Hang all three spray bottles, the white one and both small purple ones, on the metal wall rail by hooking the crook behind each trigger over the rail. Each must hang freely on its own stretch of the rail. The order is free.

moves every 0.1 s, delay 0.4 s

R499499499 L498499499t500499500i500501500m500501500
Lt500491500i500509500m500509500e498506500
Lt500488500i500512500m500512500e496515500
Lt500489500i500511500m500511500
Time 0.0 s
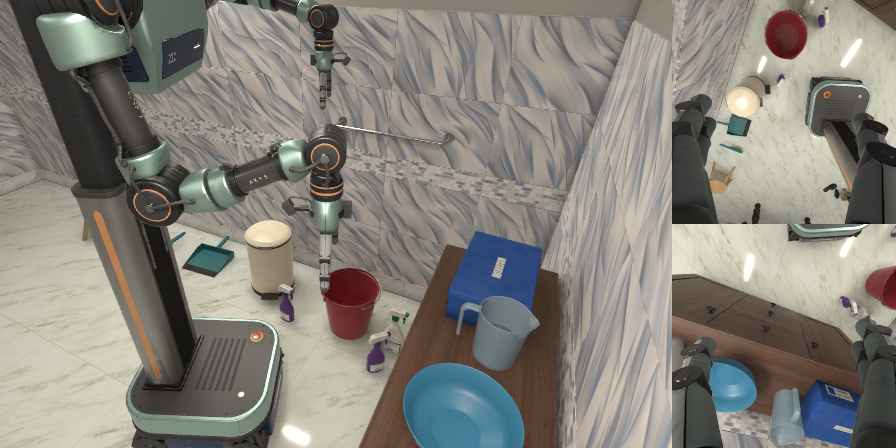C532 R497618406500600500504500600126t500425646i512574647m488574647e421583409 L492583575500600500496500400126t500575645i512426647m488426647e422505608

Lt500492500i500511500m500511500
Lt500493500i500511500m500511500
R499500499 Lt500494500i500511500m500511500
Lt500494500i500511500m500511500
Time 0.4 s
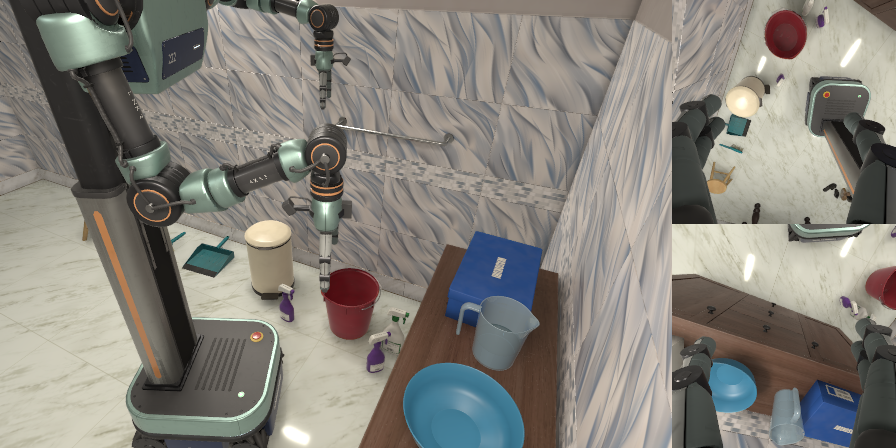C532 R497618406500600500504500600126t500425646i512574647m488574647e421583409 L492583574500600500496500400112t500565646i512436647m488436647e421508608

Lt500494500i500511500m500511500
Lt500493500i500511500m500511500
Lt500492500i500511500m500511500
Lt500491500i500511500m500511500
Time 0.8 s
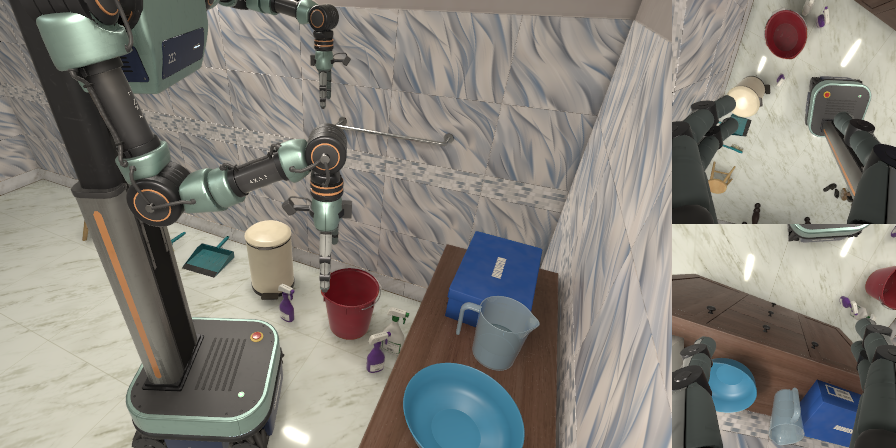C532 R497618406500600500504500600126t500425646i512574647m488574647e421583409 L492583574500600500496500400088t500556646i512451647m488451647e421509608

Lt500491500i500505500m500505500
Lt500491500i500504500m500504500
Lt500490500
Lt500498499i500505499m500505499
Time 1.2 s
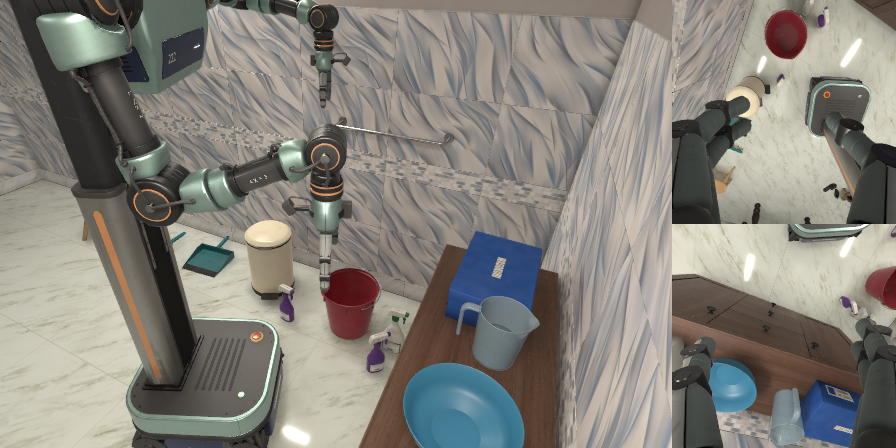C532 R497618406500600500504500600126t500425646i512574647m488574647e421583409 L492583574500600500496500400066t500547646i512464647m488464647e421509608

Lt500490498i500511498m500511498
Lt500497499i500502499m500502499
Lt500490498i500504499m500504499
L494504500501502501500t500501501i500495501m500495501
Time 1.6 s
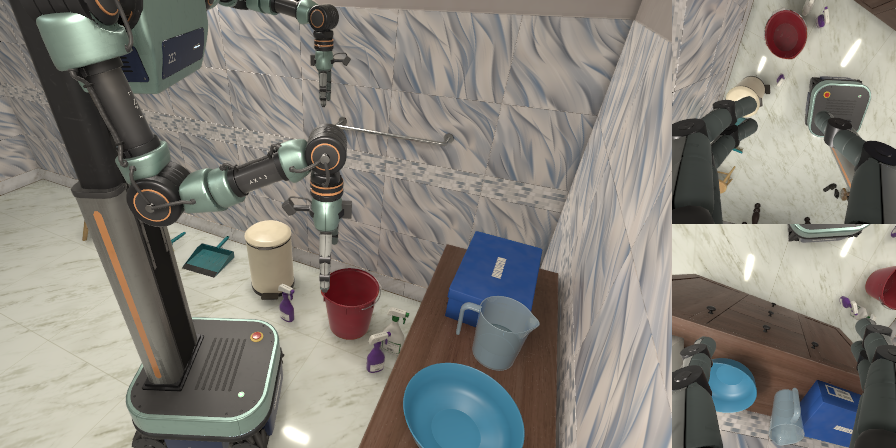C532 R497618406500600500504500600126t500425646i512574647m488574647e421583409 L492583574500600500496500400051t500536646i512468647m488468647e421509608

L488513500501504503500
L480524501501507504500e499502500
L474532503502510506500t500501500e495504500
L468536503502512507500e492516499
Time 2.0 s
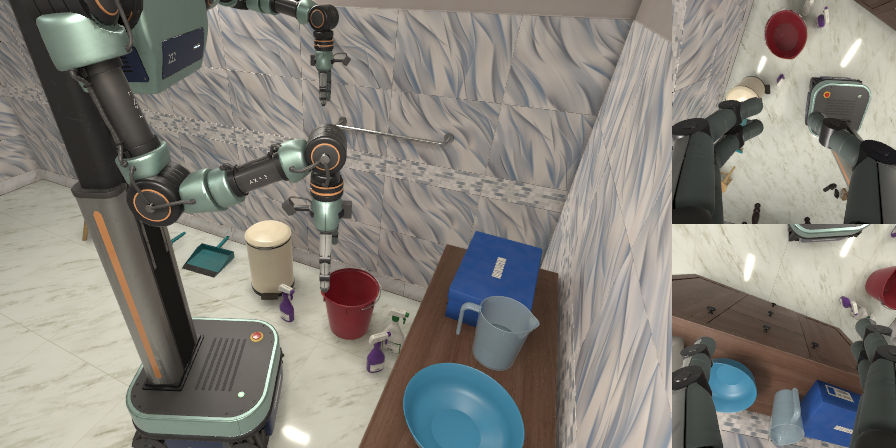C532 R497618406500600500504500600126t500425646i512574647m488574647e421583409 L492584575500600500496500400040t500530644i512473646m488473646e421509608

L465538502502512507500e485526498
L463538504502512506500e483527497
L461537504502512506500e480528496
L461536504502512506500e477527494
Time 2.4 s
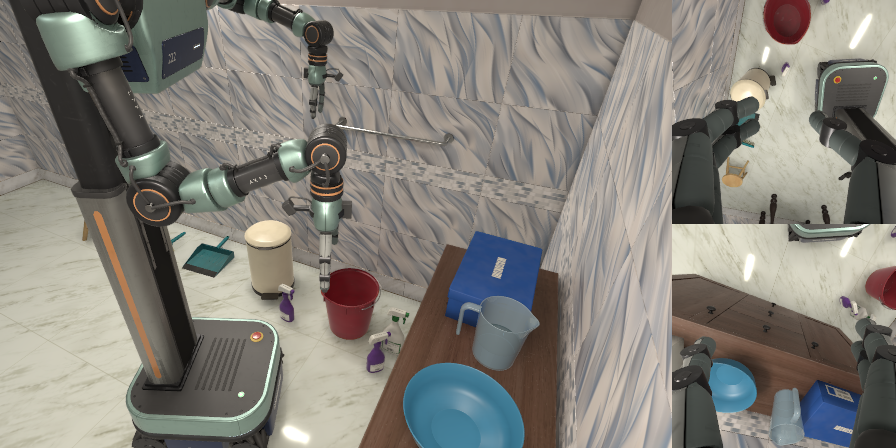C532 R497618406500600500504500600126t500425646i512574647m488574647e421583409 L481598576491600503481501402047t500533645i512469647m488469647e419514608

L460536504501513506500e474527492
L461533504501512505500
L463530504502512504500
L471525503501511502500
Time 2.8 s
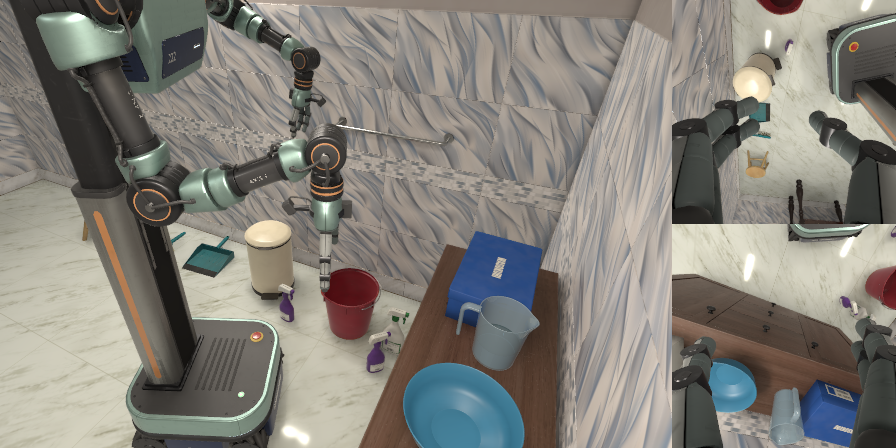C532 R497618406500600500504500600126t500425646i512574647m488574647e421583409 L464615578482598508463501407047t500533645i512469647m488469647e410525606

L479520502501509501500
L489512501501506500500
L495505499
hold
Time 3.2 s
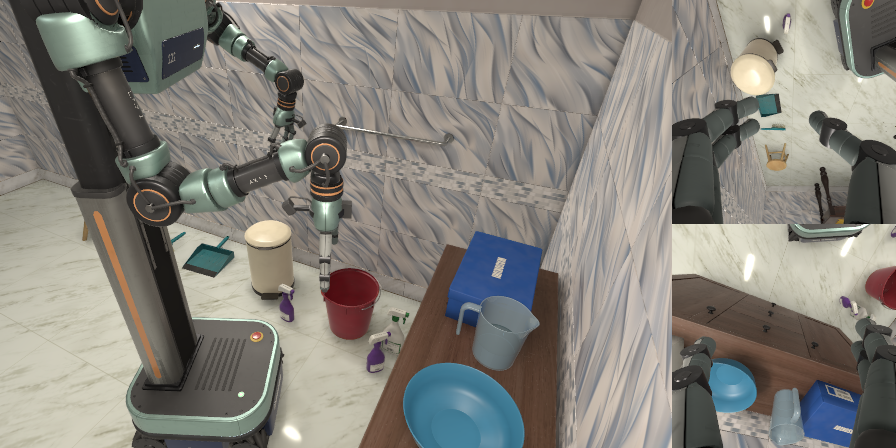C532 R497618406500600500504500600126t500425646i512574647m488574647e421583409 L449630580478597513446500416047t500533645i512469647m488469647e398534601

hold
hold
hold
hold
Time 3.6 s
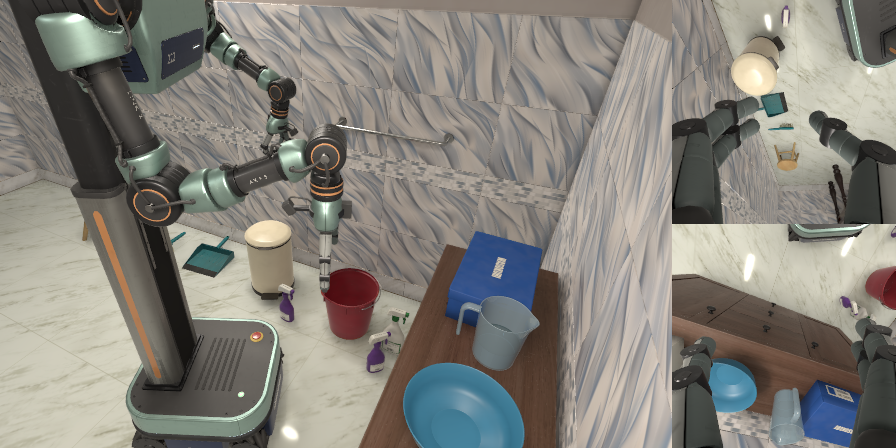C532 R497618406500600500504500600126t500425646i512574647m488574647e421583409 L446633580479597515442500419047t500533645i512469647m488469647e394538599

L498497499
hold
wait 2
R499500499 L499500499
R499503499e500503500 L499502499e500504499
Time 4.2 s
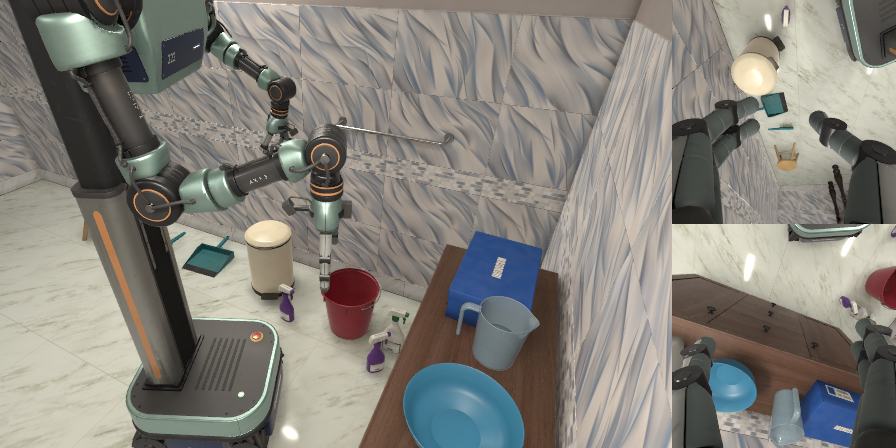C532 R497618406500600500504500600126t500425646i512574647m488574647e421583409 L446633580479597515442500419047t500533645i512469647m488469647e395537600

R499506499e500507500 L500505499e501507500
R499509499e500510500 L500509499e501510501
R499512499e500513500 L499512499e501513500
R499515500e500516500 L499515499e501516501
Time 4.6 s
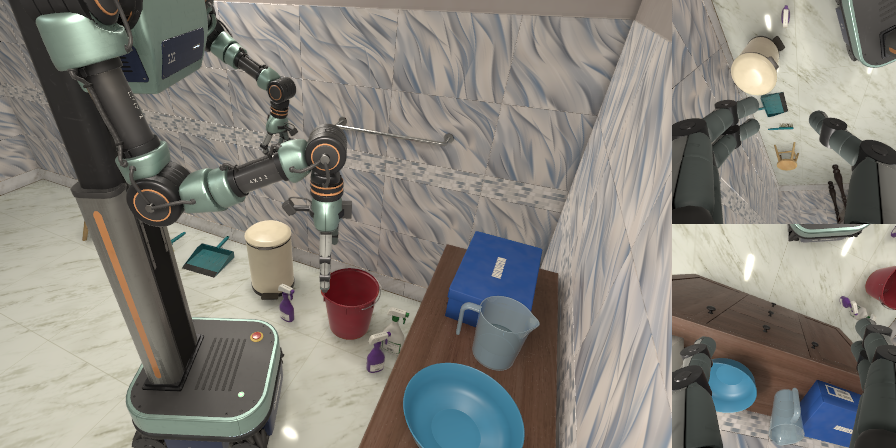C532 R497619406500600500504500600126t500425646i512574647m488574647e421584409 L446633580479597515442500419047t500533645i512469647m488469647e395538599

R499518500e500519500 L499518499e501519501
R499520499e500520500 L499520499e499522499
R499523499e499520500 L499523499e496527496
R499525499e499521500 L499525500e495530494
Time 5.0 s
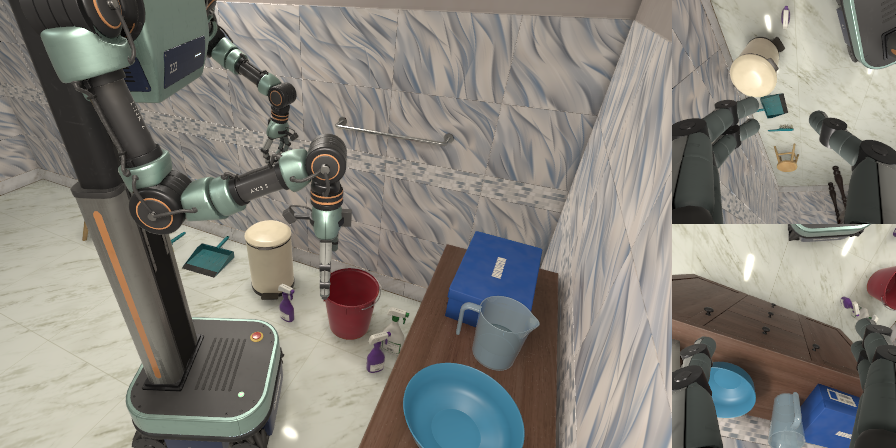C532 R497625406500600500504500600126t500425646i512574647m488574647e421589409 L446639580479597515442500419047t500533645i512469647m488469647e395544599

R499523499e499521500 L499522500e498526497
R499521499e500521500 L499521499e499523499
R500519499e500521500 L500519499e501520501
R500521500e500521500 L499520499e500522500
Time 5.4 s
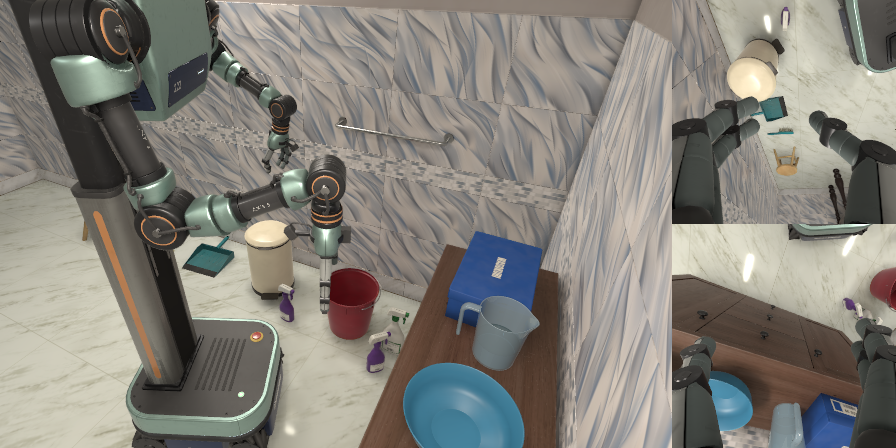C532 R497635406500600500504500600126t500425646i512574647m488574647e421599409 L446650580479597515442500419047t500533645i512469647m488469647e393555598

R499521500e500520500 L499520499e500521499
R499519499e500520500 L499519500e501519501
R499519499e500520500 L499519500e501519501
R499519499e500521500 L499519499e501519501
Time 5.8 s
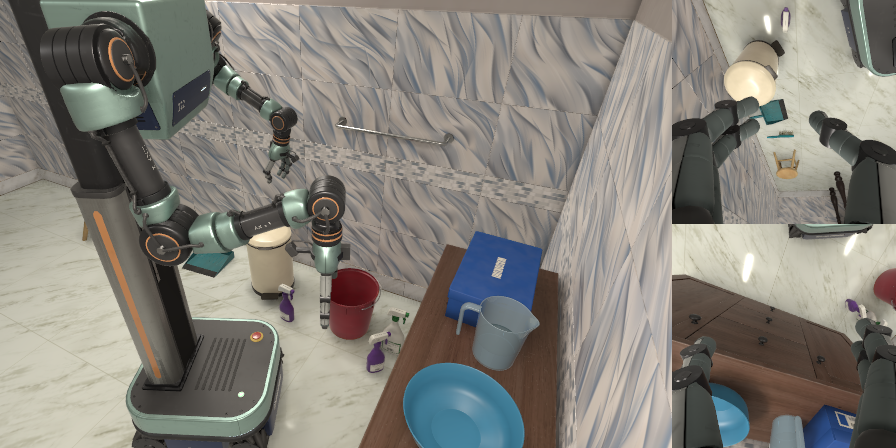C532 R497645406500600500504500600126t500425646i512574647m488574647e421608409 L446659580479597515442500419047t500533645i512469647m488469647e393565597

R499519499e500521500 L499519499e501520500
R500521499e500521500 L499521499e499523499
R500521500e500521500 L499520499e500522499
R499519500e500520500 L500519500e501519501
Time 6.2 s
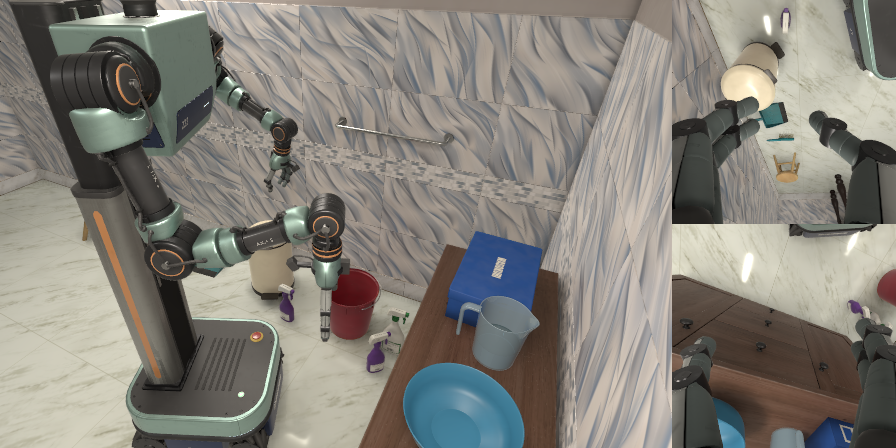C532 R497654406500600500504500600126t500425646i512574647m488574647e421617409 L446668580479597515442500419047t500533645i512469647m488469647e393574598

R499520499e500520500 L500520500e500521499
R499520499e500520500 L499520499e500522499
R499519499e500520500 L499518499e501519501
R499518500e500520500 L499518500e501518501
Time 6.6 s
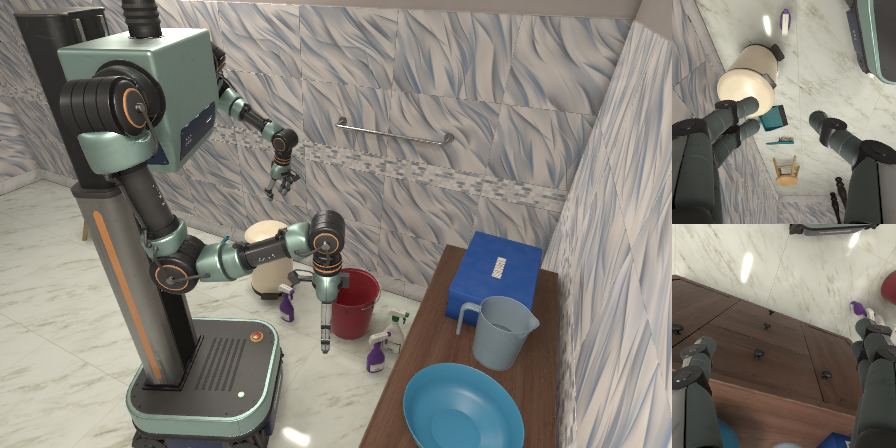C532 R497663406500600500504500600126t500425646i512574647m488574647e421626409 L446677580479597515442500419047t500533645i512469647m488469647e393583597

R499519500e500520500 L499519500e501519501
R499520500e500520500 L500519499e500521499
R500520499e500520500 L500519499e500521499
R500519499e500520499 L499519499e501520500
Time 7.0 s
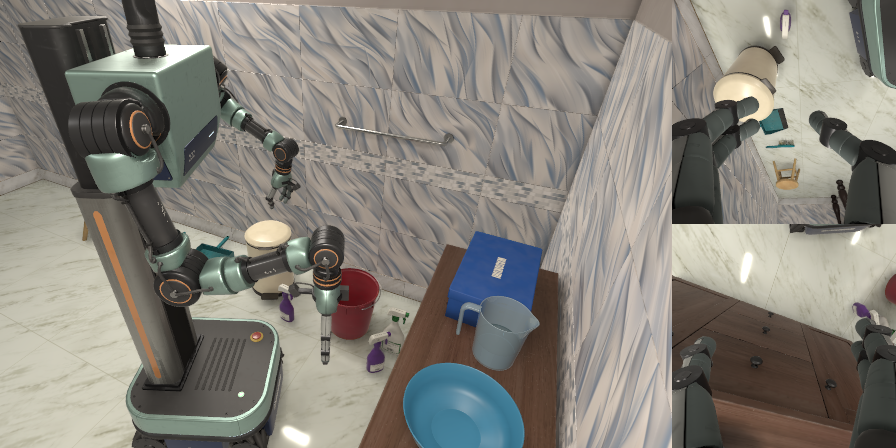C532 R497671406500600500504500600126t500425646i512574647m488574647e421633409 L446685580479597515442500419047t500533645i512469647m488469647e393590597

R499520499e500520500 L499520500e500521500
R499519499e500520500 L499519499e501520500
R499519500e500520500 L500518499e501520500
R500521500e500521500 L500520500e500521500
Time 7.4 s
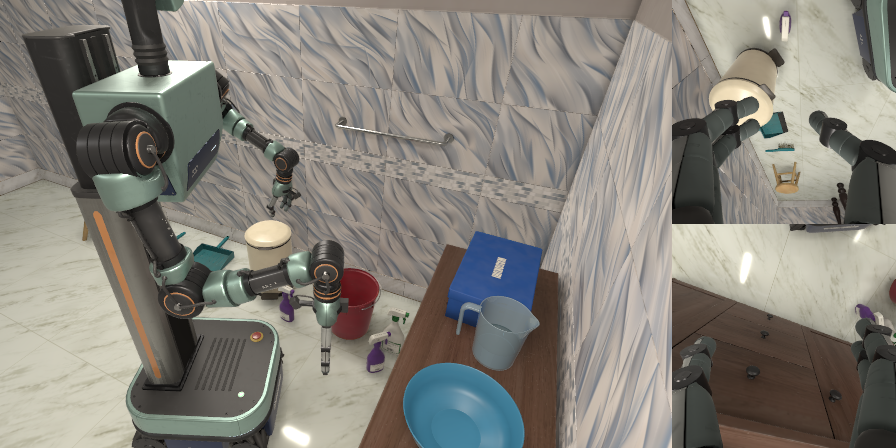C532 R497681406500600500504500600126t500425646i512574647m488574647e421644409 L446696580479597515442500419047t500533645i512469647m488469647e393601597

R500520499e500520500 L499520500e500520500
R499519499e500520500 L499519499e500520500
R499518500e500520500 L499518499e501519501
R499520500e500521500 L500520500e501521500
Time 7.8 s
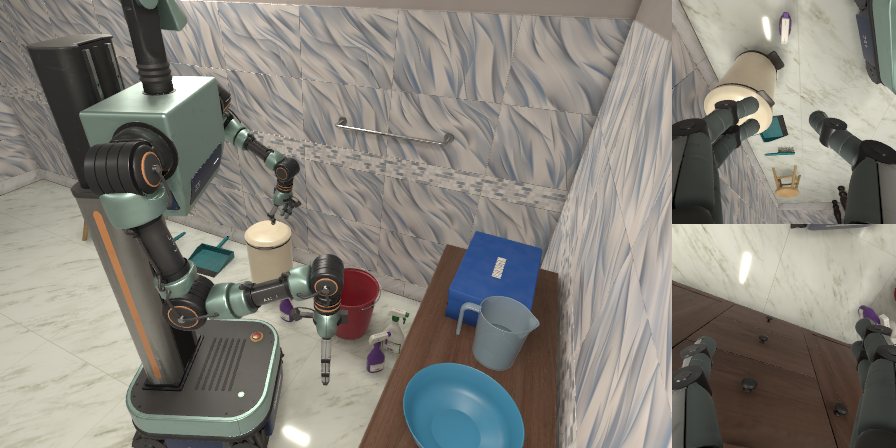C532 R497690406500600500504500600126t500425646i512574647m488574647e421654409 L446705580479597515442500419047t500533645i512469647m488469647e393611597

R500520499e500521500 L500520500e501521500
R500521499e500521500 L499520499e500521500
R499521500e500521500 L499520499e500520500
R499520500e500521500 L499520499e500521500
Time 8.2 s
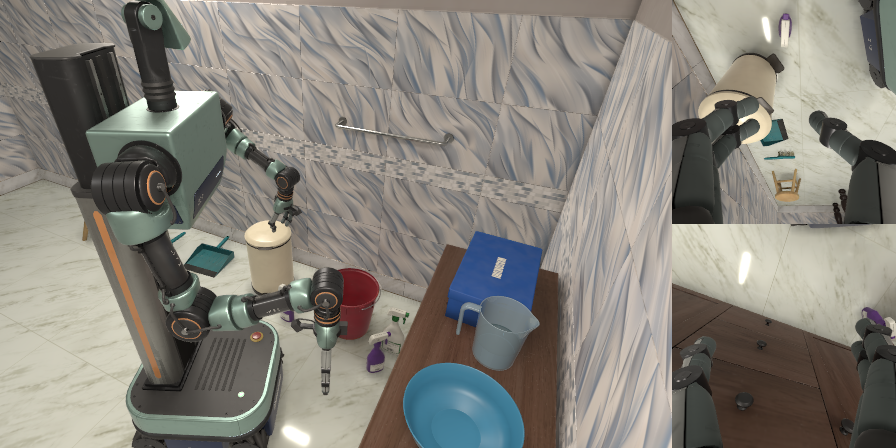C532 R497699406500600500504500600126t500425646i512574647m488574647e421663409 L446714580479597515442500419047t500533645i512469647m488469647e393620598

R499520499e500521500 L500519500e501520500
R500519499e500521499 L500518500e502518502
R500516500e501520500 L500515500e504513505
R499513500e501518500 L499513499e505510505
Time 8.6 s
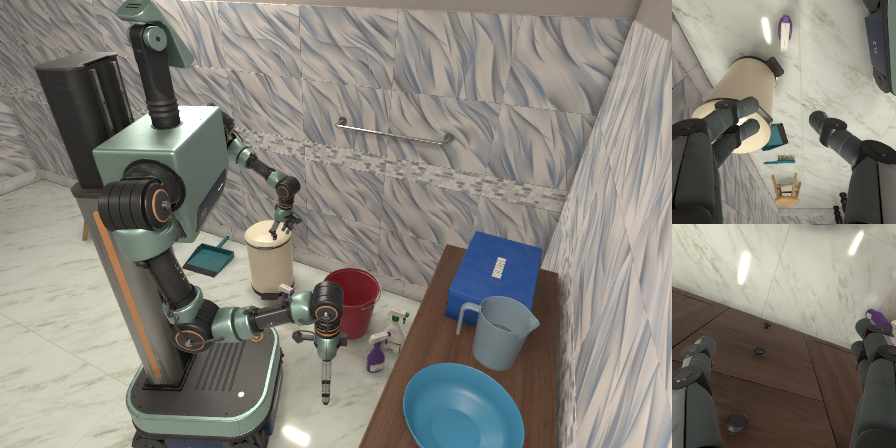C532 R497709406500600500504500600126t500425646i512574647m488574647e421672409 L446723580479597515442500419047t500533645i512469647m488469647e393629598

R499509500e501513500 L499510500e503508503
R499507499e500508500 L499507500e501507501
hold
L500500499
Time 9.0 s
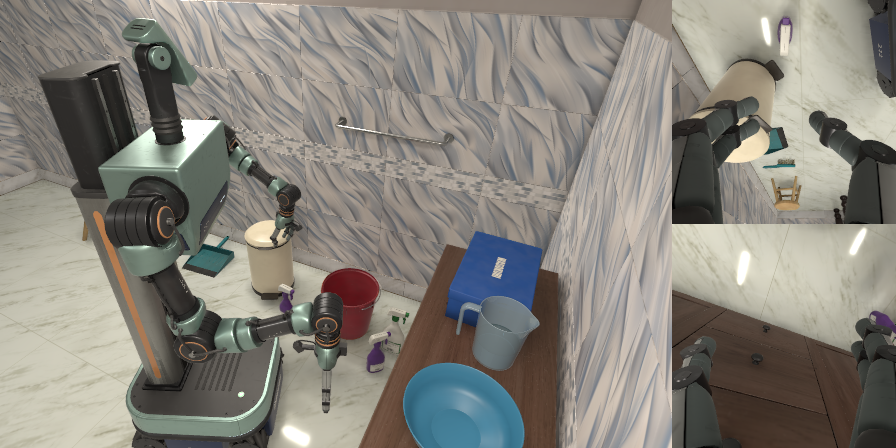C532 R497716406500600500504500600126t500425646i512574647m488574647e421679409 L446730580479597515442500419047t500533645i512469647m488469647e394634599

hold
hold
hold
R500502500 L499501500
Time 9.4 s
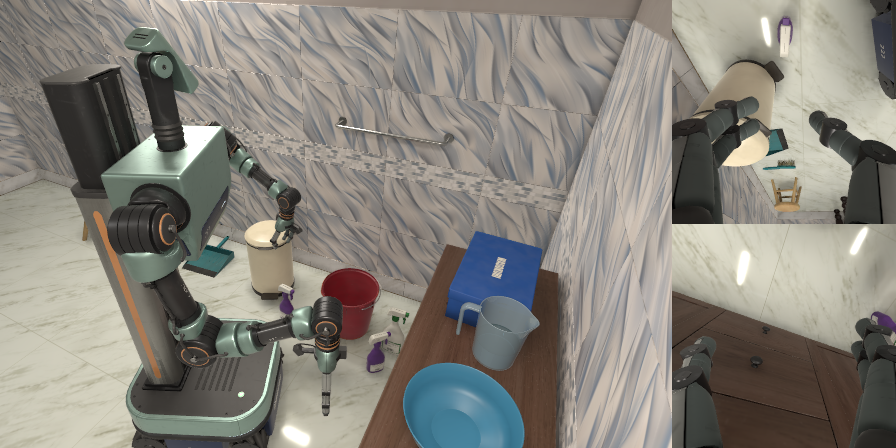C532 R497718406500600500504500600126t500425646i512574647m488574647e421683409 L446732580479597515442500419047t500533645i512469647m488469647e395637600

R500505500e500505500 L499505500e500505500
R499510500e500512500 L500510500e501510501
R499515500e500517500 L500515499e501515501
R500520499e500520500 L500519499e499522499
R500525499e499521500 L499524499e496529495
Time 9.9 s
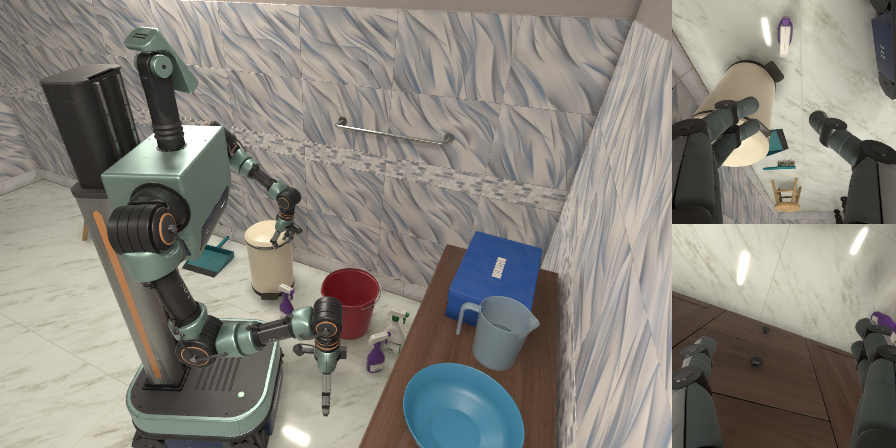C532 R497718406500600500504500600126t500425646i512574647m488574647e421683409 L446733580479597515442500419047t500533645i512469647m488469647e395637599

R499525500e498521500 L499525500e495530494
R499522500e499521500 L499522500e498525497
R500519500e500520500 L500519500e500520500
R500519499e500520500 L500519500e500520500
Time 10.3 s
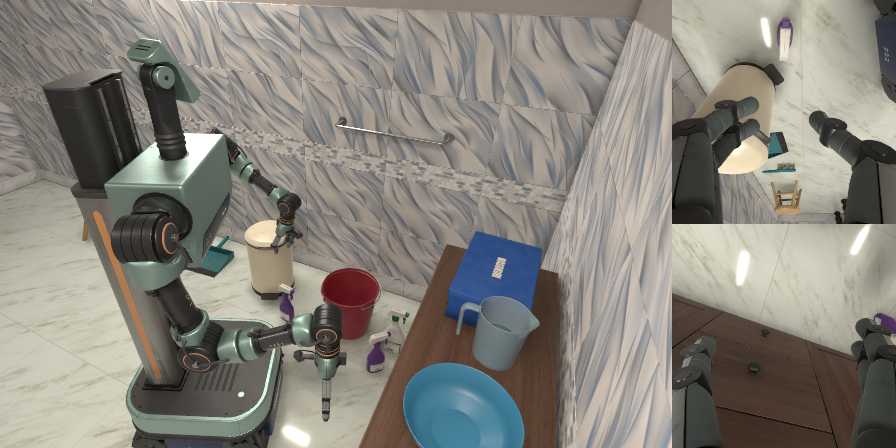C532 R497727406500600500504500600126t500425646i512574647m488574647e421692409 L446741580479597515442500419047t500533645i512469647m488469647e394648598

R500520499e500520499 L499520500e500521499
R500520500e500520500 L499520499e499521499
R500519500e500521500 L500519499e501520501
R499519500e500521500 L500519500e502519502
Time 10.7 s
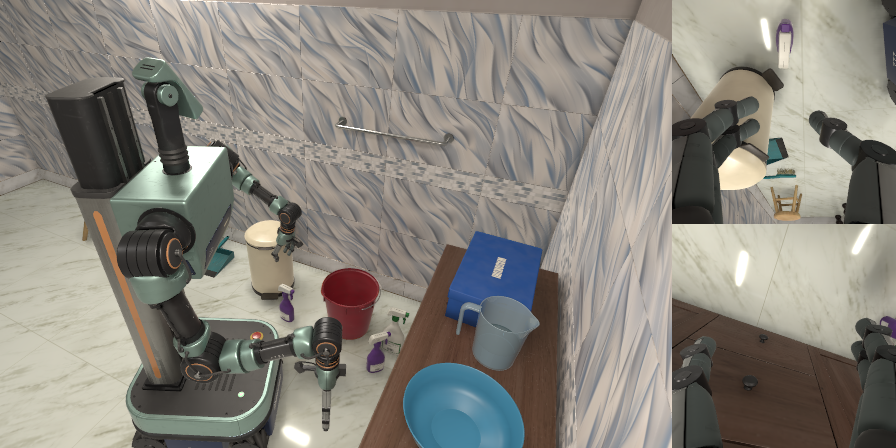C532 R497737406500600500504500600126t500425646i512574647m488574647e421701409 L446751580479597515442500419047t500533645i512469647m488469647e393658597

R499520499e500521499 L500519500e501520501
R500522499e499521500 L499521500e499523499
R500520500e500520500 L499520499e500521499
R499520500e500520500 L500519499e500521500
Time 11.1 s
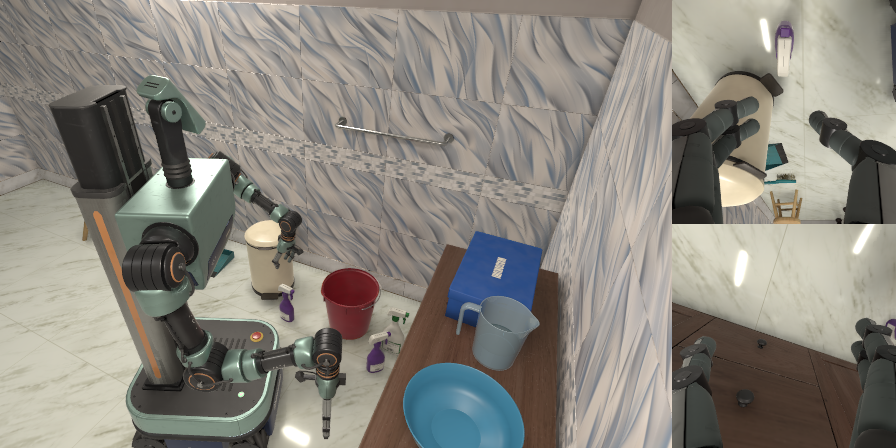C532 R497746406500600500504500600126t500425646i512574647m488574647e421710409 L446760580479597515442500419047t500533645i512469647m488469647e393667598

R500519500e500520500 L500518500e501520500
R500519500e500520500 L500519500e500520500
R500519500e500521500 L500519500e501519501
R499517500e500520500 L500517500e503516503
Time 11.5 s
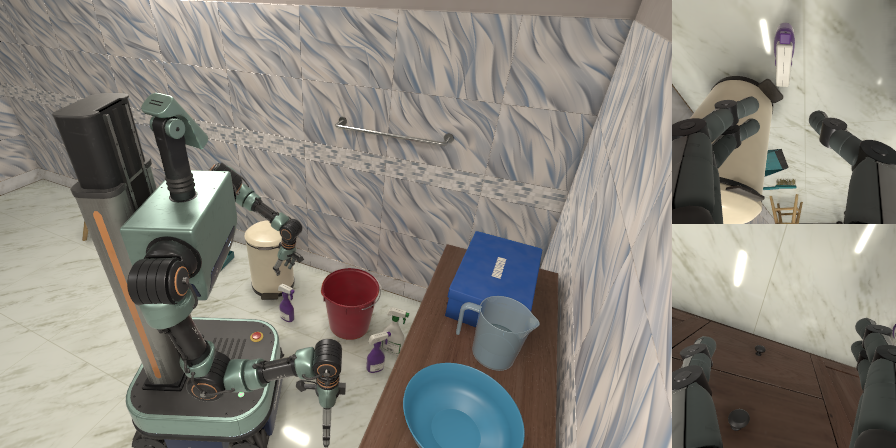C532 R497754406500600500504500600126t500425646i512574647m488574647e421717409 L445769580479597515442500419047t500533645i512469647m488469647e393675597

R500514499e501520499 L499513500e506509507
R500509499e501514499 L499508499e505505505
L500503500
L500500500
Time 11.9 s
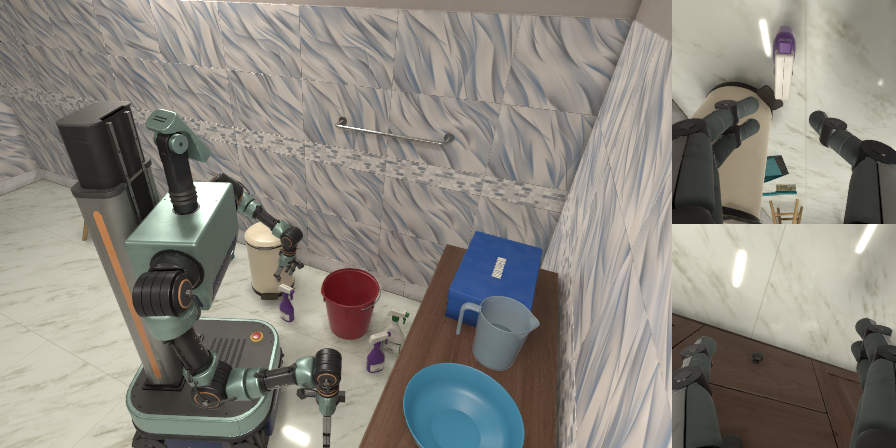C532 R497764406500600500504500600126t500425646i512574647m488574647e421729409 L446778580479597515442500419047t500533645i512469647m488469647e394685598

hold
hold
hold
L498507502t500496500i500504500m500504500
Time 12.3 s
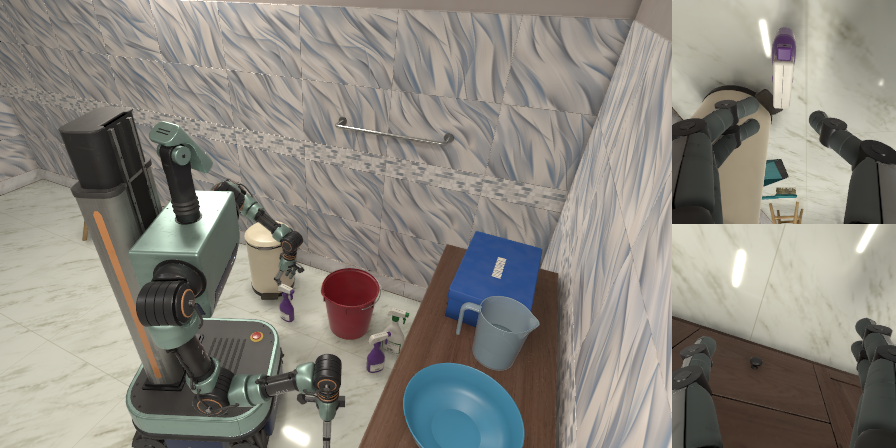C532 R497767405500600500504500600126t500425646i512574647m488574647e422732409 L446782580479597515442500419047t500533645i512469647m488469647e395686600

L497516504t500495500i500505500m500505500
L496520504i500505500m500505500
L495520504t500499500i500501500m500501500
L495519504t500494499i500504499m500504499
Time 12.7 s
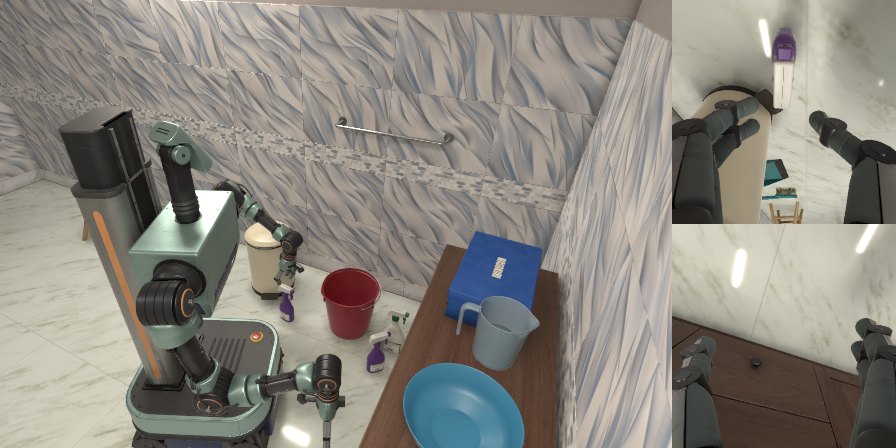C532 R497767405500600500504500600126t500425646i512574647m488574647e421732409 L446782580479597515442500419046t500533645i512469647m488469647e394688598

L495519503t500497500i500503500m500503500
L496516502t500490500i500510500m500510500
L497512502t500494498i500505499m500505499
L498506502t500498500i500502500m500502500
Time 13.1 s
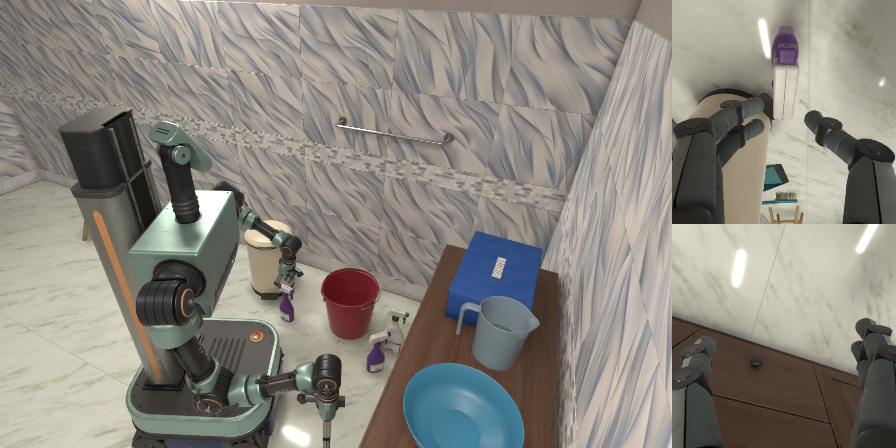C532 R497767405500600500504500600126t500425646i512574647m488574647e421732409 L444790582479597515442500419038t500528645i512473647m488473647e390695593

Lt500499500i500501500m500501500
Lt500490497i500508498m500508498
Lt500499501i500502501m500502501
Lt500502501i500499501m500499501
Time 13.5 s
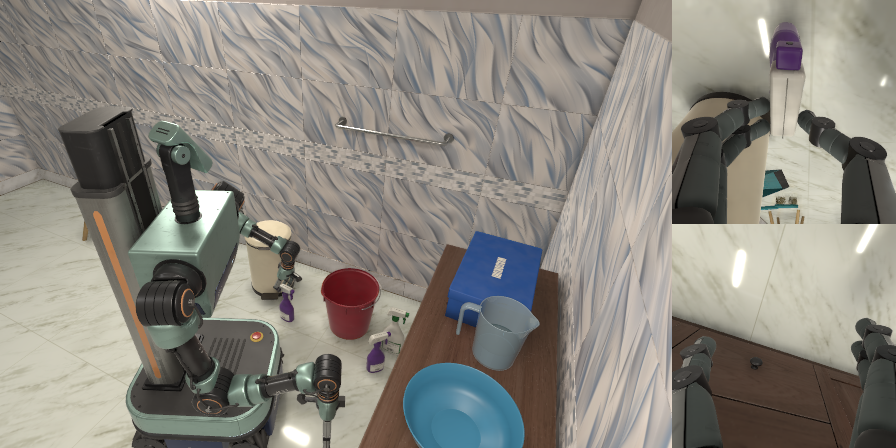C532 R497767405500600500504500600126t500425646i512574647m488574647e421732409 L442797583479597515442500419023t500520645i512480646m488480646e387702587

Lt500493497i500505498m500505498
Lt500482493i500513495m500513495
Lt500477489i500518493m500518493
L500493500m500517493
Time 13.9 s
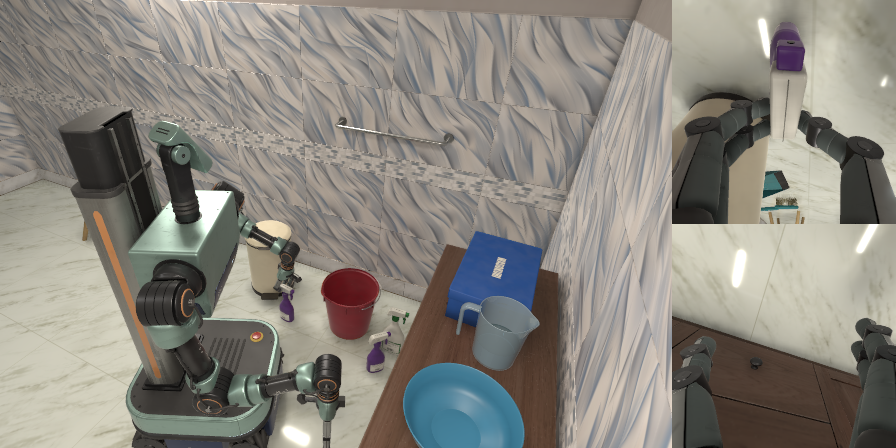C532 R497767405500600500504500600126t500425646i512574647m488574647e421732409 L442798583479597515442500419020t500519645i512482646m488482646e387702587

L500486500t500478490i500518493m500519493
L500478500m500518493
L501470499
L501468499
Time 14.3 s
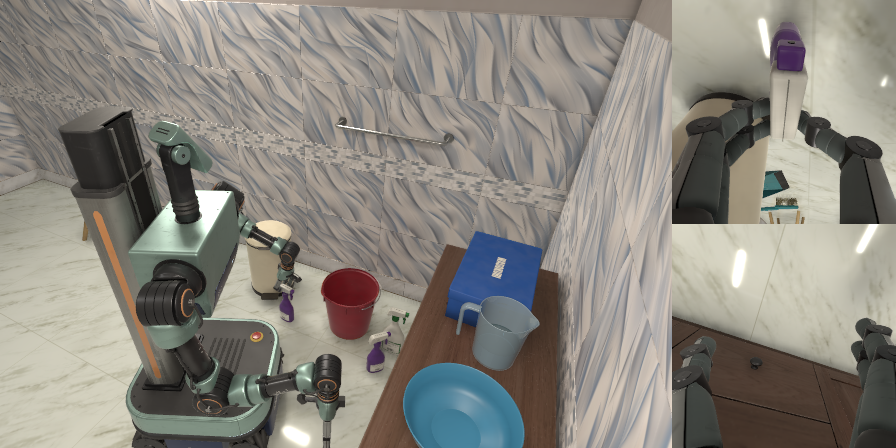C532 R497767405500600500504500600126t500425646i512574647m488574647e421732409 L442798583479597515442500419016t500517644i512484646m488483646e387701588

L500471499
L499478500
L500485499
L501492498
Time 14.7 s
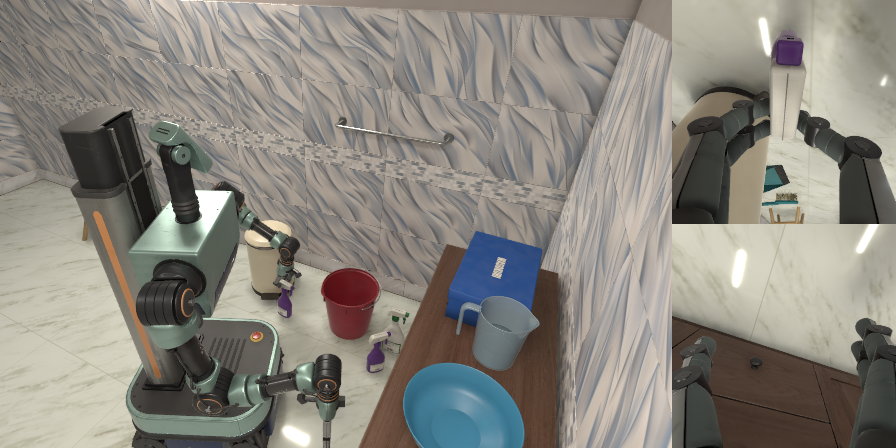C532 R497767406500600500504500600126t500425646i512574647m488574647e421732409 L442790583479597515442500419016t500516644i512484646m488483646e390692595

L500496499
hold
hold
hold
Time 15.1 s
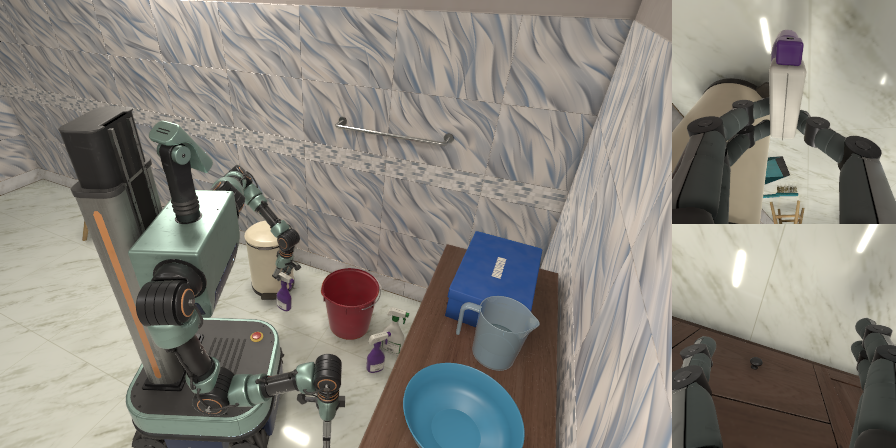C532 R497768406500600500504500600126t500425646i512574647m488574647e421732409 L442780583479597515442500419016t500516644i512484646m488483646e404672606

hold
L501498500
L502499500
hold
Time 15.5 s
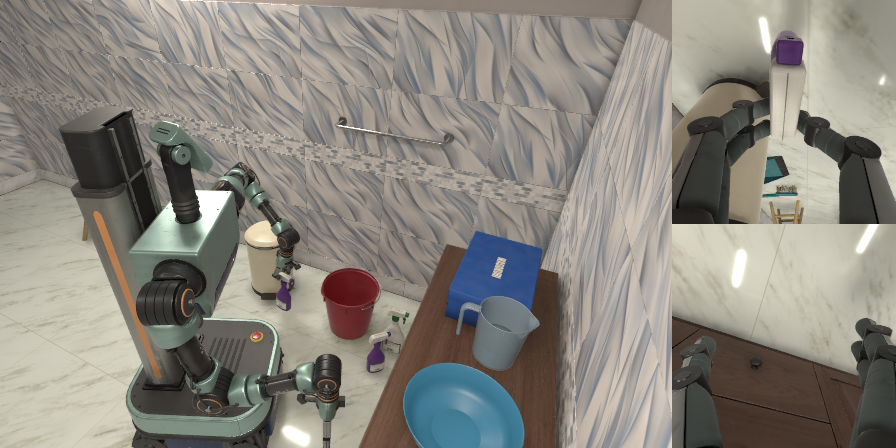C532 R497767405500600500504500600126t500425646i512574647m488574647e421732409 L442780583479597515442500419016t500516644i512484646m488483646e404671606

hold
hold
L503498501499497500500
L507497503499493500500
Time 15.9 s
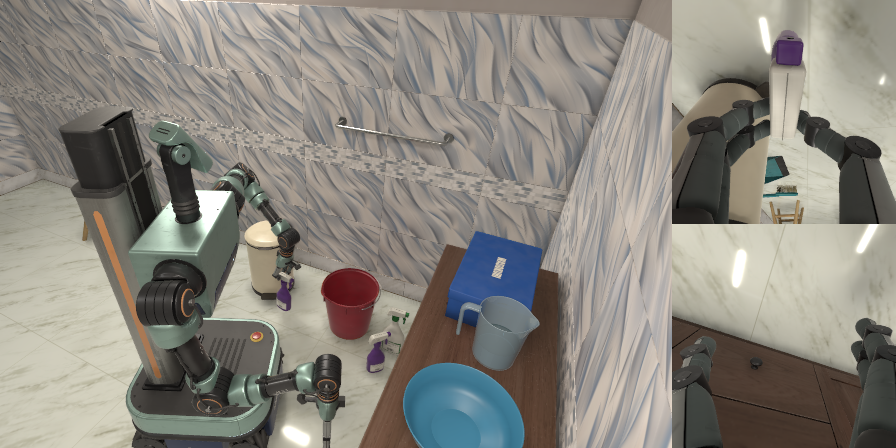C532 R497767405500600500504500600126t500425646i512574647m488574647e421732409 L442781583479597515442500419016t500516644i512484646m488483646e403673606

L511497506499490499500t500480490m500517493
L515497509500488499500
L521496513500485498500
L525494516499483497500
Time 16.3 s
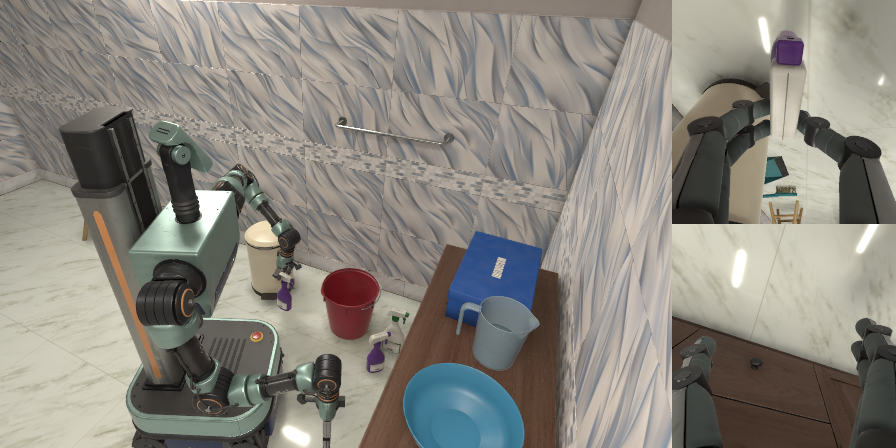C532 R497767405500600500504500600126t500425646i512574647m488574647e421732409 L443781584478597514445499417016t500516644i512484646m488483646e404673606

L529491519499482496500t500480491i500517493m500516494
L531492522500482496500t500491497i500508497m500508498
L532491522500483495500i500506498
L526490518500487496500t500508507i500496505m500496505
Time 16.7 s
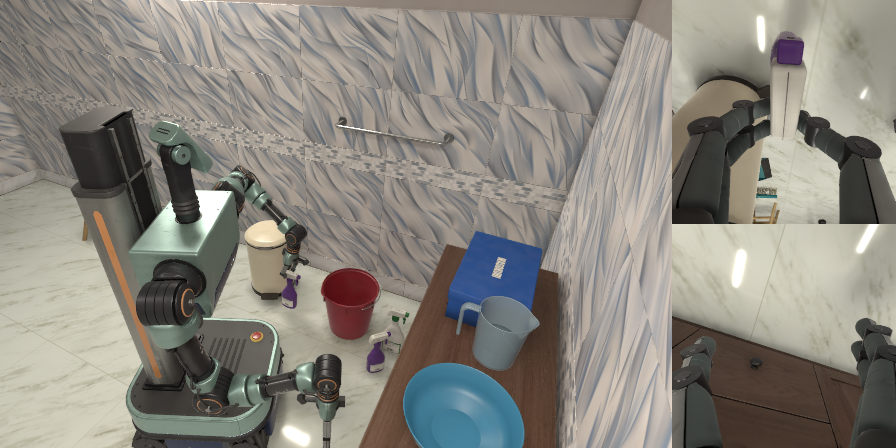C532 R497767406500600500504500600126t500425646i512574647m488574647e421732409 L451780589478597508463499407008t500512643i512486645m488488644e406673606

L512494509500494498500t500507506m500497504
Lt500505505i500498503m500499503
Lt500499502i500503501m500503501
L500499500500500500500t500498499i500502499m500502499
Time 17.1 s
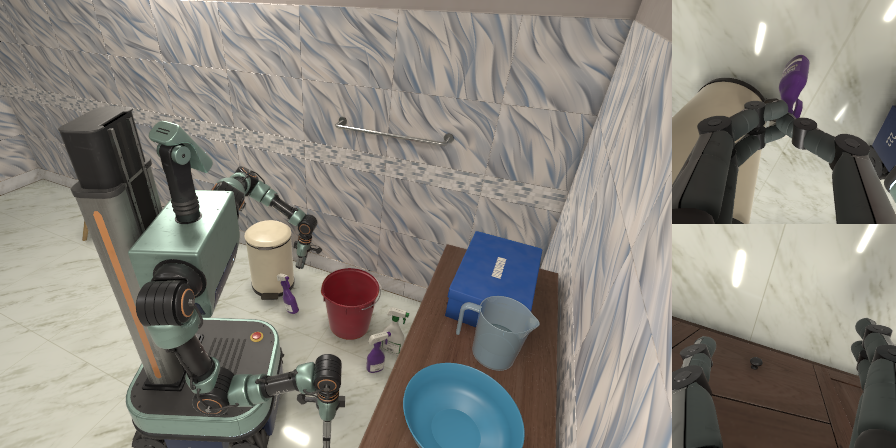C532 R497767405500600500504500600126t500425646i512574647m488574647e421732409 L465776598482598502488500401000t500502640i512495642m488495643e409675605

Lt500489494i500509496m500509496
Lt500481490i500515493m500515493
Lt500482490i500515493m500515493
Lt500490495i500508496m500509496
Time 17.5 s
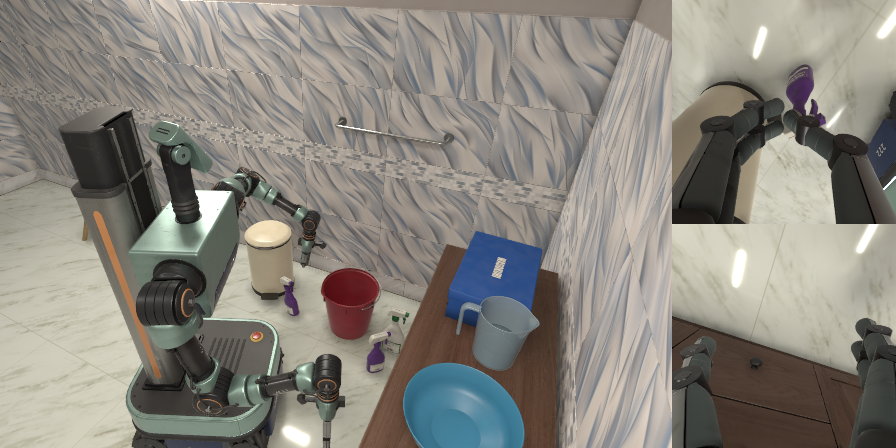C532 R497768405500600500504500600126t500425646i512574647m488574647e421732409 L466776599483599501492500400000t500508645i512493647m488493647e409676605

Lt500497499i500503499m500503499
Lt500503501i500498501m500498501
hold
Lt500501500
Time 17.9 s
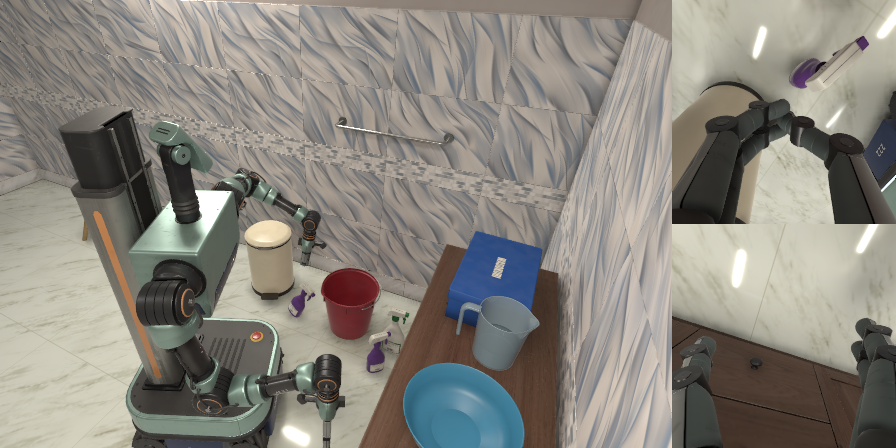C532 R497768405500600500504500600126t500425646i512574647m488574647e421732409 L466776599483599501492500400000t500502643i512498645m488498645e409676605

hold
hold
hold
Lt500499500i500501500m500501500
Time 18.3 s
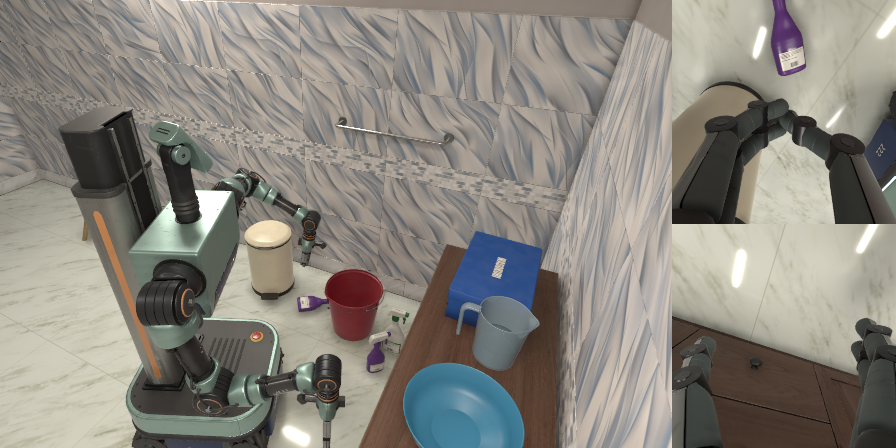C532 R497767405500600500504500600126t500425646i512574647m488574647e421732409 L466776599483599501492500400000t500505644i512496646m488496646e409676605

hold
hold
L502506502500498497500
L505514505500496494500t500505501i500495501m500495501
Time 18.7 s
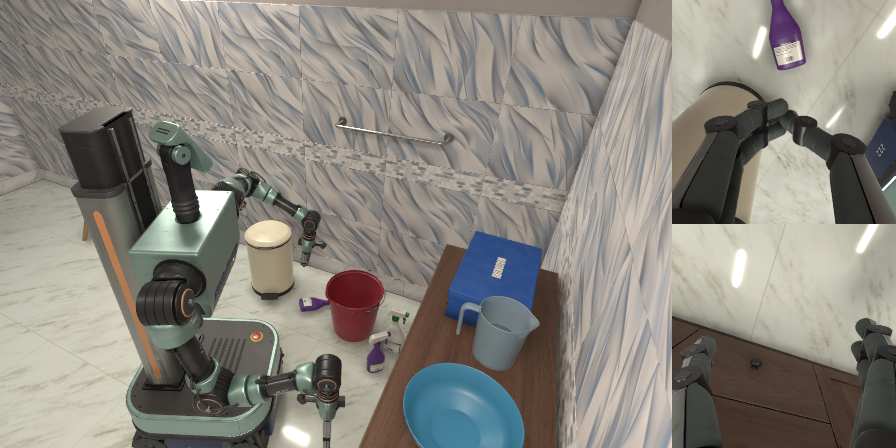C532 R497767405500600500504500600126t500425646i512574647m488574647e421732409 L466776599483599501492500400000t500505644i512496646m488496646e409676605

L507522507499494492500t500518502i500484501m500485501
L510528509499493490500t500523501i500480500m500480500
L512531509500492488500t500523500i500477500m500476500
L513534509501492487500
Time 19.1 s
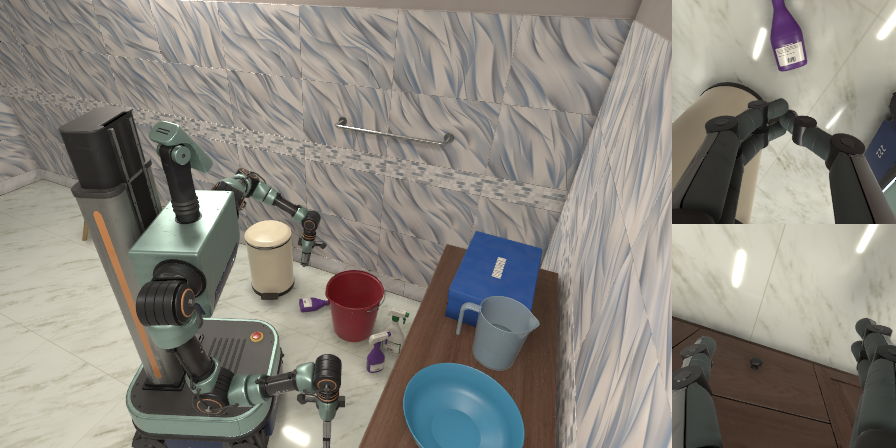C532 R497768405500600500504500600126t500425646i512574647m488574647e421732409 L467777600485599501493500400000t500505644i512496646m488496646e408677605

L513535508502491488500m500490500
L514536506502491488500
L516536503502492488500
L518534500503493488500
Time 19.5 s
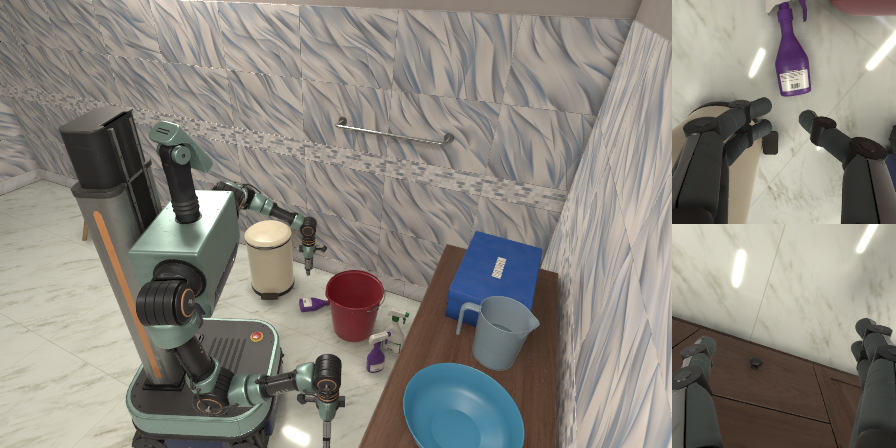C532 R497767406500600500504500600126t500425646i512574647m488574647e421732409 L472789603499600499503499400032t500526646i512477647m488477647e404690599

L520530495503494490500
L521525490503496492500
L519516488502498494500
L515510489501499496500
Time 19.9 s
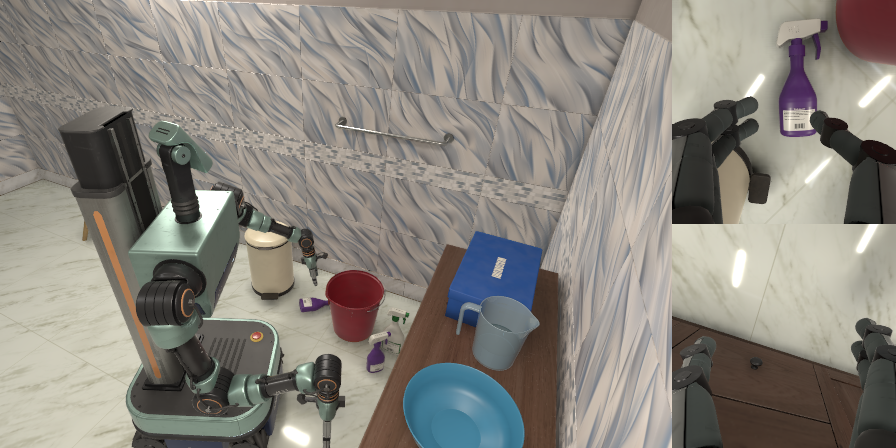C532 R497767405500600500504500600126t500425646i512574647m488574647e421732409 L480807606519598502517499402049t500534645i512468647m488468647e404709585

L508504494
L502500499501500499500
hold
hold
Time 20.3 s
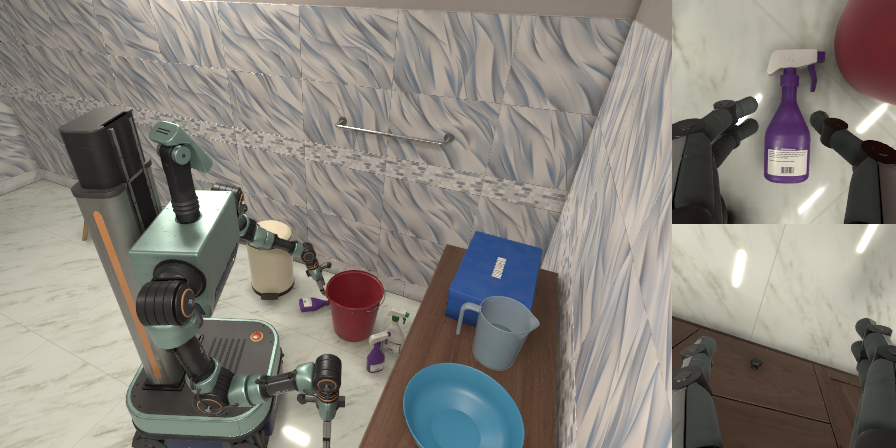C532 R497768405500600500504500600126t500425646i512574647m488574647e421732409 L488817603529596506522500403049t500534645i512468647m488468647e408717577

hold
hold
hold
L499498500
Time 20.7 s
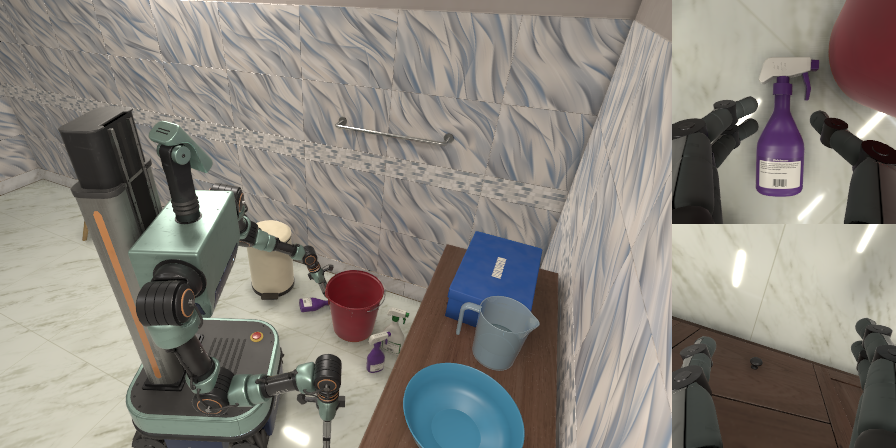C532 R497767405500600500504500600126t500425646i512574647m488574647e421732409 L490818601530595507523500403049t500534645i512468647m488468647e410718575

hold
L500498501
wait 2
R500502500 L500501499
R500508500e500509500 L500508499e500509500
R499515500e500517500 L500514500e499517501
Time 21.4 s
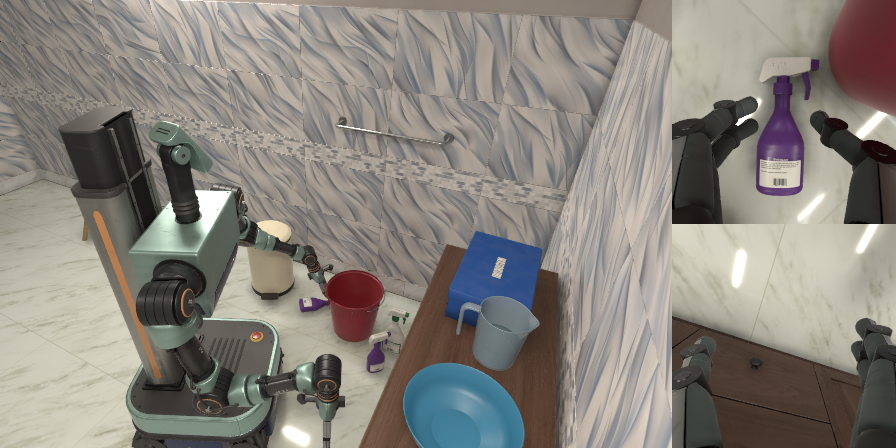C532 R497767405500600500504500600126t500425646i512574647m488574647e421732409 L490818602530595507523500403049t500534645i512468647m488468647e410718576

R499517500e500520500 L500516500e499519501
R500512499e501514500 L500512500e499514501
R500505499
R500501500
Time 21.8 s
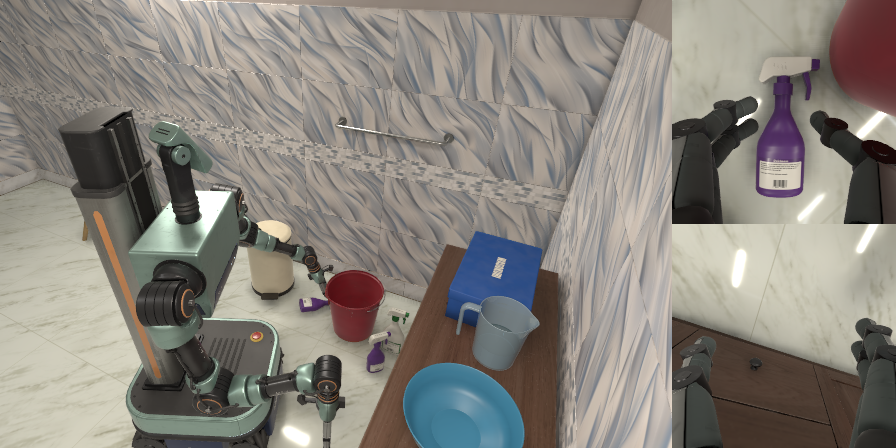C532 R497770406500600500504500600126t500425646i512574647m488574647e421736409 L490821601530595507523500403049t500534645i512468647m488468647e410722575

hold
L500500500
hold
L500500500t500496500i500504500m500505500
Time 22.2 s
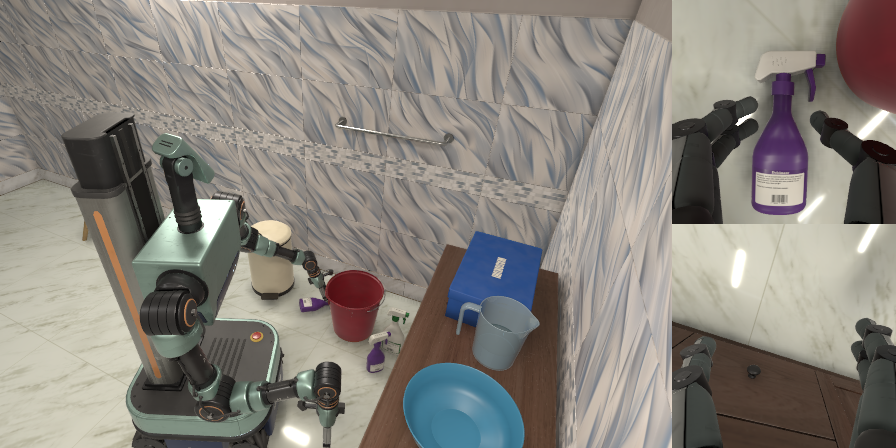C532 R497775405500600500504500600126t500425646i512574647m488574647e421740409 L490825601530595507523500403049t500534645i512468647m488468647e409725576

L503505502500499500500t500495500i500505500
L507511504t500495500
L506515503t500496499i500503499m500503499
L503516502t500499500i500501500m500501500
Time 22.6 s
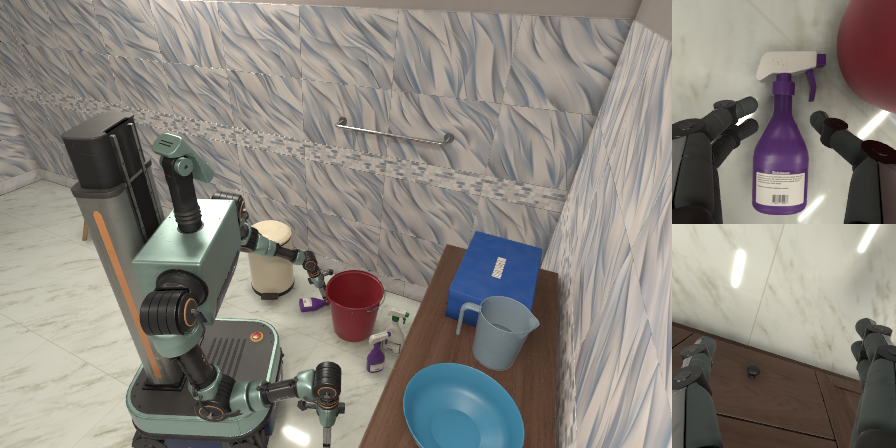C532 R497775406500600500504500600126t500425646i512574647m488574647e421740409 L490826601530595507523500403049t500533645i512468647m488468647e410725575

L501515501
L501513501
L500512500
L500510500
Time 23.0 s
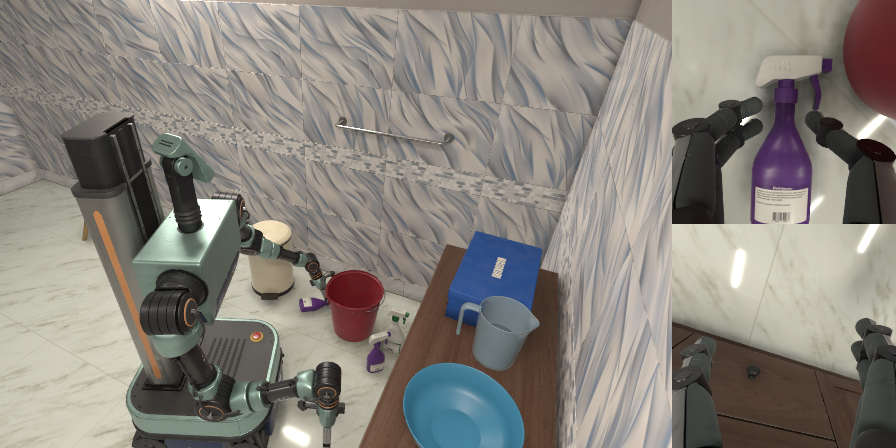C532 R497775406500600500504500600126t500425646i512574647m488574647e421740409 L492831603530595507523500403038t500528645i512473646m488473646e417728571

hold
L500501500
hold
Lt500495500i500505500m500505500
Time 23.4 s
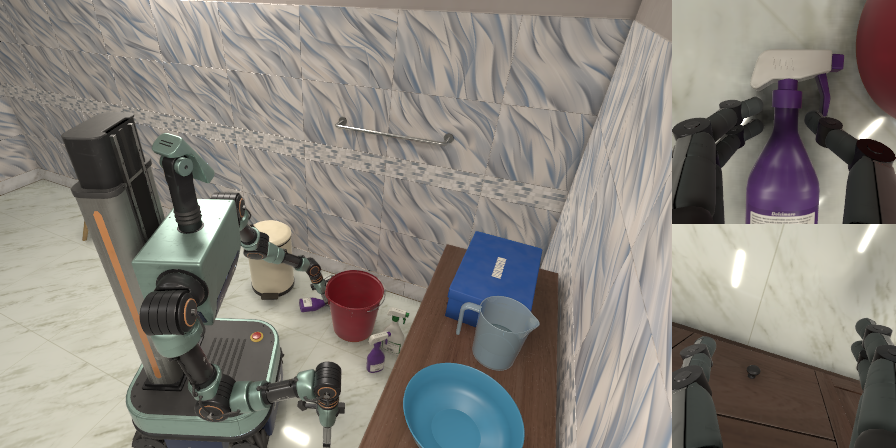C532 R497775406500600500504500600126t500425646i512574647m488574647e421740409 L492838603530595507523500403039t500528645i512473647m488473647e424729568

hold
Lt500495500i500505500m500505500
Lt500495500i500505500m500505500
Lt500495500i500505500m500505500
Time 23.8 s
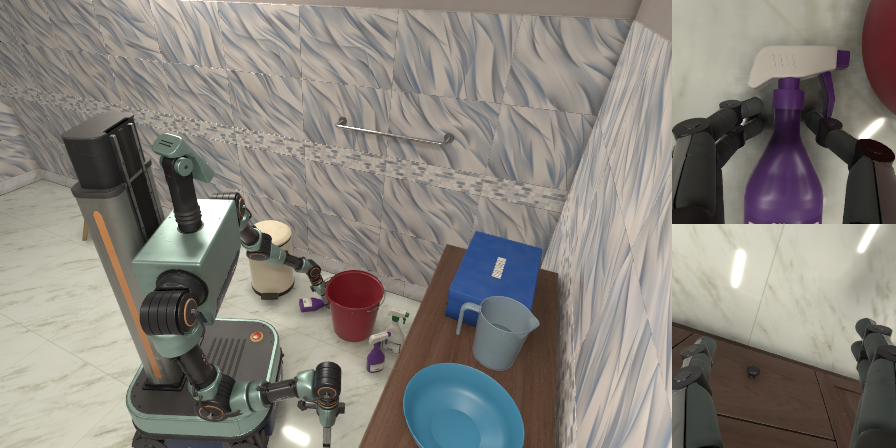C532 R497775406500600500504500600126t500425646i512574647m488574647e421740409 L492839603530595507523500403038t500528645i512473647m488473647e425729568

Lt500495500i500505500m500505500
Lt500501500i500501500m500505500
Lm500505500
Lt500497499i500503499m500502499
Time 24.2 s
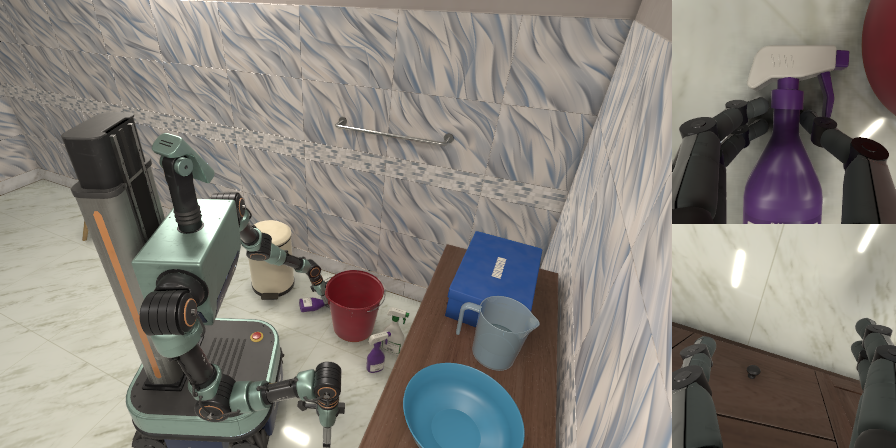C532 R497775406500600500504500600126t500425646i512574647m488574647e421740409 L492839603530595507523500403026t500522645i512479647m488479647e425729568

Lt500490497i500506498m500504498
Lt500485495i500510497m500507497
Lt500485495i500511497m500509497
Li500511496
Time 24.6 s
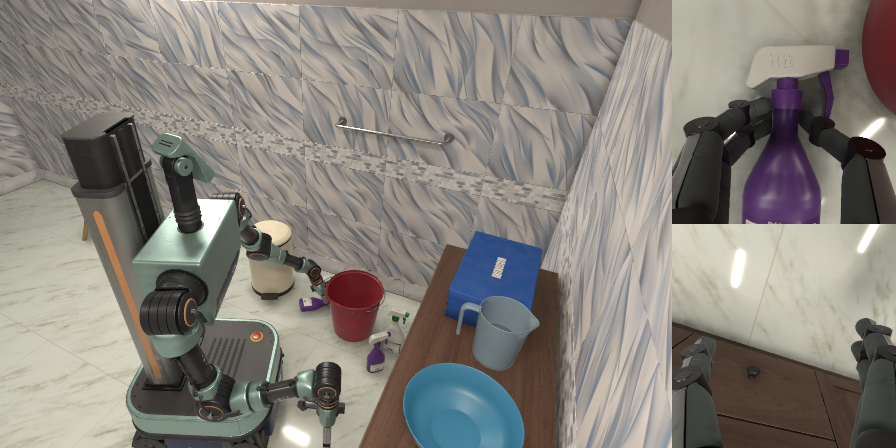C532 R497775406500600500504500600126t500425646i512574647m488574647e421740409 L492839603530595507523500403024t500523646i512480647m488484647e425729568

L500498500
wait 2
L499496500501500498500
L498493500501500496500
L497489500501500493500
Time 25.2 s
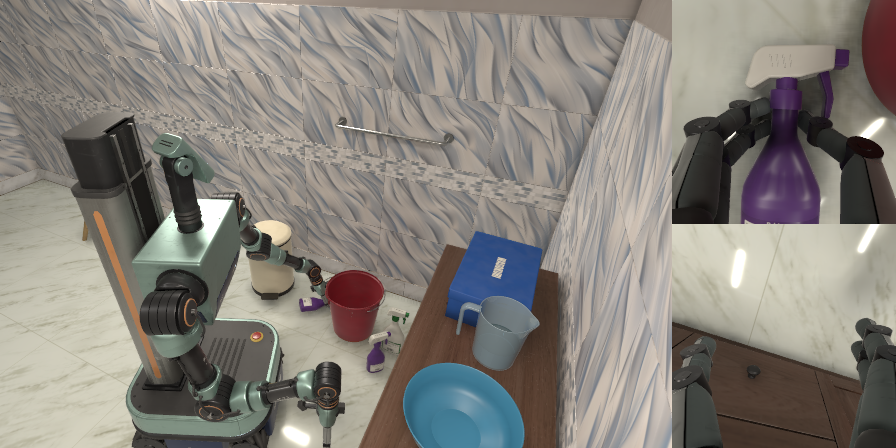C532 R497775406500600500504500600126t500425646i512574647m488574647e421740409 L492839603530595507524500403020t500519645i512481647m488483647e425729568

L496486499502500490500
L494483499503500489500
L493482499503501489500
L492481498503502489500
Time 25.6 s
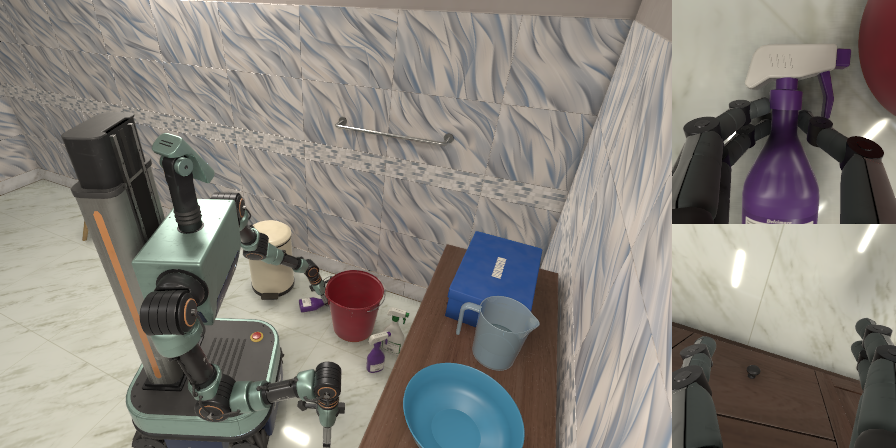C532 R497775406500600500504500600126t500425646i512574647m488574647e421740409 L491836603536593509523500403021t500520645i512481646m488483647e418729569

L491481497502501489500
L489482498502501488500
L488483497502502488500
L487483497502501489500
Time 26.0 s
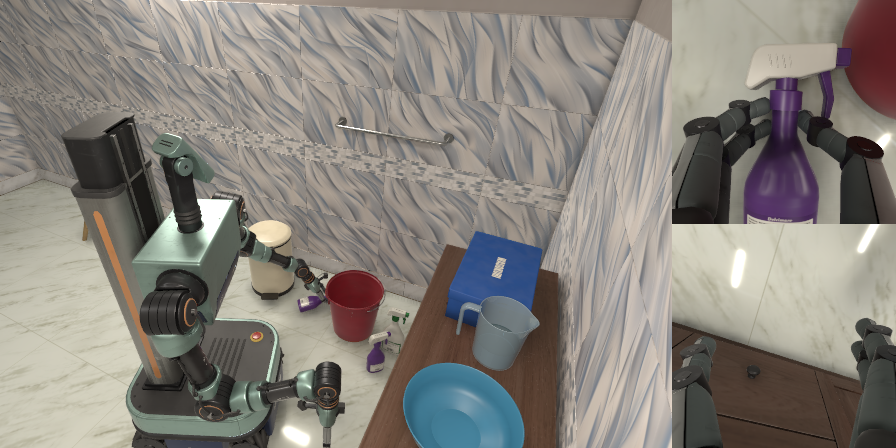C532 R497775406500600500504500600126t500425646i512574647m488574647e421740409 L489830602551585512522501403021t500520645i512481646m488483647e404727573

L486483497503501489500
L483483496503501489500t500487495i500511497m500510496
L480483495502501489500
L476482494502501490500
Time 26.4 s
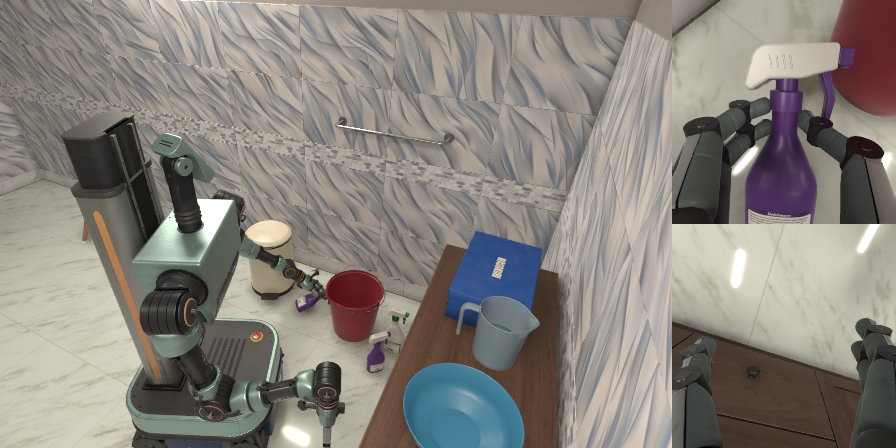C532 R497775406500600500504500600126t500425646i512574647m488574647e421740409 L484822601565575514521500402021t500520645i512481646m488483647e392723575

L473483493502502491500
L470486493502501492500
L469489492501499492500
L471493493501497491500
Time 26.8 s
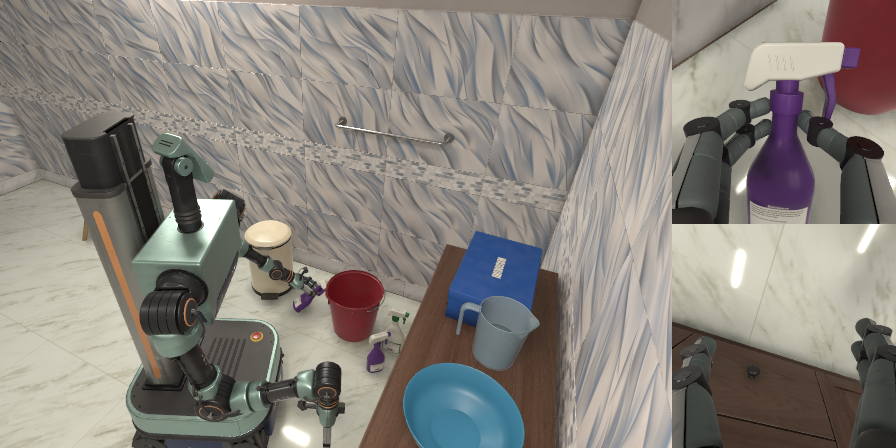C532 R497775406500600500504500600126t500425646i512574647m488574647e421740409 L477816600576564515520500402021t500520645i512481646m488483647e385719576

L476496494502496490500
L479499494502495490500
L481501495502494491500
L484502495502494492500
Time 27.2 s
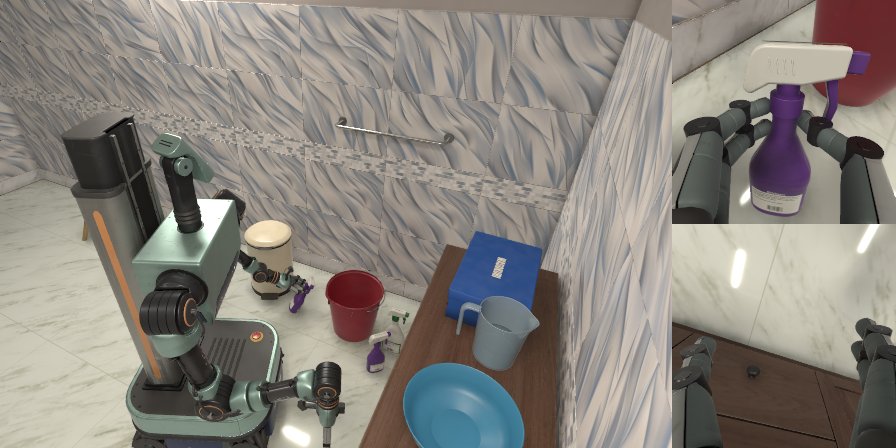C532 R497775406500600500504500600126t500425646i512574647m488574647e421740409 L463810596584551517520500402021t500520645i512481646m488482647e373714574

L486504496502494493500i500510497m500512495
L489504497502495495500
L491505497501496497500
hold
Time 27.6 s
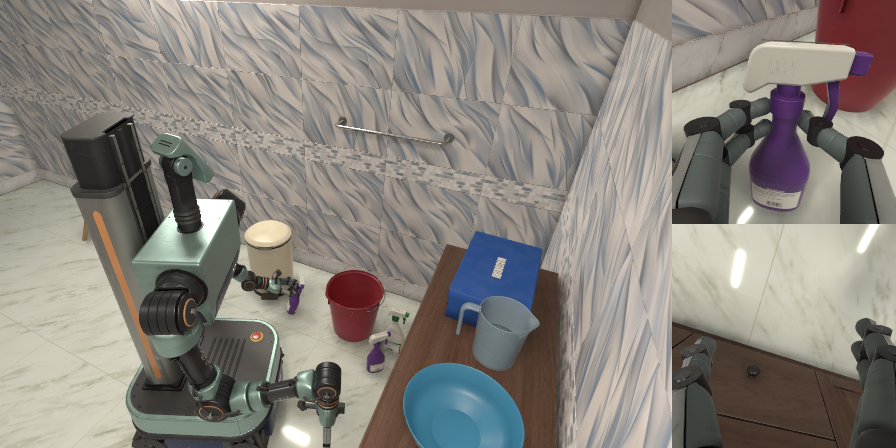C532 R497775405500600500504500600126t500425646i512574647m488574647e421740409 L456809594589538525527500404021t500520645i512481646m488482647e370716568

hold
hold
L499501501500499501500
L500498501500499500500
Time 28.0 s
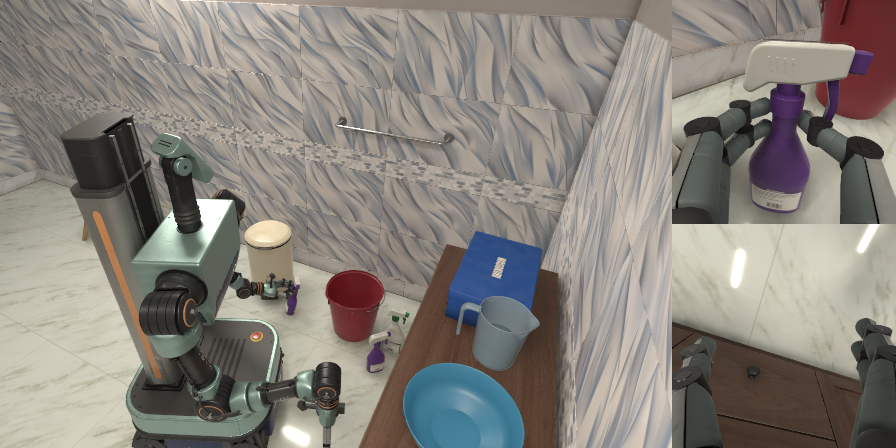C532 R497775405500600500504500600126t500425646i512574647m488574647e421740409 L453809593590529532533500406021t500520645i512481646m488482647e369720561

L503498501500498497500
L506499500500496495500
L508499500501496493500
L508499500502496492500
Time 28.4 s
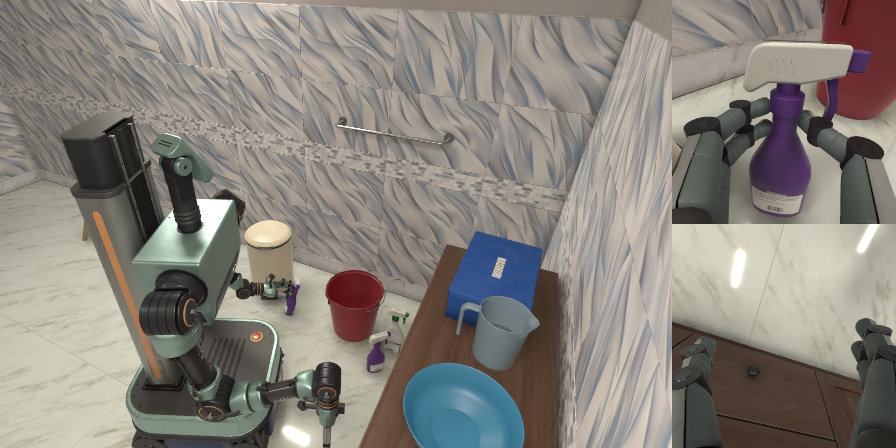C532 R497775406500600500504500600126t500425646i512574647m488574647e421740409 L452809593590529532534500406021t500520645i512481646m488483647e369720561

L508499500502495492500
L508499500502495492500
L508500500502495492500
L507500500502496493500
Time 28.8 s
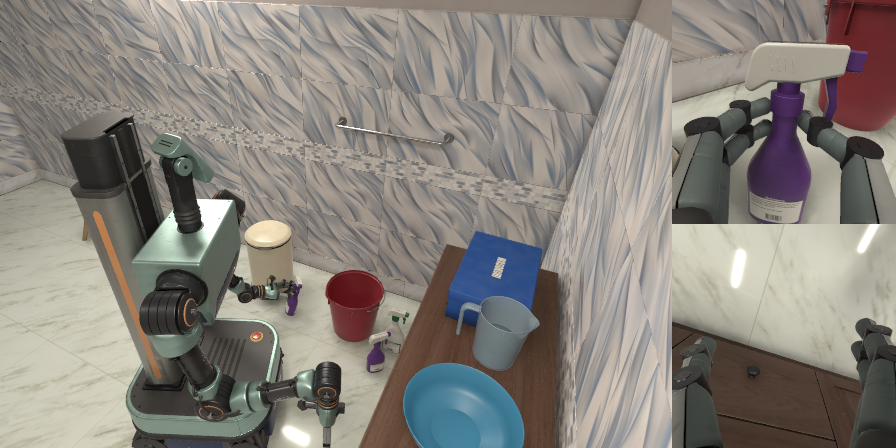C532 R497775406500600500504500600126t500425646i512574647m488574647e421740409 L455809593590520538539498408021t500520645i512481646m488483646e373725557

L504502500501498496500
L501504500
hold
hold
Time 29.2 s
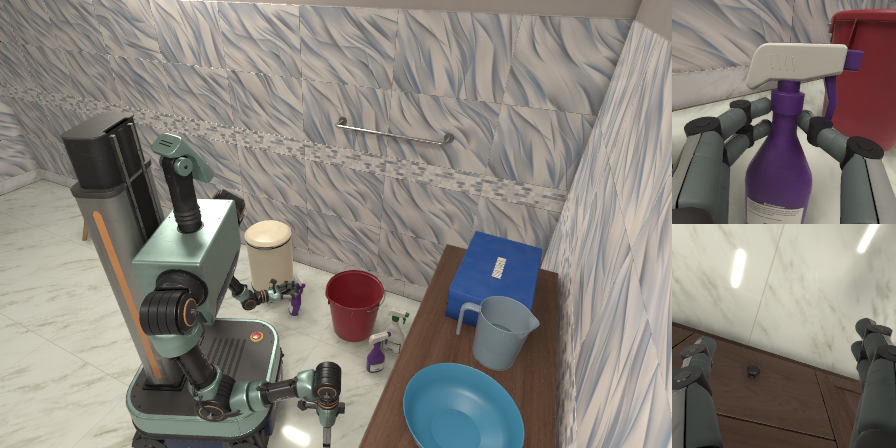C532 R497775406500600500504500600126t500425646i512574647m488574647e421740409 L458810593589510544545496411021t500520645i512481646m488482646e379729554

hold
L493502498
L487502495
L484502494
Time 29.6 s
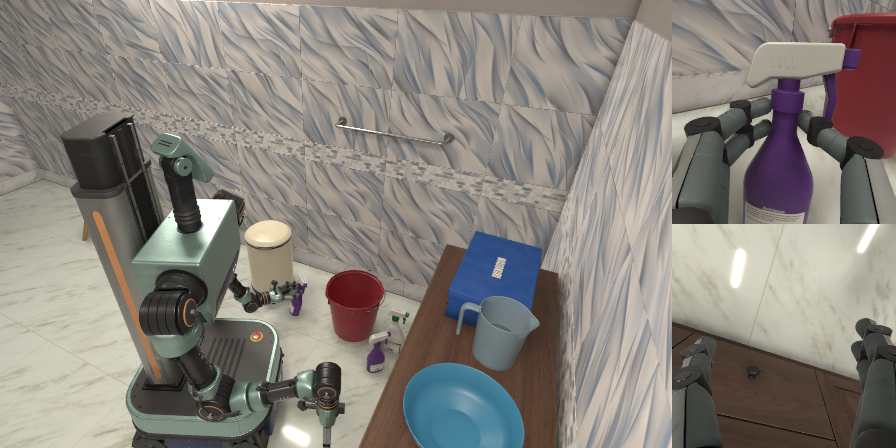C532 R497775405500600500504500600126t500425646i512574647m488574647e421740409 L459810593589507545545496411021t500520645i512481646m488483646e383732552

L484502493
L485502494
L487502495
L491502497
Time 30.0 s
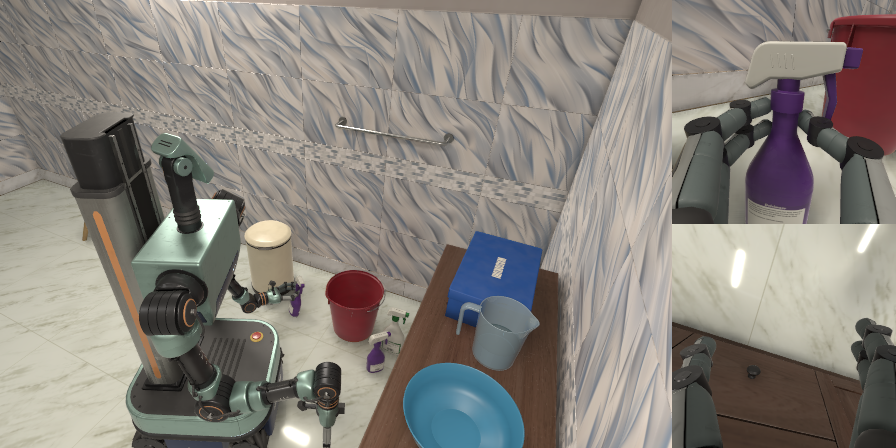C532 R497775405500600500504500600126t500425646i512574647m488574647e421740409 L455810592589507545545496411021t500520645i512481646m488483646e381731551

hold
hold
hold
L495502499
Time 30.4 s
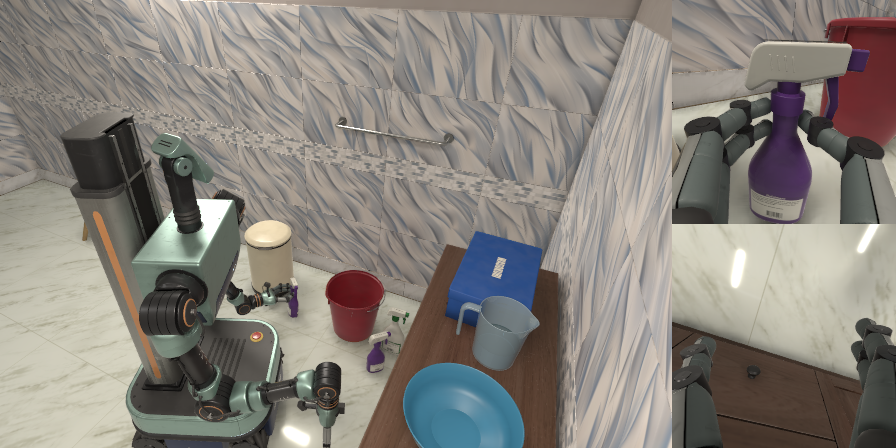C532 R497775405500600500504500600126t500425646i512574647m488574647e421740409 L451810590589507545545496411021t500520645i512482646m488483646e378730550

L493502498t500490496i500507498m500508497
L493502498t500496499i500502499m500503499
L494501498t500501500i500499500m500499500
Lt500502500i500498500m500498500
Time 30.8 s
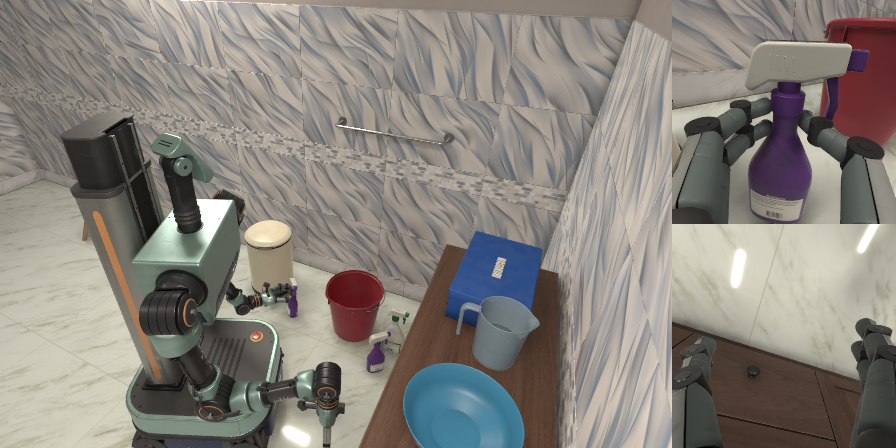C532 R497775405500600500504500600126t500425646i512574647m488574647e421740409 L451810589589507545545496411021t500520645i512482646m488483646e378730550

L496500499t500503500i500496500m500496500
L492498497t500503500i500496500m500496500
L487496494
L484495492t500501499m500498500
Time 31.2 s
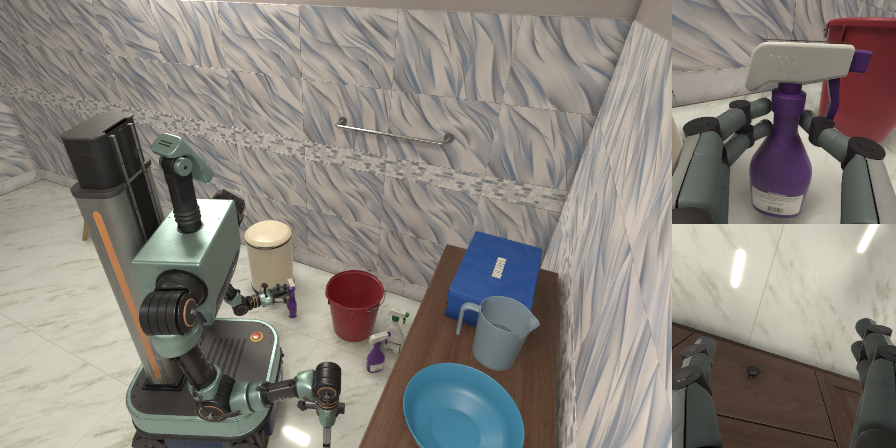C532 R497775406500600500504500600126t500425646i512574647m488574647e421740409 L448810589589507545545496411024t500523646i512481646m488482646e376730549

L482493491t500503499i500496500m500495500
L482486492502503500500t500507500i500492500m500491500
L484479493505507501500
L488471493507511503500m500494500
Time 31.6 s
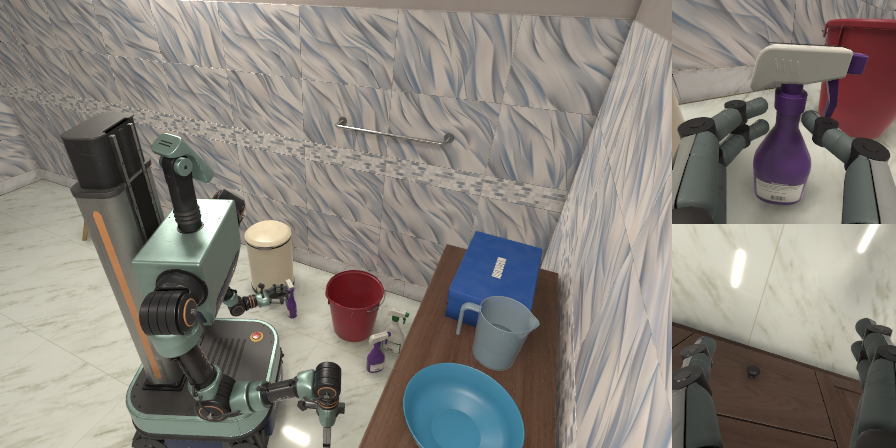C532 R497775406500600500504500600126t500425646i512574647m488574647e421740409 L444809586589508545546496411031t500526646i512477646m488478646e372728548

L493466493508513504500i500497500
L501466494508515504500t500501500
L509468494508516505500
L516473495508516505500
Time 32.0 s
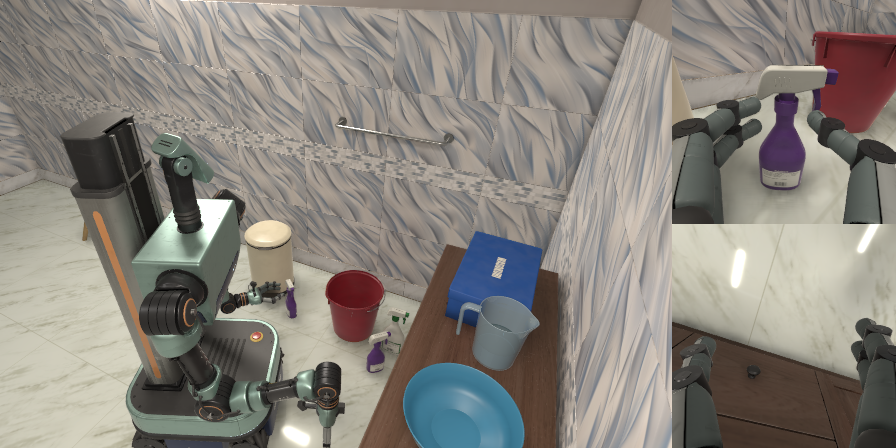C532 R497775406500600500504500600126t500425646i512574647m488574647e421740409 L437800583593508537537503407045t500532646i512470646m488470646e362719551

L520478495507516506500
L523485495506515507500
L525491494506515509500
L526497494506514510500
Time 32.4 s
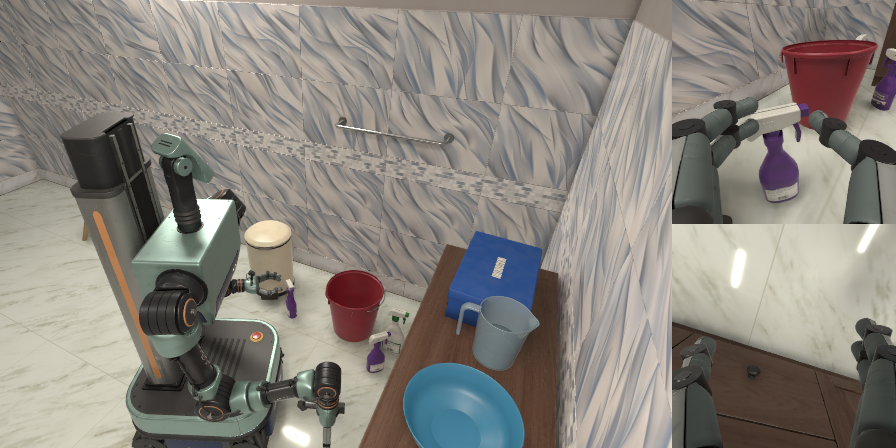C532 R497775405500600500504500600126t500425646i512574647m488574647e421740409 L440786579598512516514516402047t500533646i512468646m488468646e355705564

L526502494506513511500
L524505495506513512500
L521507495505512513500
L519508494505511514500
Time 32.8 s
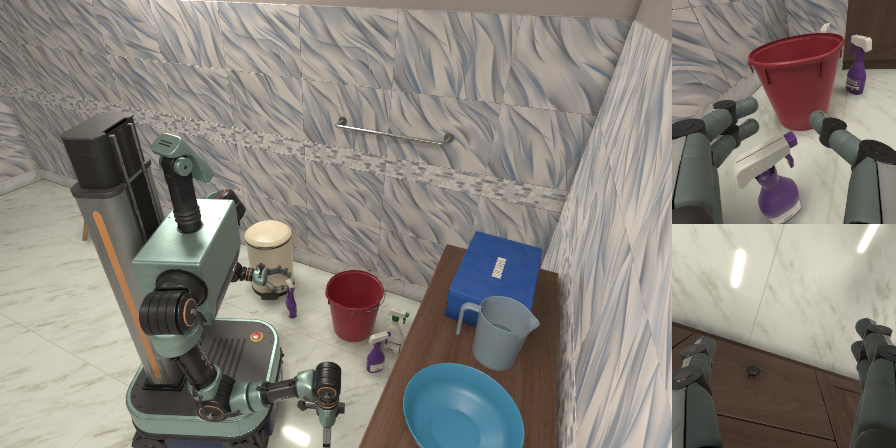C532 R497775406500600500504500600126t500425646i512574647m488574647e421740409 L450783577597523497492524403047t500533646i512468646m488468646e358698575

L517509494506511514500
L515508495506510514500
L513507495506509514500
L511507495506509515500
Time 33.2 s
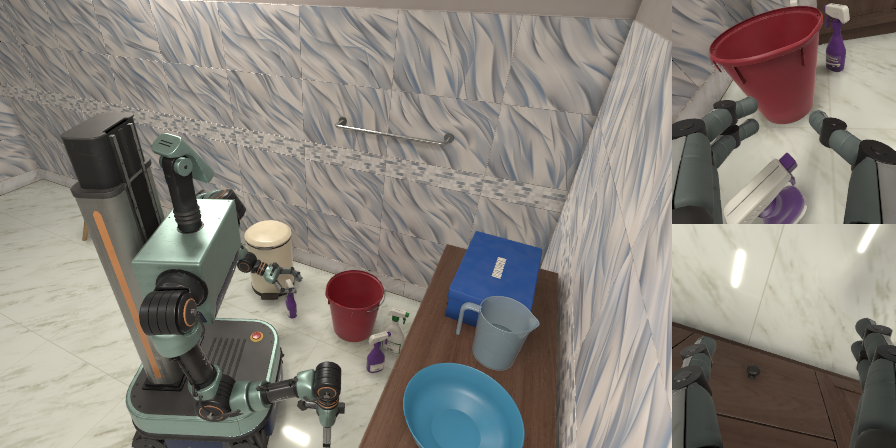C532 R497775406500600500504500600126t500425646i512574647m488574647e421740409 L460786574589542482468528409047t500533646i512468646m488468646e368693587

L511506496506509514500
L507503497505506510500
L503501499503503506500
L501499499502502503500
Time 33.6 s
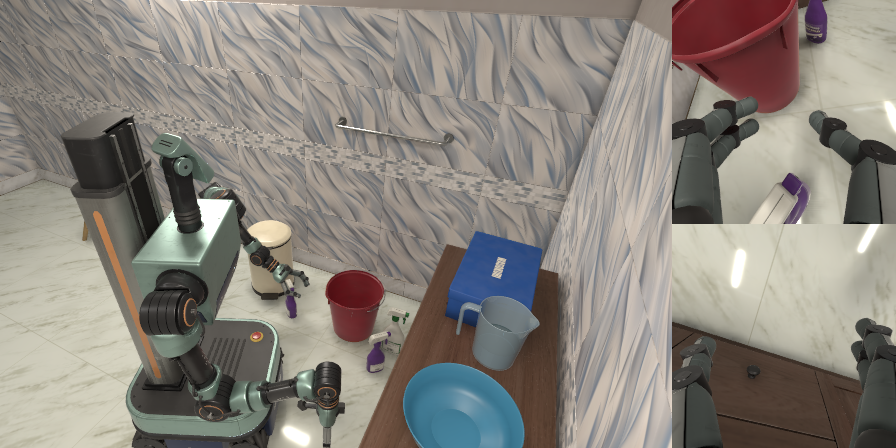C532 R497775406500600500504500600126t500425646i512574647m488574647e421740409 L466791571572564473447526419047t500533646i512468646m488468646e382687598

L502499500502502503500
L501500500502501503500
L501500499501502503500
L500499497501502503500
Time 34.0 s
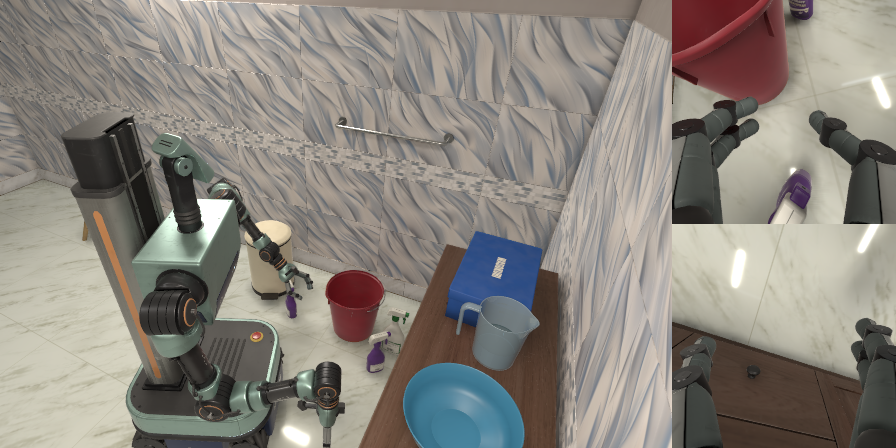C532 R497775406500600500504500600126t500425646i512574647m488574647e421740409 L468792571563573472439524425047t500533646i512468646m488468646e387685601

L500499497501502503500
L502499499502502504500
L503499500505504508500
L503498499508506512500
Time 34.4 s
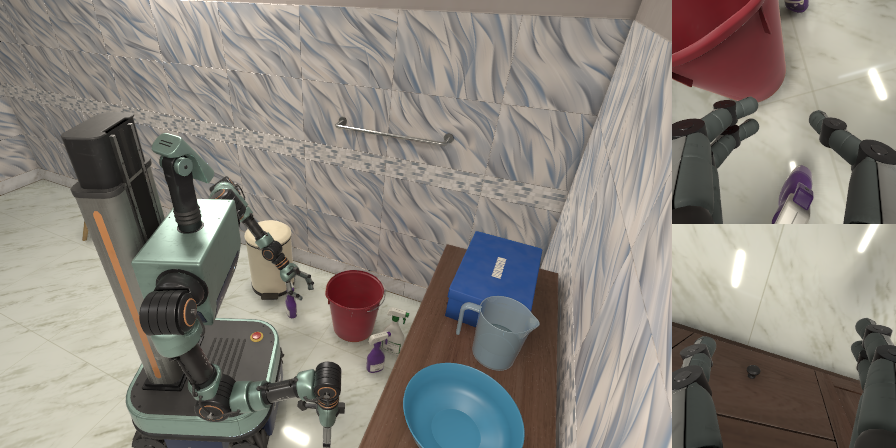C532 R497775406500600500504500600126t500425646i512574647m488574647e421740409 L469793570559576472436523427047t500533646i512468646m488468646e389684601

L502496499509507514500
L499494499509507514500
L497491501510508514500
L495490502510508514500
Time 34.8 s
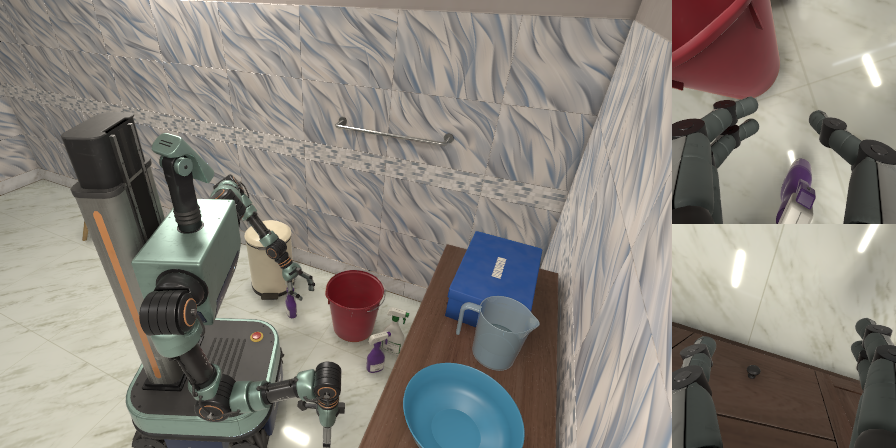C532 R497775406500600500504500600126t500425646i512574647m488574647e421740409 L469793570547585475429519433047t500533646i512468646m488468646e395682604

L494488503510507514500
L492487505510507514500
L489487508511507514500
L487487510511508513500
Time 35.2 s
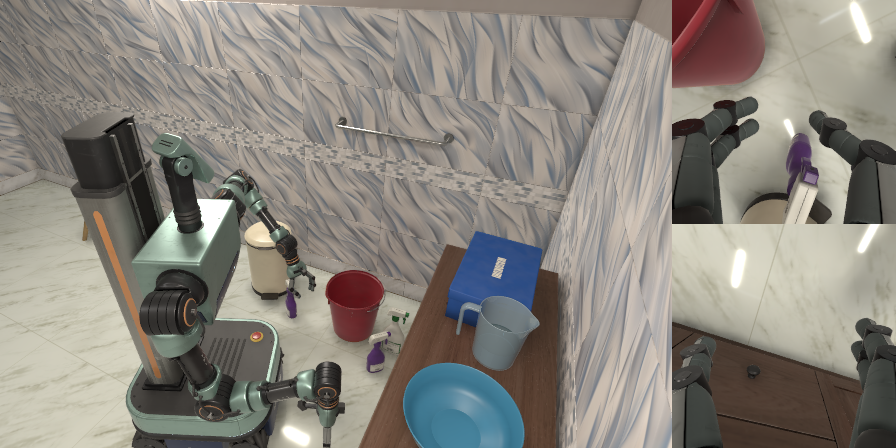C532 R497775406500600500504500600126t500425646i512574647m488574647e421740409 L468790570525595484418512444047t500533646i512468646m488468646e404677606

L485488514511508513500
L483490518512507513500
L482495520511507511500
L483498521510507510500
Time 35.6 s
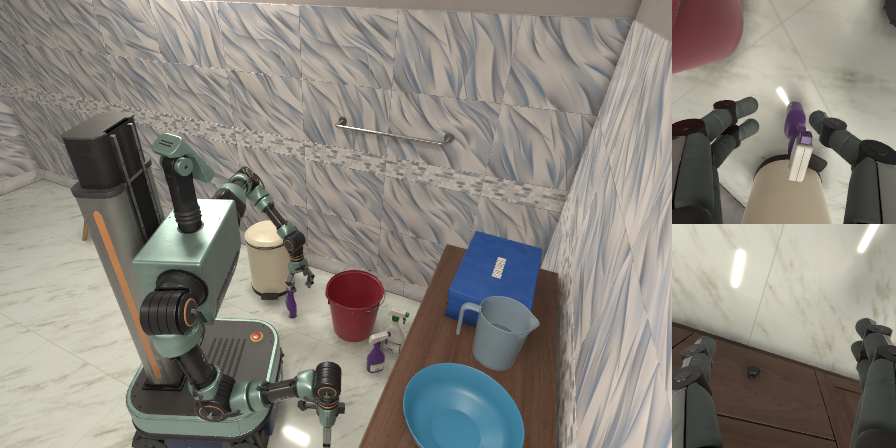C532 R497775406500600500504500600126t500425646i512574647m488574647e421740409 L463785574504600498411502454047t500533646i512468646m488468646e409676607

L485500519508505508500
L489501514506504506500
L493501508504503503500
hold
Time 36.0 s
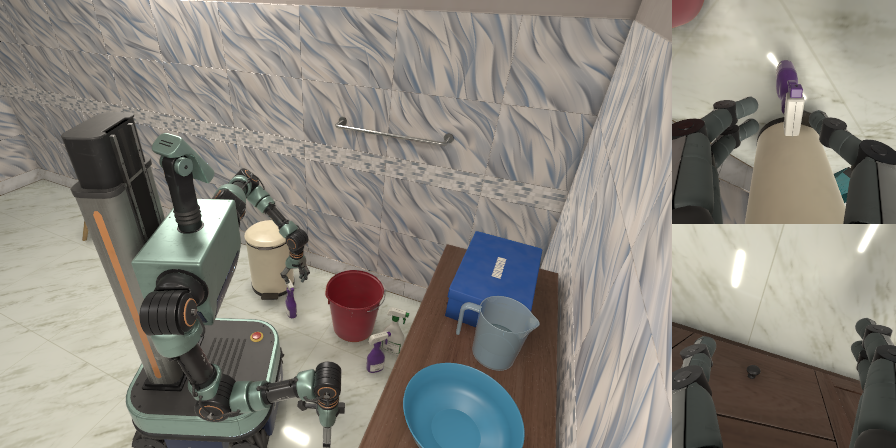C532 R497775406500600500504500600126t500425646i512574647m488574647e421740409 L455783583486598515407492464047t500533646i512468646m488468646e406680606

hold
hold
L498504502499498499500t500495500i500504500m500505500
L496510504497496499500
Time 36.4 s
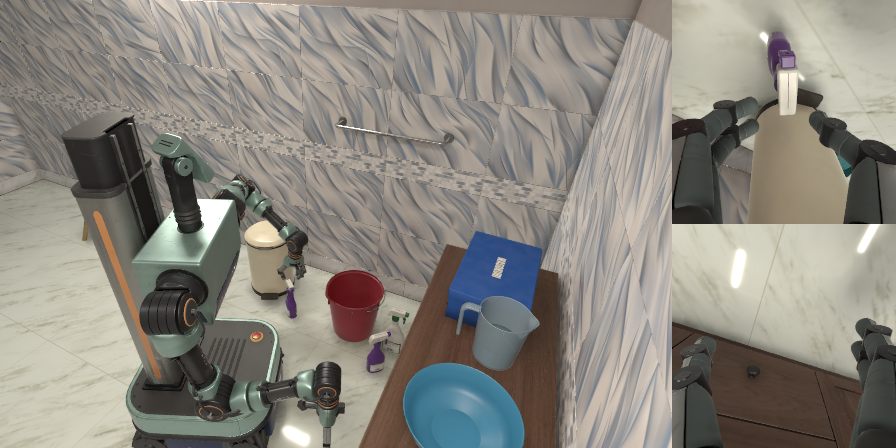C532 R497775406500600500504500600126t500425646i512574647m488574647e421740409 L452784587482596521406489467047t500533646i512468646m488468646e403683605

L496514504495495498500t500495500i500504500m500505500
L496516504494495497500t500496500i500504500m500504500
L495517505494497497500t500497499i500501500m500501500
L495518506494498497500t500492498i500505499m500505499
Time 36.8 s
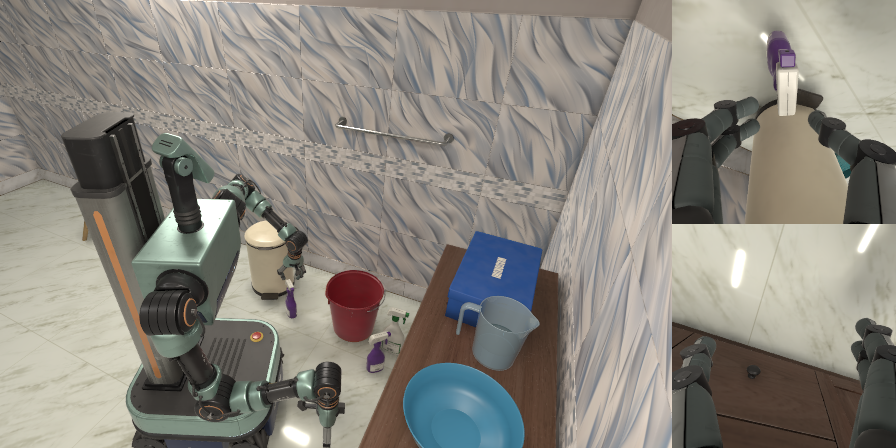C532 R497775406500600500504500600126t500425646i512574647m488574647e421740409 L451786588482597518407489465041t500529646i512471646m488471646e403684605

L496515505494499497500t500495500i500506500m500507500
L497511503496500498500i500510501m500509501
L498506502498500499500t500497501i500508501m500504501
Lt500496500i500504500m500504500
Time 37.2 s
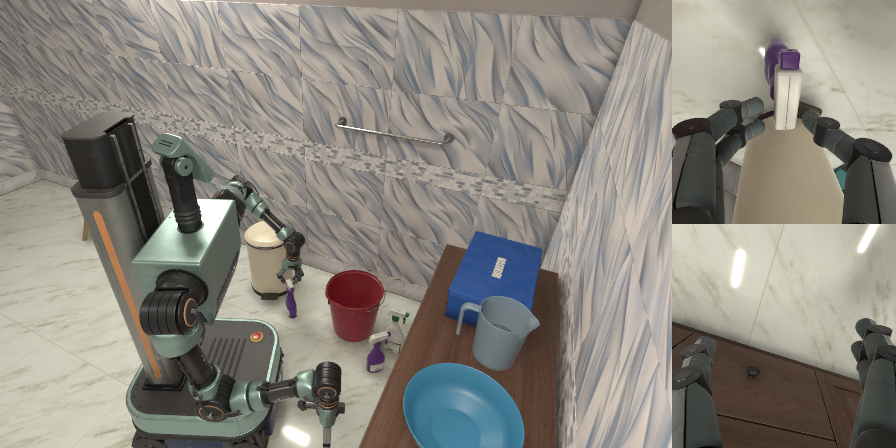C532 R497775406500600500504500600126t500425646i512574647m488574647e421740409 L449794590485599508409490461033t500524645i512474646m488475646e400685604

Lt500496499i500503499m500504499
Lt500489495i500508496m500510496
Lt500481491i500516493m500516493
Lt500478489i500518492m500519492
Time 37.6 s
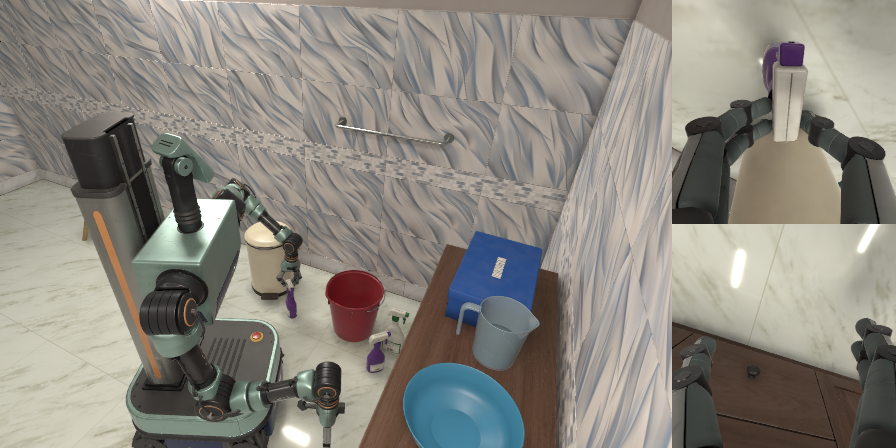C532 R497775406500600500504500600126t500425646i512574647m488574647e421740409 L448798591487599504409490461021t500519645i512482647m488482647e398687603

L500495500t500478490i500518493
L500492500
L500489500
L501487500
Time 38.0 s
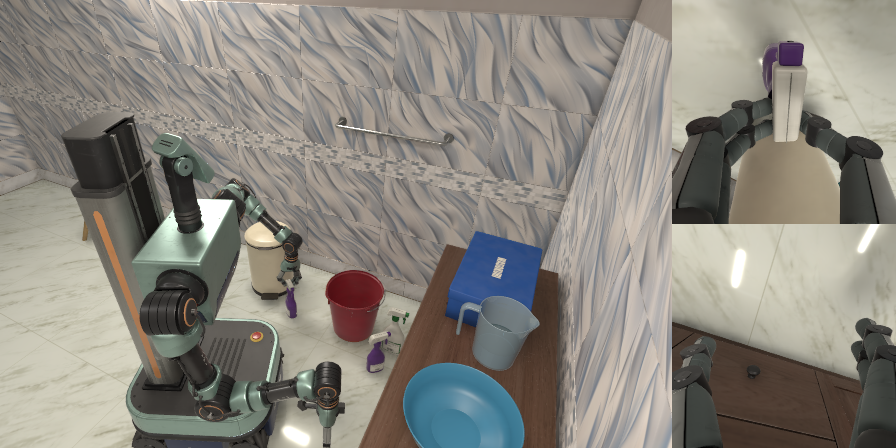C532 R497775406500600500504500600126t500425646i512574647m488574647e421740409 L448798591487599504409490461016t500517644i512483646m488484646e398687603

L500487499
L500490499e529473506
L500494499e514489502
L500497499e505498500
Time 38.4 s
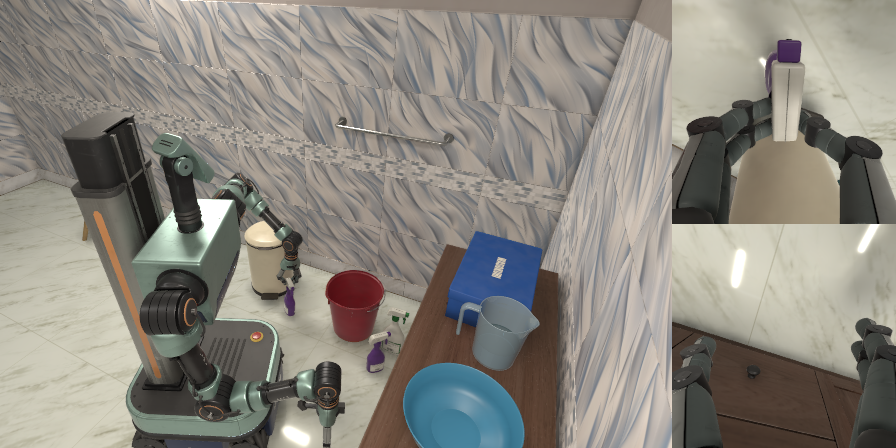C532 R497775406500600500504500600126t500425646i512574647m488574647e421740409 L448794591487599504408490461016t500517644i512483646m488484646e405678606

Le503500500
Le502500500
Le502500500
Le502500500
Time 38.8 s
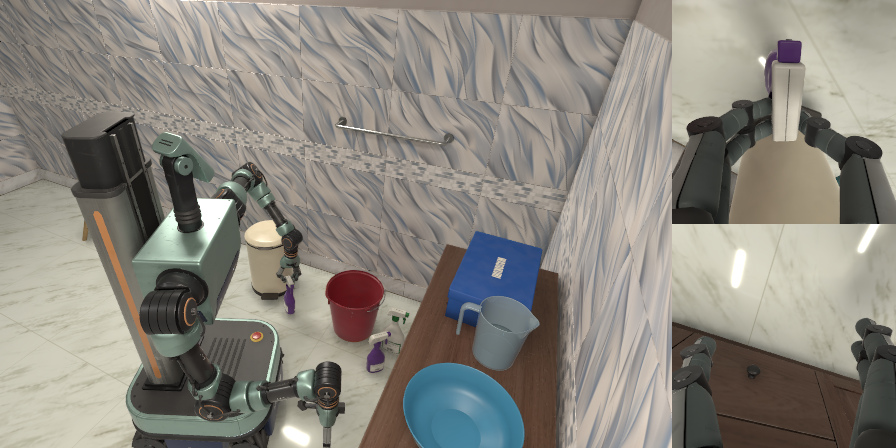C532 R497775406500600500504500600126t500425646i512574647m488574647e421739409 L448792591487599504409490461016t500517644i512483646m488484646e412671608

L501498499e498504500
Le494507499
Le496505500
Le498503500
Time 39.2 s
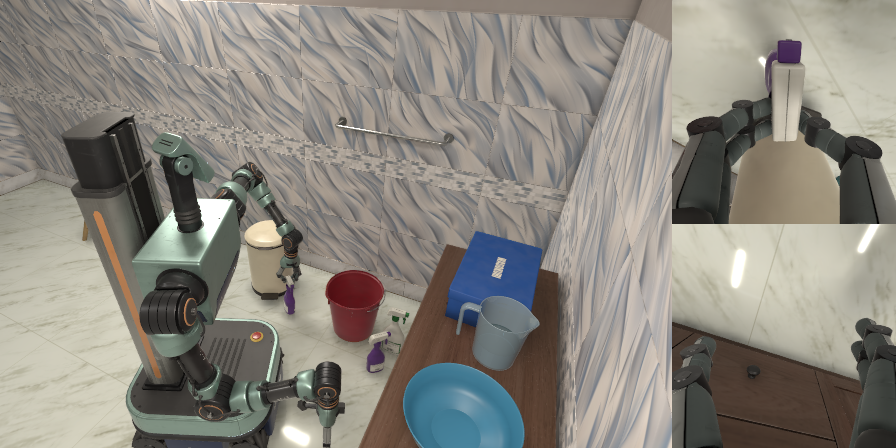C532 R497775406500600500504500600126t500425646i512574647m488574647e421739409 L448792591487599504409490461016t500517644i512483646m488484646e412671608

Le498503500
Le500502500
Le502500500
Le502500500
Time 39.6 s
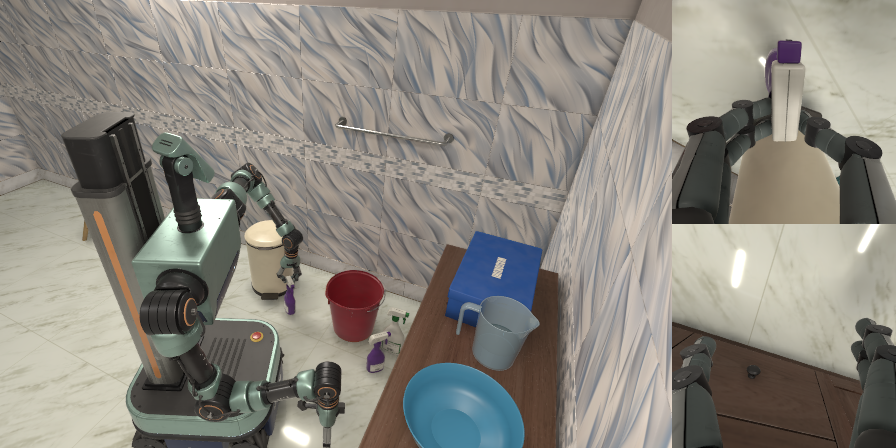C532 R497775406500600500504500600126t500425646i512574647m488574647e421739409 L449793591487599504409490461016t500517644i512483646m488484646e411672608

L503497501500498500500e504500500
L507495502501495499500e506500500
L512493505501492499500e506499500
L517490507502489498500e505501500
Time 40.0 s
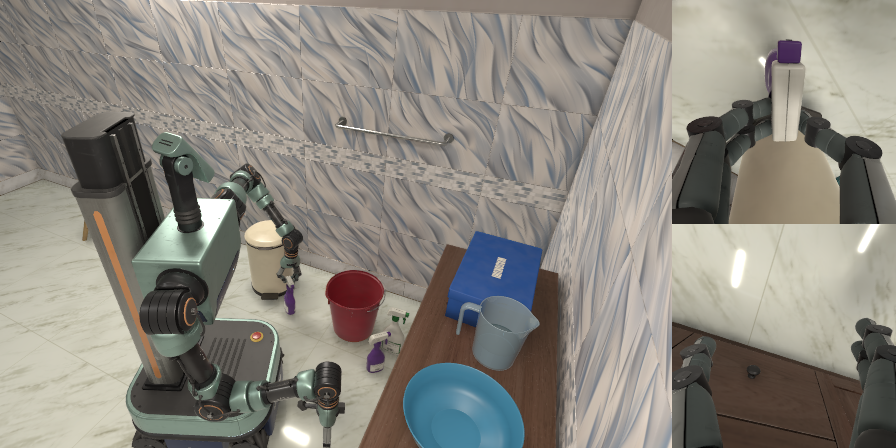C532 R497775406500600500504500600126t500425646i512574647m488574647e421739409 L449793591487599504409490461016t500517644i512483646m488484646e410673607

L523487509503485497500e506501500
L527485512502483497500e506502500
L530483514502483497500e506503500
L532480516502482496500e506503500
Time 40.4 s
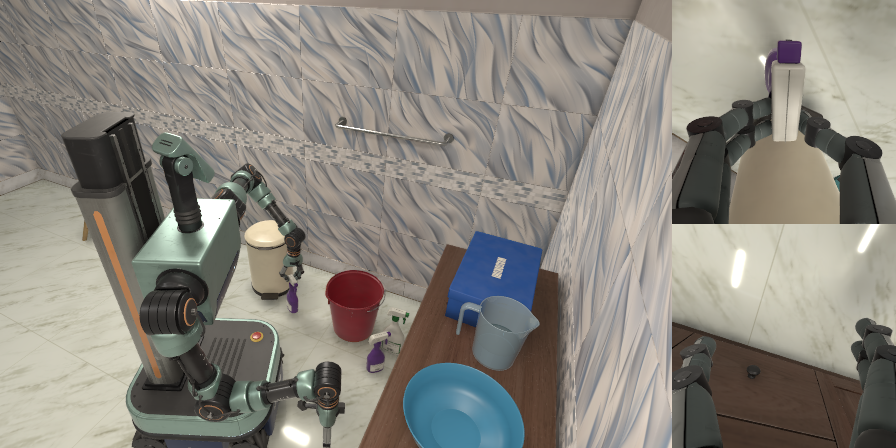C532 R497775406500600500504500600126t500425646i512574647m488574647e421739409 L454791593488599505414492450016t500517644i512483646m488484646e411673607

L533478517501482496500e506503500
L532476517500482496500e506504499
L533474517500482495500e507503500
L532471517500482495500e507502500
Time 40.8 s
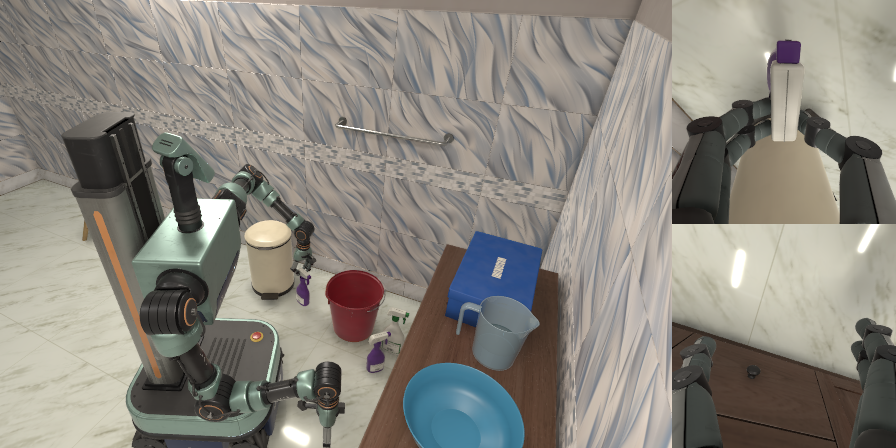C532 R497775406500600500504500600126t500425646i512574647m488574647e421739409 L467784599491599505430497429016t500516644i512483646m488484646e413674607

L533468518499482495500e508502501
L533466517499482494500e508502501
L533464516499483493500e509501501
L533461515499483492500e509502500
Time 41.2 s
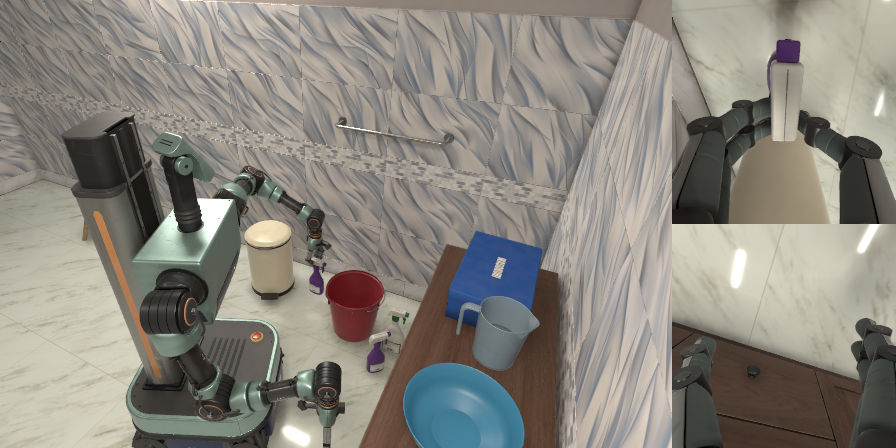C532 R497775406500600500504500600126t500425646i512574647m488574647e421739409 L481774607496600503452500412016t500516644i512483646m488484646e415675607

Re501502500 L533459513499483492500e508502499
L533457510499484491500
L533456506499485490500
L532454503499486489500
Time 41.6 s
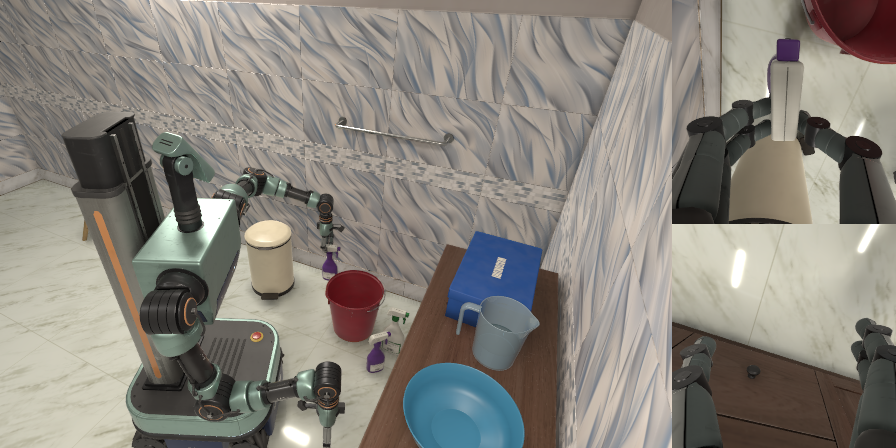C532 R497775406500600500504500600126t500425646i512574647m488574647e421739409 L494761613503600500474501404016t500516644i512483646m488484646e417676607

L531454499500486489500
L530453497501487489500
L528453495501488489500
L526452493501488488500
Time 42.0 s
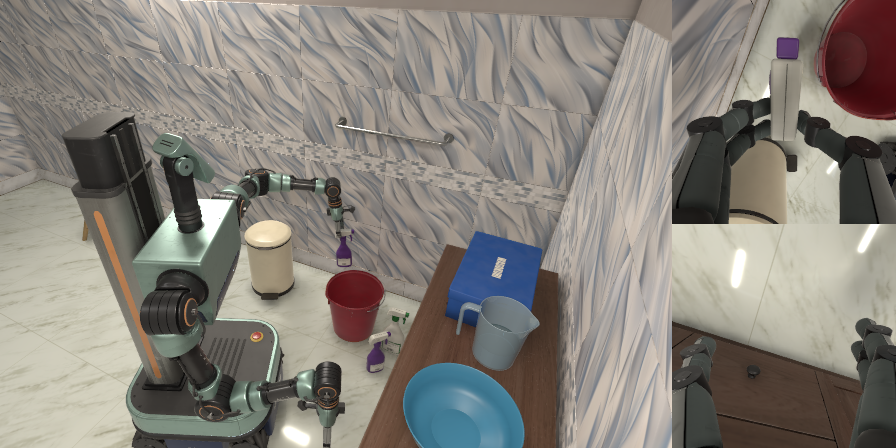C532 R497775406500600500504500600126t500425646i512574647m488574647e421740409 L510741618518598501501500400016t500516644i512483646m488484646e421676606

L524451492503488488500
L522450490504489488500
L520449488504489487500
L517448487505488486500
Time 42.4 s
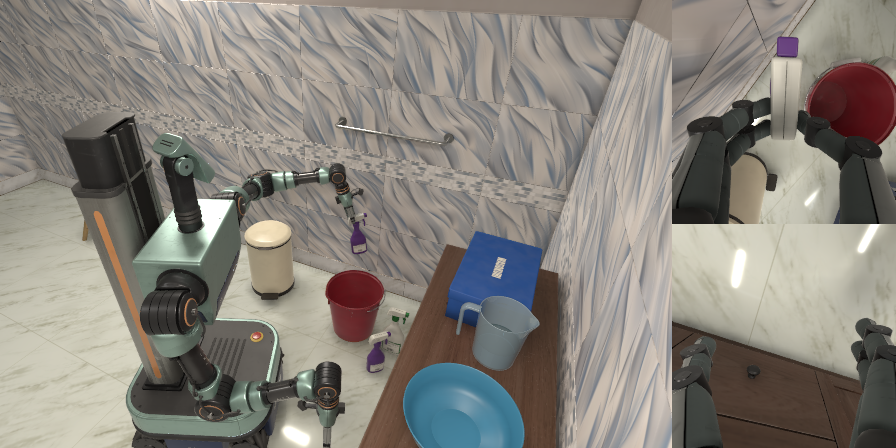C532 R497775406500600500504500600126t500425646i512574647m488574647e421740409 L524721616533594507520500402016t500517644i512483646m488484646e426679605

L513448486506488486500
L509449485507489486500
L505452486507489486500
L502455486508489486500
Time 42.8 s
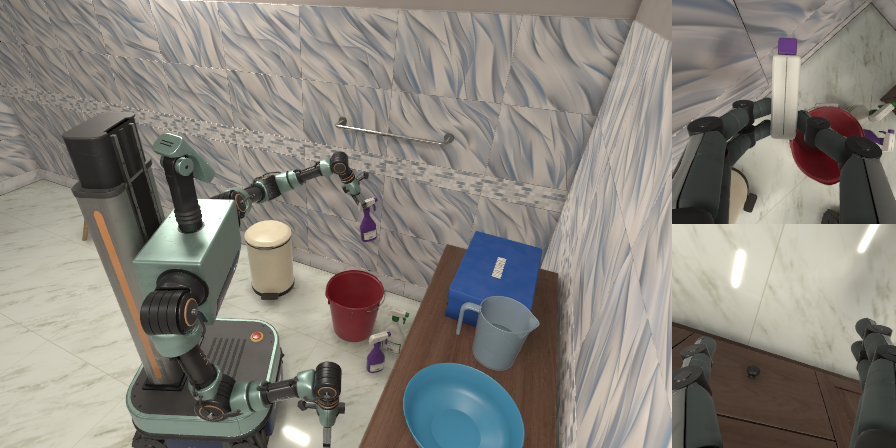C532 R497775406500600500504500600126t500425646i512574647m488574647e421740409 L533700612547586519537500407016t500517644i512484646m488484646e433682602

L498455486509490486500
L494457487509490486500
L490458488510490486500
L487461489510490487500
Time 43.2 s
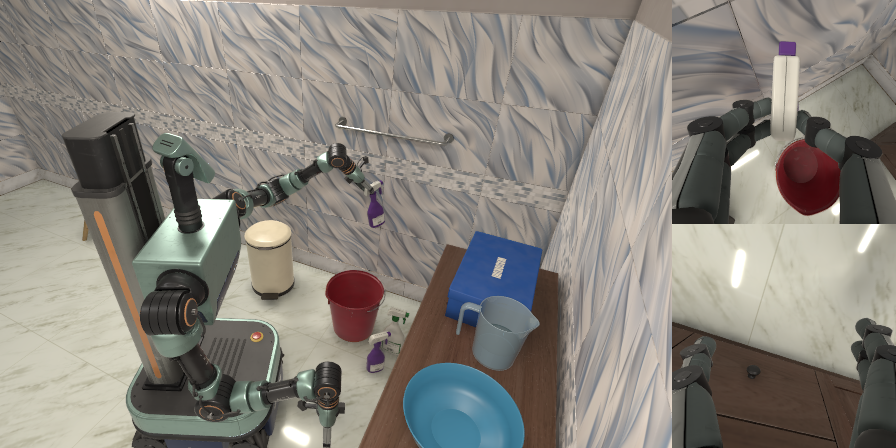C532 R497775406500600500504500600126t500425646i512574647m488574647e421740409 L536680606558572537553500415016t500517644i512484646m488484646e441686598

L484463491511490488500i500518492
L482465492512490488500
L480465494512489488500
L478466496512489489500
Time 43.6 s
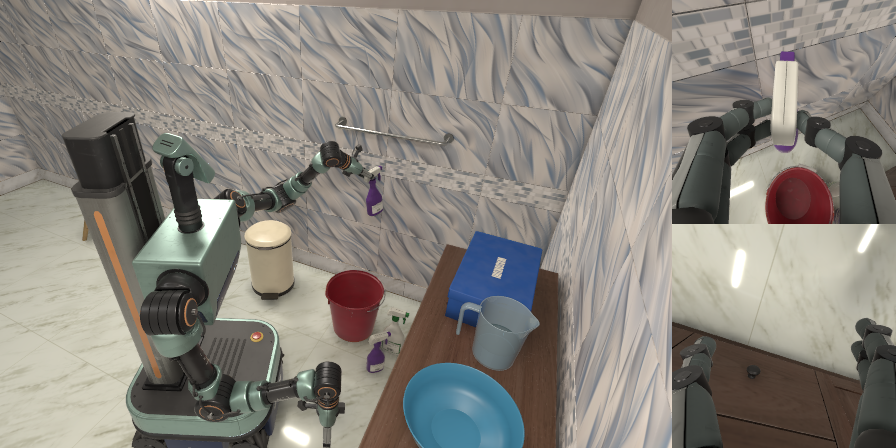C532 R497775406500600500504500600126t500425646i512574647m488574647e421740409 L533662602564554555565500424016t500517644i512484646m488484645e448689594

L477467499512489490500
L477468502512488491500
L481472505510488492500
L487476508509489494500
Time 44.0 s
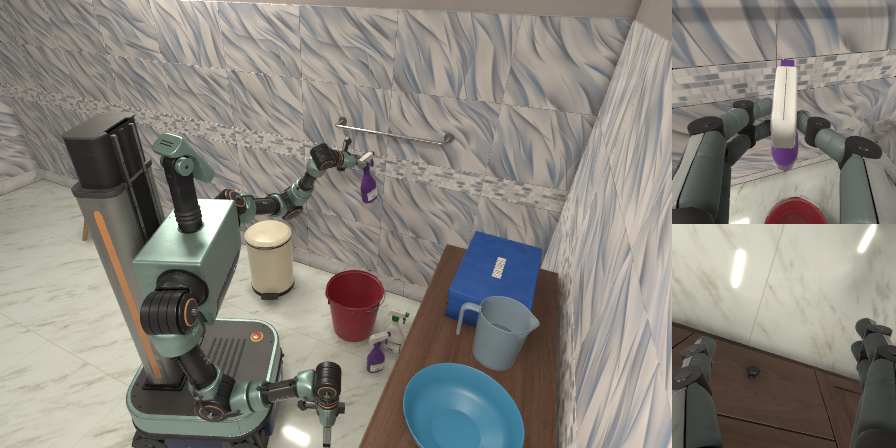C532 R497775406500600500504500600126t500425646i512574647m488574647e421740409 L525647600561532572576500435016t500517645i512484646m488485645e455694587

L491481509507490496500
L494486508505493497500
L497490505504496498500
Li500519492m500517495
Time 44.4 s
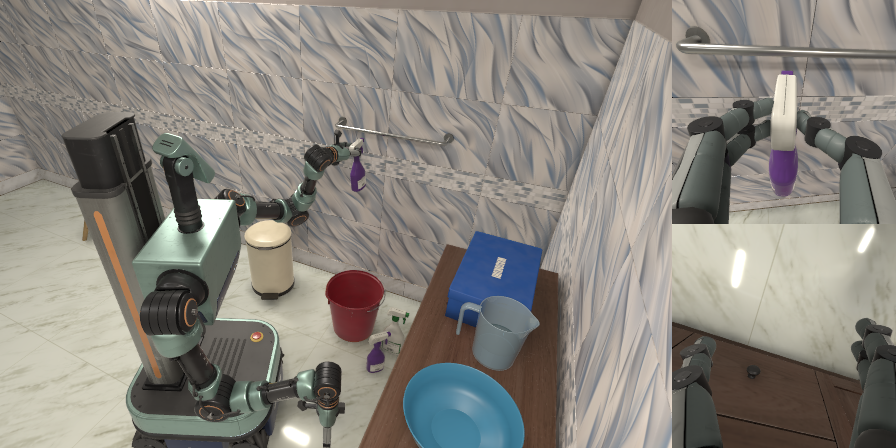C532 R497775406500600500504500600126t500425646i512574647m488574647e421740409 L517635602550515585586500449016t500517644i512484646m488485645e461696580

L499497499502499499500
hold
hold
L500489500
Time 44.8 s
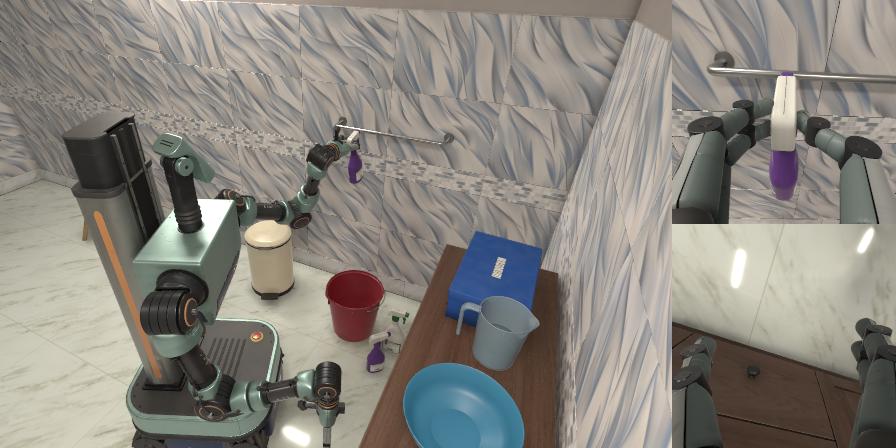C532 R497775406500600500504500600126t500425646i512574647m488574647e421740409 L515632605544510589589500455016t500517644i512484646m488484645e463696578

L501480501501498500500
L502473504501497500500
L505469509502497501500
L507472515502497501500
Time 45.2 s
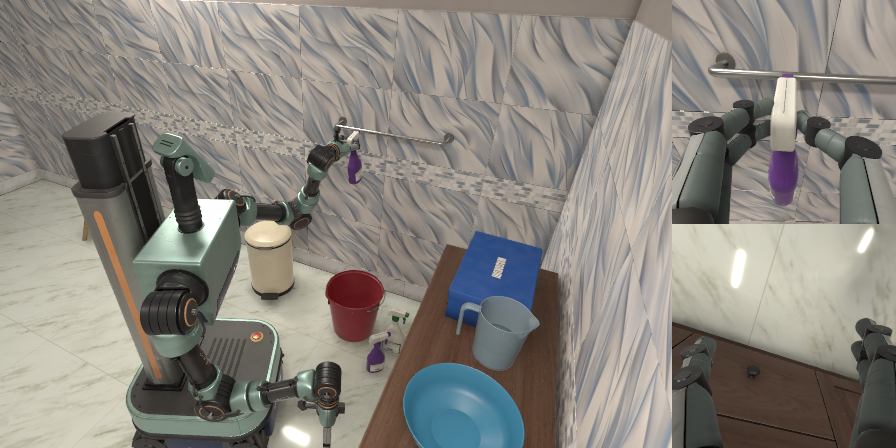C532 R497775406500600500504500600126t500425646i512574647m488574647e421740409 L516631605544509589590500456016t500517644i512484646m488485646e464696577

L509479517502497501500
L509488518501498500500
L507495517
L505502513
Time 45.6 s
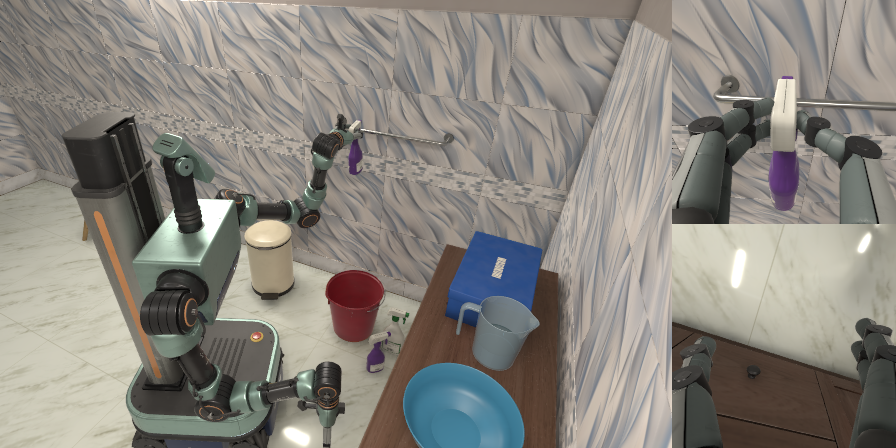C532 R497775406500600500504500600126t500425646i512574647m488574647e421740409 L518619610540509591592503460016t500517644i512484646m488485646e473689571

L503506507
L501508503
L500509502
L500509502
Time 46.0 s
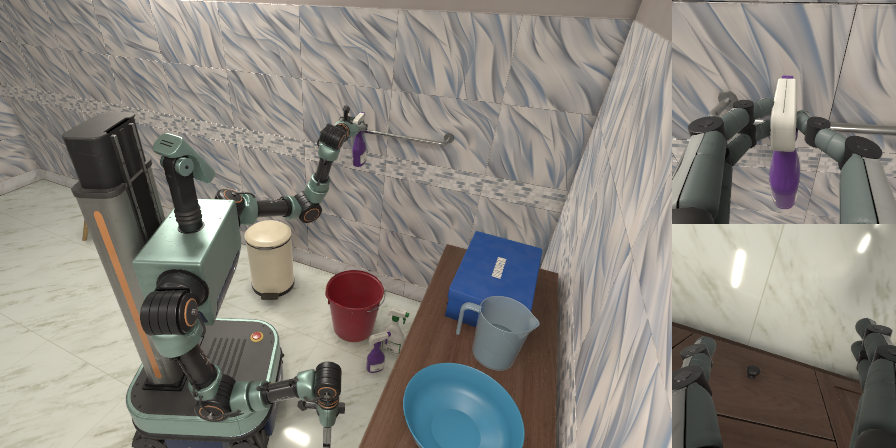C532 R497775406500600500504500600126t500425646i512574647m488574647e421740409 L522618617538509592592503462016t500517644i512484646m488485646e472686574

L500508501502500499500
L500508501
L500508502
L500506501501500500500
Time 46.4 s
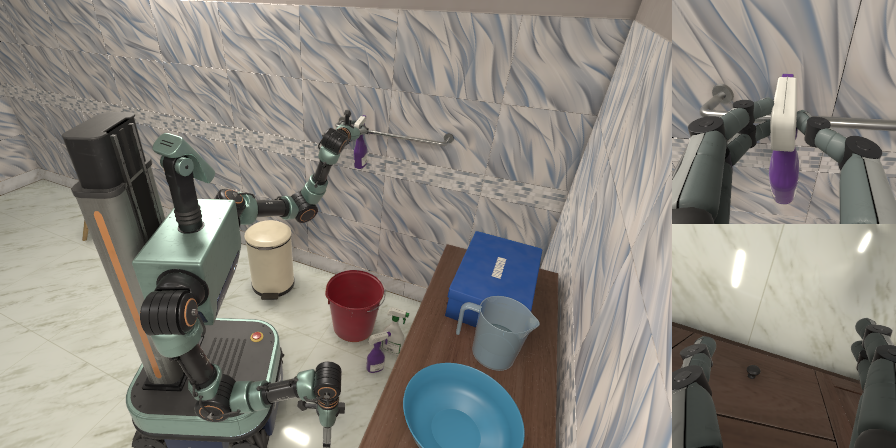C532 R497775406500600500504500600126t500425646i512574647m488574647e421740409 L523622619538509592592503462016t500517644i512484646m488485646e469688577

L499504500
L499501500501500499500
L499499499
hold
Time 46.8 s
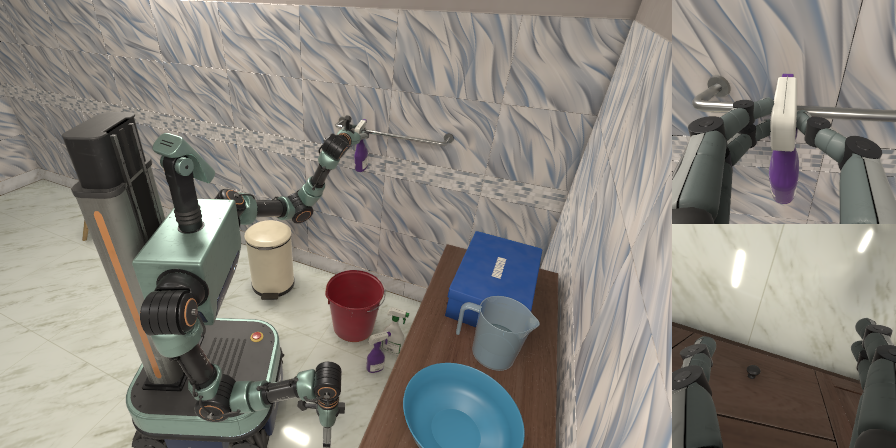C532 R497775406500600500504500600126t500425646i512574647m488574647e421740409 L523627621538507592592503462016t500517645i512484646m488485647e464691581

hold
L499499498500500500500t500489496i500510496m500509497
L498499496t500499500i500501500m500501500
L495500491t500501500i500499500m500499500
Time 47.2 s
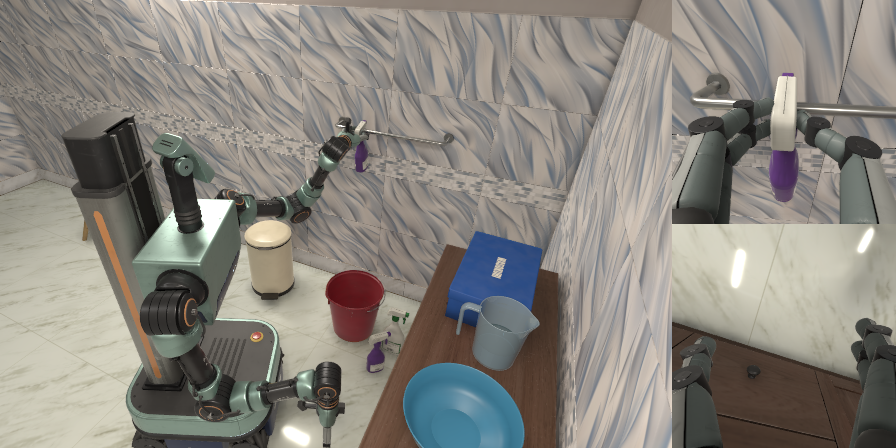C532 R497775405500600500504500600126t500425646i512574647m488574647e421740409 L523628621538506592592503462016t500517644i512484646m488484647e463692582

L491501483t500502500i500497500m500497500
L488504475500502502500t500503499i500496499m500496499
L487507471499504505500t500508500i500492500m500490500
L491516468498507509500t500512500i500487500m500486500
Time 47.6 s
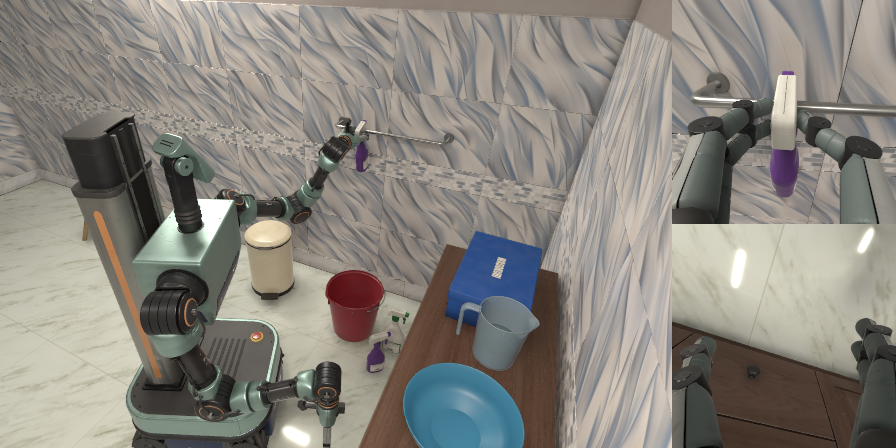C532 R497775406500600500504500600126t500425646i512574647m488574647e421740409 L523628620538506592592503462018t500519645i512483647m488484647e463692581

L496525465498510512500m500489500
L503531468497511513500
L510534472496512513500
L514537475496512514500t500501500
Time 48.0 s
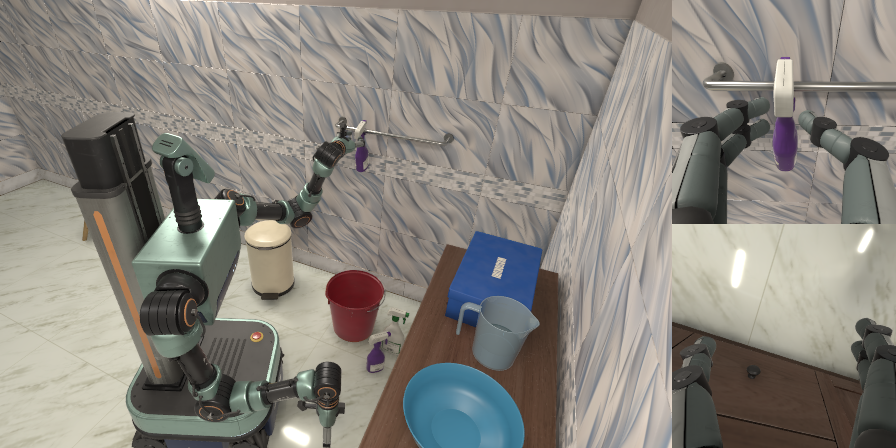C532 R497775406500600500504500600126t500425646i512574647m488574647e421740409 L519631609542509590590507458030t500524645i512477646m488477647e464695578

L516540476496512514500
L517540477495511513500
L518542477495512514500
L518542477495512514500
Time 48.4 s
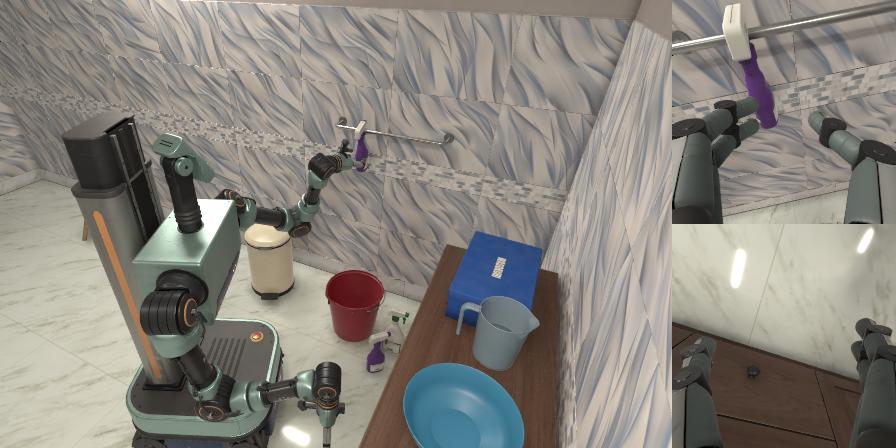C532 R497775406500600500504500600126t500425646i512574647m488574647e421740409 L523649594555525580576524440047t500532645i512468647m488468647e463705571

L517541479495511513500
L518543478495511513500
L517544478495512513500
L516542479494512513500
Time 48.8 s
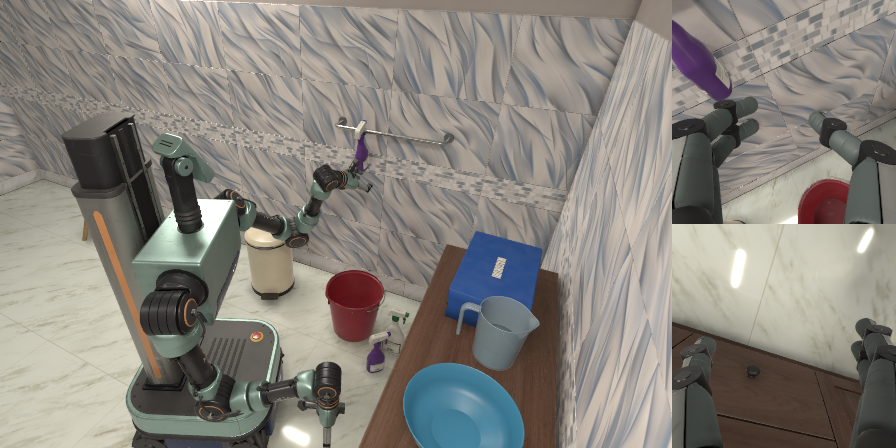C532 R497775406500600500504500600126t500425646i512574647m488574647e421740409 L531668583561542567558533426047t500532645i512468647m488468647e462712564

L515543479494511513500
L515543479495511512500
L514544479495511512500
L513544480494511511500
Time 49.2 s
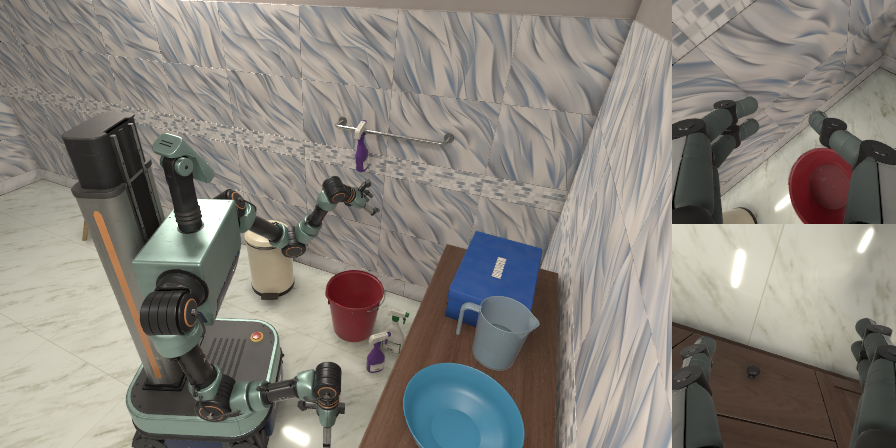C532 R497775406500600500504500600126t500425646i512574647m488574647e421740409 L538686575561557554540537416047t500532645i512468647m488468647e460717559

L513545479494512512500
L512545479494512512500
L511544479494512511500
L510546479494512510500
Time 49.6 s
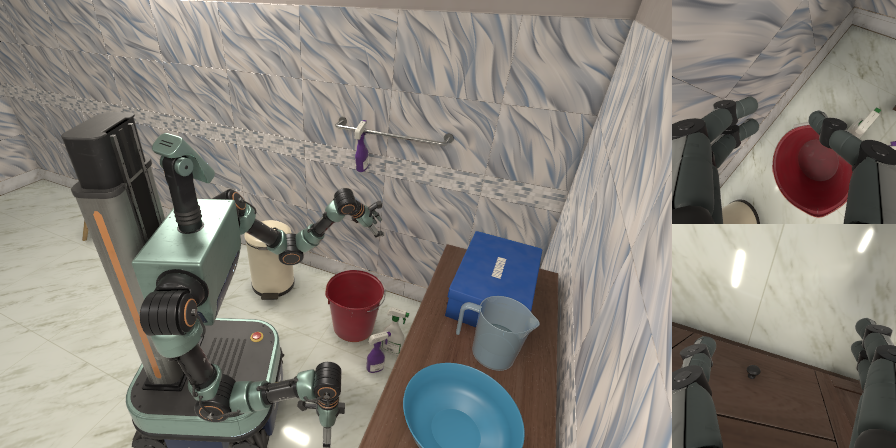C532 R497775405500600500504500600126t500425646i512574647m488574647e421740409 L545709564556574537516534407047t500532645i512468647m488468647e458722552

L509545480494511510500
L509546480493511510500
L508546480493512509500
L507546481493512509500
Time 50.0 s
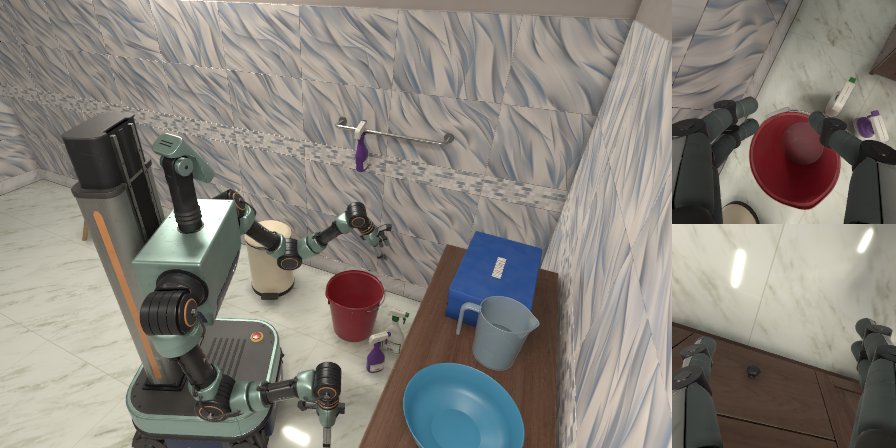C532 R497775405500600500504500600126t500425646i512574647m488574647e421740409 L550730554547586520493527404047t500532645i512468647m488468647e457724547

L506547481493512509500
L505544484494511507500
L505541487494510506500
L504533490495508505500
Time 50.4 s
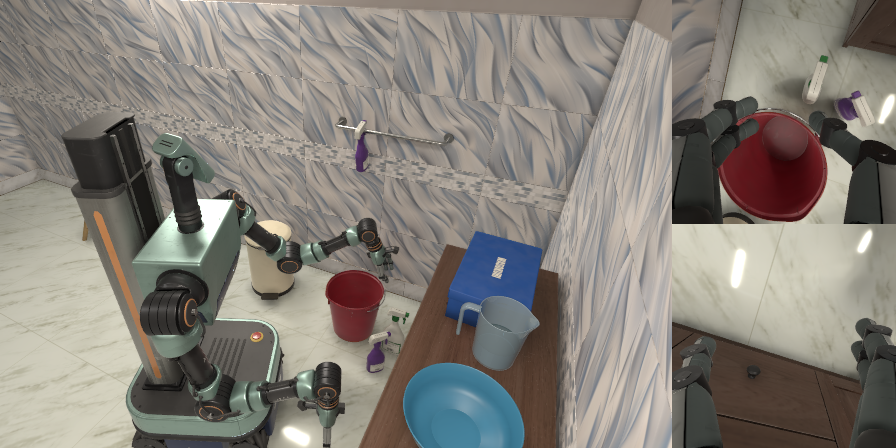C532 R497775405500600500504500600126t500425646i512574647m488574647e421740409 L554749546537593506475516405047t500532645i512468647m488468647e458724544

L501523493497506503500
L500511496498503501500
L500503499
L500499501
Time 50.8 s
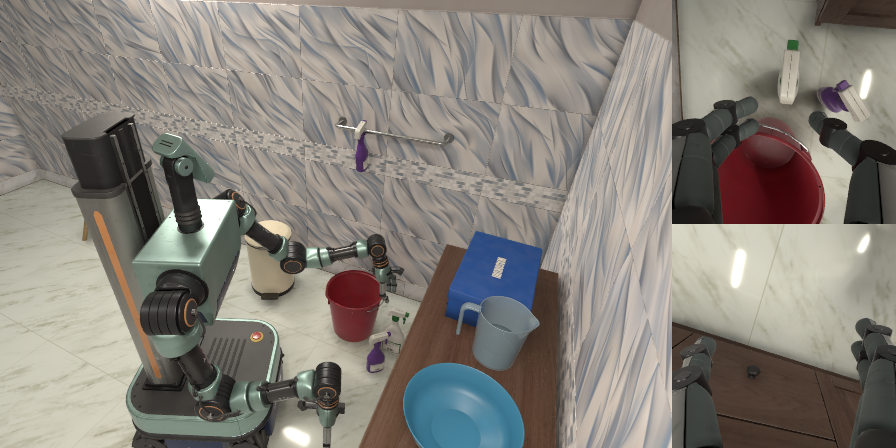C532 R497775405500600500504500600126t500425646i512574647m488574647e421740409 L556770539524597491458502409047t500532645i512468647m488468647e463721541

hold
hold
hold
L499498500
hold
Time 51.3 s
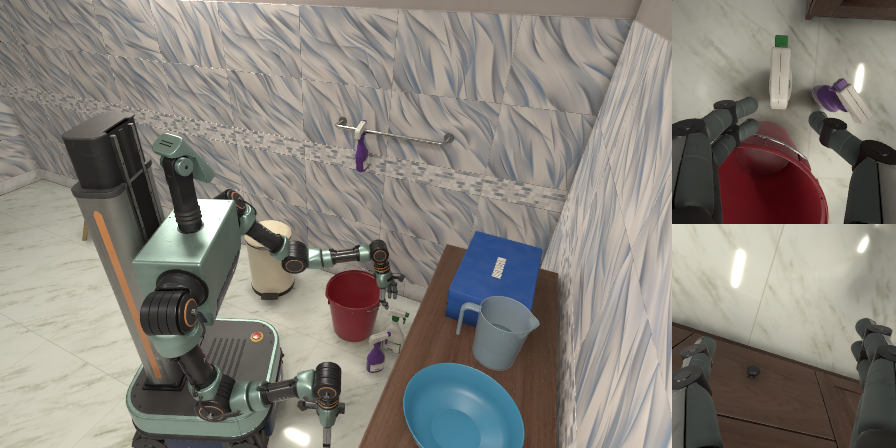C532 R497775405500600500504500600126t500425646i512574647m488574647e421740409 L556773538523597488455500411047t500532645i512468647m488468647e463721540

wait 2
L502506501t500496500i500505500m500505500
L505513501
L506516500t500496500i500505500m500505500
L506516499t500500501i500501500m500501500
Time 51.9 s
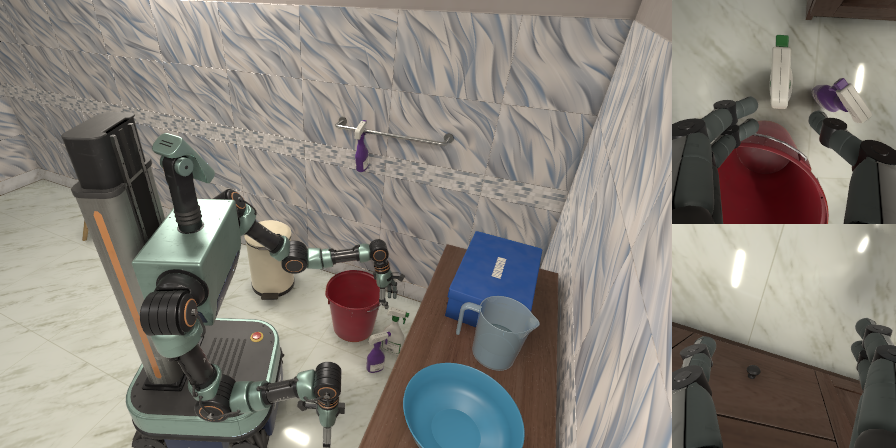C532 R497775405500600500504500600126t500425646i512574647m488574647e421740409 L556773538523597488455500411047t500532645i512468647m488468647e463721540

L505517499t500495499i500504499m500505499
L504515498t500497500i500503500m500504500
L503513498t500489500i500511500m500511500
L503511498t500496499i500503499m500503499
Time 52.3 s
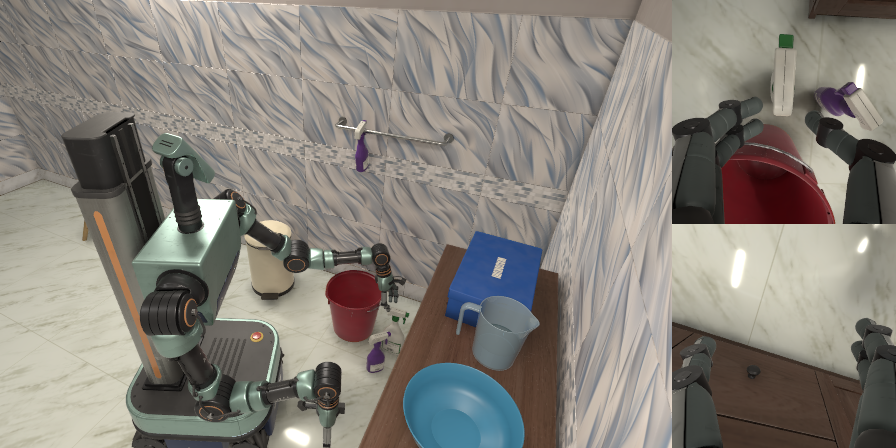C532 R497775405500600500504500600126t500425646i512574647m488574647e421740409 L559780538523597488455500411039t500528645i512473647m488473647e466719539

Lt500486496i500510497m500510497
Lt500496500i500504500m500504500
L499499500t500503501i500502501m500502501
Lt500496499i500502500m500503499
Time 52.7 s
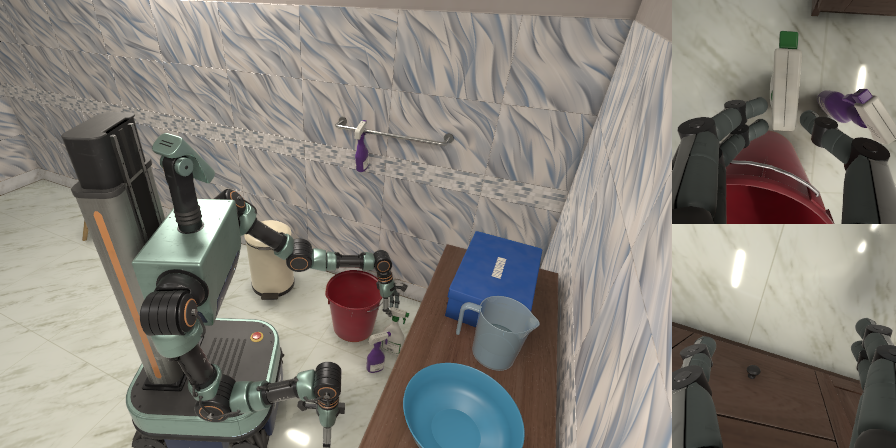C532 R497775405500600500504500600126t500425646i512574647m488574647e421740409 L560786538523597488455500411025t500522645i512479646m488480647e468717538

Lt500485494i500509497m500510496
Lt500477489i500516493m500516493
Lt500479490
L500498500t500478490i500517493m500518493
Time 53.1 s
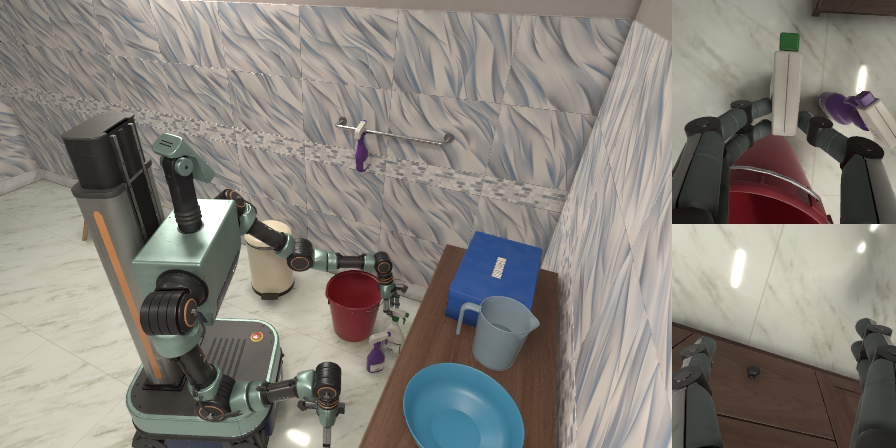C532 R497775405500600500504500600126t500425646i512574647m488574647e421740409 L560787537523597488455500411020t500520645i512482646m488482646e469716538

L500491500
L500483500
L501470500
L501461500
L500458500
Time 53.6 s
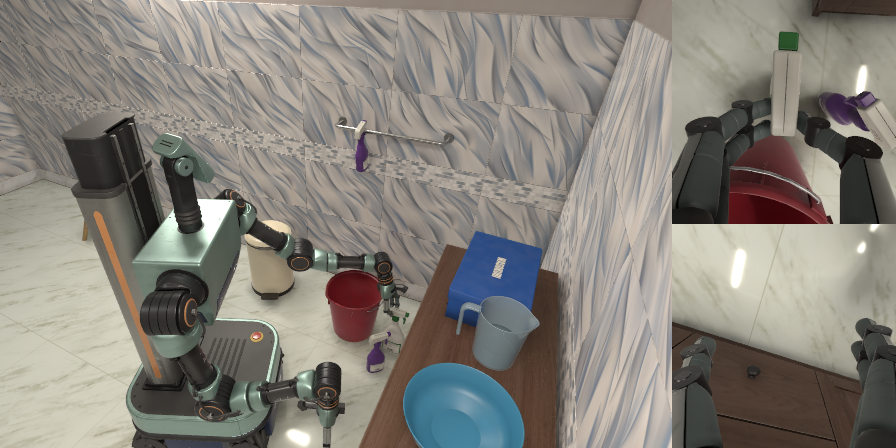C532 R497775405500600500504500600126t500425646i512574647m488574647e421740409 L560787537523597488455500411016t500516644i512483645m488483646e469716538

L500465500
L500479500
L500490500
hold
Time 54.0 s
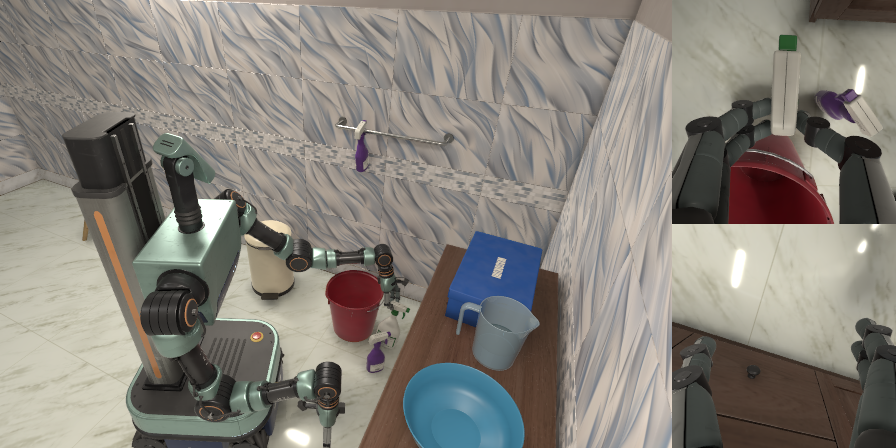C532 R497775406500600500504500600126t500425646i512574647m488574647e421740409 L560776537523597489455500411016t500516644i512483646m488484646e467717539

hold
L501486501500497499500
L502476501499494497500
L503465503498490496500
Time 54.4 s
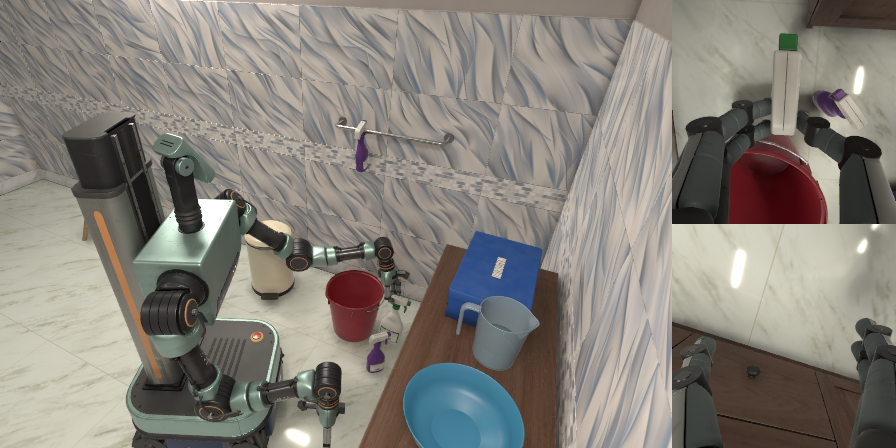C532 R497775406500600500504500600126t500425646i512574647m488574647e421740409 L560770537523597488455500411016t500517644i512484645m488484646e467717539

L503460504498488495500
L504451506498485493500
L503448507498484493500
L502444509498483492500
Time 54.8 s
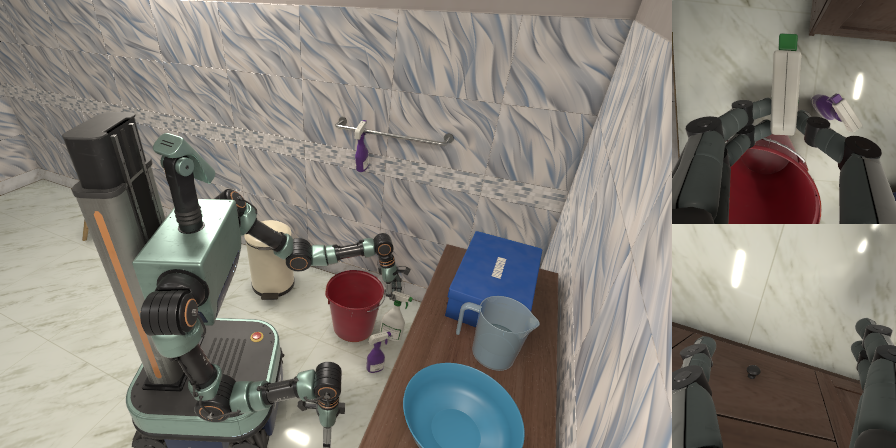C532 R497775406500600500504500600126t500425646i512574647m488574647e421740409 L561762538527596489463500407016t500517644i512484645m488484646e467718540

L501444510499484491500
L500445511500484490500
L499445512500484490500
L498444514501484490500
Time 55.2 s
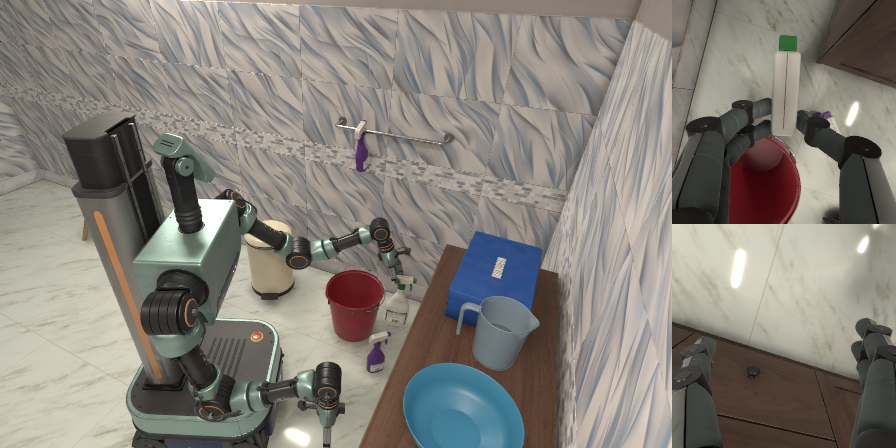C532 R497775406500600500504500600126t500425646i512574647m488574647e421740409 L563741541539592495487500401016t500517644i512484646m488484646e467717543

L496446515501484490500
L494446516502484490500
L492445517503484490500
L491446517503484489500
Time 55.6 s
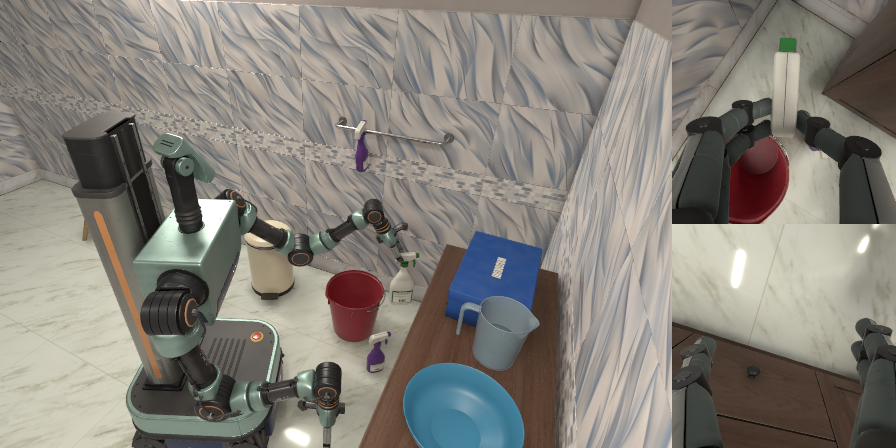C532 R497775406500600500504500600126t500425646i512574647m488574647e421740409 L564718547551586506511500401016t500517645i512484646m488484646e469714545

L489447518504485489500
L488449520505485490500
L487450520505485491500
L485450521506485491500
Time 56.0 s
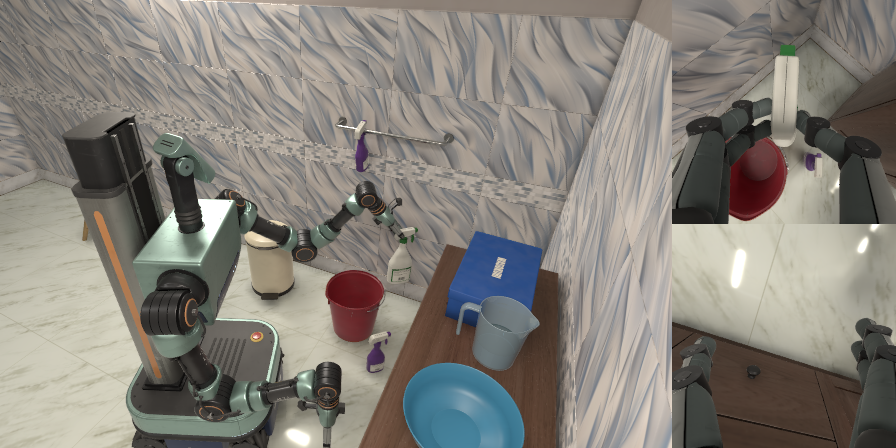C532 R497775406500600500504500600126t500425646i512574647m488574647e421740409 L561699554559578520532500405016t500517645i512484646m488484645e472711545

L483451522506485491500
L483451522507485491500
L483453522507486492500
L482453523507486492500
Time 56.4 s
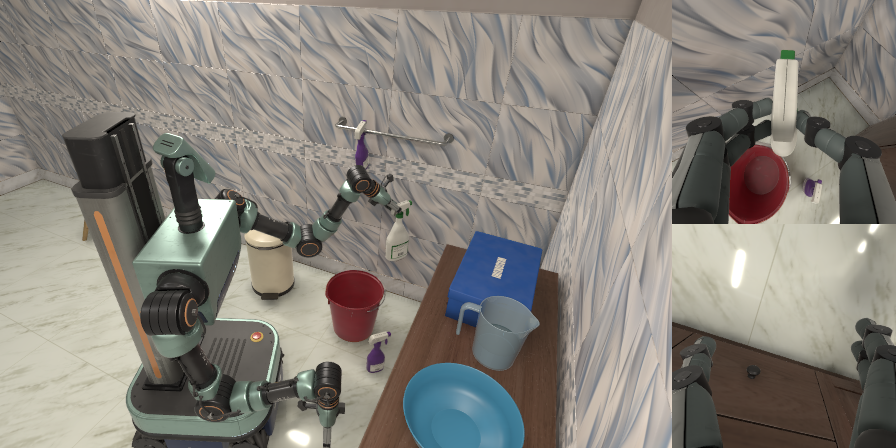C532 R497775406500600500504500600126t500425646i512574647m488574647e421740409 L557678564562568539553500415016t500517645i512484646m488484645e476705545

L482453525508485492500
L484455524509485493500
L485455524509485494500
L488461521508487494500
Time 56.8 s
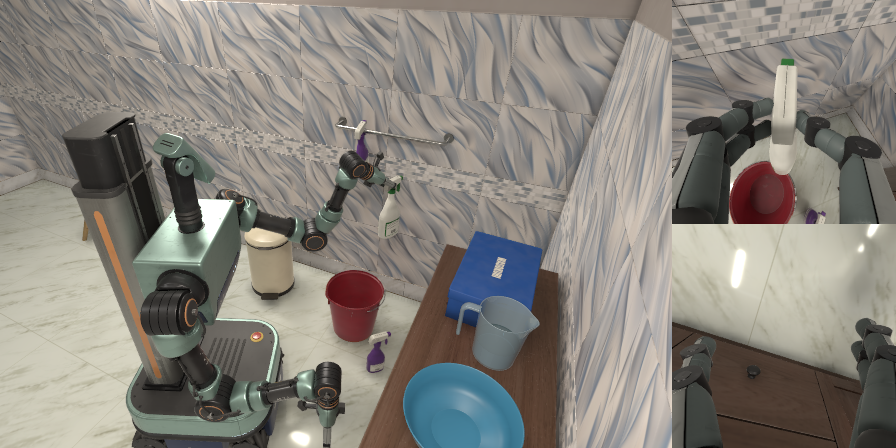C532 R497775406500600500504500600126t500425646i512574647m488574647e421740409 L548655576558554561572500431016t500517645i512484646m488484645e482695545

L492467518507489495500
L495477512506492497500
L497483508505495497500
L498489504503497498500
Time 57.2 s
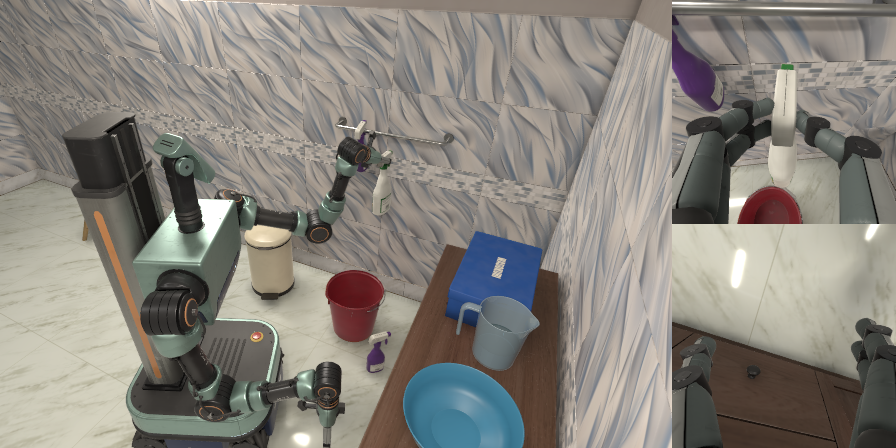C532 R497775406500600500504500600126t500425646i512574647m488574647e421740409 L542637588547541578586500448016t500517645i512484646m488484645e486687544

hold
Lt500478489i500517493m500516494
hold
hold
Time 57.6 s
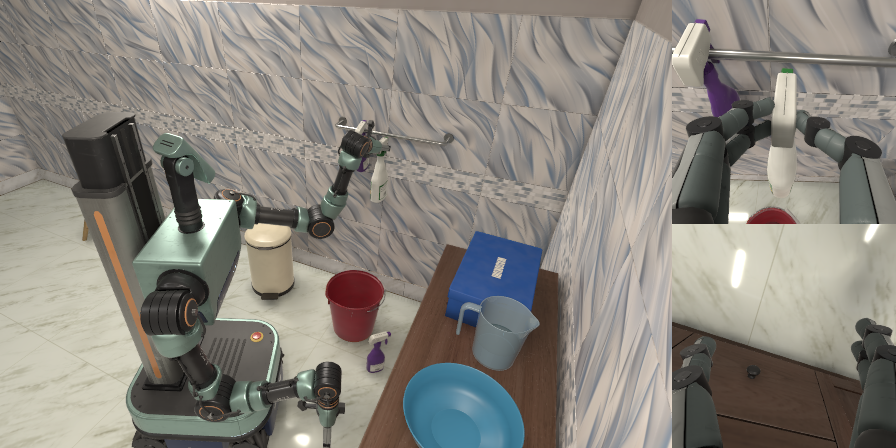C532 R497775406500600500504500600126t500425646i512574647m488574647e421740409 L541631592541535584590500456016t500517645i512484646m488484645e487683544

hold
L498496498501500499500
hold
L498496498
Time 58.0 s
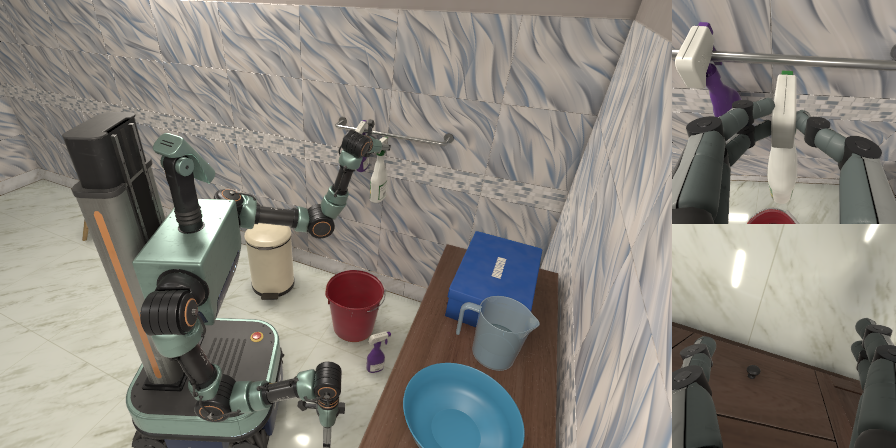C532 R497775406500600500504500600126t500425646i512574647m488574647e421740409 L541631592541535584590500456016t500517645i512484646m488484645e487683544

L498496498
hold
hold
L499487499
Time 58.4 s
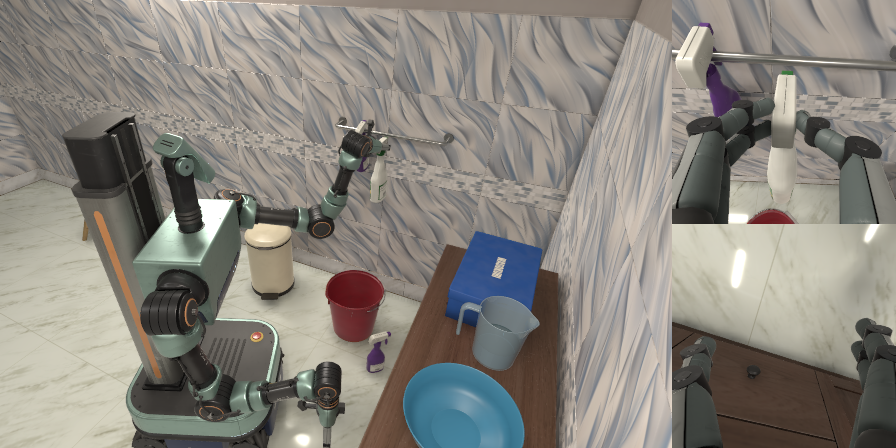C532 R497775406500600500504500600126t500425646i512574647m488574647e421740409 L541631592541535585590500456016t500517645i512484646m488484645e487683544

L499477500
L501468503501499499500
L504466507501498500500
L506467513501498500500
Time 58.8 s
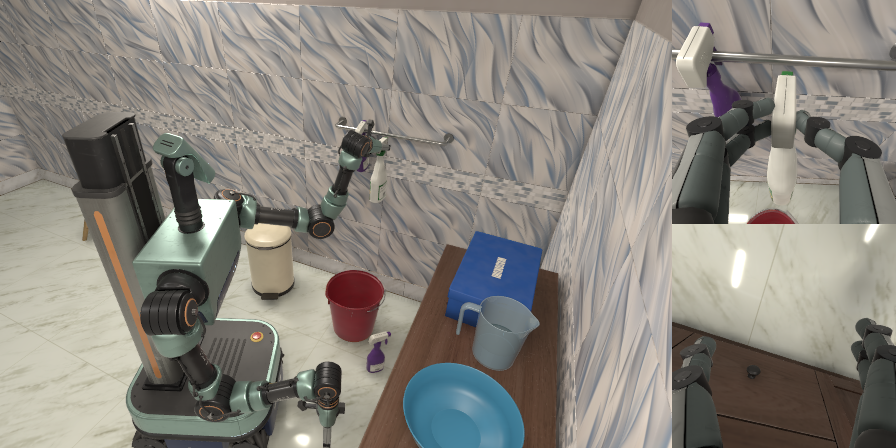C532 R497775406500600500504500600126t500425646i512574647m488574647e421740409 L541630592541535584590500456016t500517645i512484646m488484645e487683544

L509471518502498500500
L510482521
L509492521
L506501515
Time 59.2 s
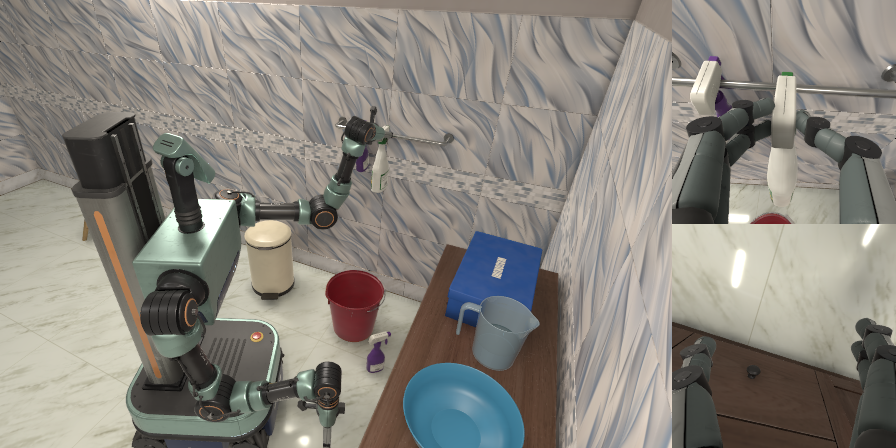C532 R497775406500600500504500600126t500425646i512574647m488574647e421740409 L543618595539535585591501458016t500517645i512484646m488484645e490673543

L504505510
L501508503
L499509500
L498509498502499499500
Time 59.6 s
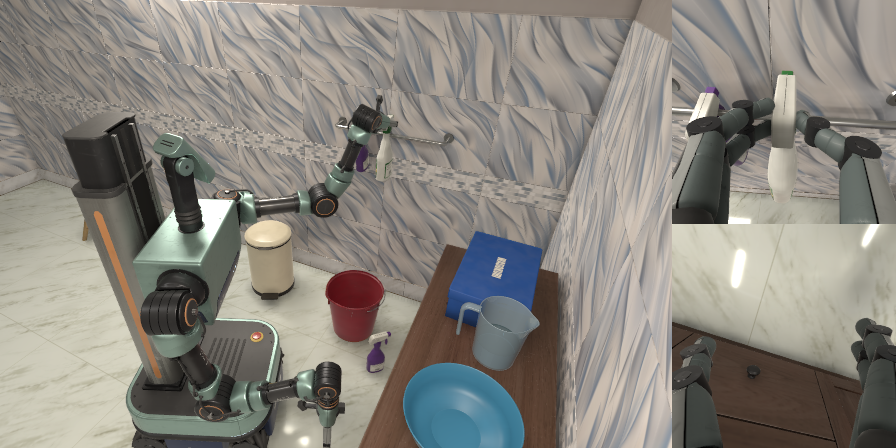C532 R497775406500600500504500600126t500425646i512574647m488574647e421740409 L548614605537534586592502460016t500517645i512484646m488484645e489663548

L498509498503499499500
L498507498503500498500
L498505499504500498500
L498504498504500498500
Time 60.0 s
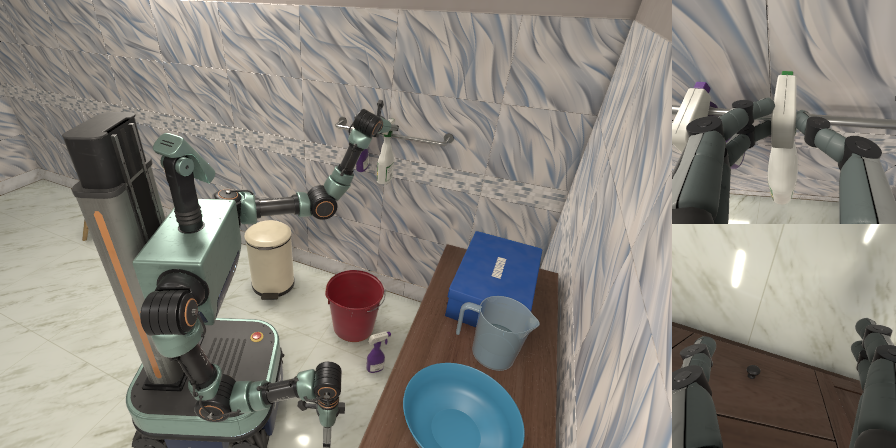C532 R497775406500600500504500600126t500425646i512574647m488574647e421740409 L549619607537533587592502460016t500517645i512484646m488484645e489669550

L499503498504500498500
L499502498504500498500
L498501499504500498500
L498502498503500498500
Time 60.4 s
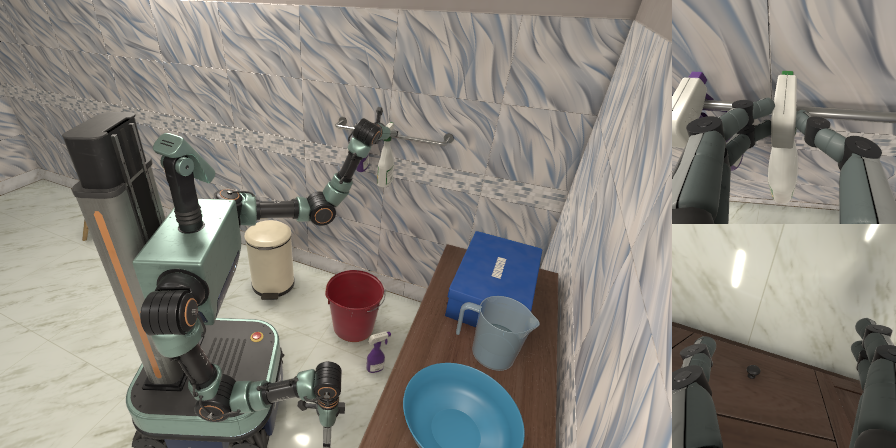C532 R497775406500600500504500600126t500425646i512574647m488574647e421740409 L549623607538528588592502460016t500517645i512484646m488484645e487675551

L498502498
L498500498501500499500
hold
hold
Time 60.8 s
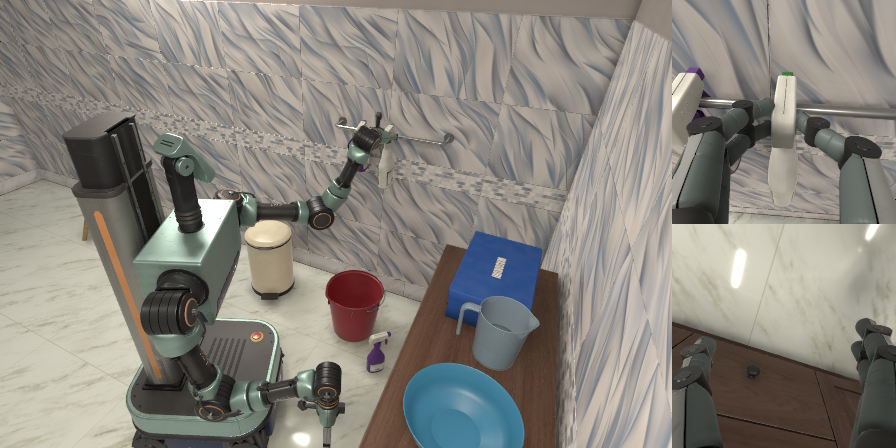C532 R497775406500600500504500600126t500425646i512574647m488574647e421740409 L549625607538523589592502460016t500517645i512484646m488484645e486679551

L498499498t500488495i500509497m500508498
L498499496t500501500i500501500m500501500
L495500489t500501500i500499500m500499500
L491501482499500501500t500502500i500497500m500497500
L489505476497501502500t500503500i500496500m500496500
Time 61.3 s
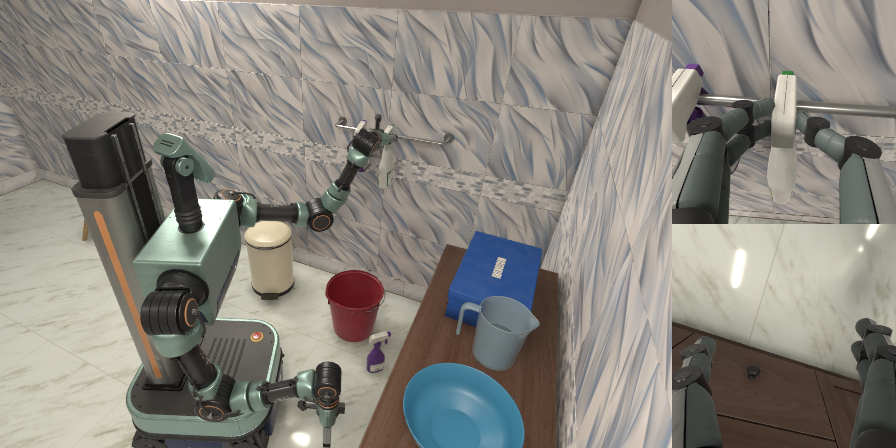C532 R497775406500600500504500600126t500425646i512574647m488574647e421740409 L549626607539522590592501460016t500517645i512484646m488484645e485681552

L488509471495502502500t500508500i500491500m500492500
L492519467492505505500t500512500i500488500m500488500
L498528466489507508500
L505536468488508509500t500506500
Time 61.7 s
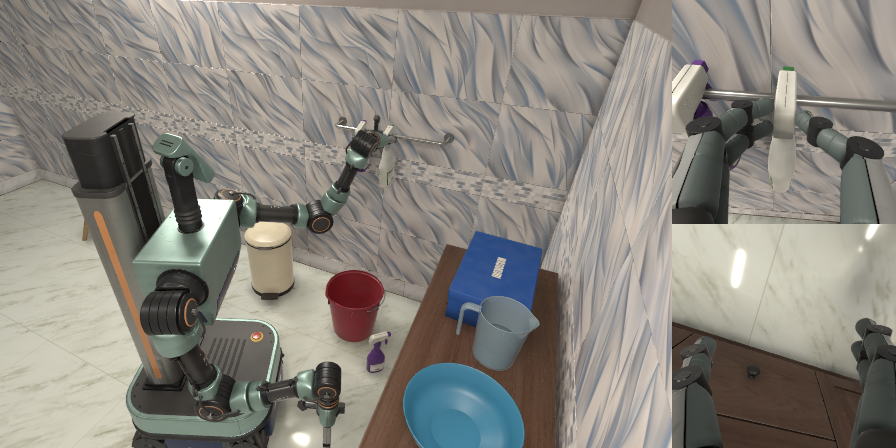C532 R497775405500600500504500600126t500425646i512574647m488574647e421740409 L546627602539523589592501460021t500519645i512482646m488482646e486683548

L510541472488508509500i500497500
L513543476489508510500m500498500
L515545476490509510500
L516544478491508510500
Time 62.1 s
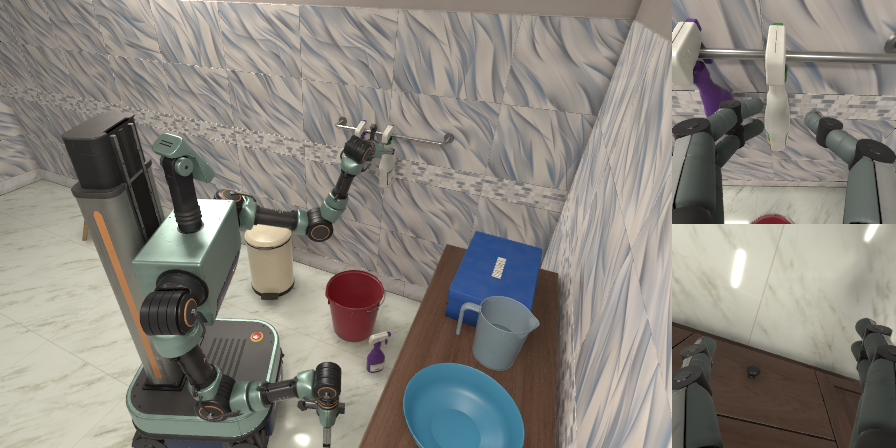C532 R497775406500600500504500600126t500425646i512574647m488574647e421740409 L544637587544537582588503452043t500531645i512470646m488470646e486688541

L516545479491508510500
L514544480490508509500
L513545481490508509500
L512546481491508510500
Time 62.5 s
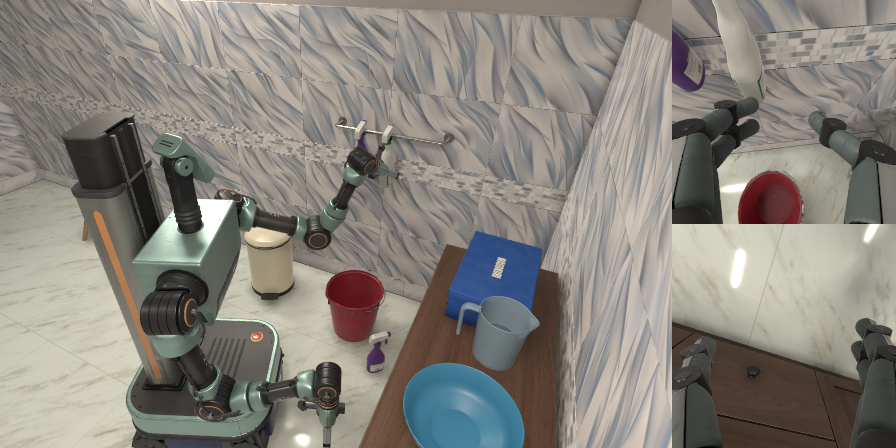C532 R497775406500600500504500600126t500425646i512574647m488574647e421740409 L550655578546554571581506442046t500532645i512469646m488469646e485692538

L510545480491508510500
L508546479490507510500
L507546479489507510500
L505546478489508511500
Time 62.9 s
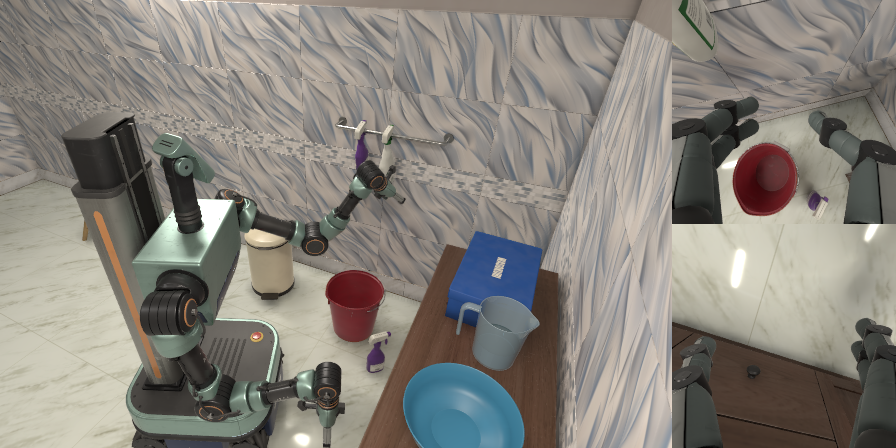C532 R497775406500600500504500600126t500425646i512574647m488574647e421740409 L557678567544572554571509430047t500532645i512469646m488468646e482699536

L502545478489507511500
L499545477489507511500
L497546476489507512500
L495544477489506511500
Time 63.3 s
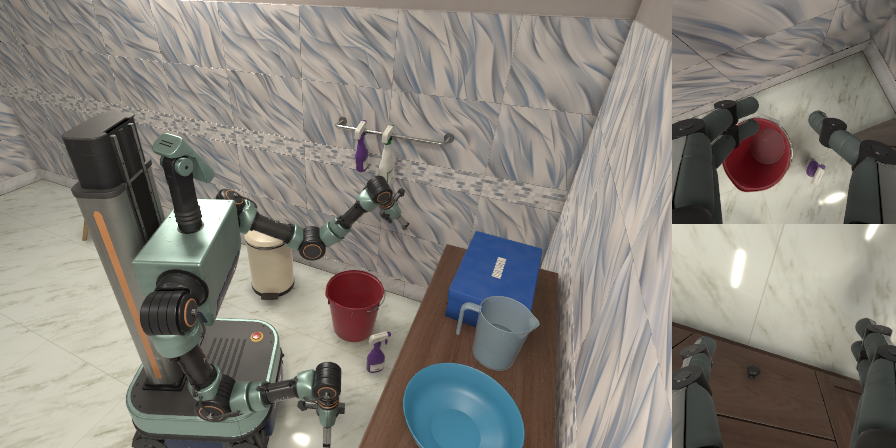C532 R497775405500600500504500600126t500425646i512574647m488574647e421740409 L561700557536585538562508422047t500532645i512469646m488468646e480703536

L493546475489506511500
L492544476490506511500
L490543475490506510500
L488543475491506510500
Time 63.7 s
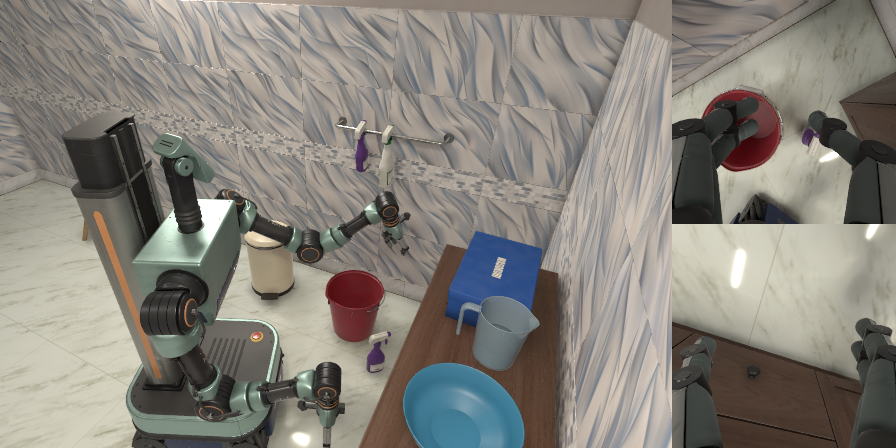C532 R497775405500600500504500600126t500425646i512574647m488574647e421740409 L560721547523595519552505415047t500532645i512469646m488468646e478705535

L487544474492506509500
L486543473493505508500
L485543473494505507500
L484543472496505506500
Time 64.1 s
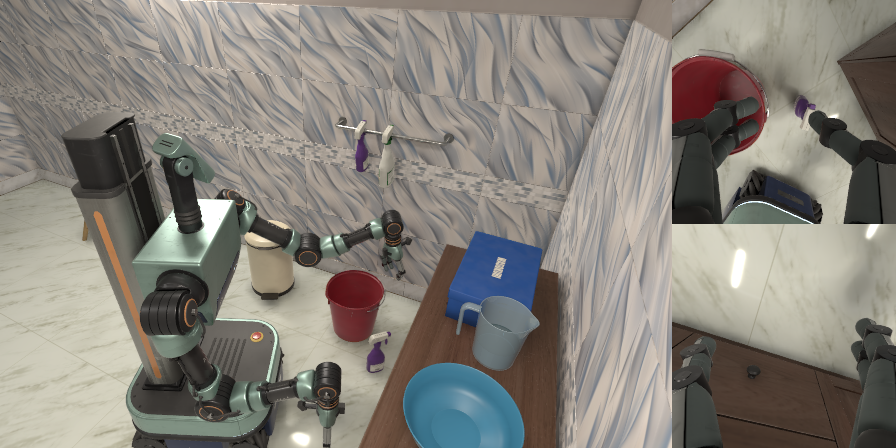C532 R497775405500600500504500600126t500425646i512574647m488574647e421740409 L556741535508600503544499410047t500532645i512469646m488468646e476708533

L484540473498505504500
L484538474501505502500
L486535478503504501500
L489528482503503500500
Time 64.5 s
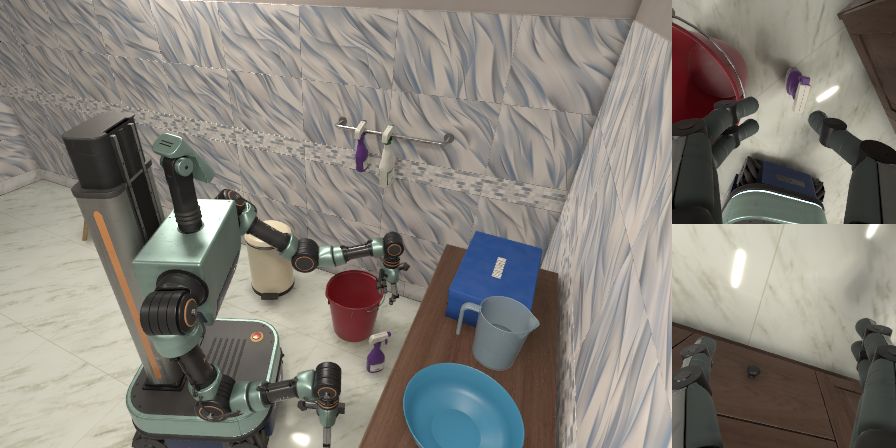C532 R497775405500600500504500600126t500425646i512574647m488574647e421740409 L550761523495600493536495407047t500532645i512469646m488468646e473712528

L491519487503503499500
L495509493
hold
hold
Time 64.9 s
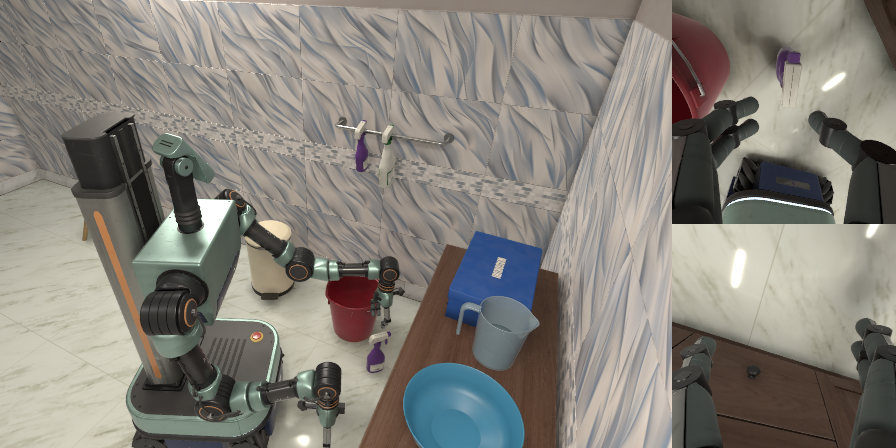C532 R497775405500600500504500600126t500425646i512574647m488574647e421740409 L543778512491599495530498405047t500532645i512469646m488468646e469716521

hold
hold
L500499501
L501500502
hold
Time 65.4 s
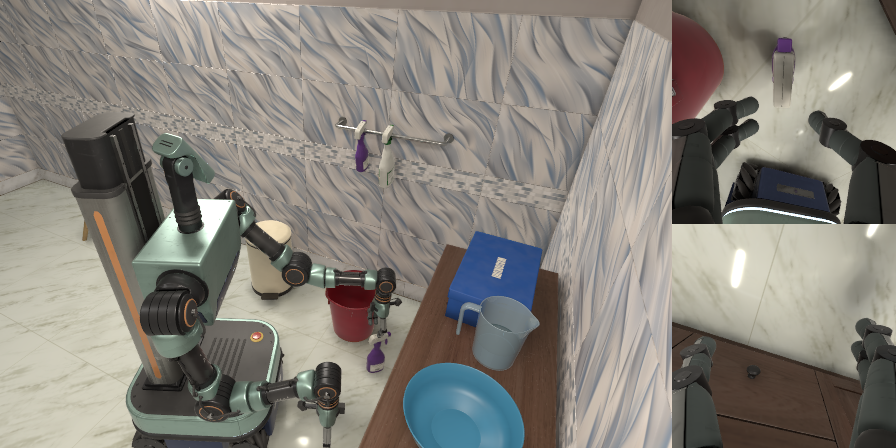C532 R497775405500600500504500600126t500425646i512574647m488574647e421740409 L542782510492600498528500404047t500532645i512469646m488468646e468718519

L500499500
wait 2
L499506500t500496500i500504500m500504500
L498514501
L497518501t500496500i500504500m500504500
L497519500t500496500i500504500m500504500
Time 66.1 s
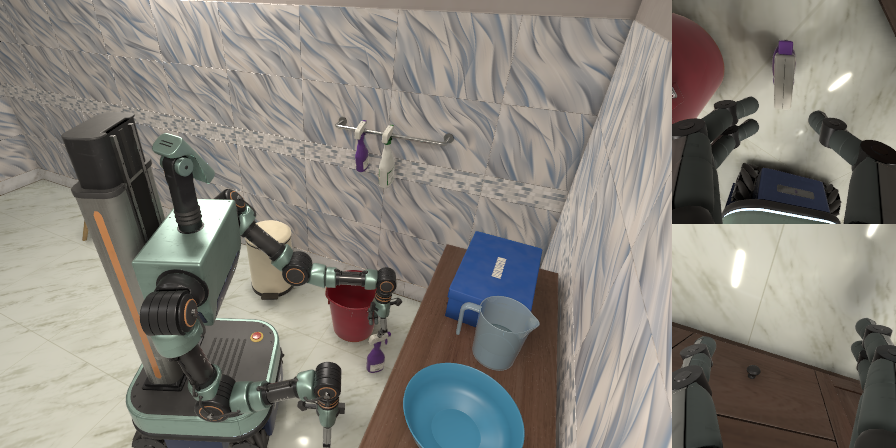C532 R497775405500600500504500600126t500425646i512574647m488574647e421740409 L542782510492600498528500404047t500532645i512469646m488468646e468717519

L498518500t500498500i500501500m500501500
L498517500t500492498i500506499m500505499
L498515500t500494500i500506500m500506500
L499511500t500498500i500501500m500502500
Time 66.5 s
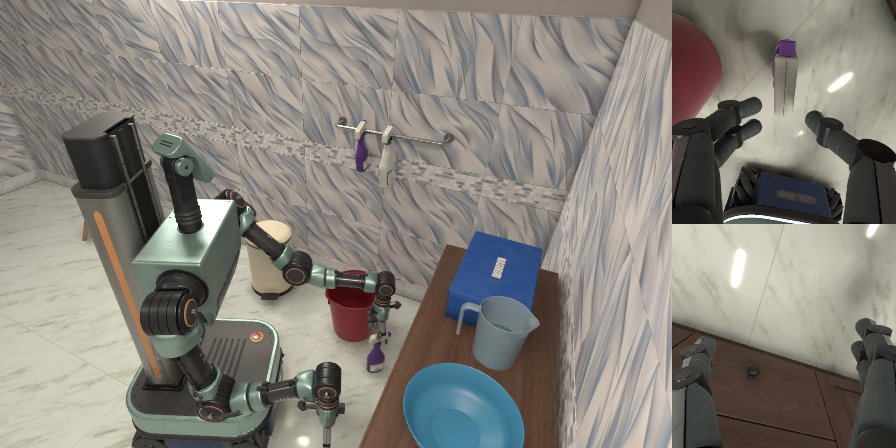C532 R497775405500600500504500600126t500425646i512574647m488574647e421740409 L541788510491600498528500404040t500528645i512472646m488472646e468717519

L499505500t500492498i500507499m500507499
Lt500499501i500502501m500502501
Lt500498501i500503501m500503501
L500499500t500504502i500503501m500503501
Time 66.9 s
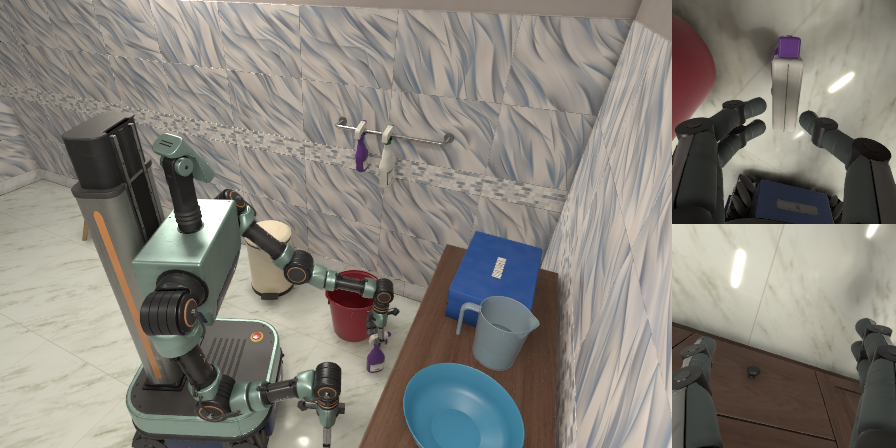C532 R497775405500600500504500600126t500425646i512574647m488574647e421740409 L540796510491600498528500404028t500522644i512477646m488476646e469716520

Li500505500m500505500
Lt500503500i500505500m500505500
Li500505500m500505500
Li500506500m500505500
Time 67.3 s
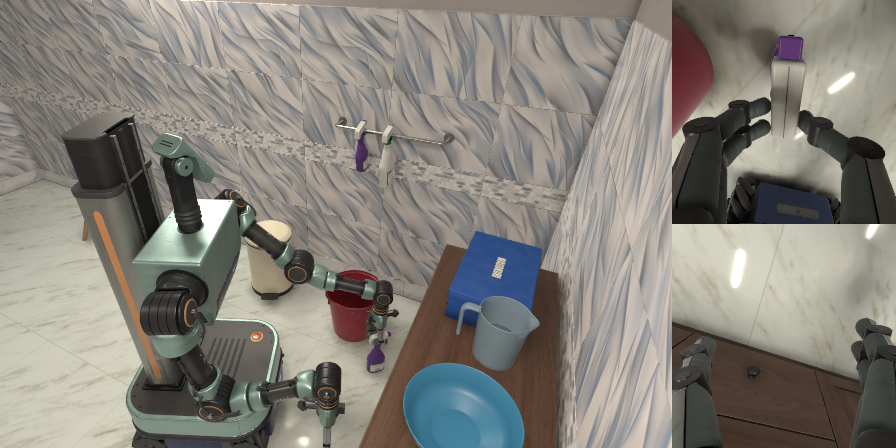C532 R497775405500600500504500600126t500425646i512574647m488574647e421740409 L540797510492600498528500404022t500520645i512481647m488480647e470715520

Li500501500m500505500
Lt500499499i500502499m500501499
Lt500488496i500508496m500507497
Lt500479492i500516493m500514494
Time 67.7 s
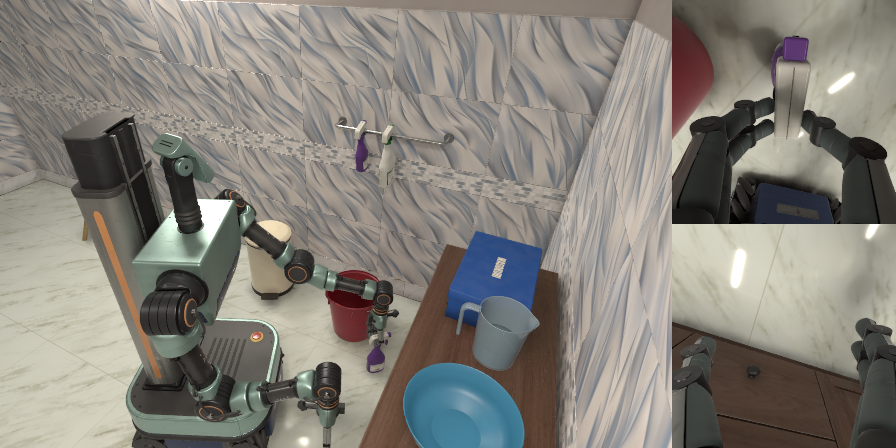C532 R497775405500600500504500600126t500425646i512574647m488574647e421740409 L540797510492600498528500404021t500523646i512486647m488485647e470715520

Lt500474489i500520491m500518492
L500497500m500519491
L500492500
L500484500
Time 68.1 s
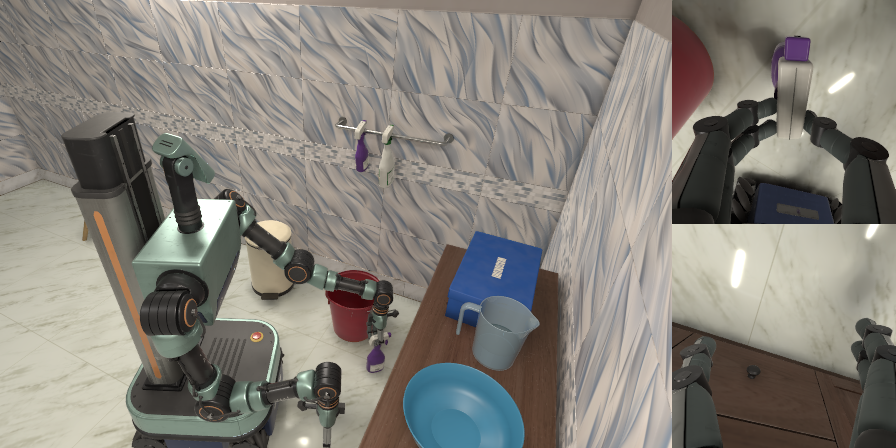C532 R497775405500600500504500600126t500425646i512574647m488574647e421740409 L540798510492600498528500404016t500521645i512488646m488488646e470715520

L500472500
L501461500
L500462500
L500469500
L499483500
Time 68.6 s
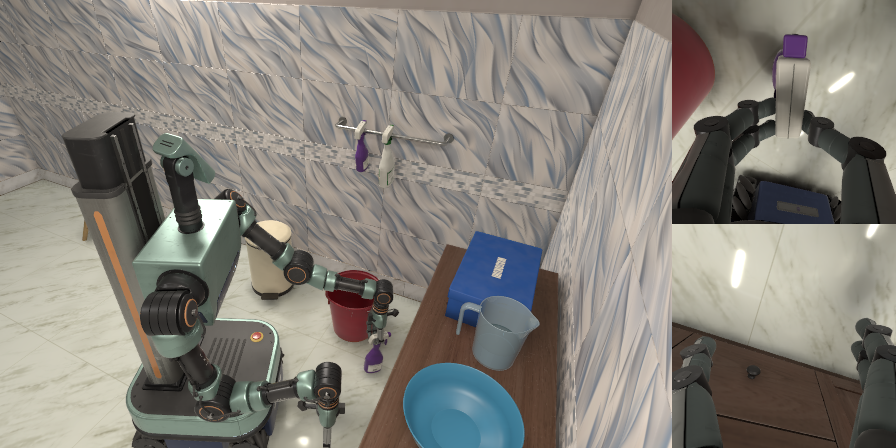C532 R497775405500600500504500600126t500425646i512574647m488574647e421740409 L540795510491600498528500404016t500520645i512488647m488488646e469717520

hold
L500497500
hold
L501495501500499500500
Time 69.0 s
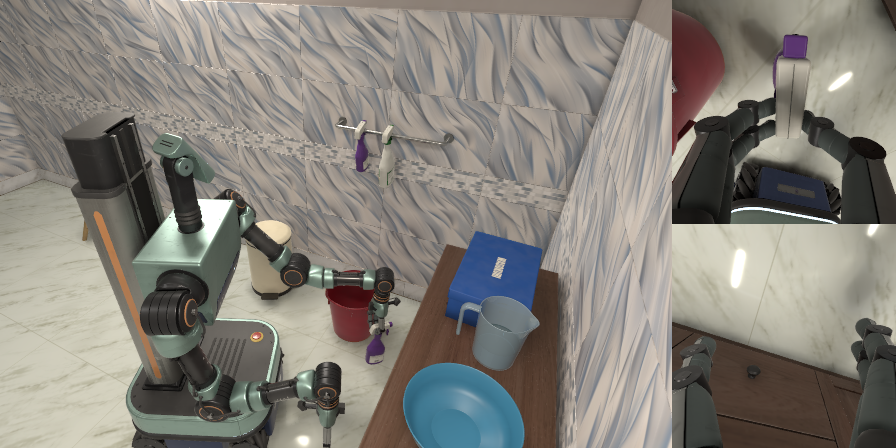C532 R497775405500600500504500600126t500425646i512574647m488574647e421740409 L540780510492600498528500404016t500520645i512488647m488488646e466719519

L503489505499498500500
L507482511499497500500
L511474518499495500500
L513467523499494499500
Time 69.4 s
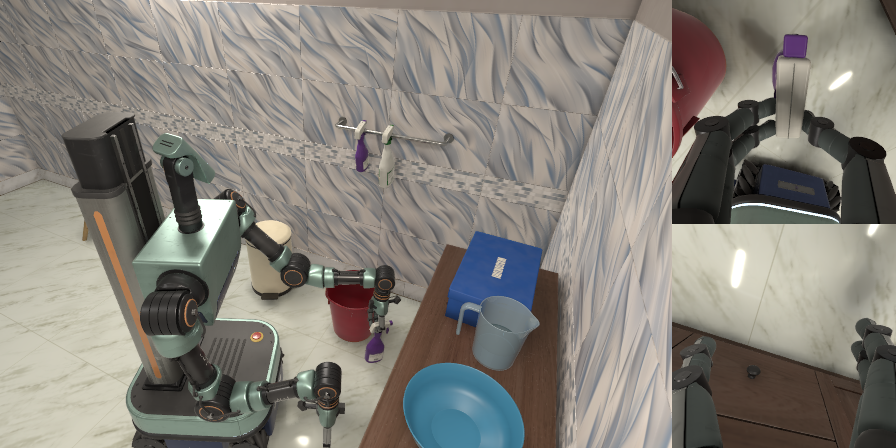C532 R497775405500600500504500600126t500425646i512574647m488574647e421740409 L540780510491600498528500404016t500520645i512488647m488488646e466719519

L516461527501492497500
L519456527502492495500
L520454525504492492500
L519453522506492490500
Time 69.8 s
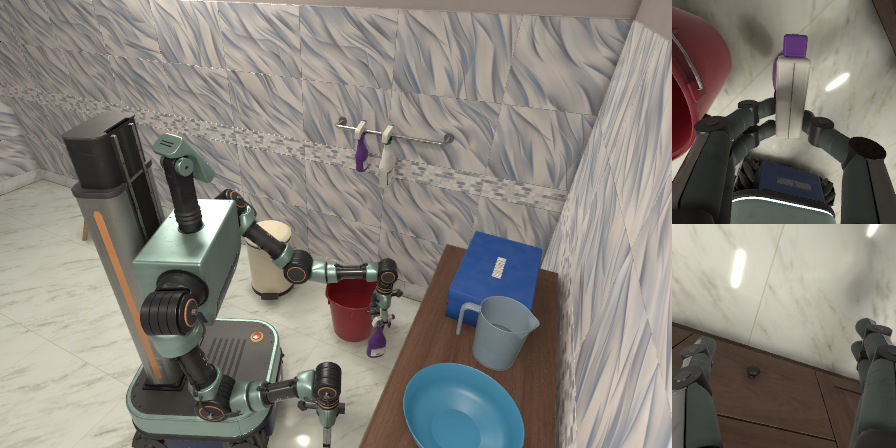C532 R497775405500600500504500600126t500425646i512574647m488574647e421740409 L543774515491599496533499406016t500520645i512488647m488488646e469716522

L519451520507492488500
L518449519508492487500
L515449517509492487500
L514449516510491486500
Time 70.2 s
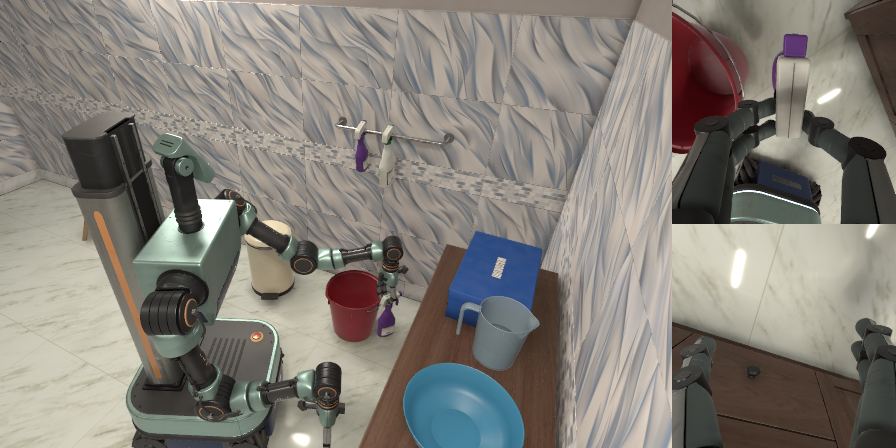C532 R497775406500600500504500600126t500425646i512574647m488574647e421740409 L551757526498600498544499410016t500520645i512488647m488488646e474711529

L512449516510492486500
L510447516510492486500
L508446516511492486500
L506447517511492487500
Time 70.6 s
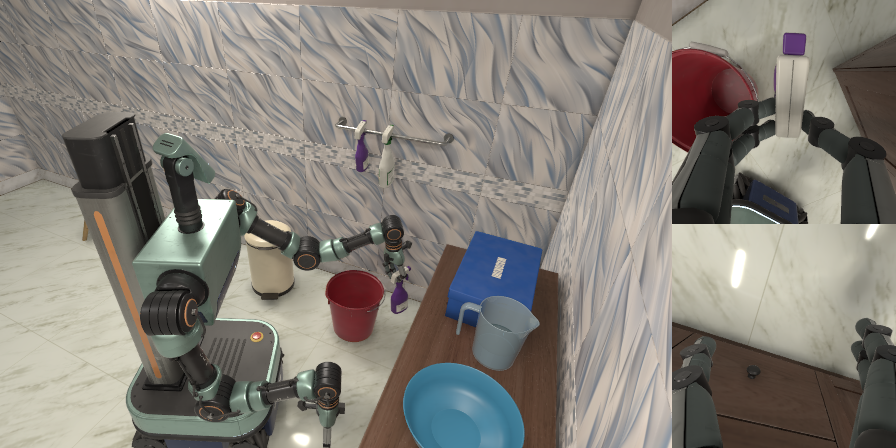C532 R497775405500600500504500600126t500425646i512574647m488574647e421740409 L561733536518597513556500417016t500520645i512488647m488488646e477707529

L505449517511492488500i500520490m500517493
L503448517511492488500
L502446518511492488500
L501447518511493489500
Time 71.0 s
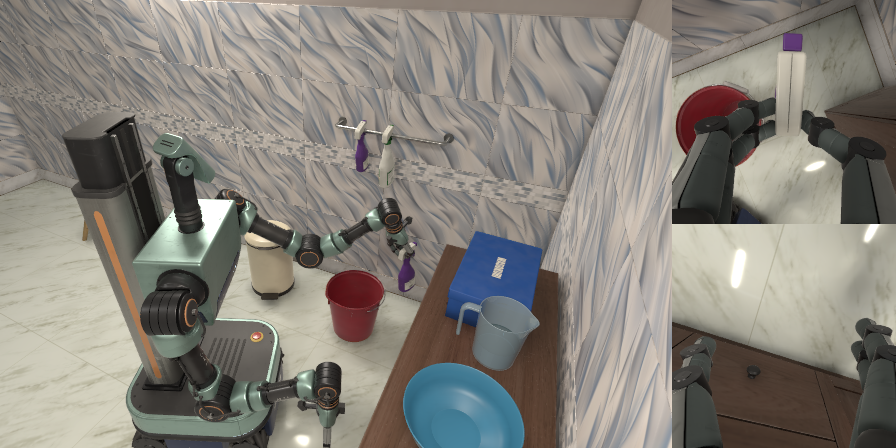C532 R497775405500600500504500600126t500425646i512574647m488574647e421740409 L565711544535589531566500425016t500521645i512488647m488488646e480703528

L500448518512493490500
L499447519512492491500
L497447519512493491500
L497448520512493491500
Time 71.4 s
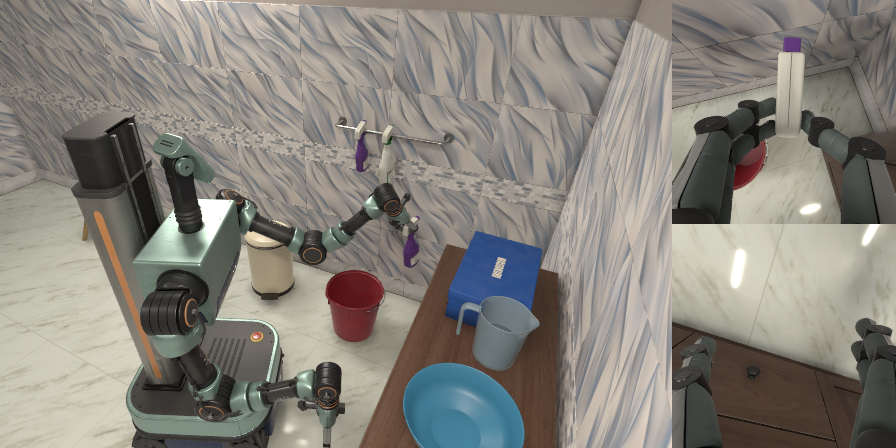C532 R497775406500600500504500600126t500425646i512574647m488574647e421740409 L567689553544576548575500433016t500521645i512488647m488488646e483697526

L497449520512493491500
L497449520512493491500
L497450521513494492500
L498453521513494493500
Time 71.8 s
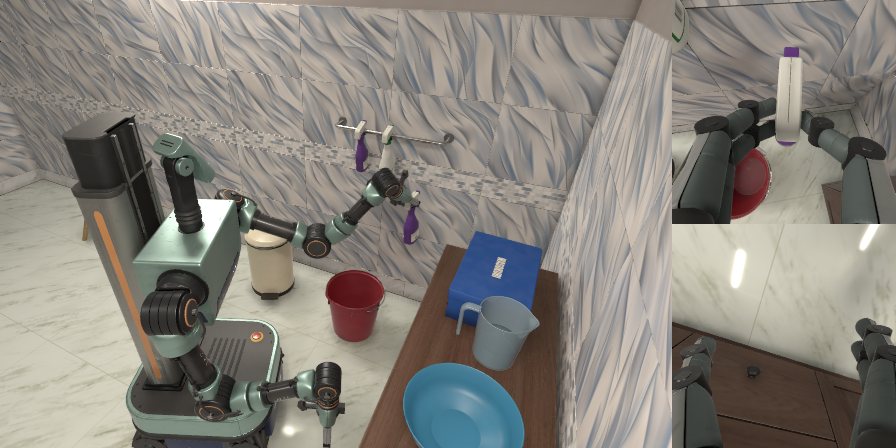C532 R497775406500600500504500600126t500425646i512574647m488574647e421740409 L567667562546560565581501442016t500521645i512488647m488488646e487688526

L499459520511495493500
L500466517510496494500
L500474513508497495500
L500481510506498496500
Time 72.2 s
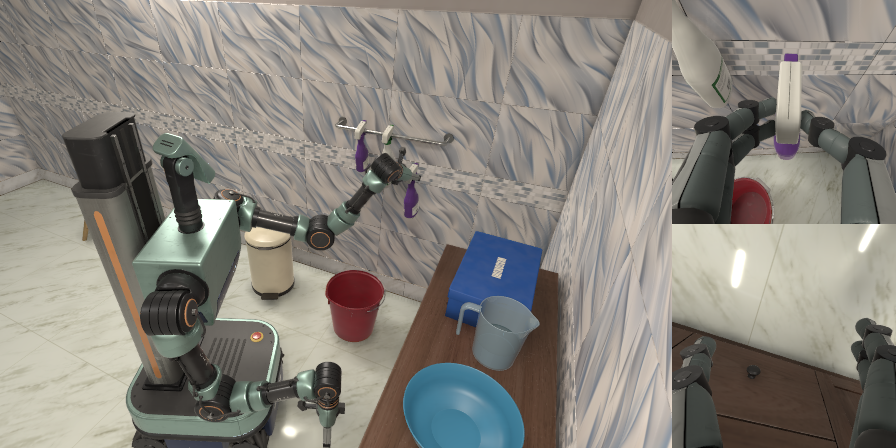C532 R497775406500600500504500600126t500425646i512574647m488574647e421740409 L566645571545542579587501450016t500521645i512488647m488488646e490680527

L499489505
L499495501502500499500
hold
L499498499501500499500
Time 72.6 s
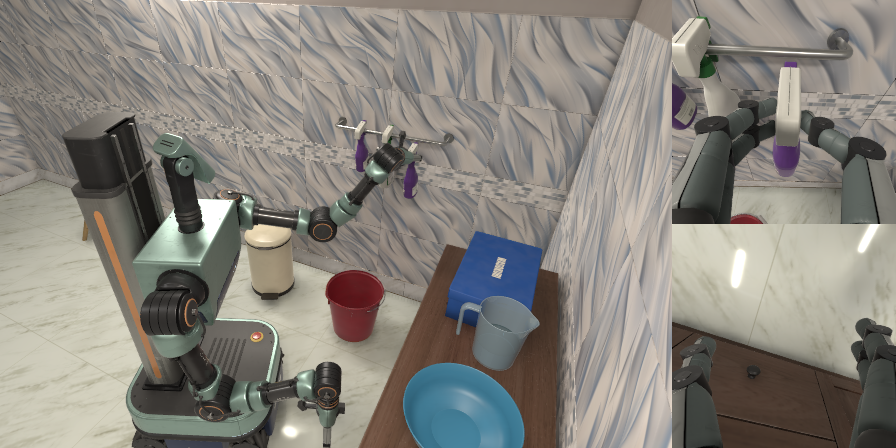C532 R497775406500600500504500600126t500425646i512574647m488574647e421740409 L567633578543530586589500455016t500521645i512488647m488488646e491676529

hold
L499496499501500499500
L499489500501499499500i500521489
L499481502
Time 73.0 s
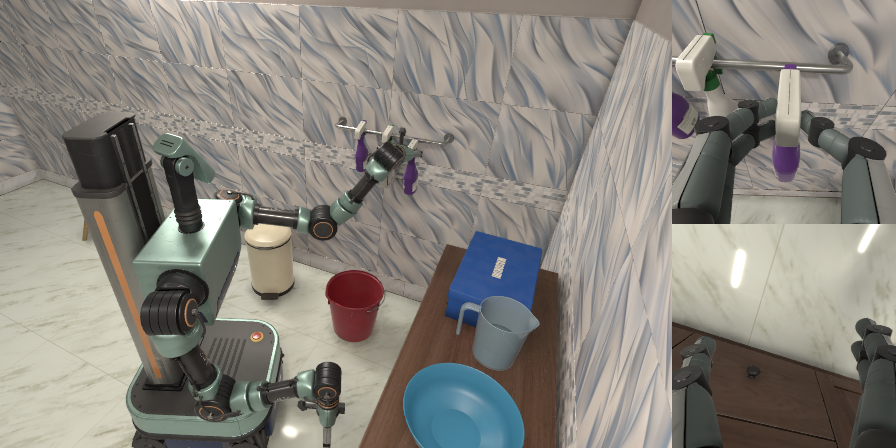C532 R497775406500600500504500600126t500425646i512574647m488574647e421740409 L567631580542527587590500456016t500521645i512488647m488488646e491675529

L499472505501498500500
L501469510502498501500
L505473516502498501500
L508481520501498500500
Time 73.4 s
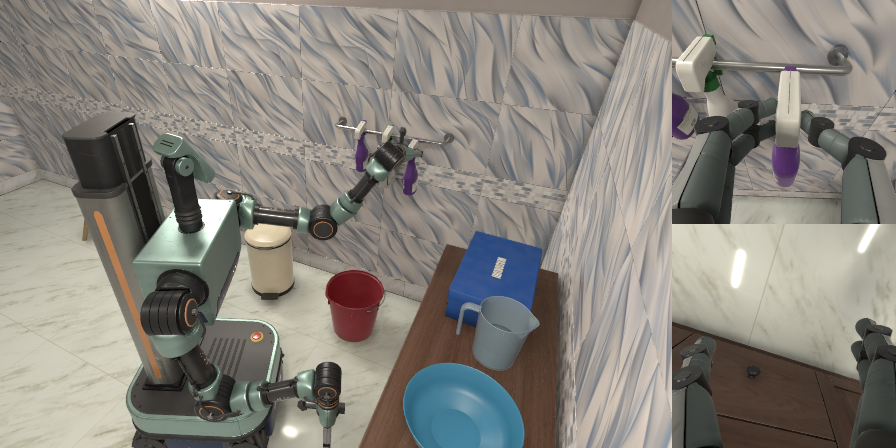C532 R497775406500600500504500600126t500425646i512574647m488574647e421740409 L567628580542526587590500457016t500521645i512488647m488488646e491672529

L508490519m500516494
L507497516
L505504511
L502507507
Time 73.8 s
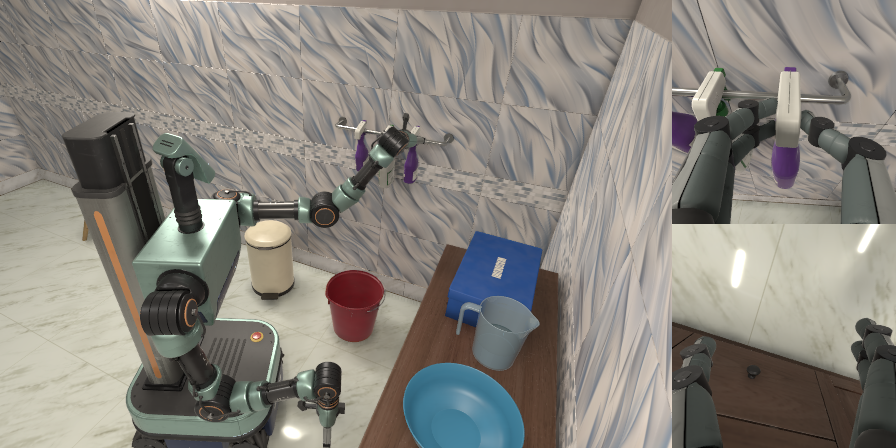C532 R497775406500600500504500600126t500425646i512574647m488574647e421740409 L569618586538526589592503460016t500521645i512488647m488488646e492658532

L500509503
L499508501
L500508501502500499500
L500508502
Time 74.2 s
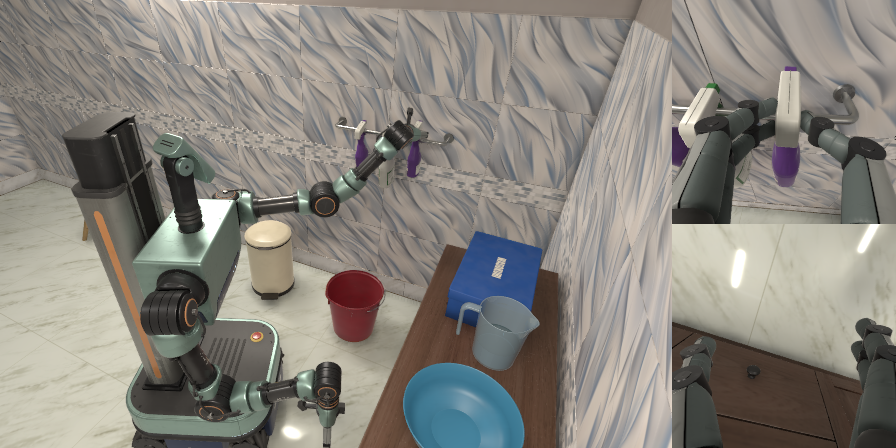C532 R497775406500600500504500600126t500425646i512574647m488574647e421740409 L573619593538526589592502460016t500521645i512488647m488488646e492657536

L500508502503500499500
L499507502503500498500
L499507501
L499504501502500499500
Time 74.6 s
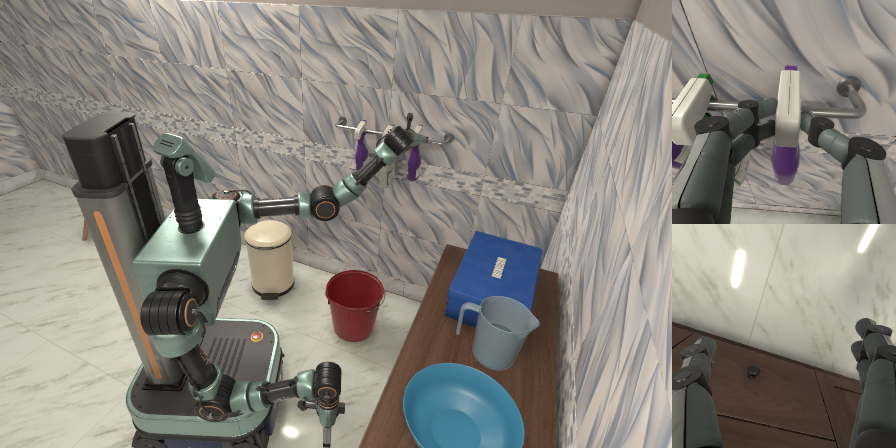C532 R497775406500600500504500600126t500425646i512574647m488574647e421740409 L573624594538525589592502460016t500520645i512488647m488488646e492662537

L499501500
hold
hold
L499500498500500500500t500488495i500511495m500508497
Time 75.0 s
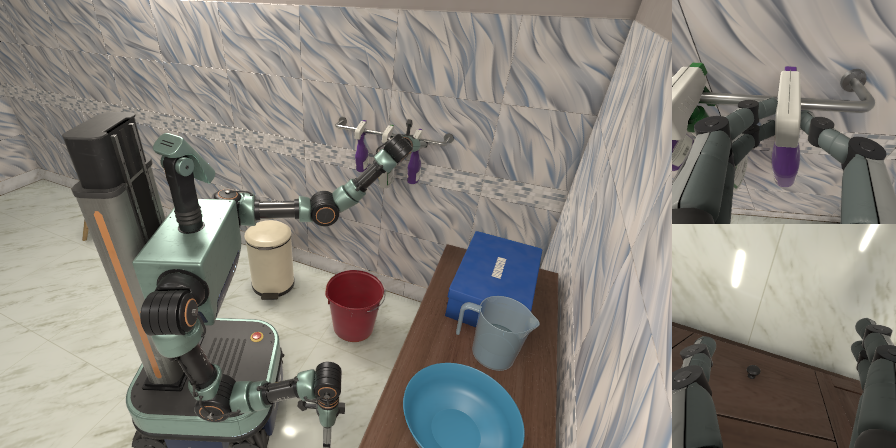C532 R497775406500600500504500600126t500425646i512574647m488574647e421740409 L574627595538522590592502460016t500520645i512488647m488488646e491666537

L498500497t500501500i500501500m500501500
L496500492t500501500i500499500m500499500
L493501485t500502500i500497500m500497500
L490500477t500502500i500496500m500496500
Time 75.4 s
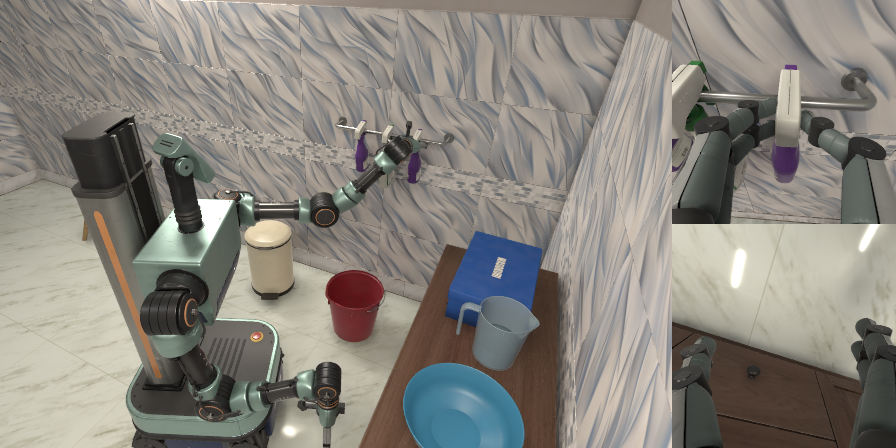C532 R497775405500600500504500600126t500425646i512574647m488574647e421740409 L573628595538521590592502460016t500521645i512488647m488488646e491667537

L489499472t500508500i500488500m500488500
L488497468499500499500t500516500i500480499m500481500
L487497467i500481499m500481500
L487500477t500507500i500488500
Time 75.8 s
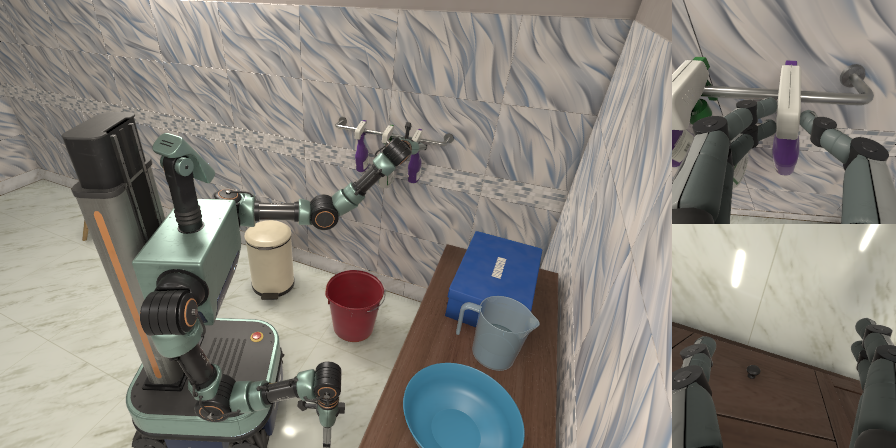C532 R497775406500600500504500600126t500425646i512574647m488574647e421740409 L571629591539521590592502460021t500523645i512485647m488485646e491671534

L488503490501499501500
L492502498
L497500499i500499500
hold
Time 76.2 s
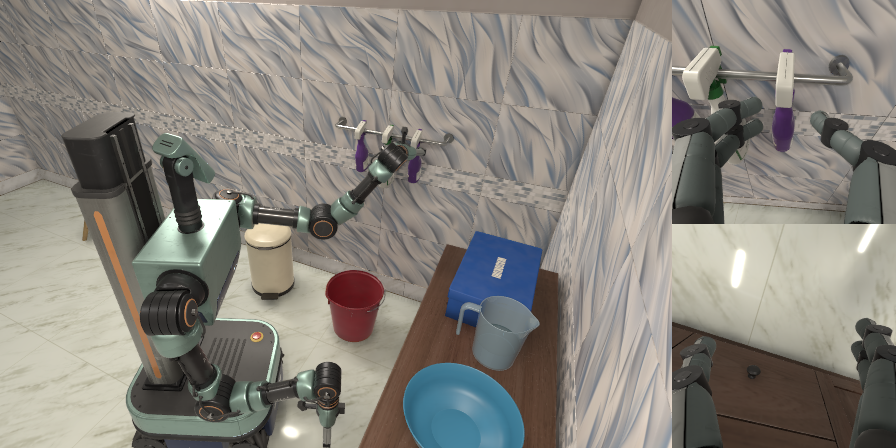C532 R497775405500600500504500600126t500425646i512574647m488574647e421740409 L567628577539522589591501460054t500538645i512467646m488467647e491675526

hold
hold
hold
hold
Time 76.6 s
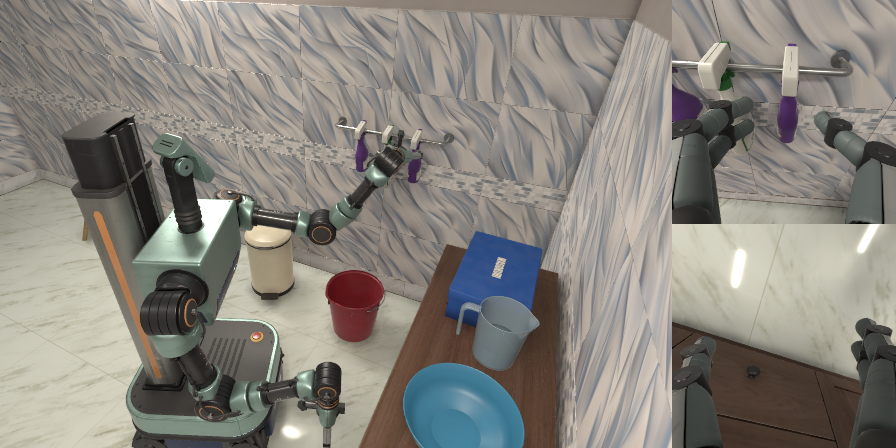C532 R497775405500600500504500600126t500425646i512574647m488574647e421740409 L564629576538521590592502460057t500538645i512464647m488463646e490677525

hold
hold
hold
hold
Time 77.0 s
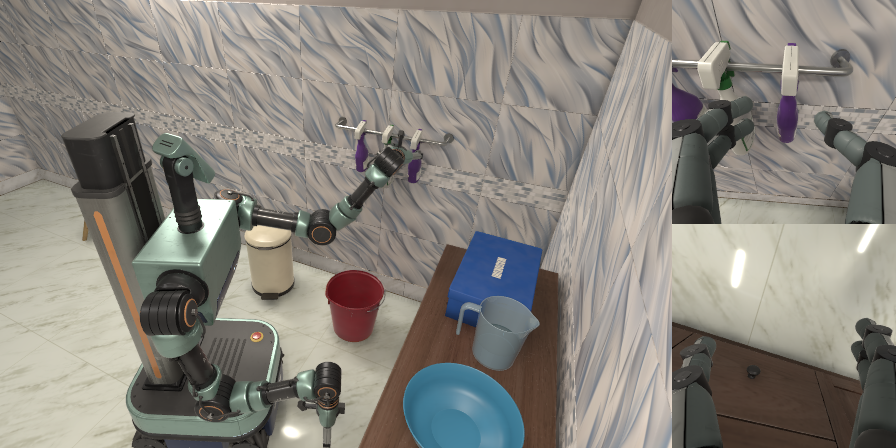C532 R497775406500600500504500600126t500425646i512574647m488574647e421740409 L564629576538521590592502461057t500538645i512463647m488463646e490677525

hold
hold
hold
hold
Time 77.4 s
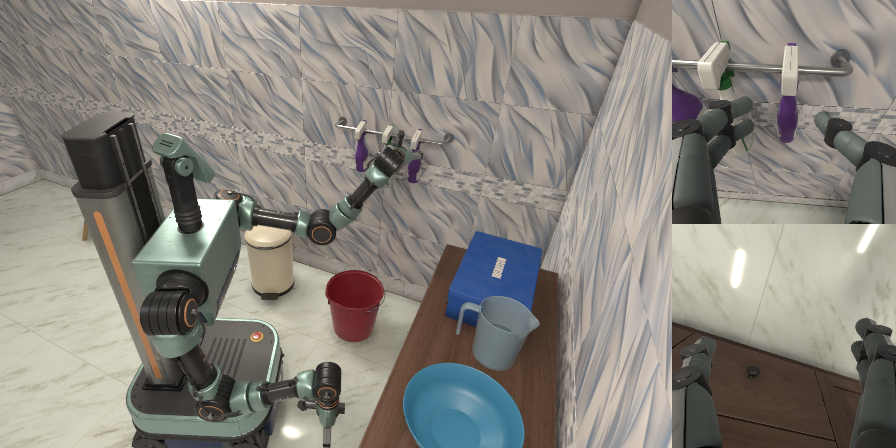C532 R497775405500600500504500600126t500425646i512574647m488574647e421740409 L564629576538521590592502461057t500538645i512463647m488463646e490677525

done
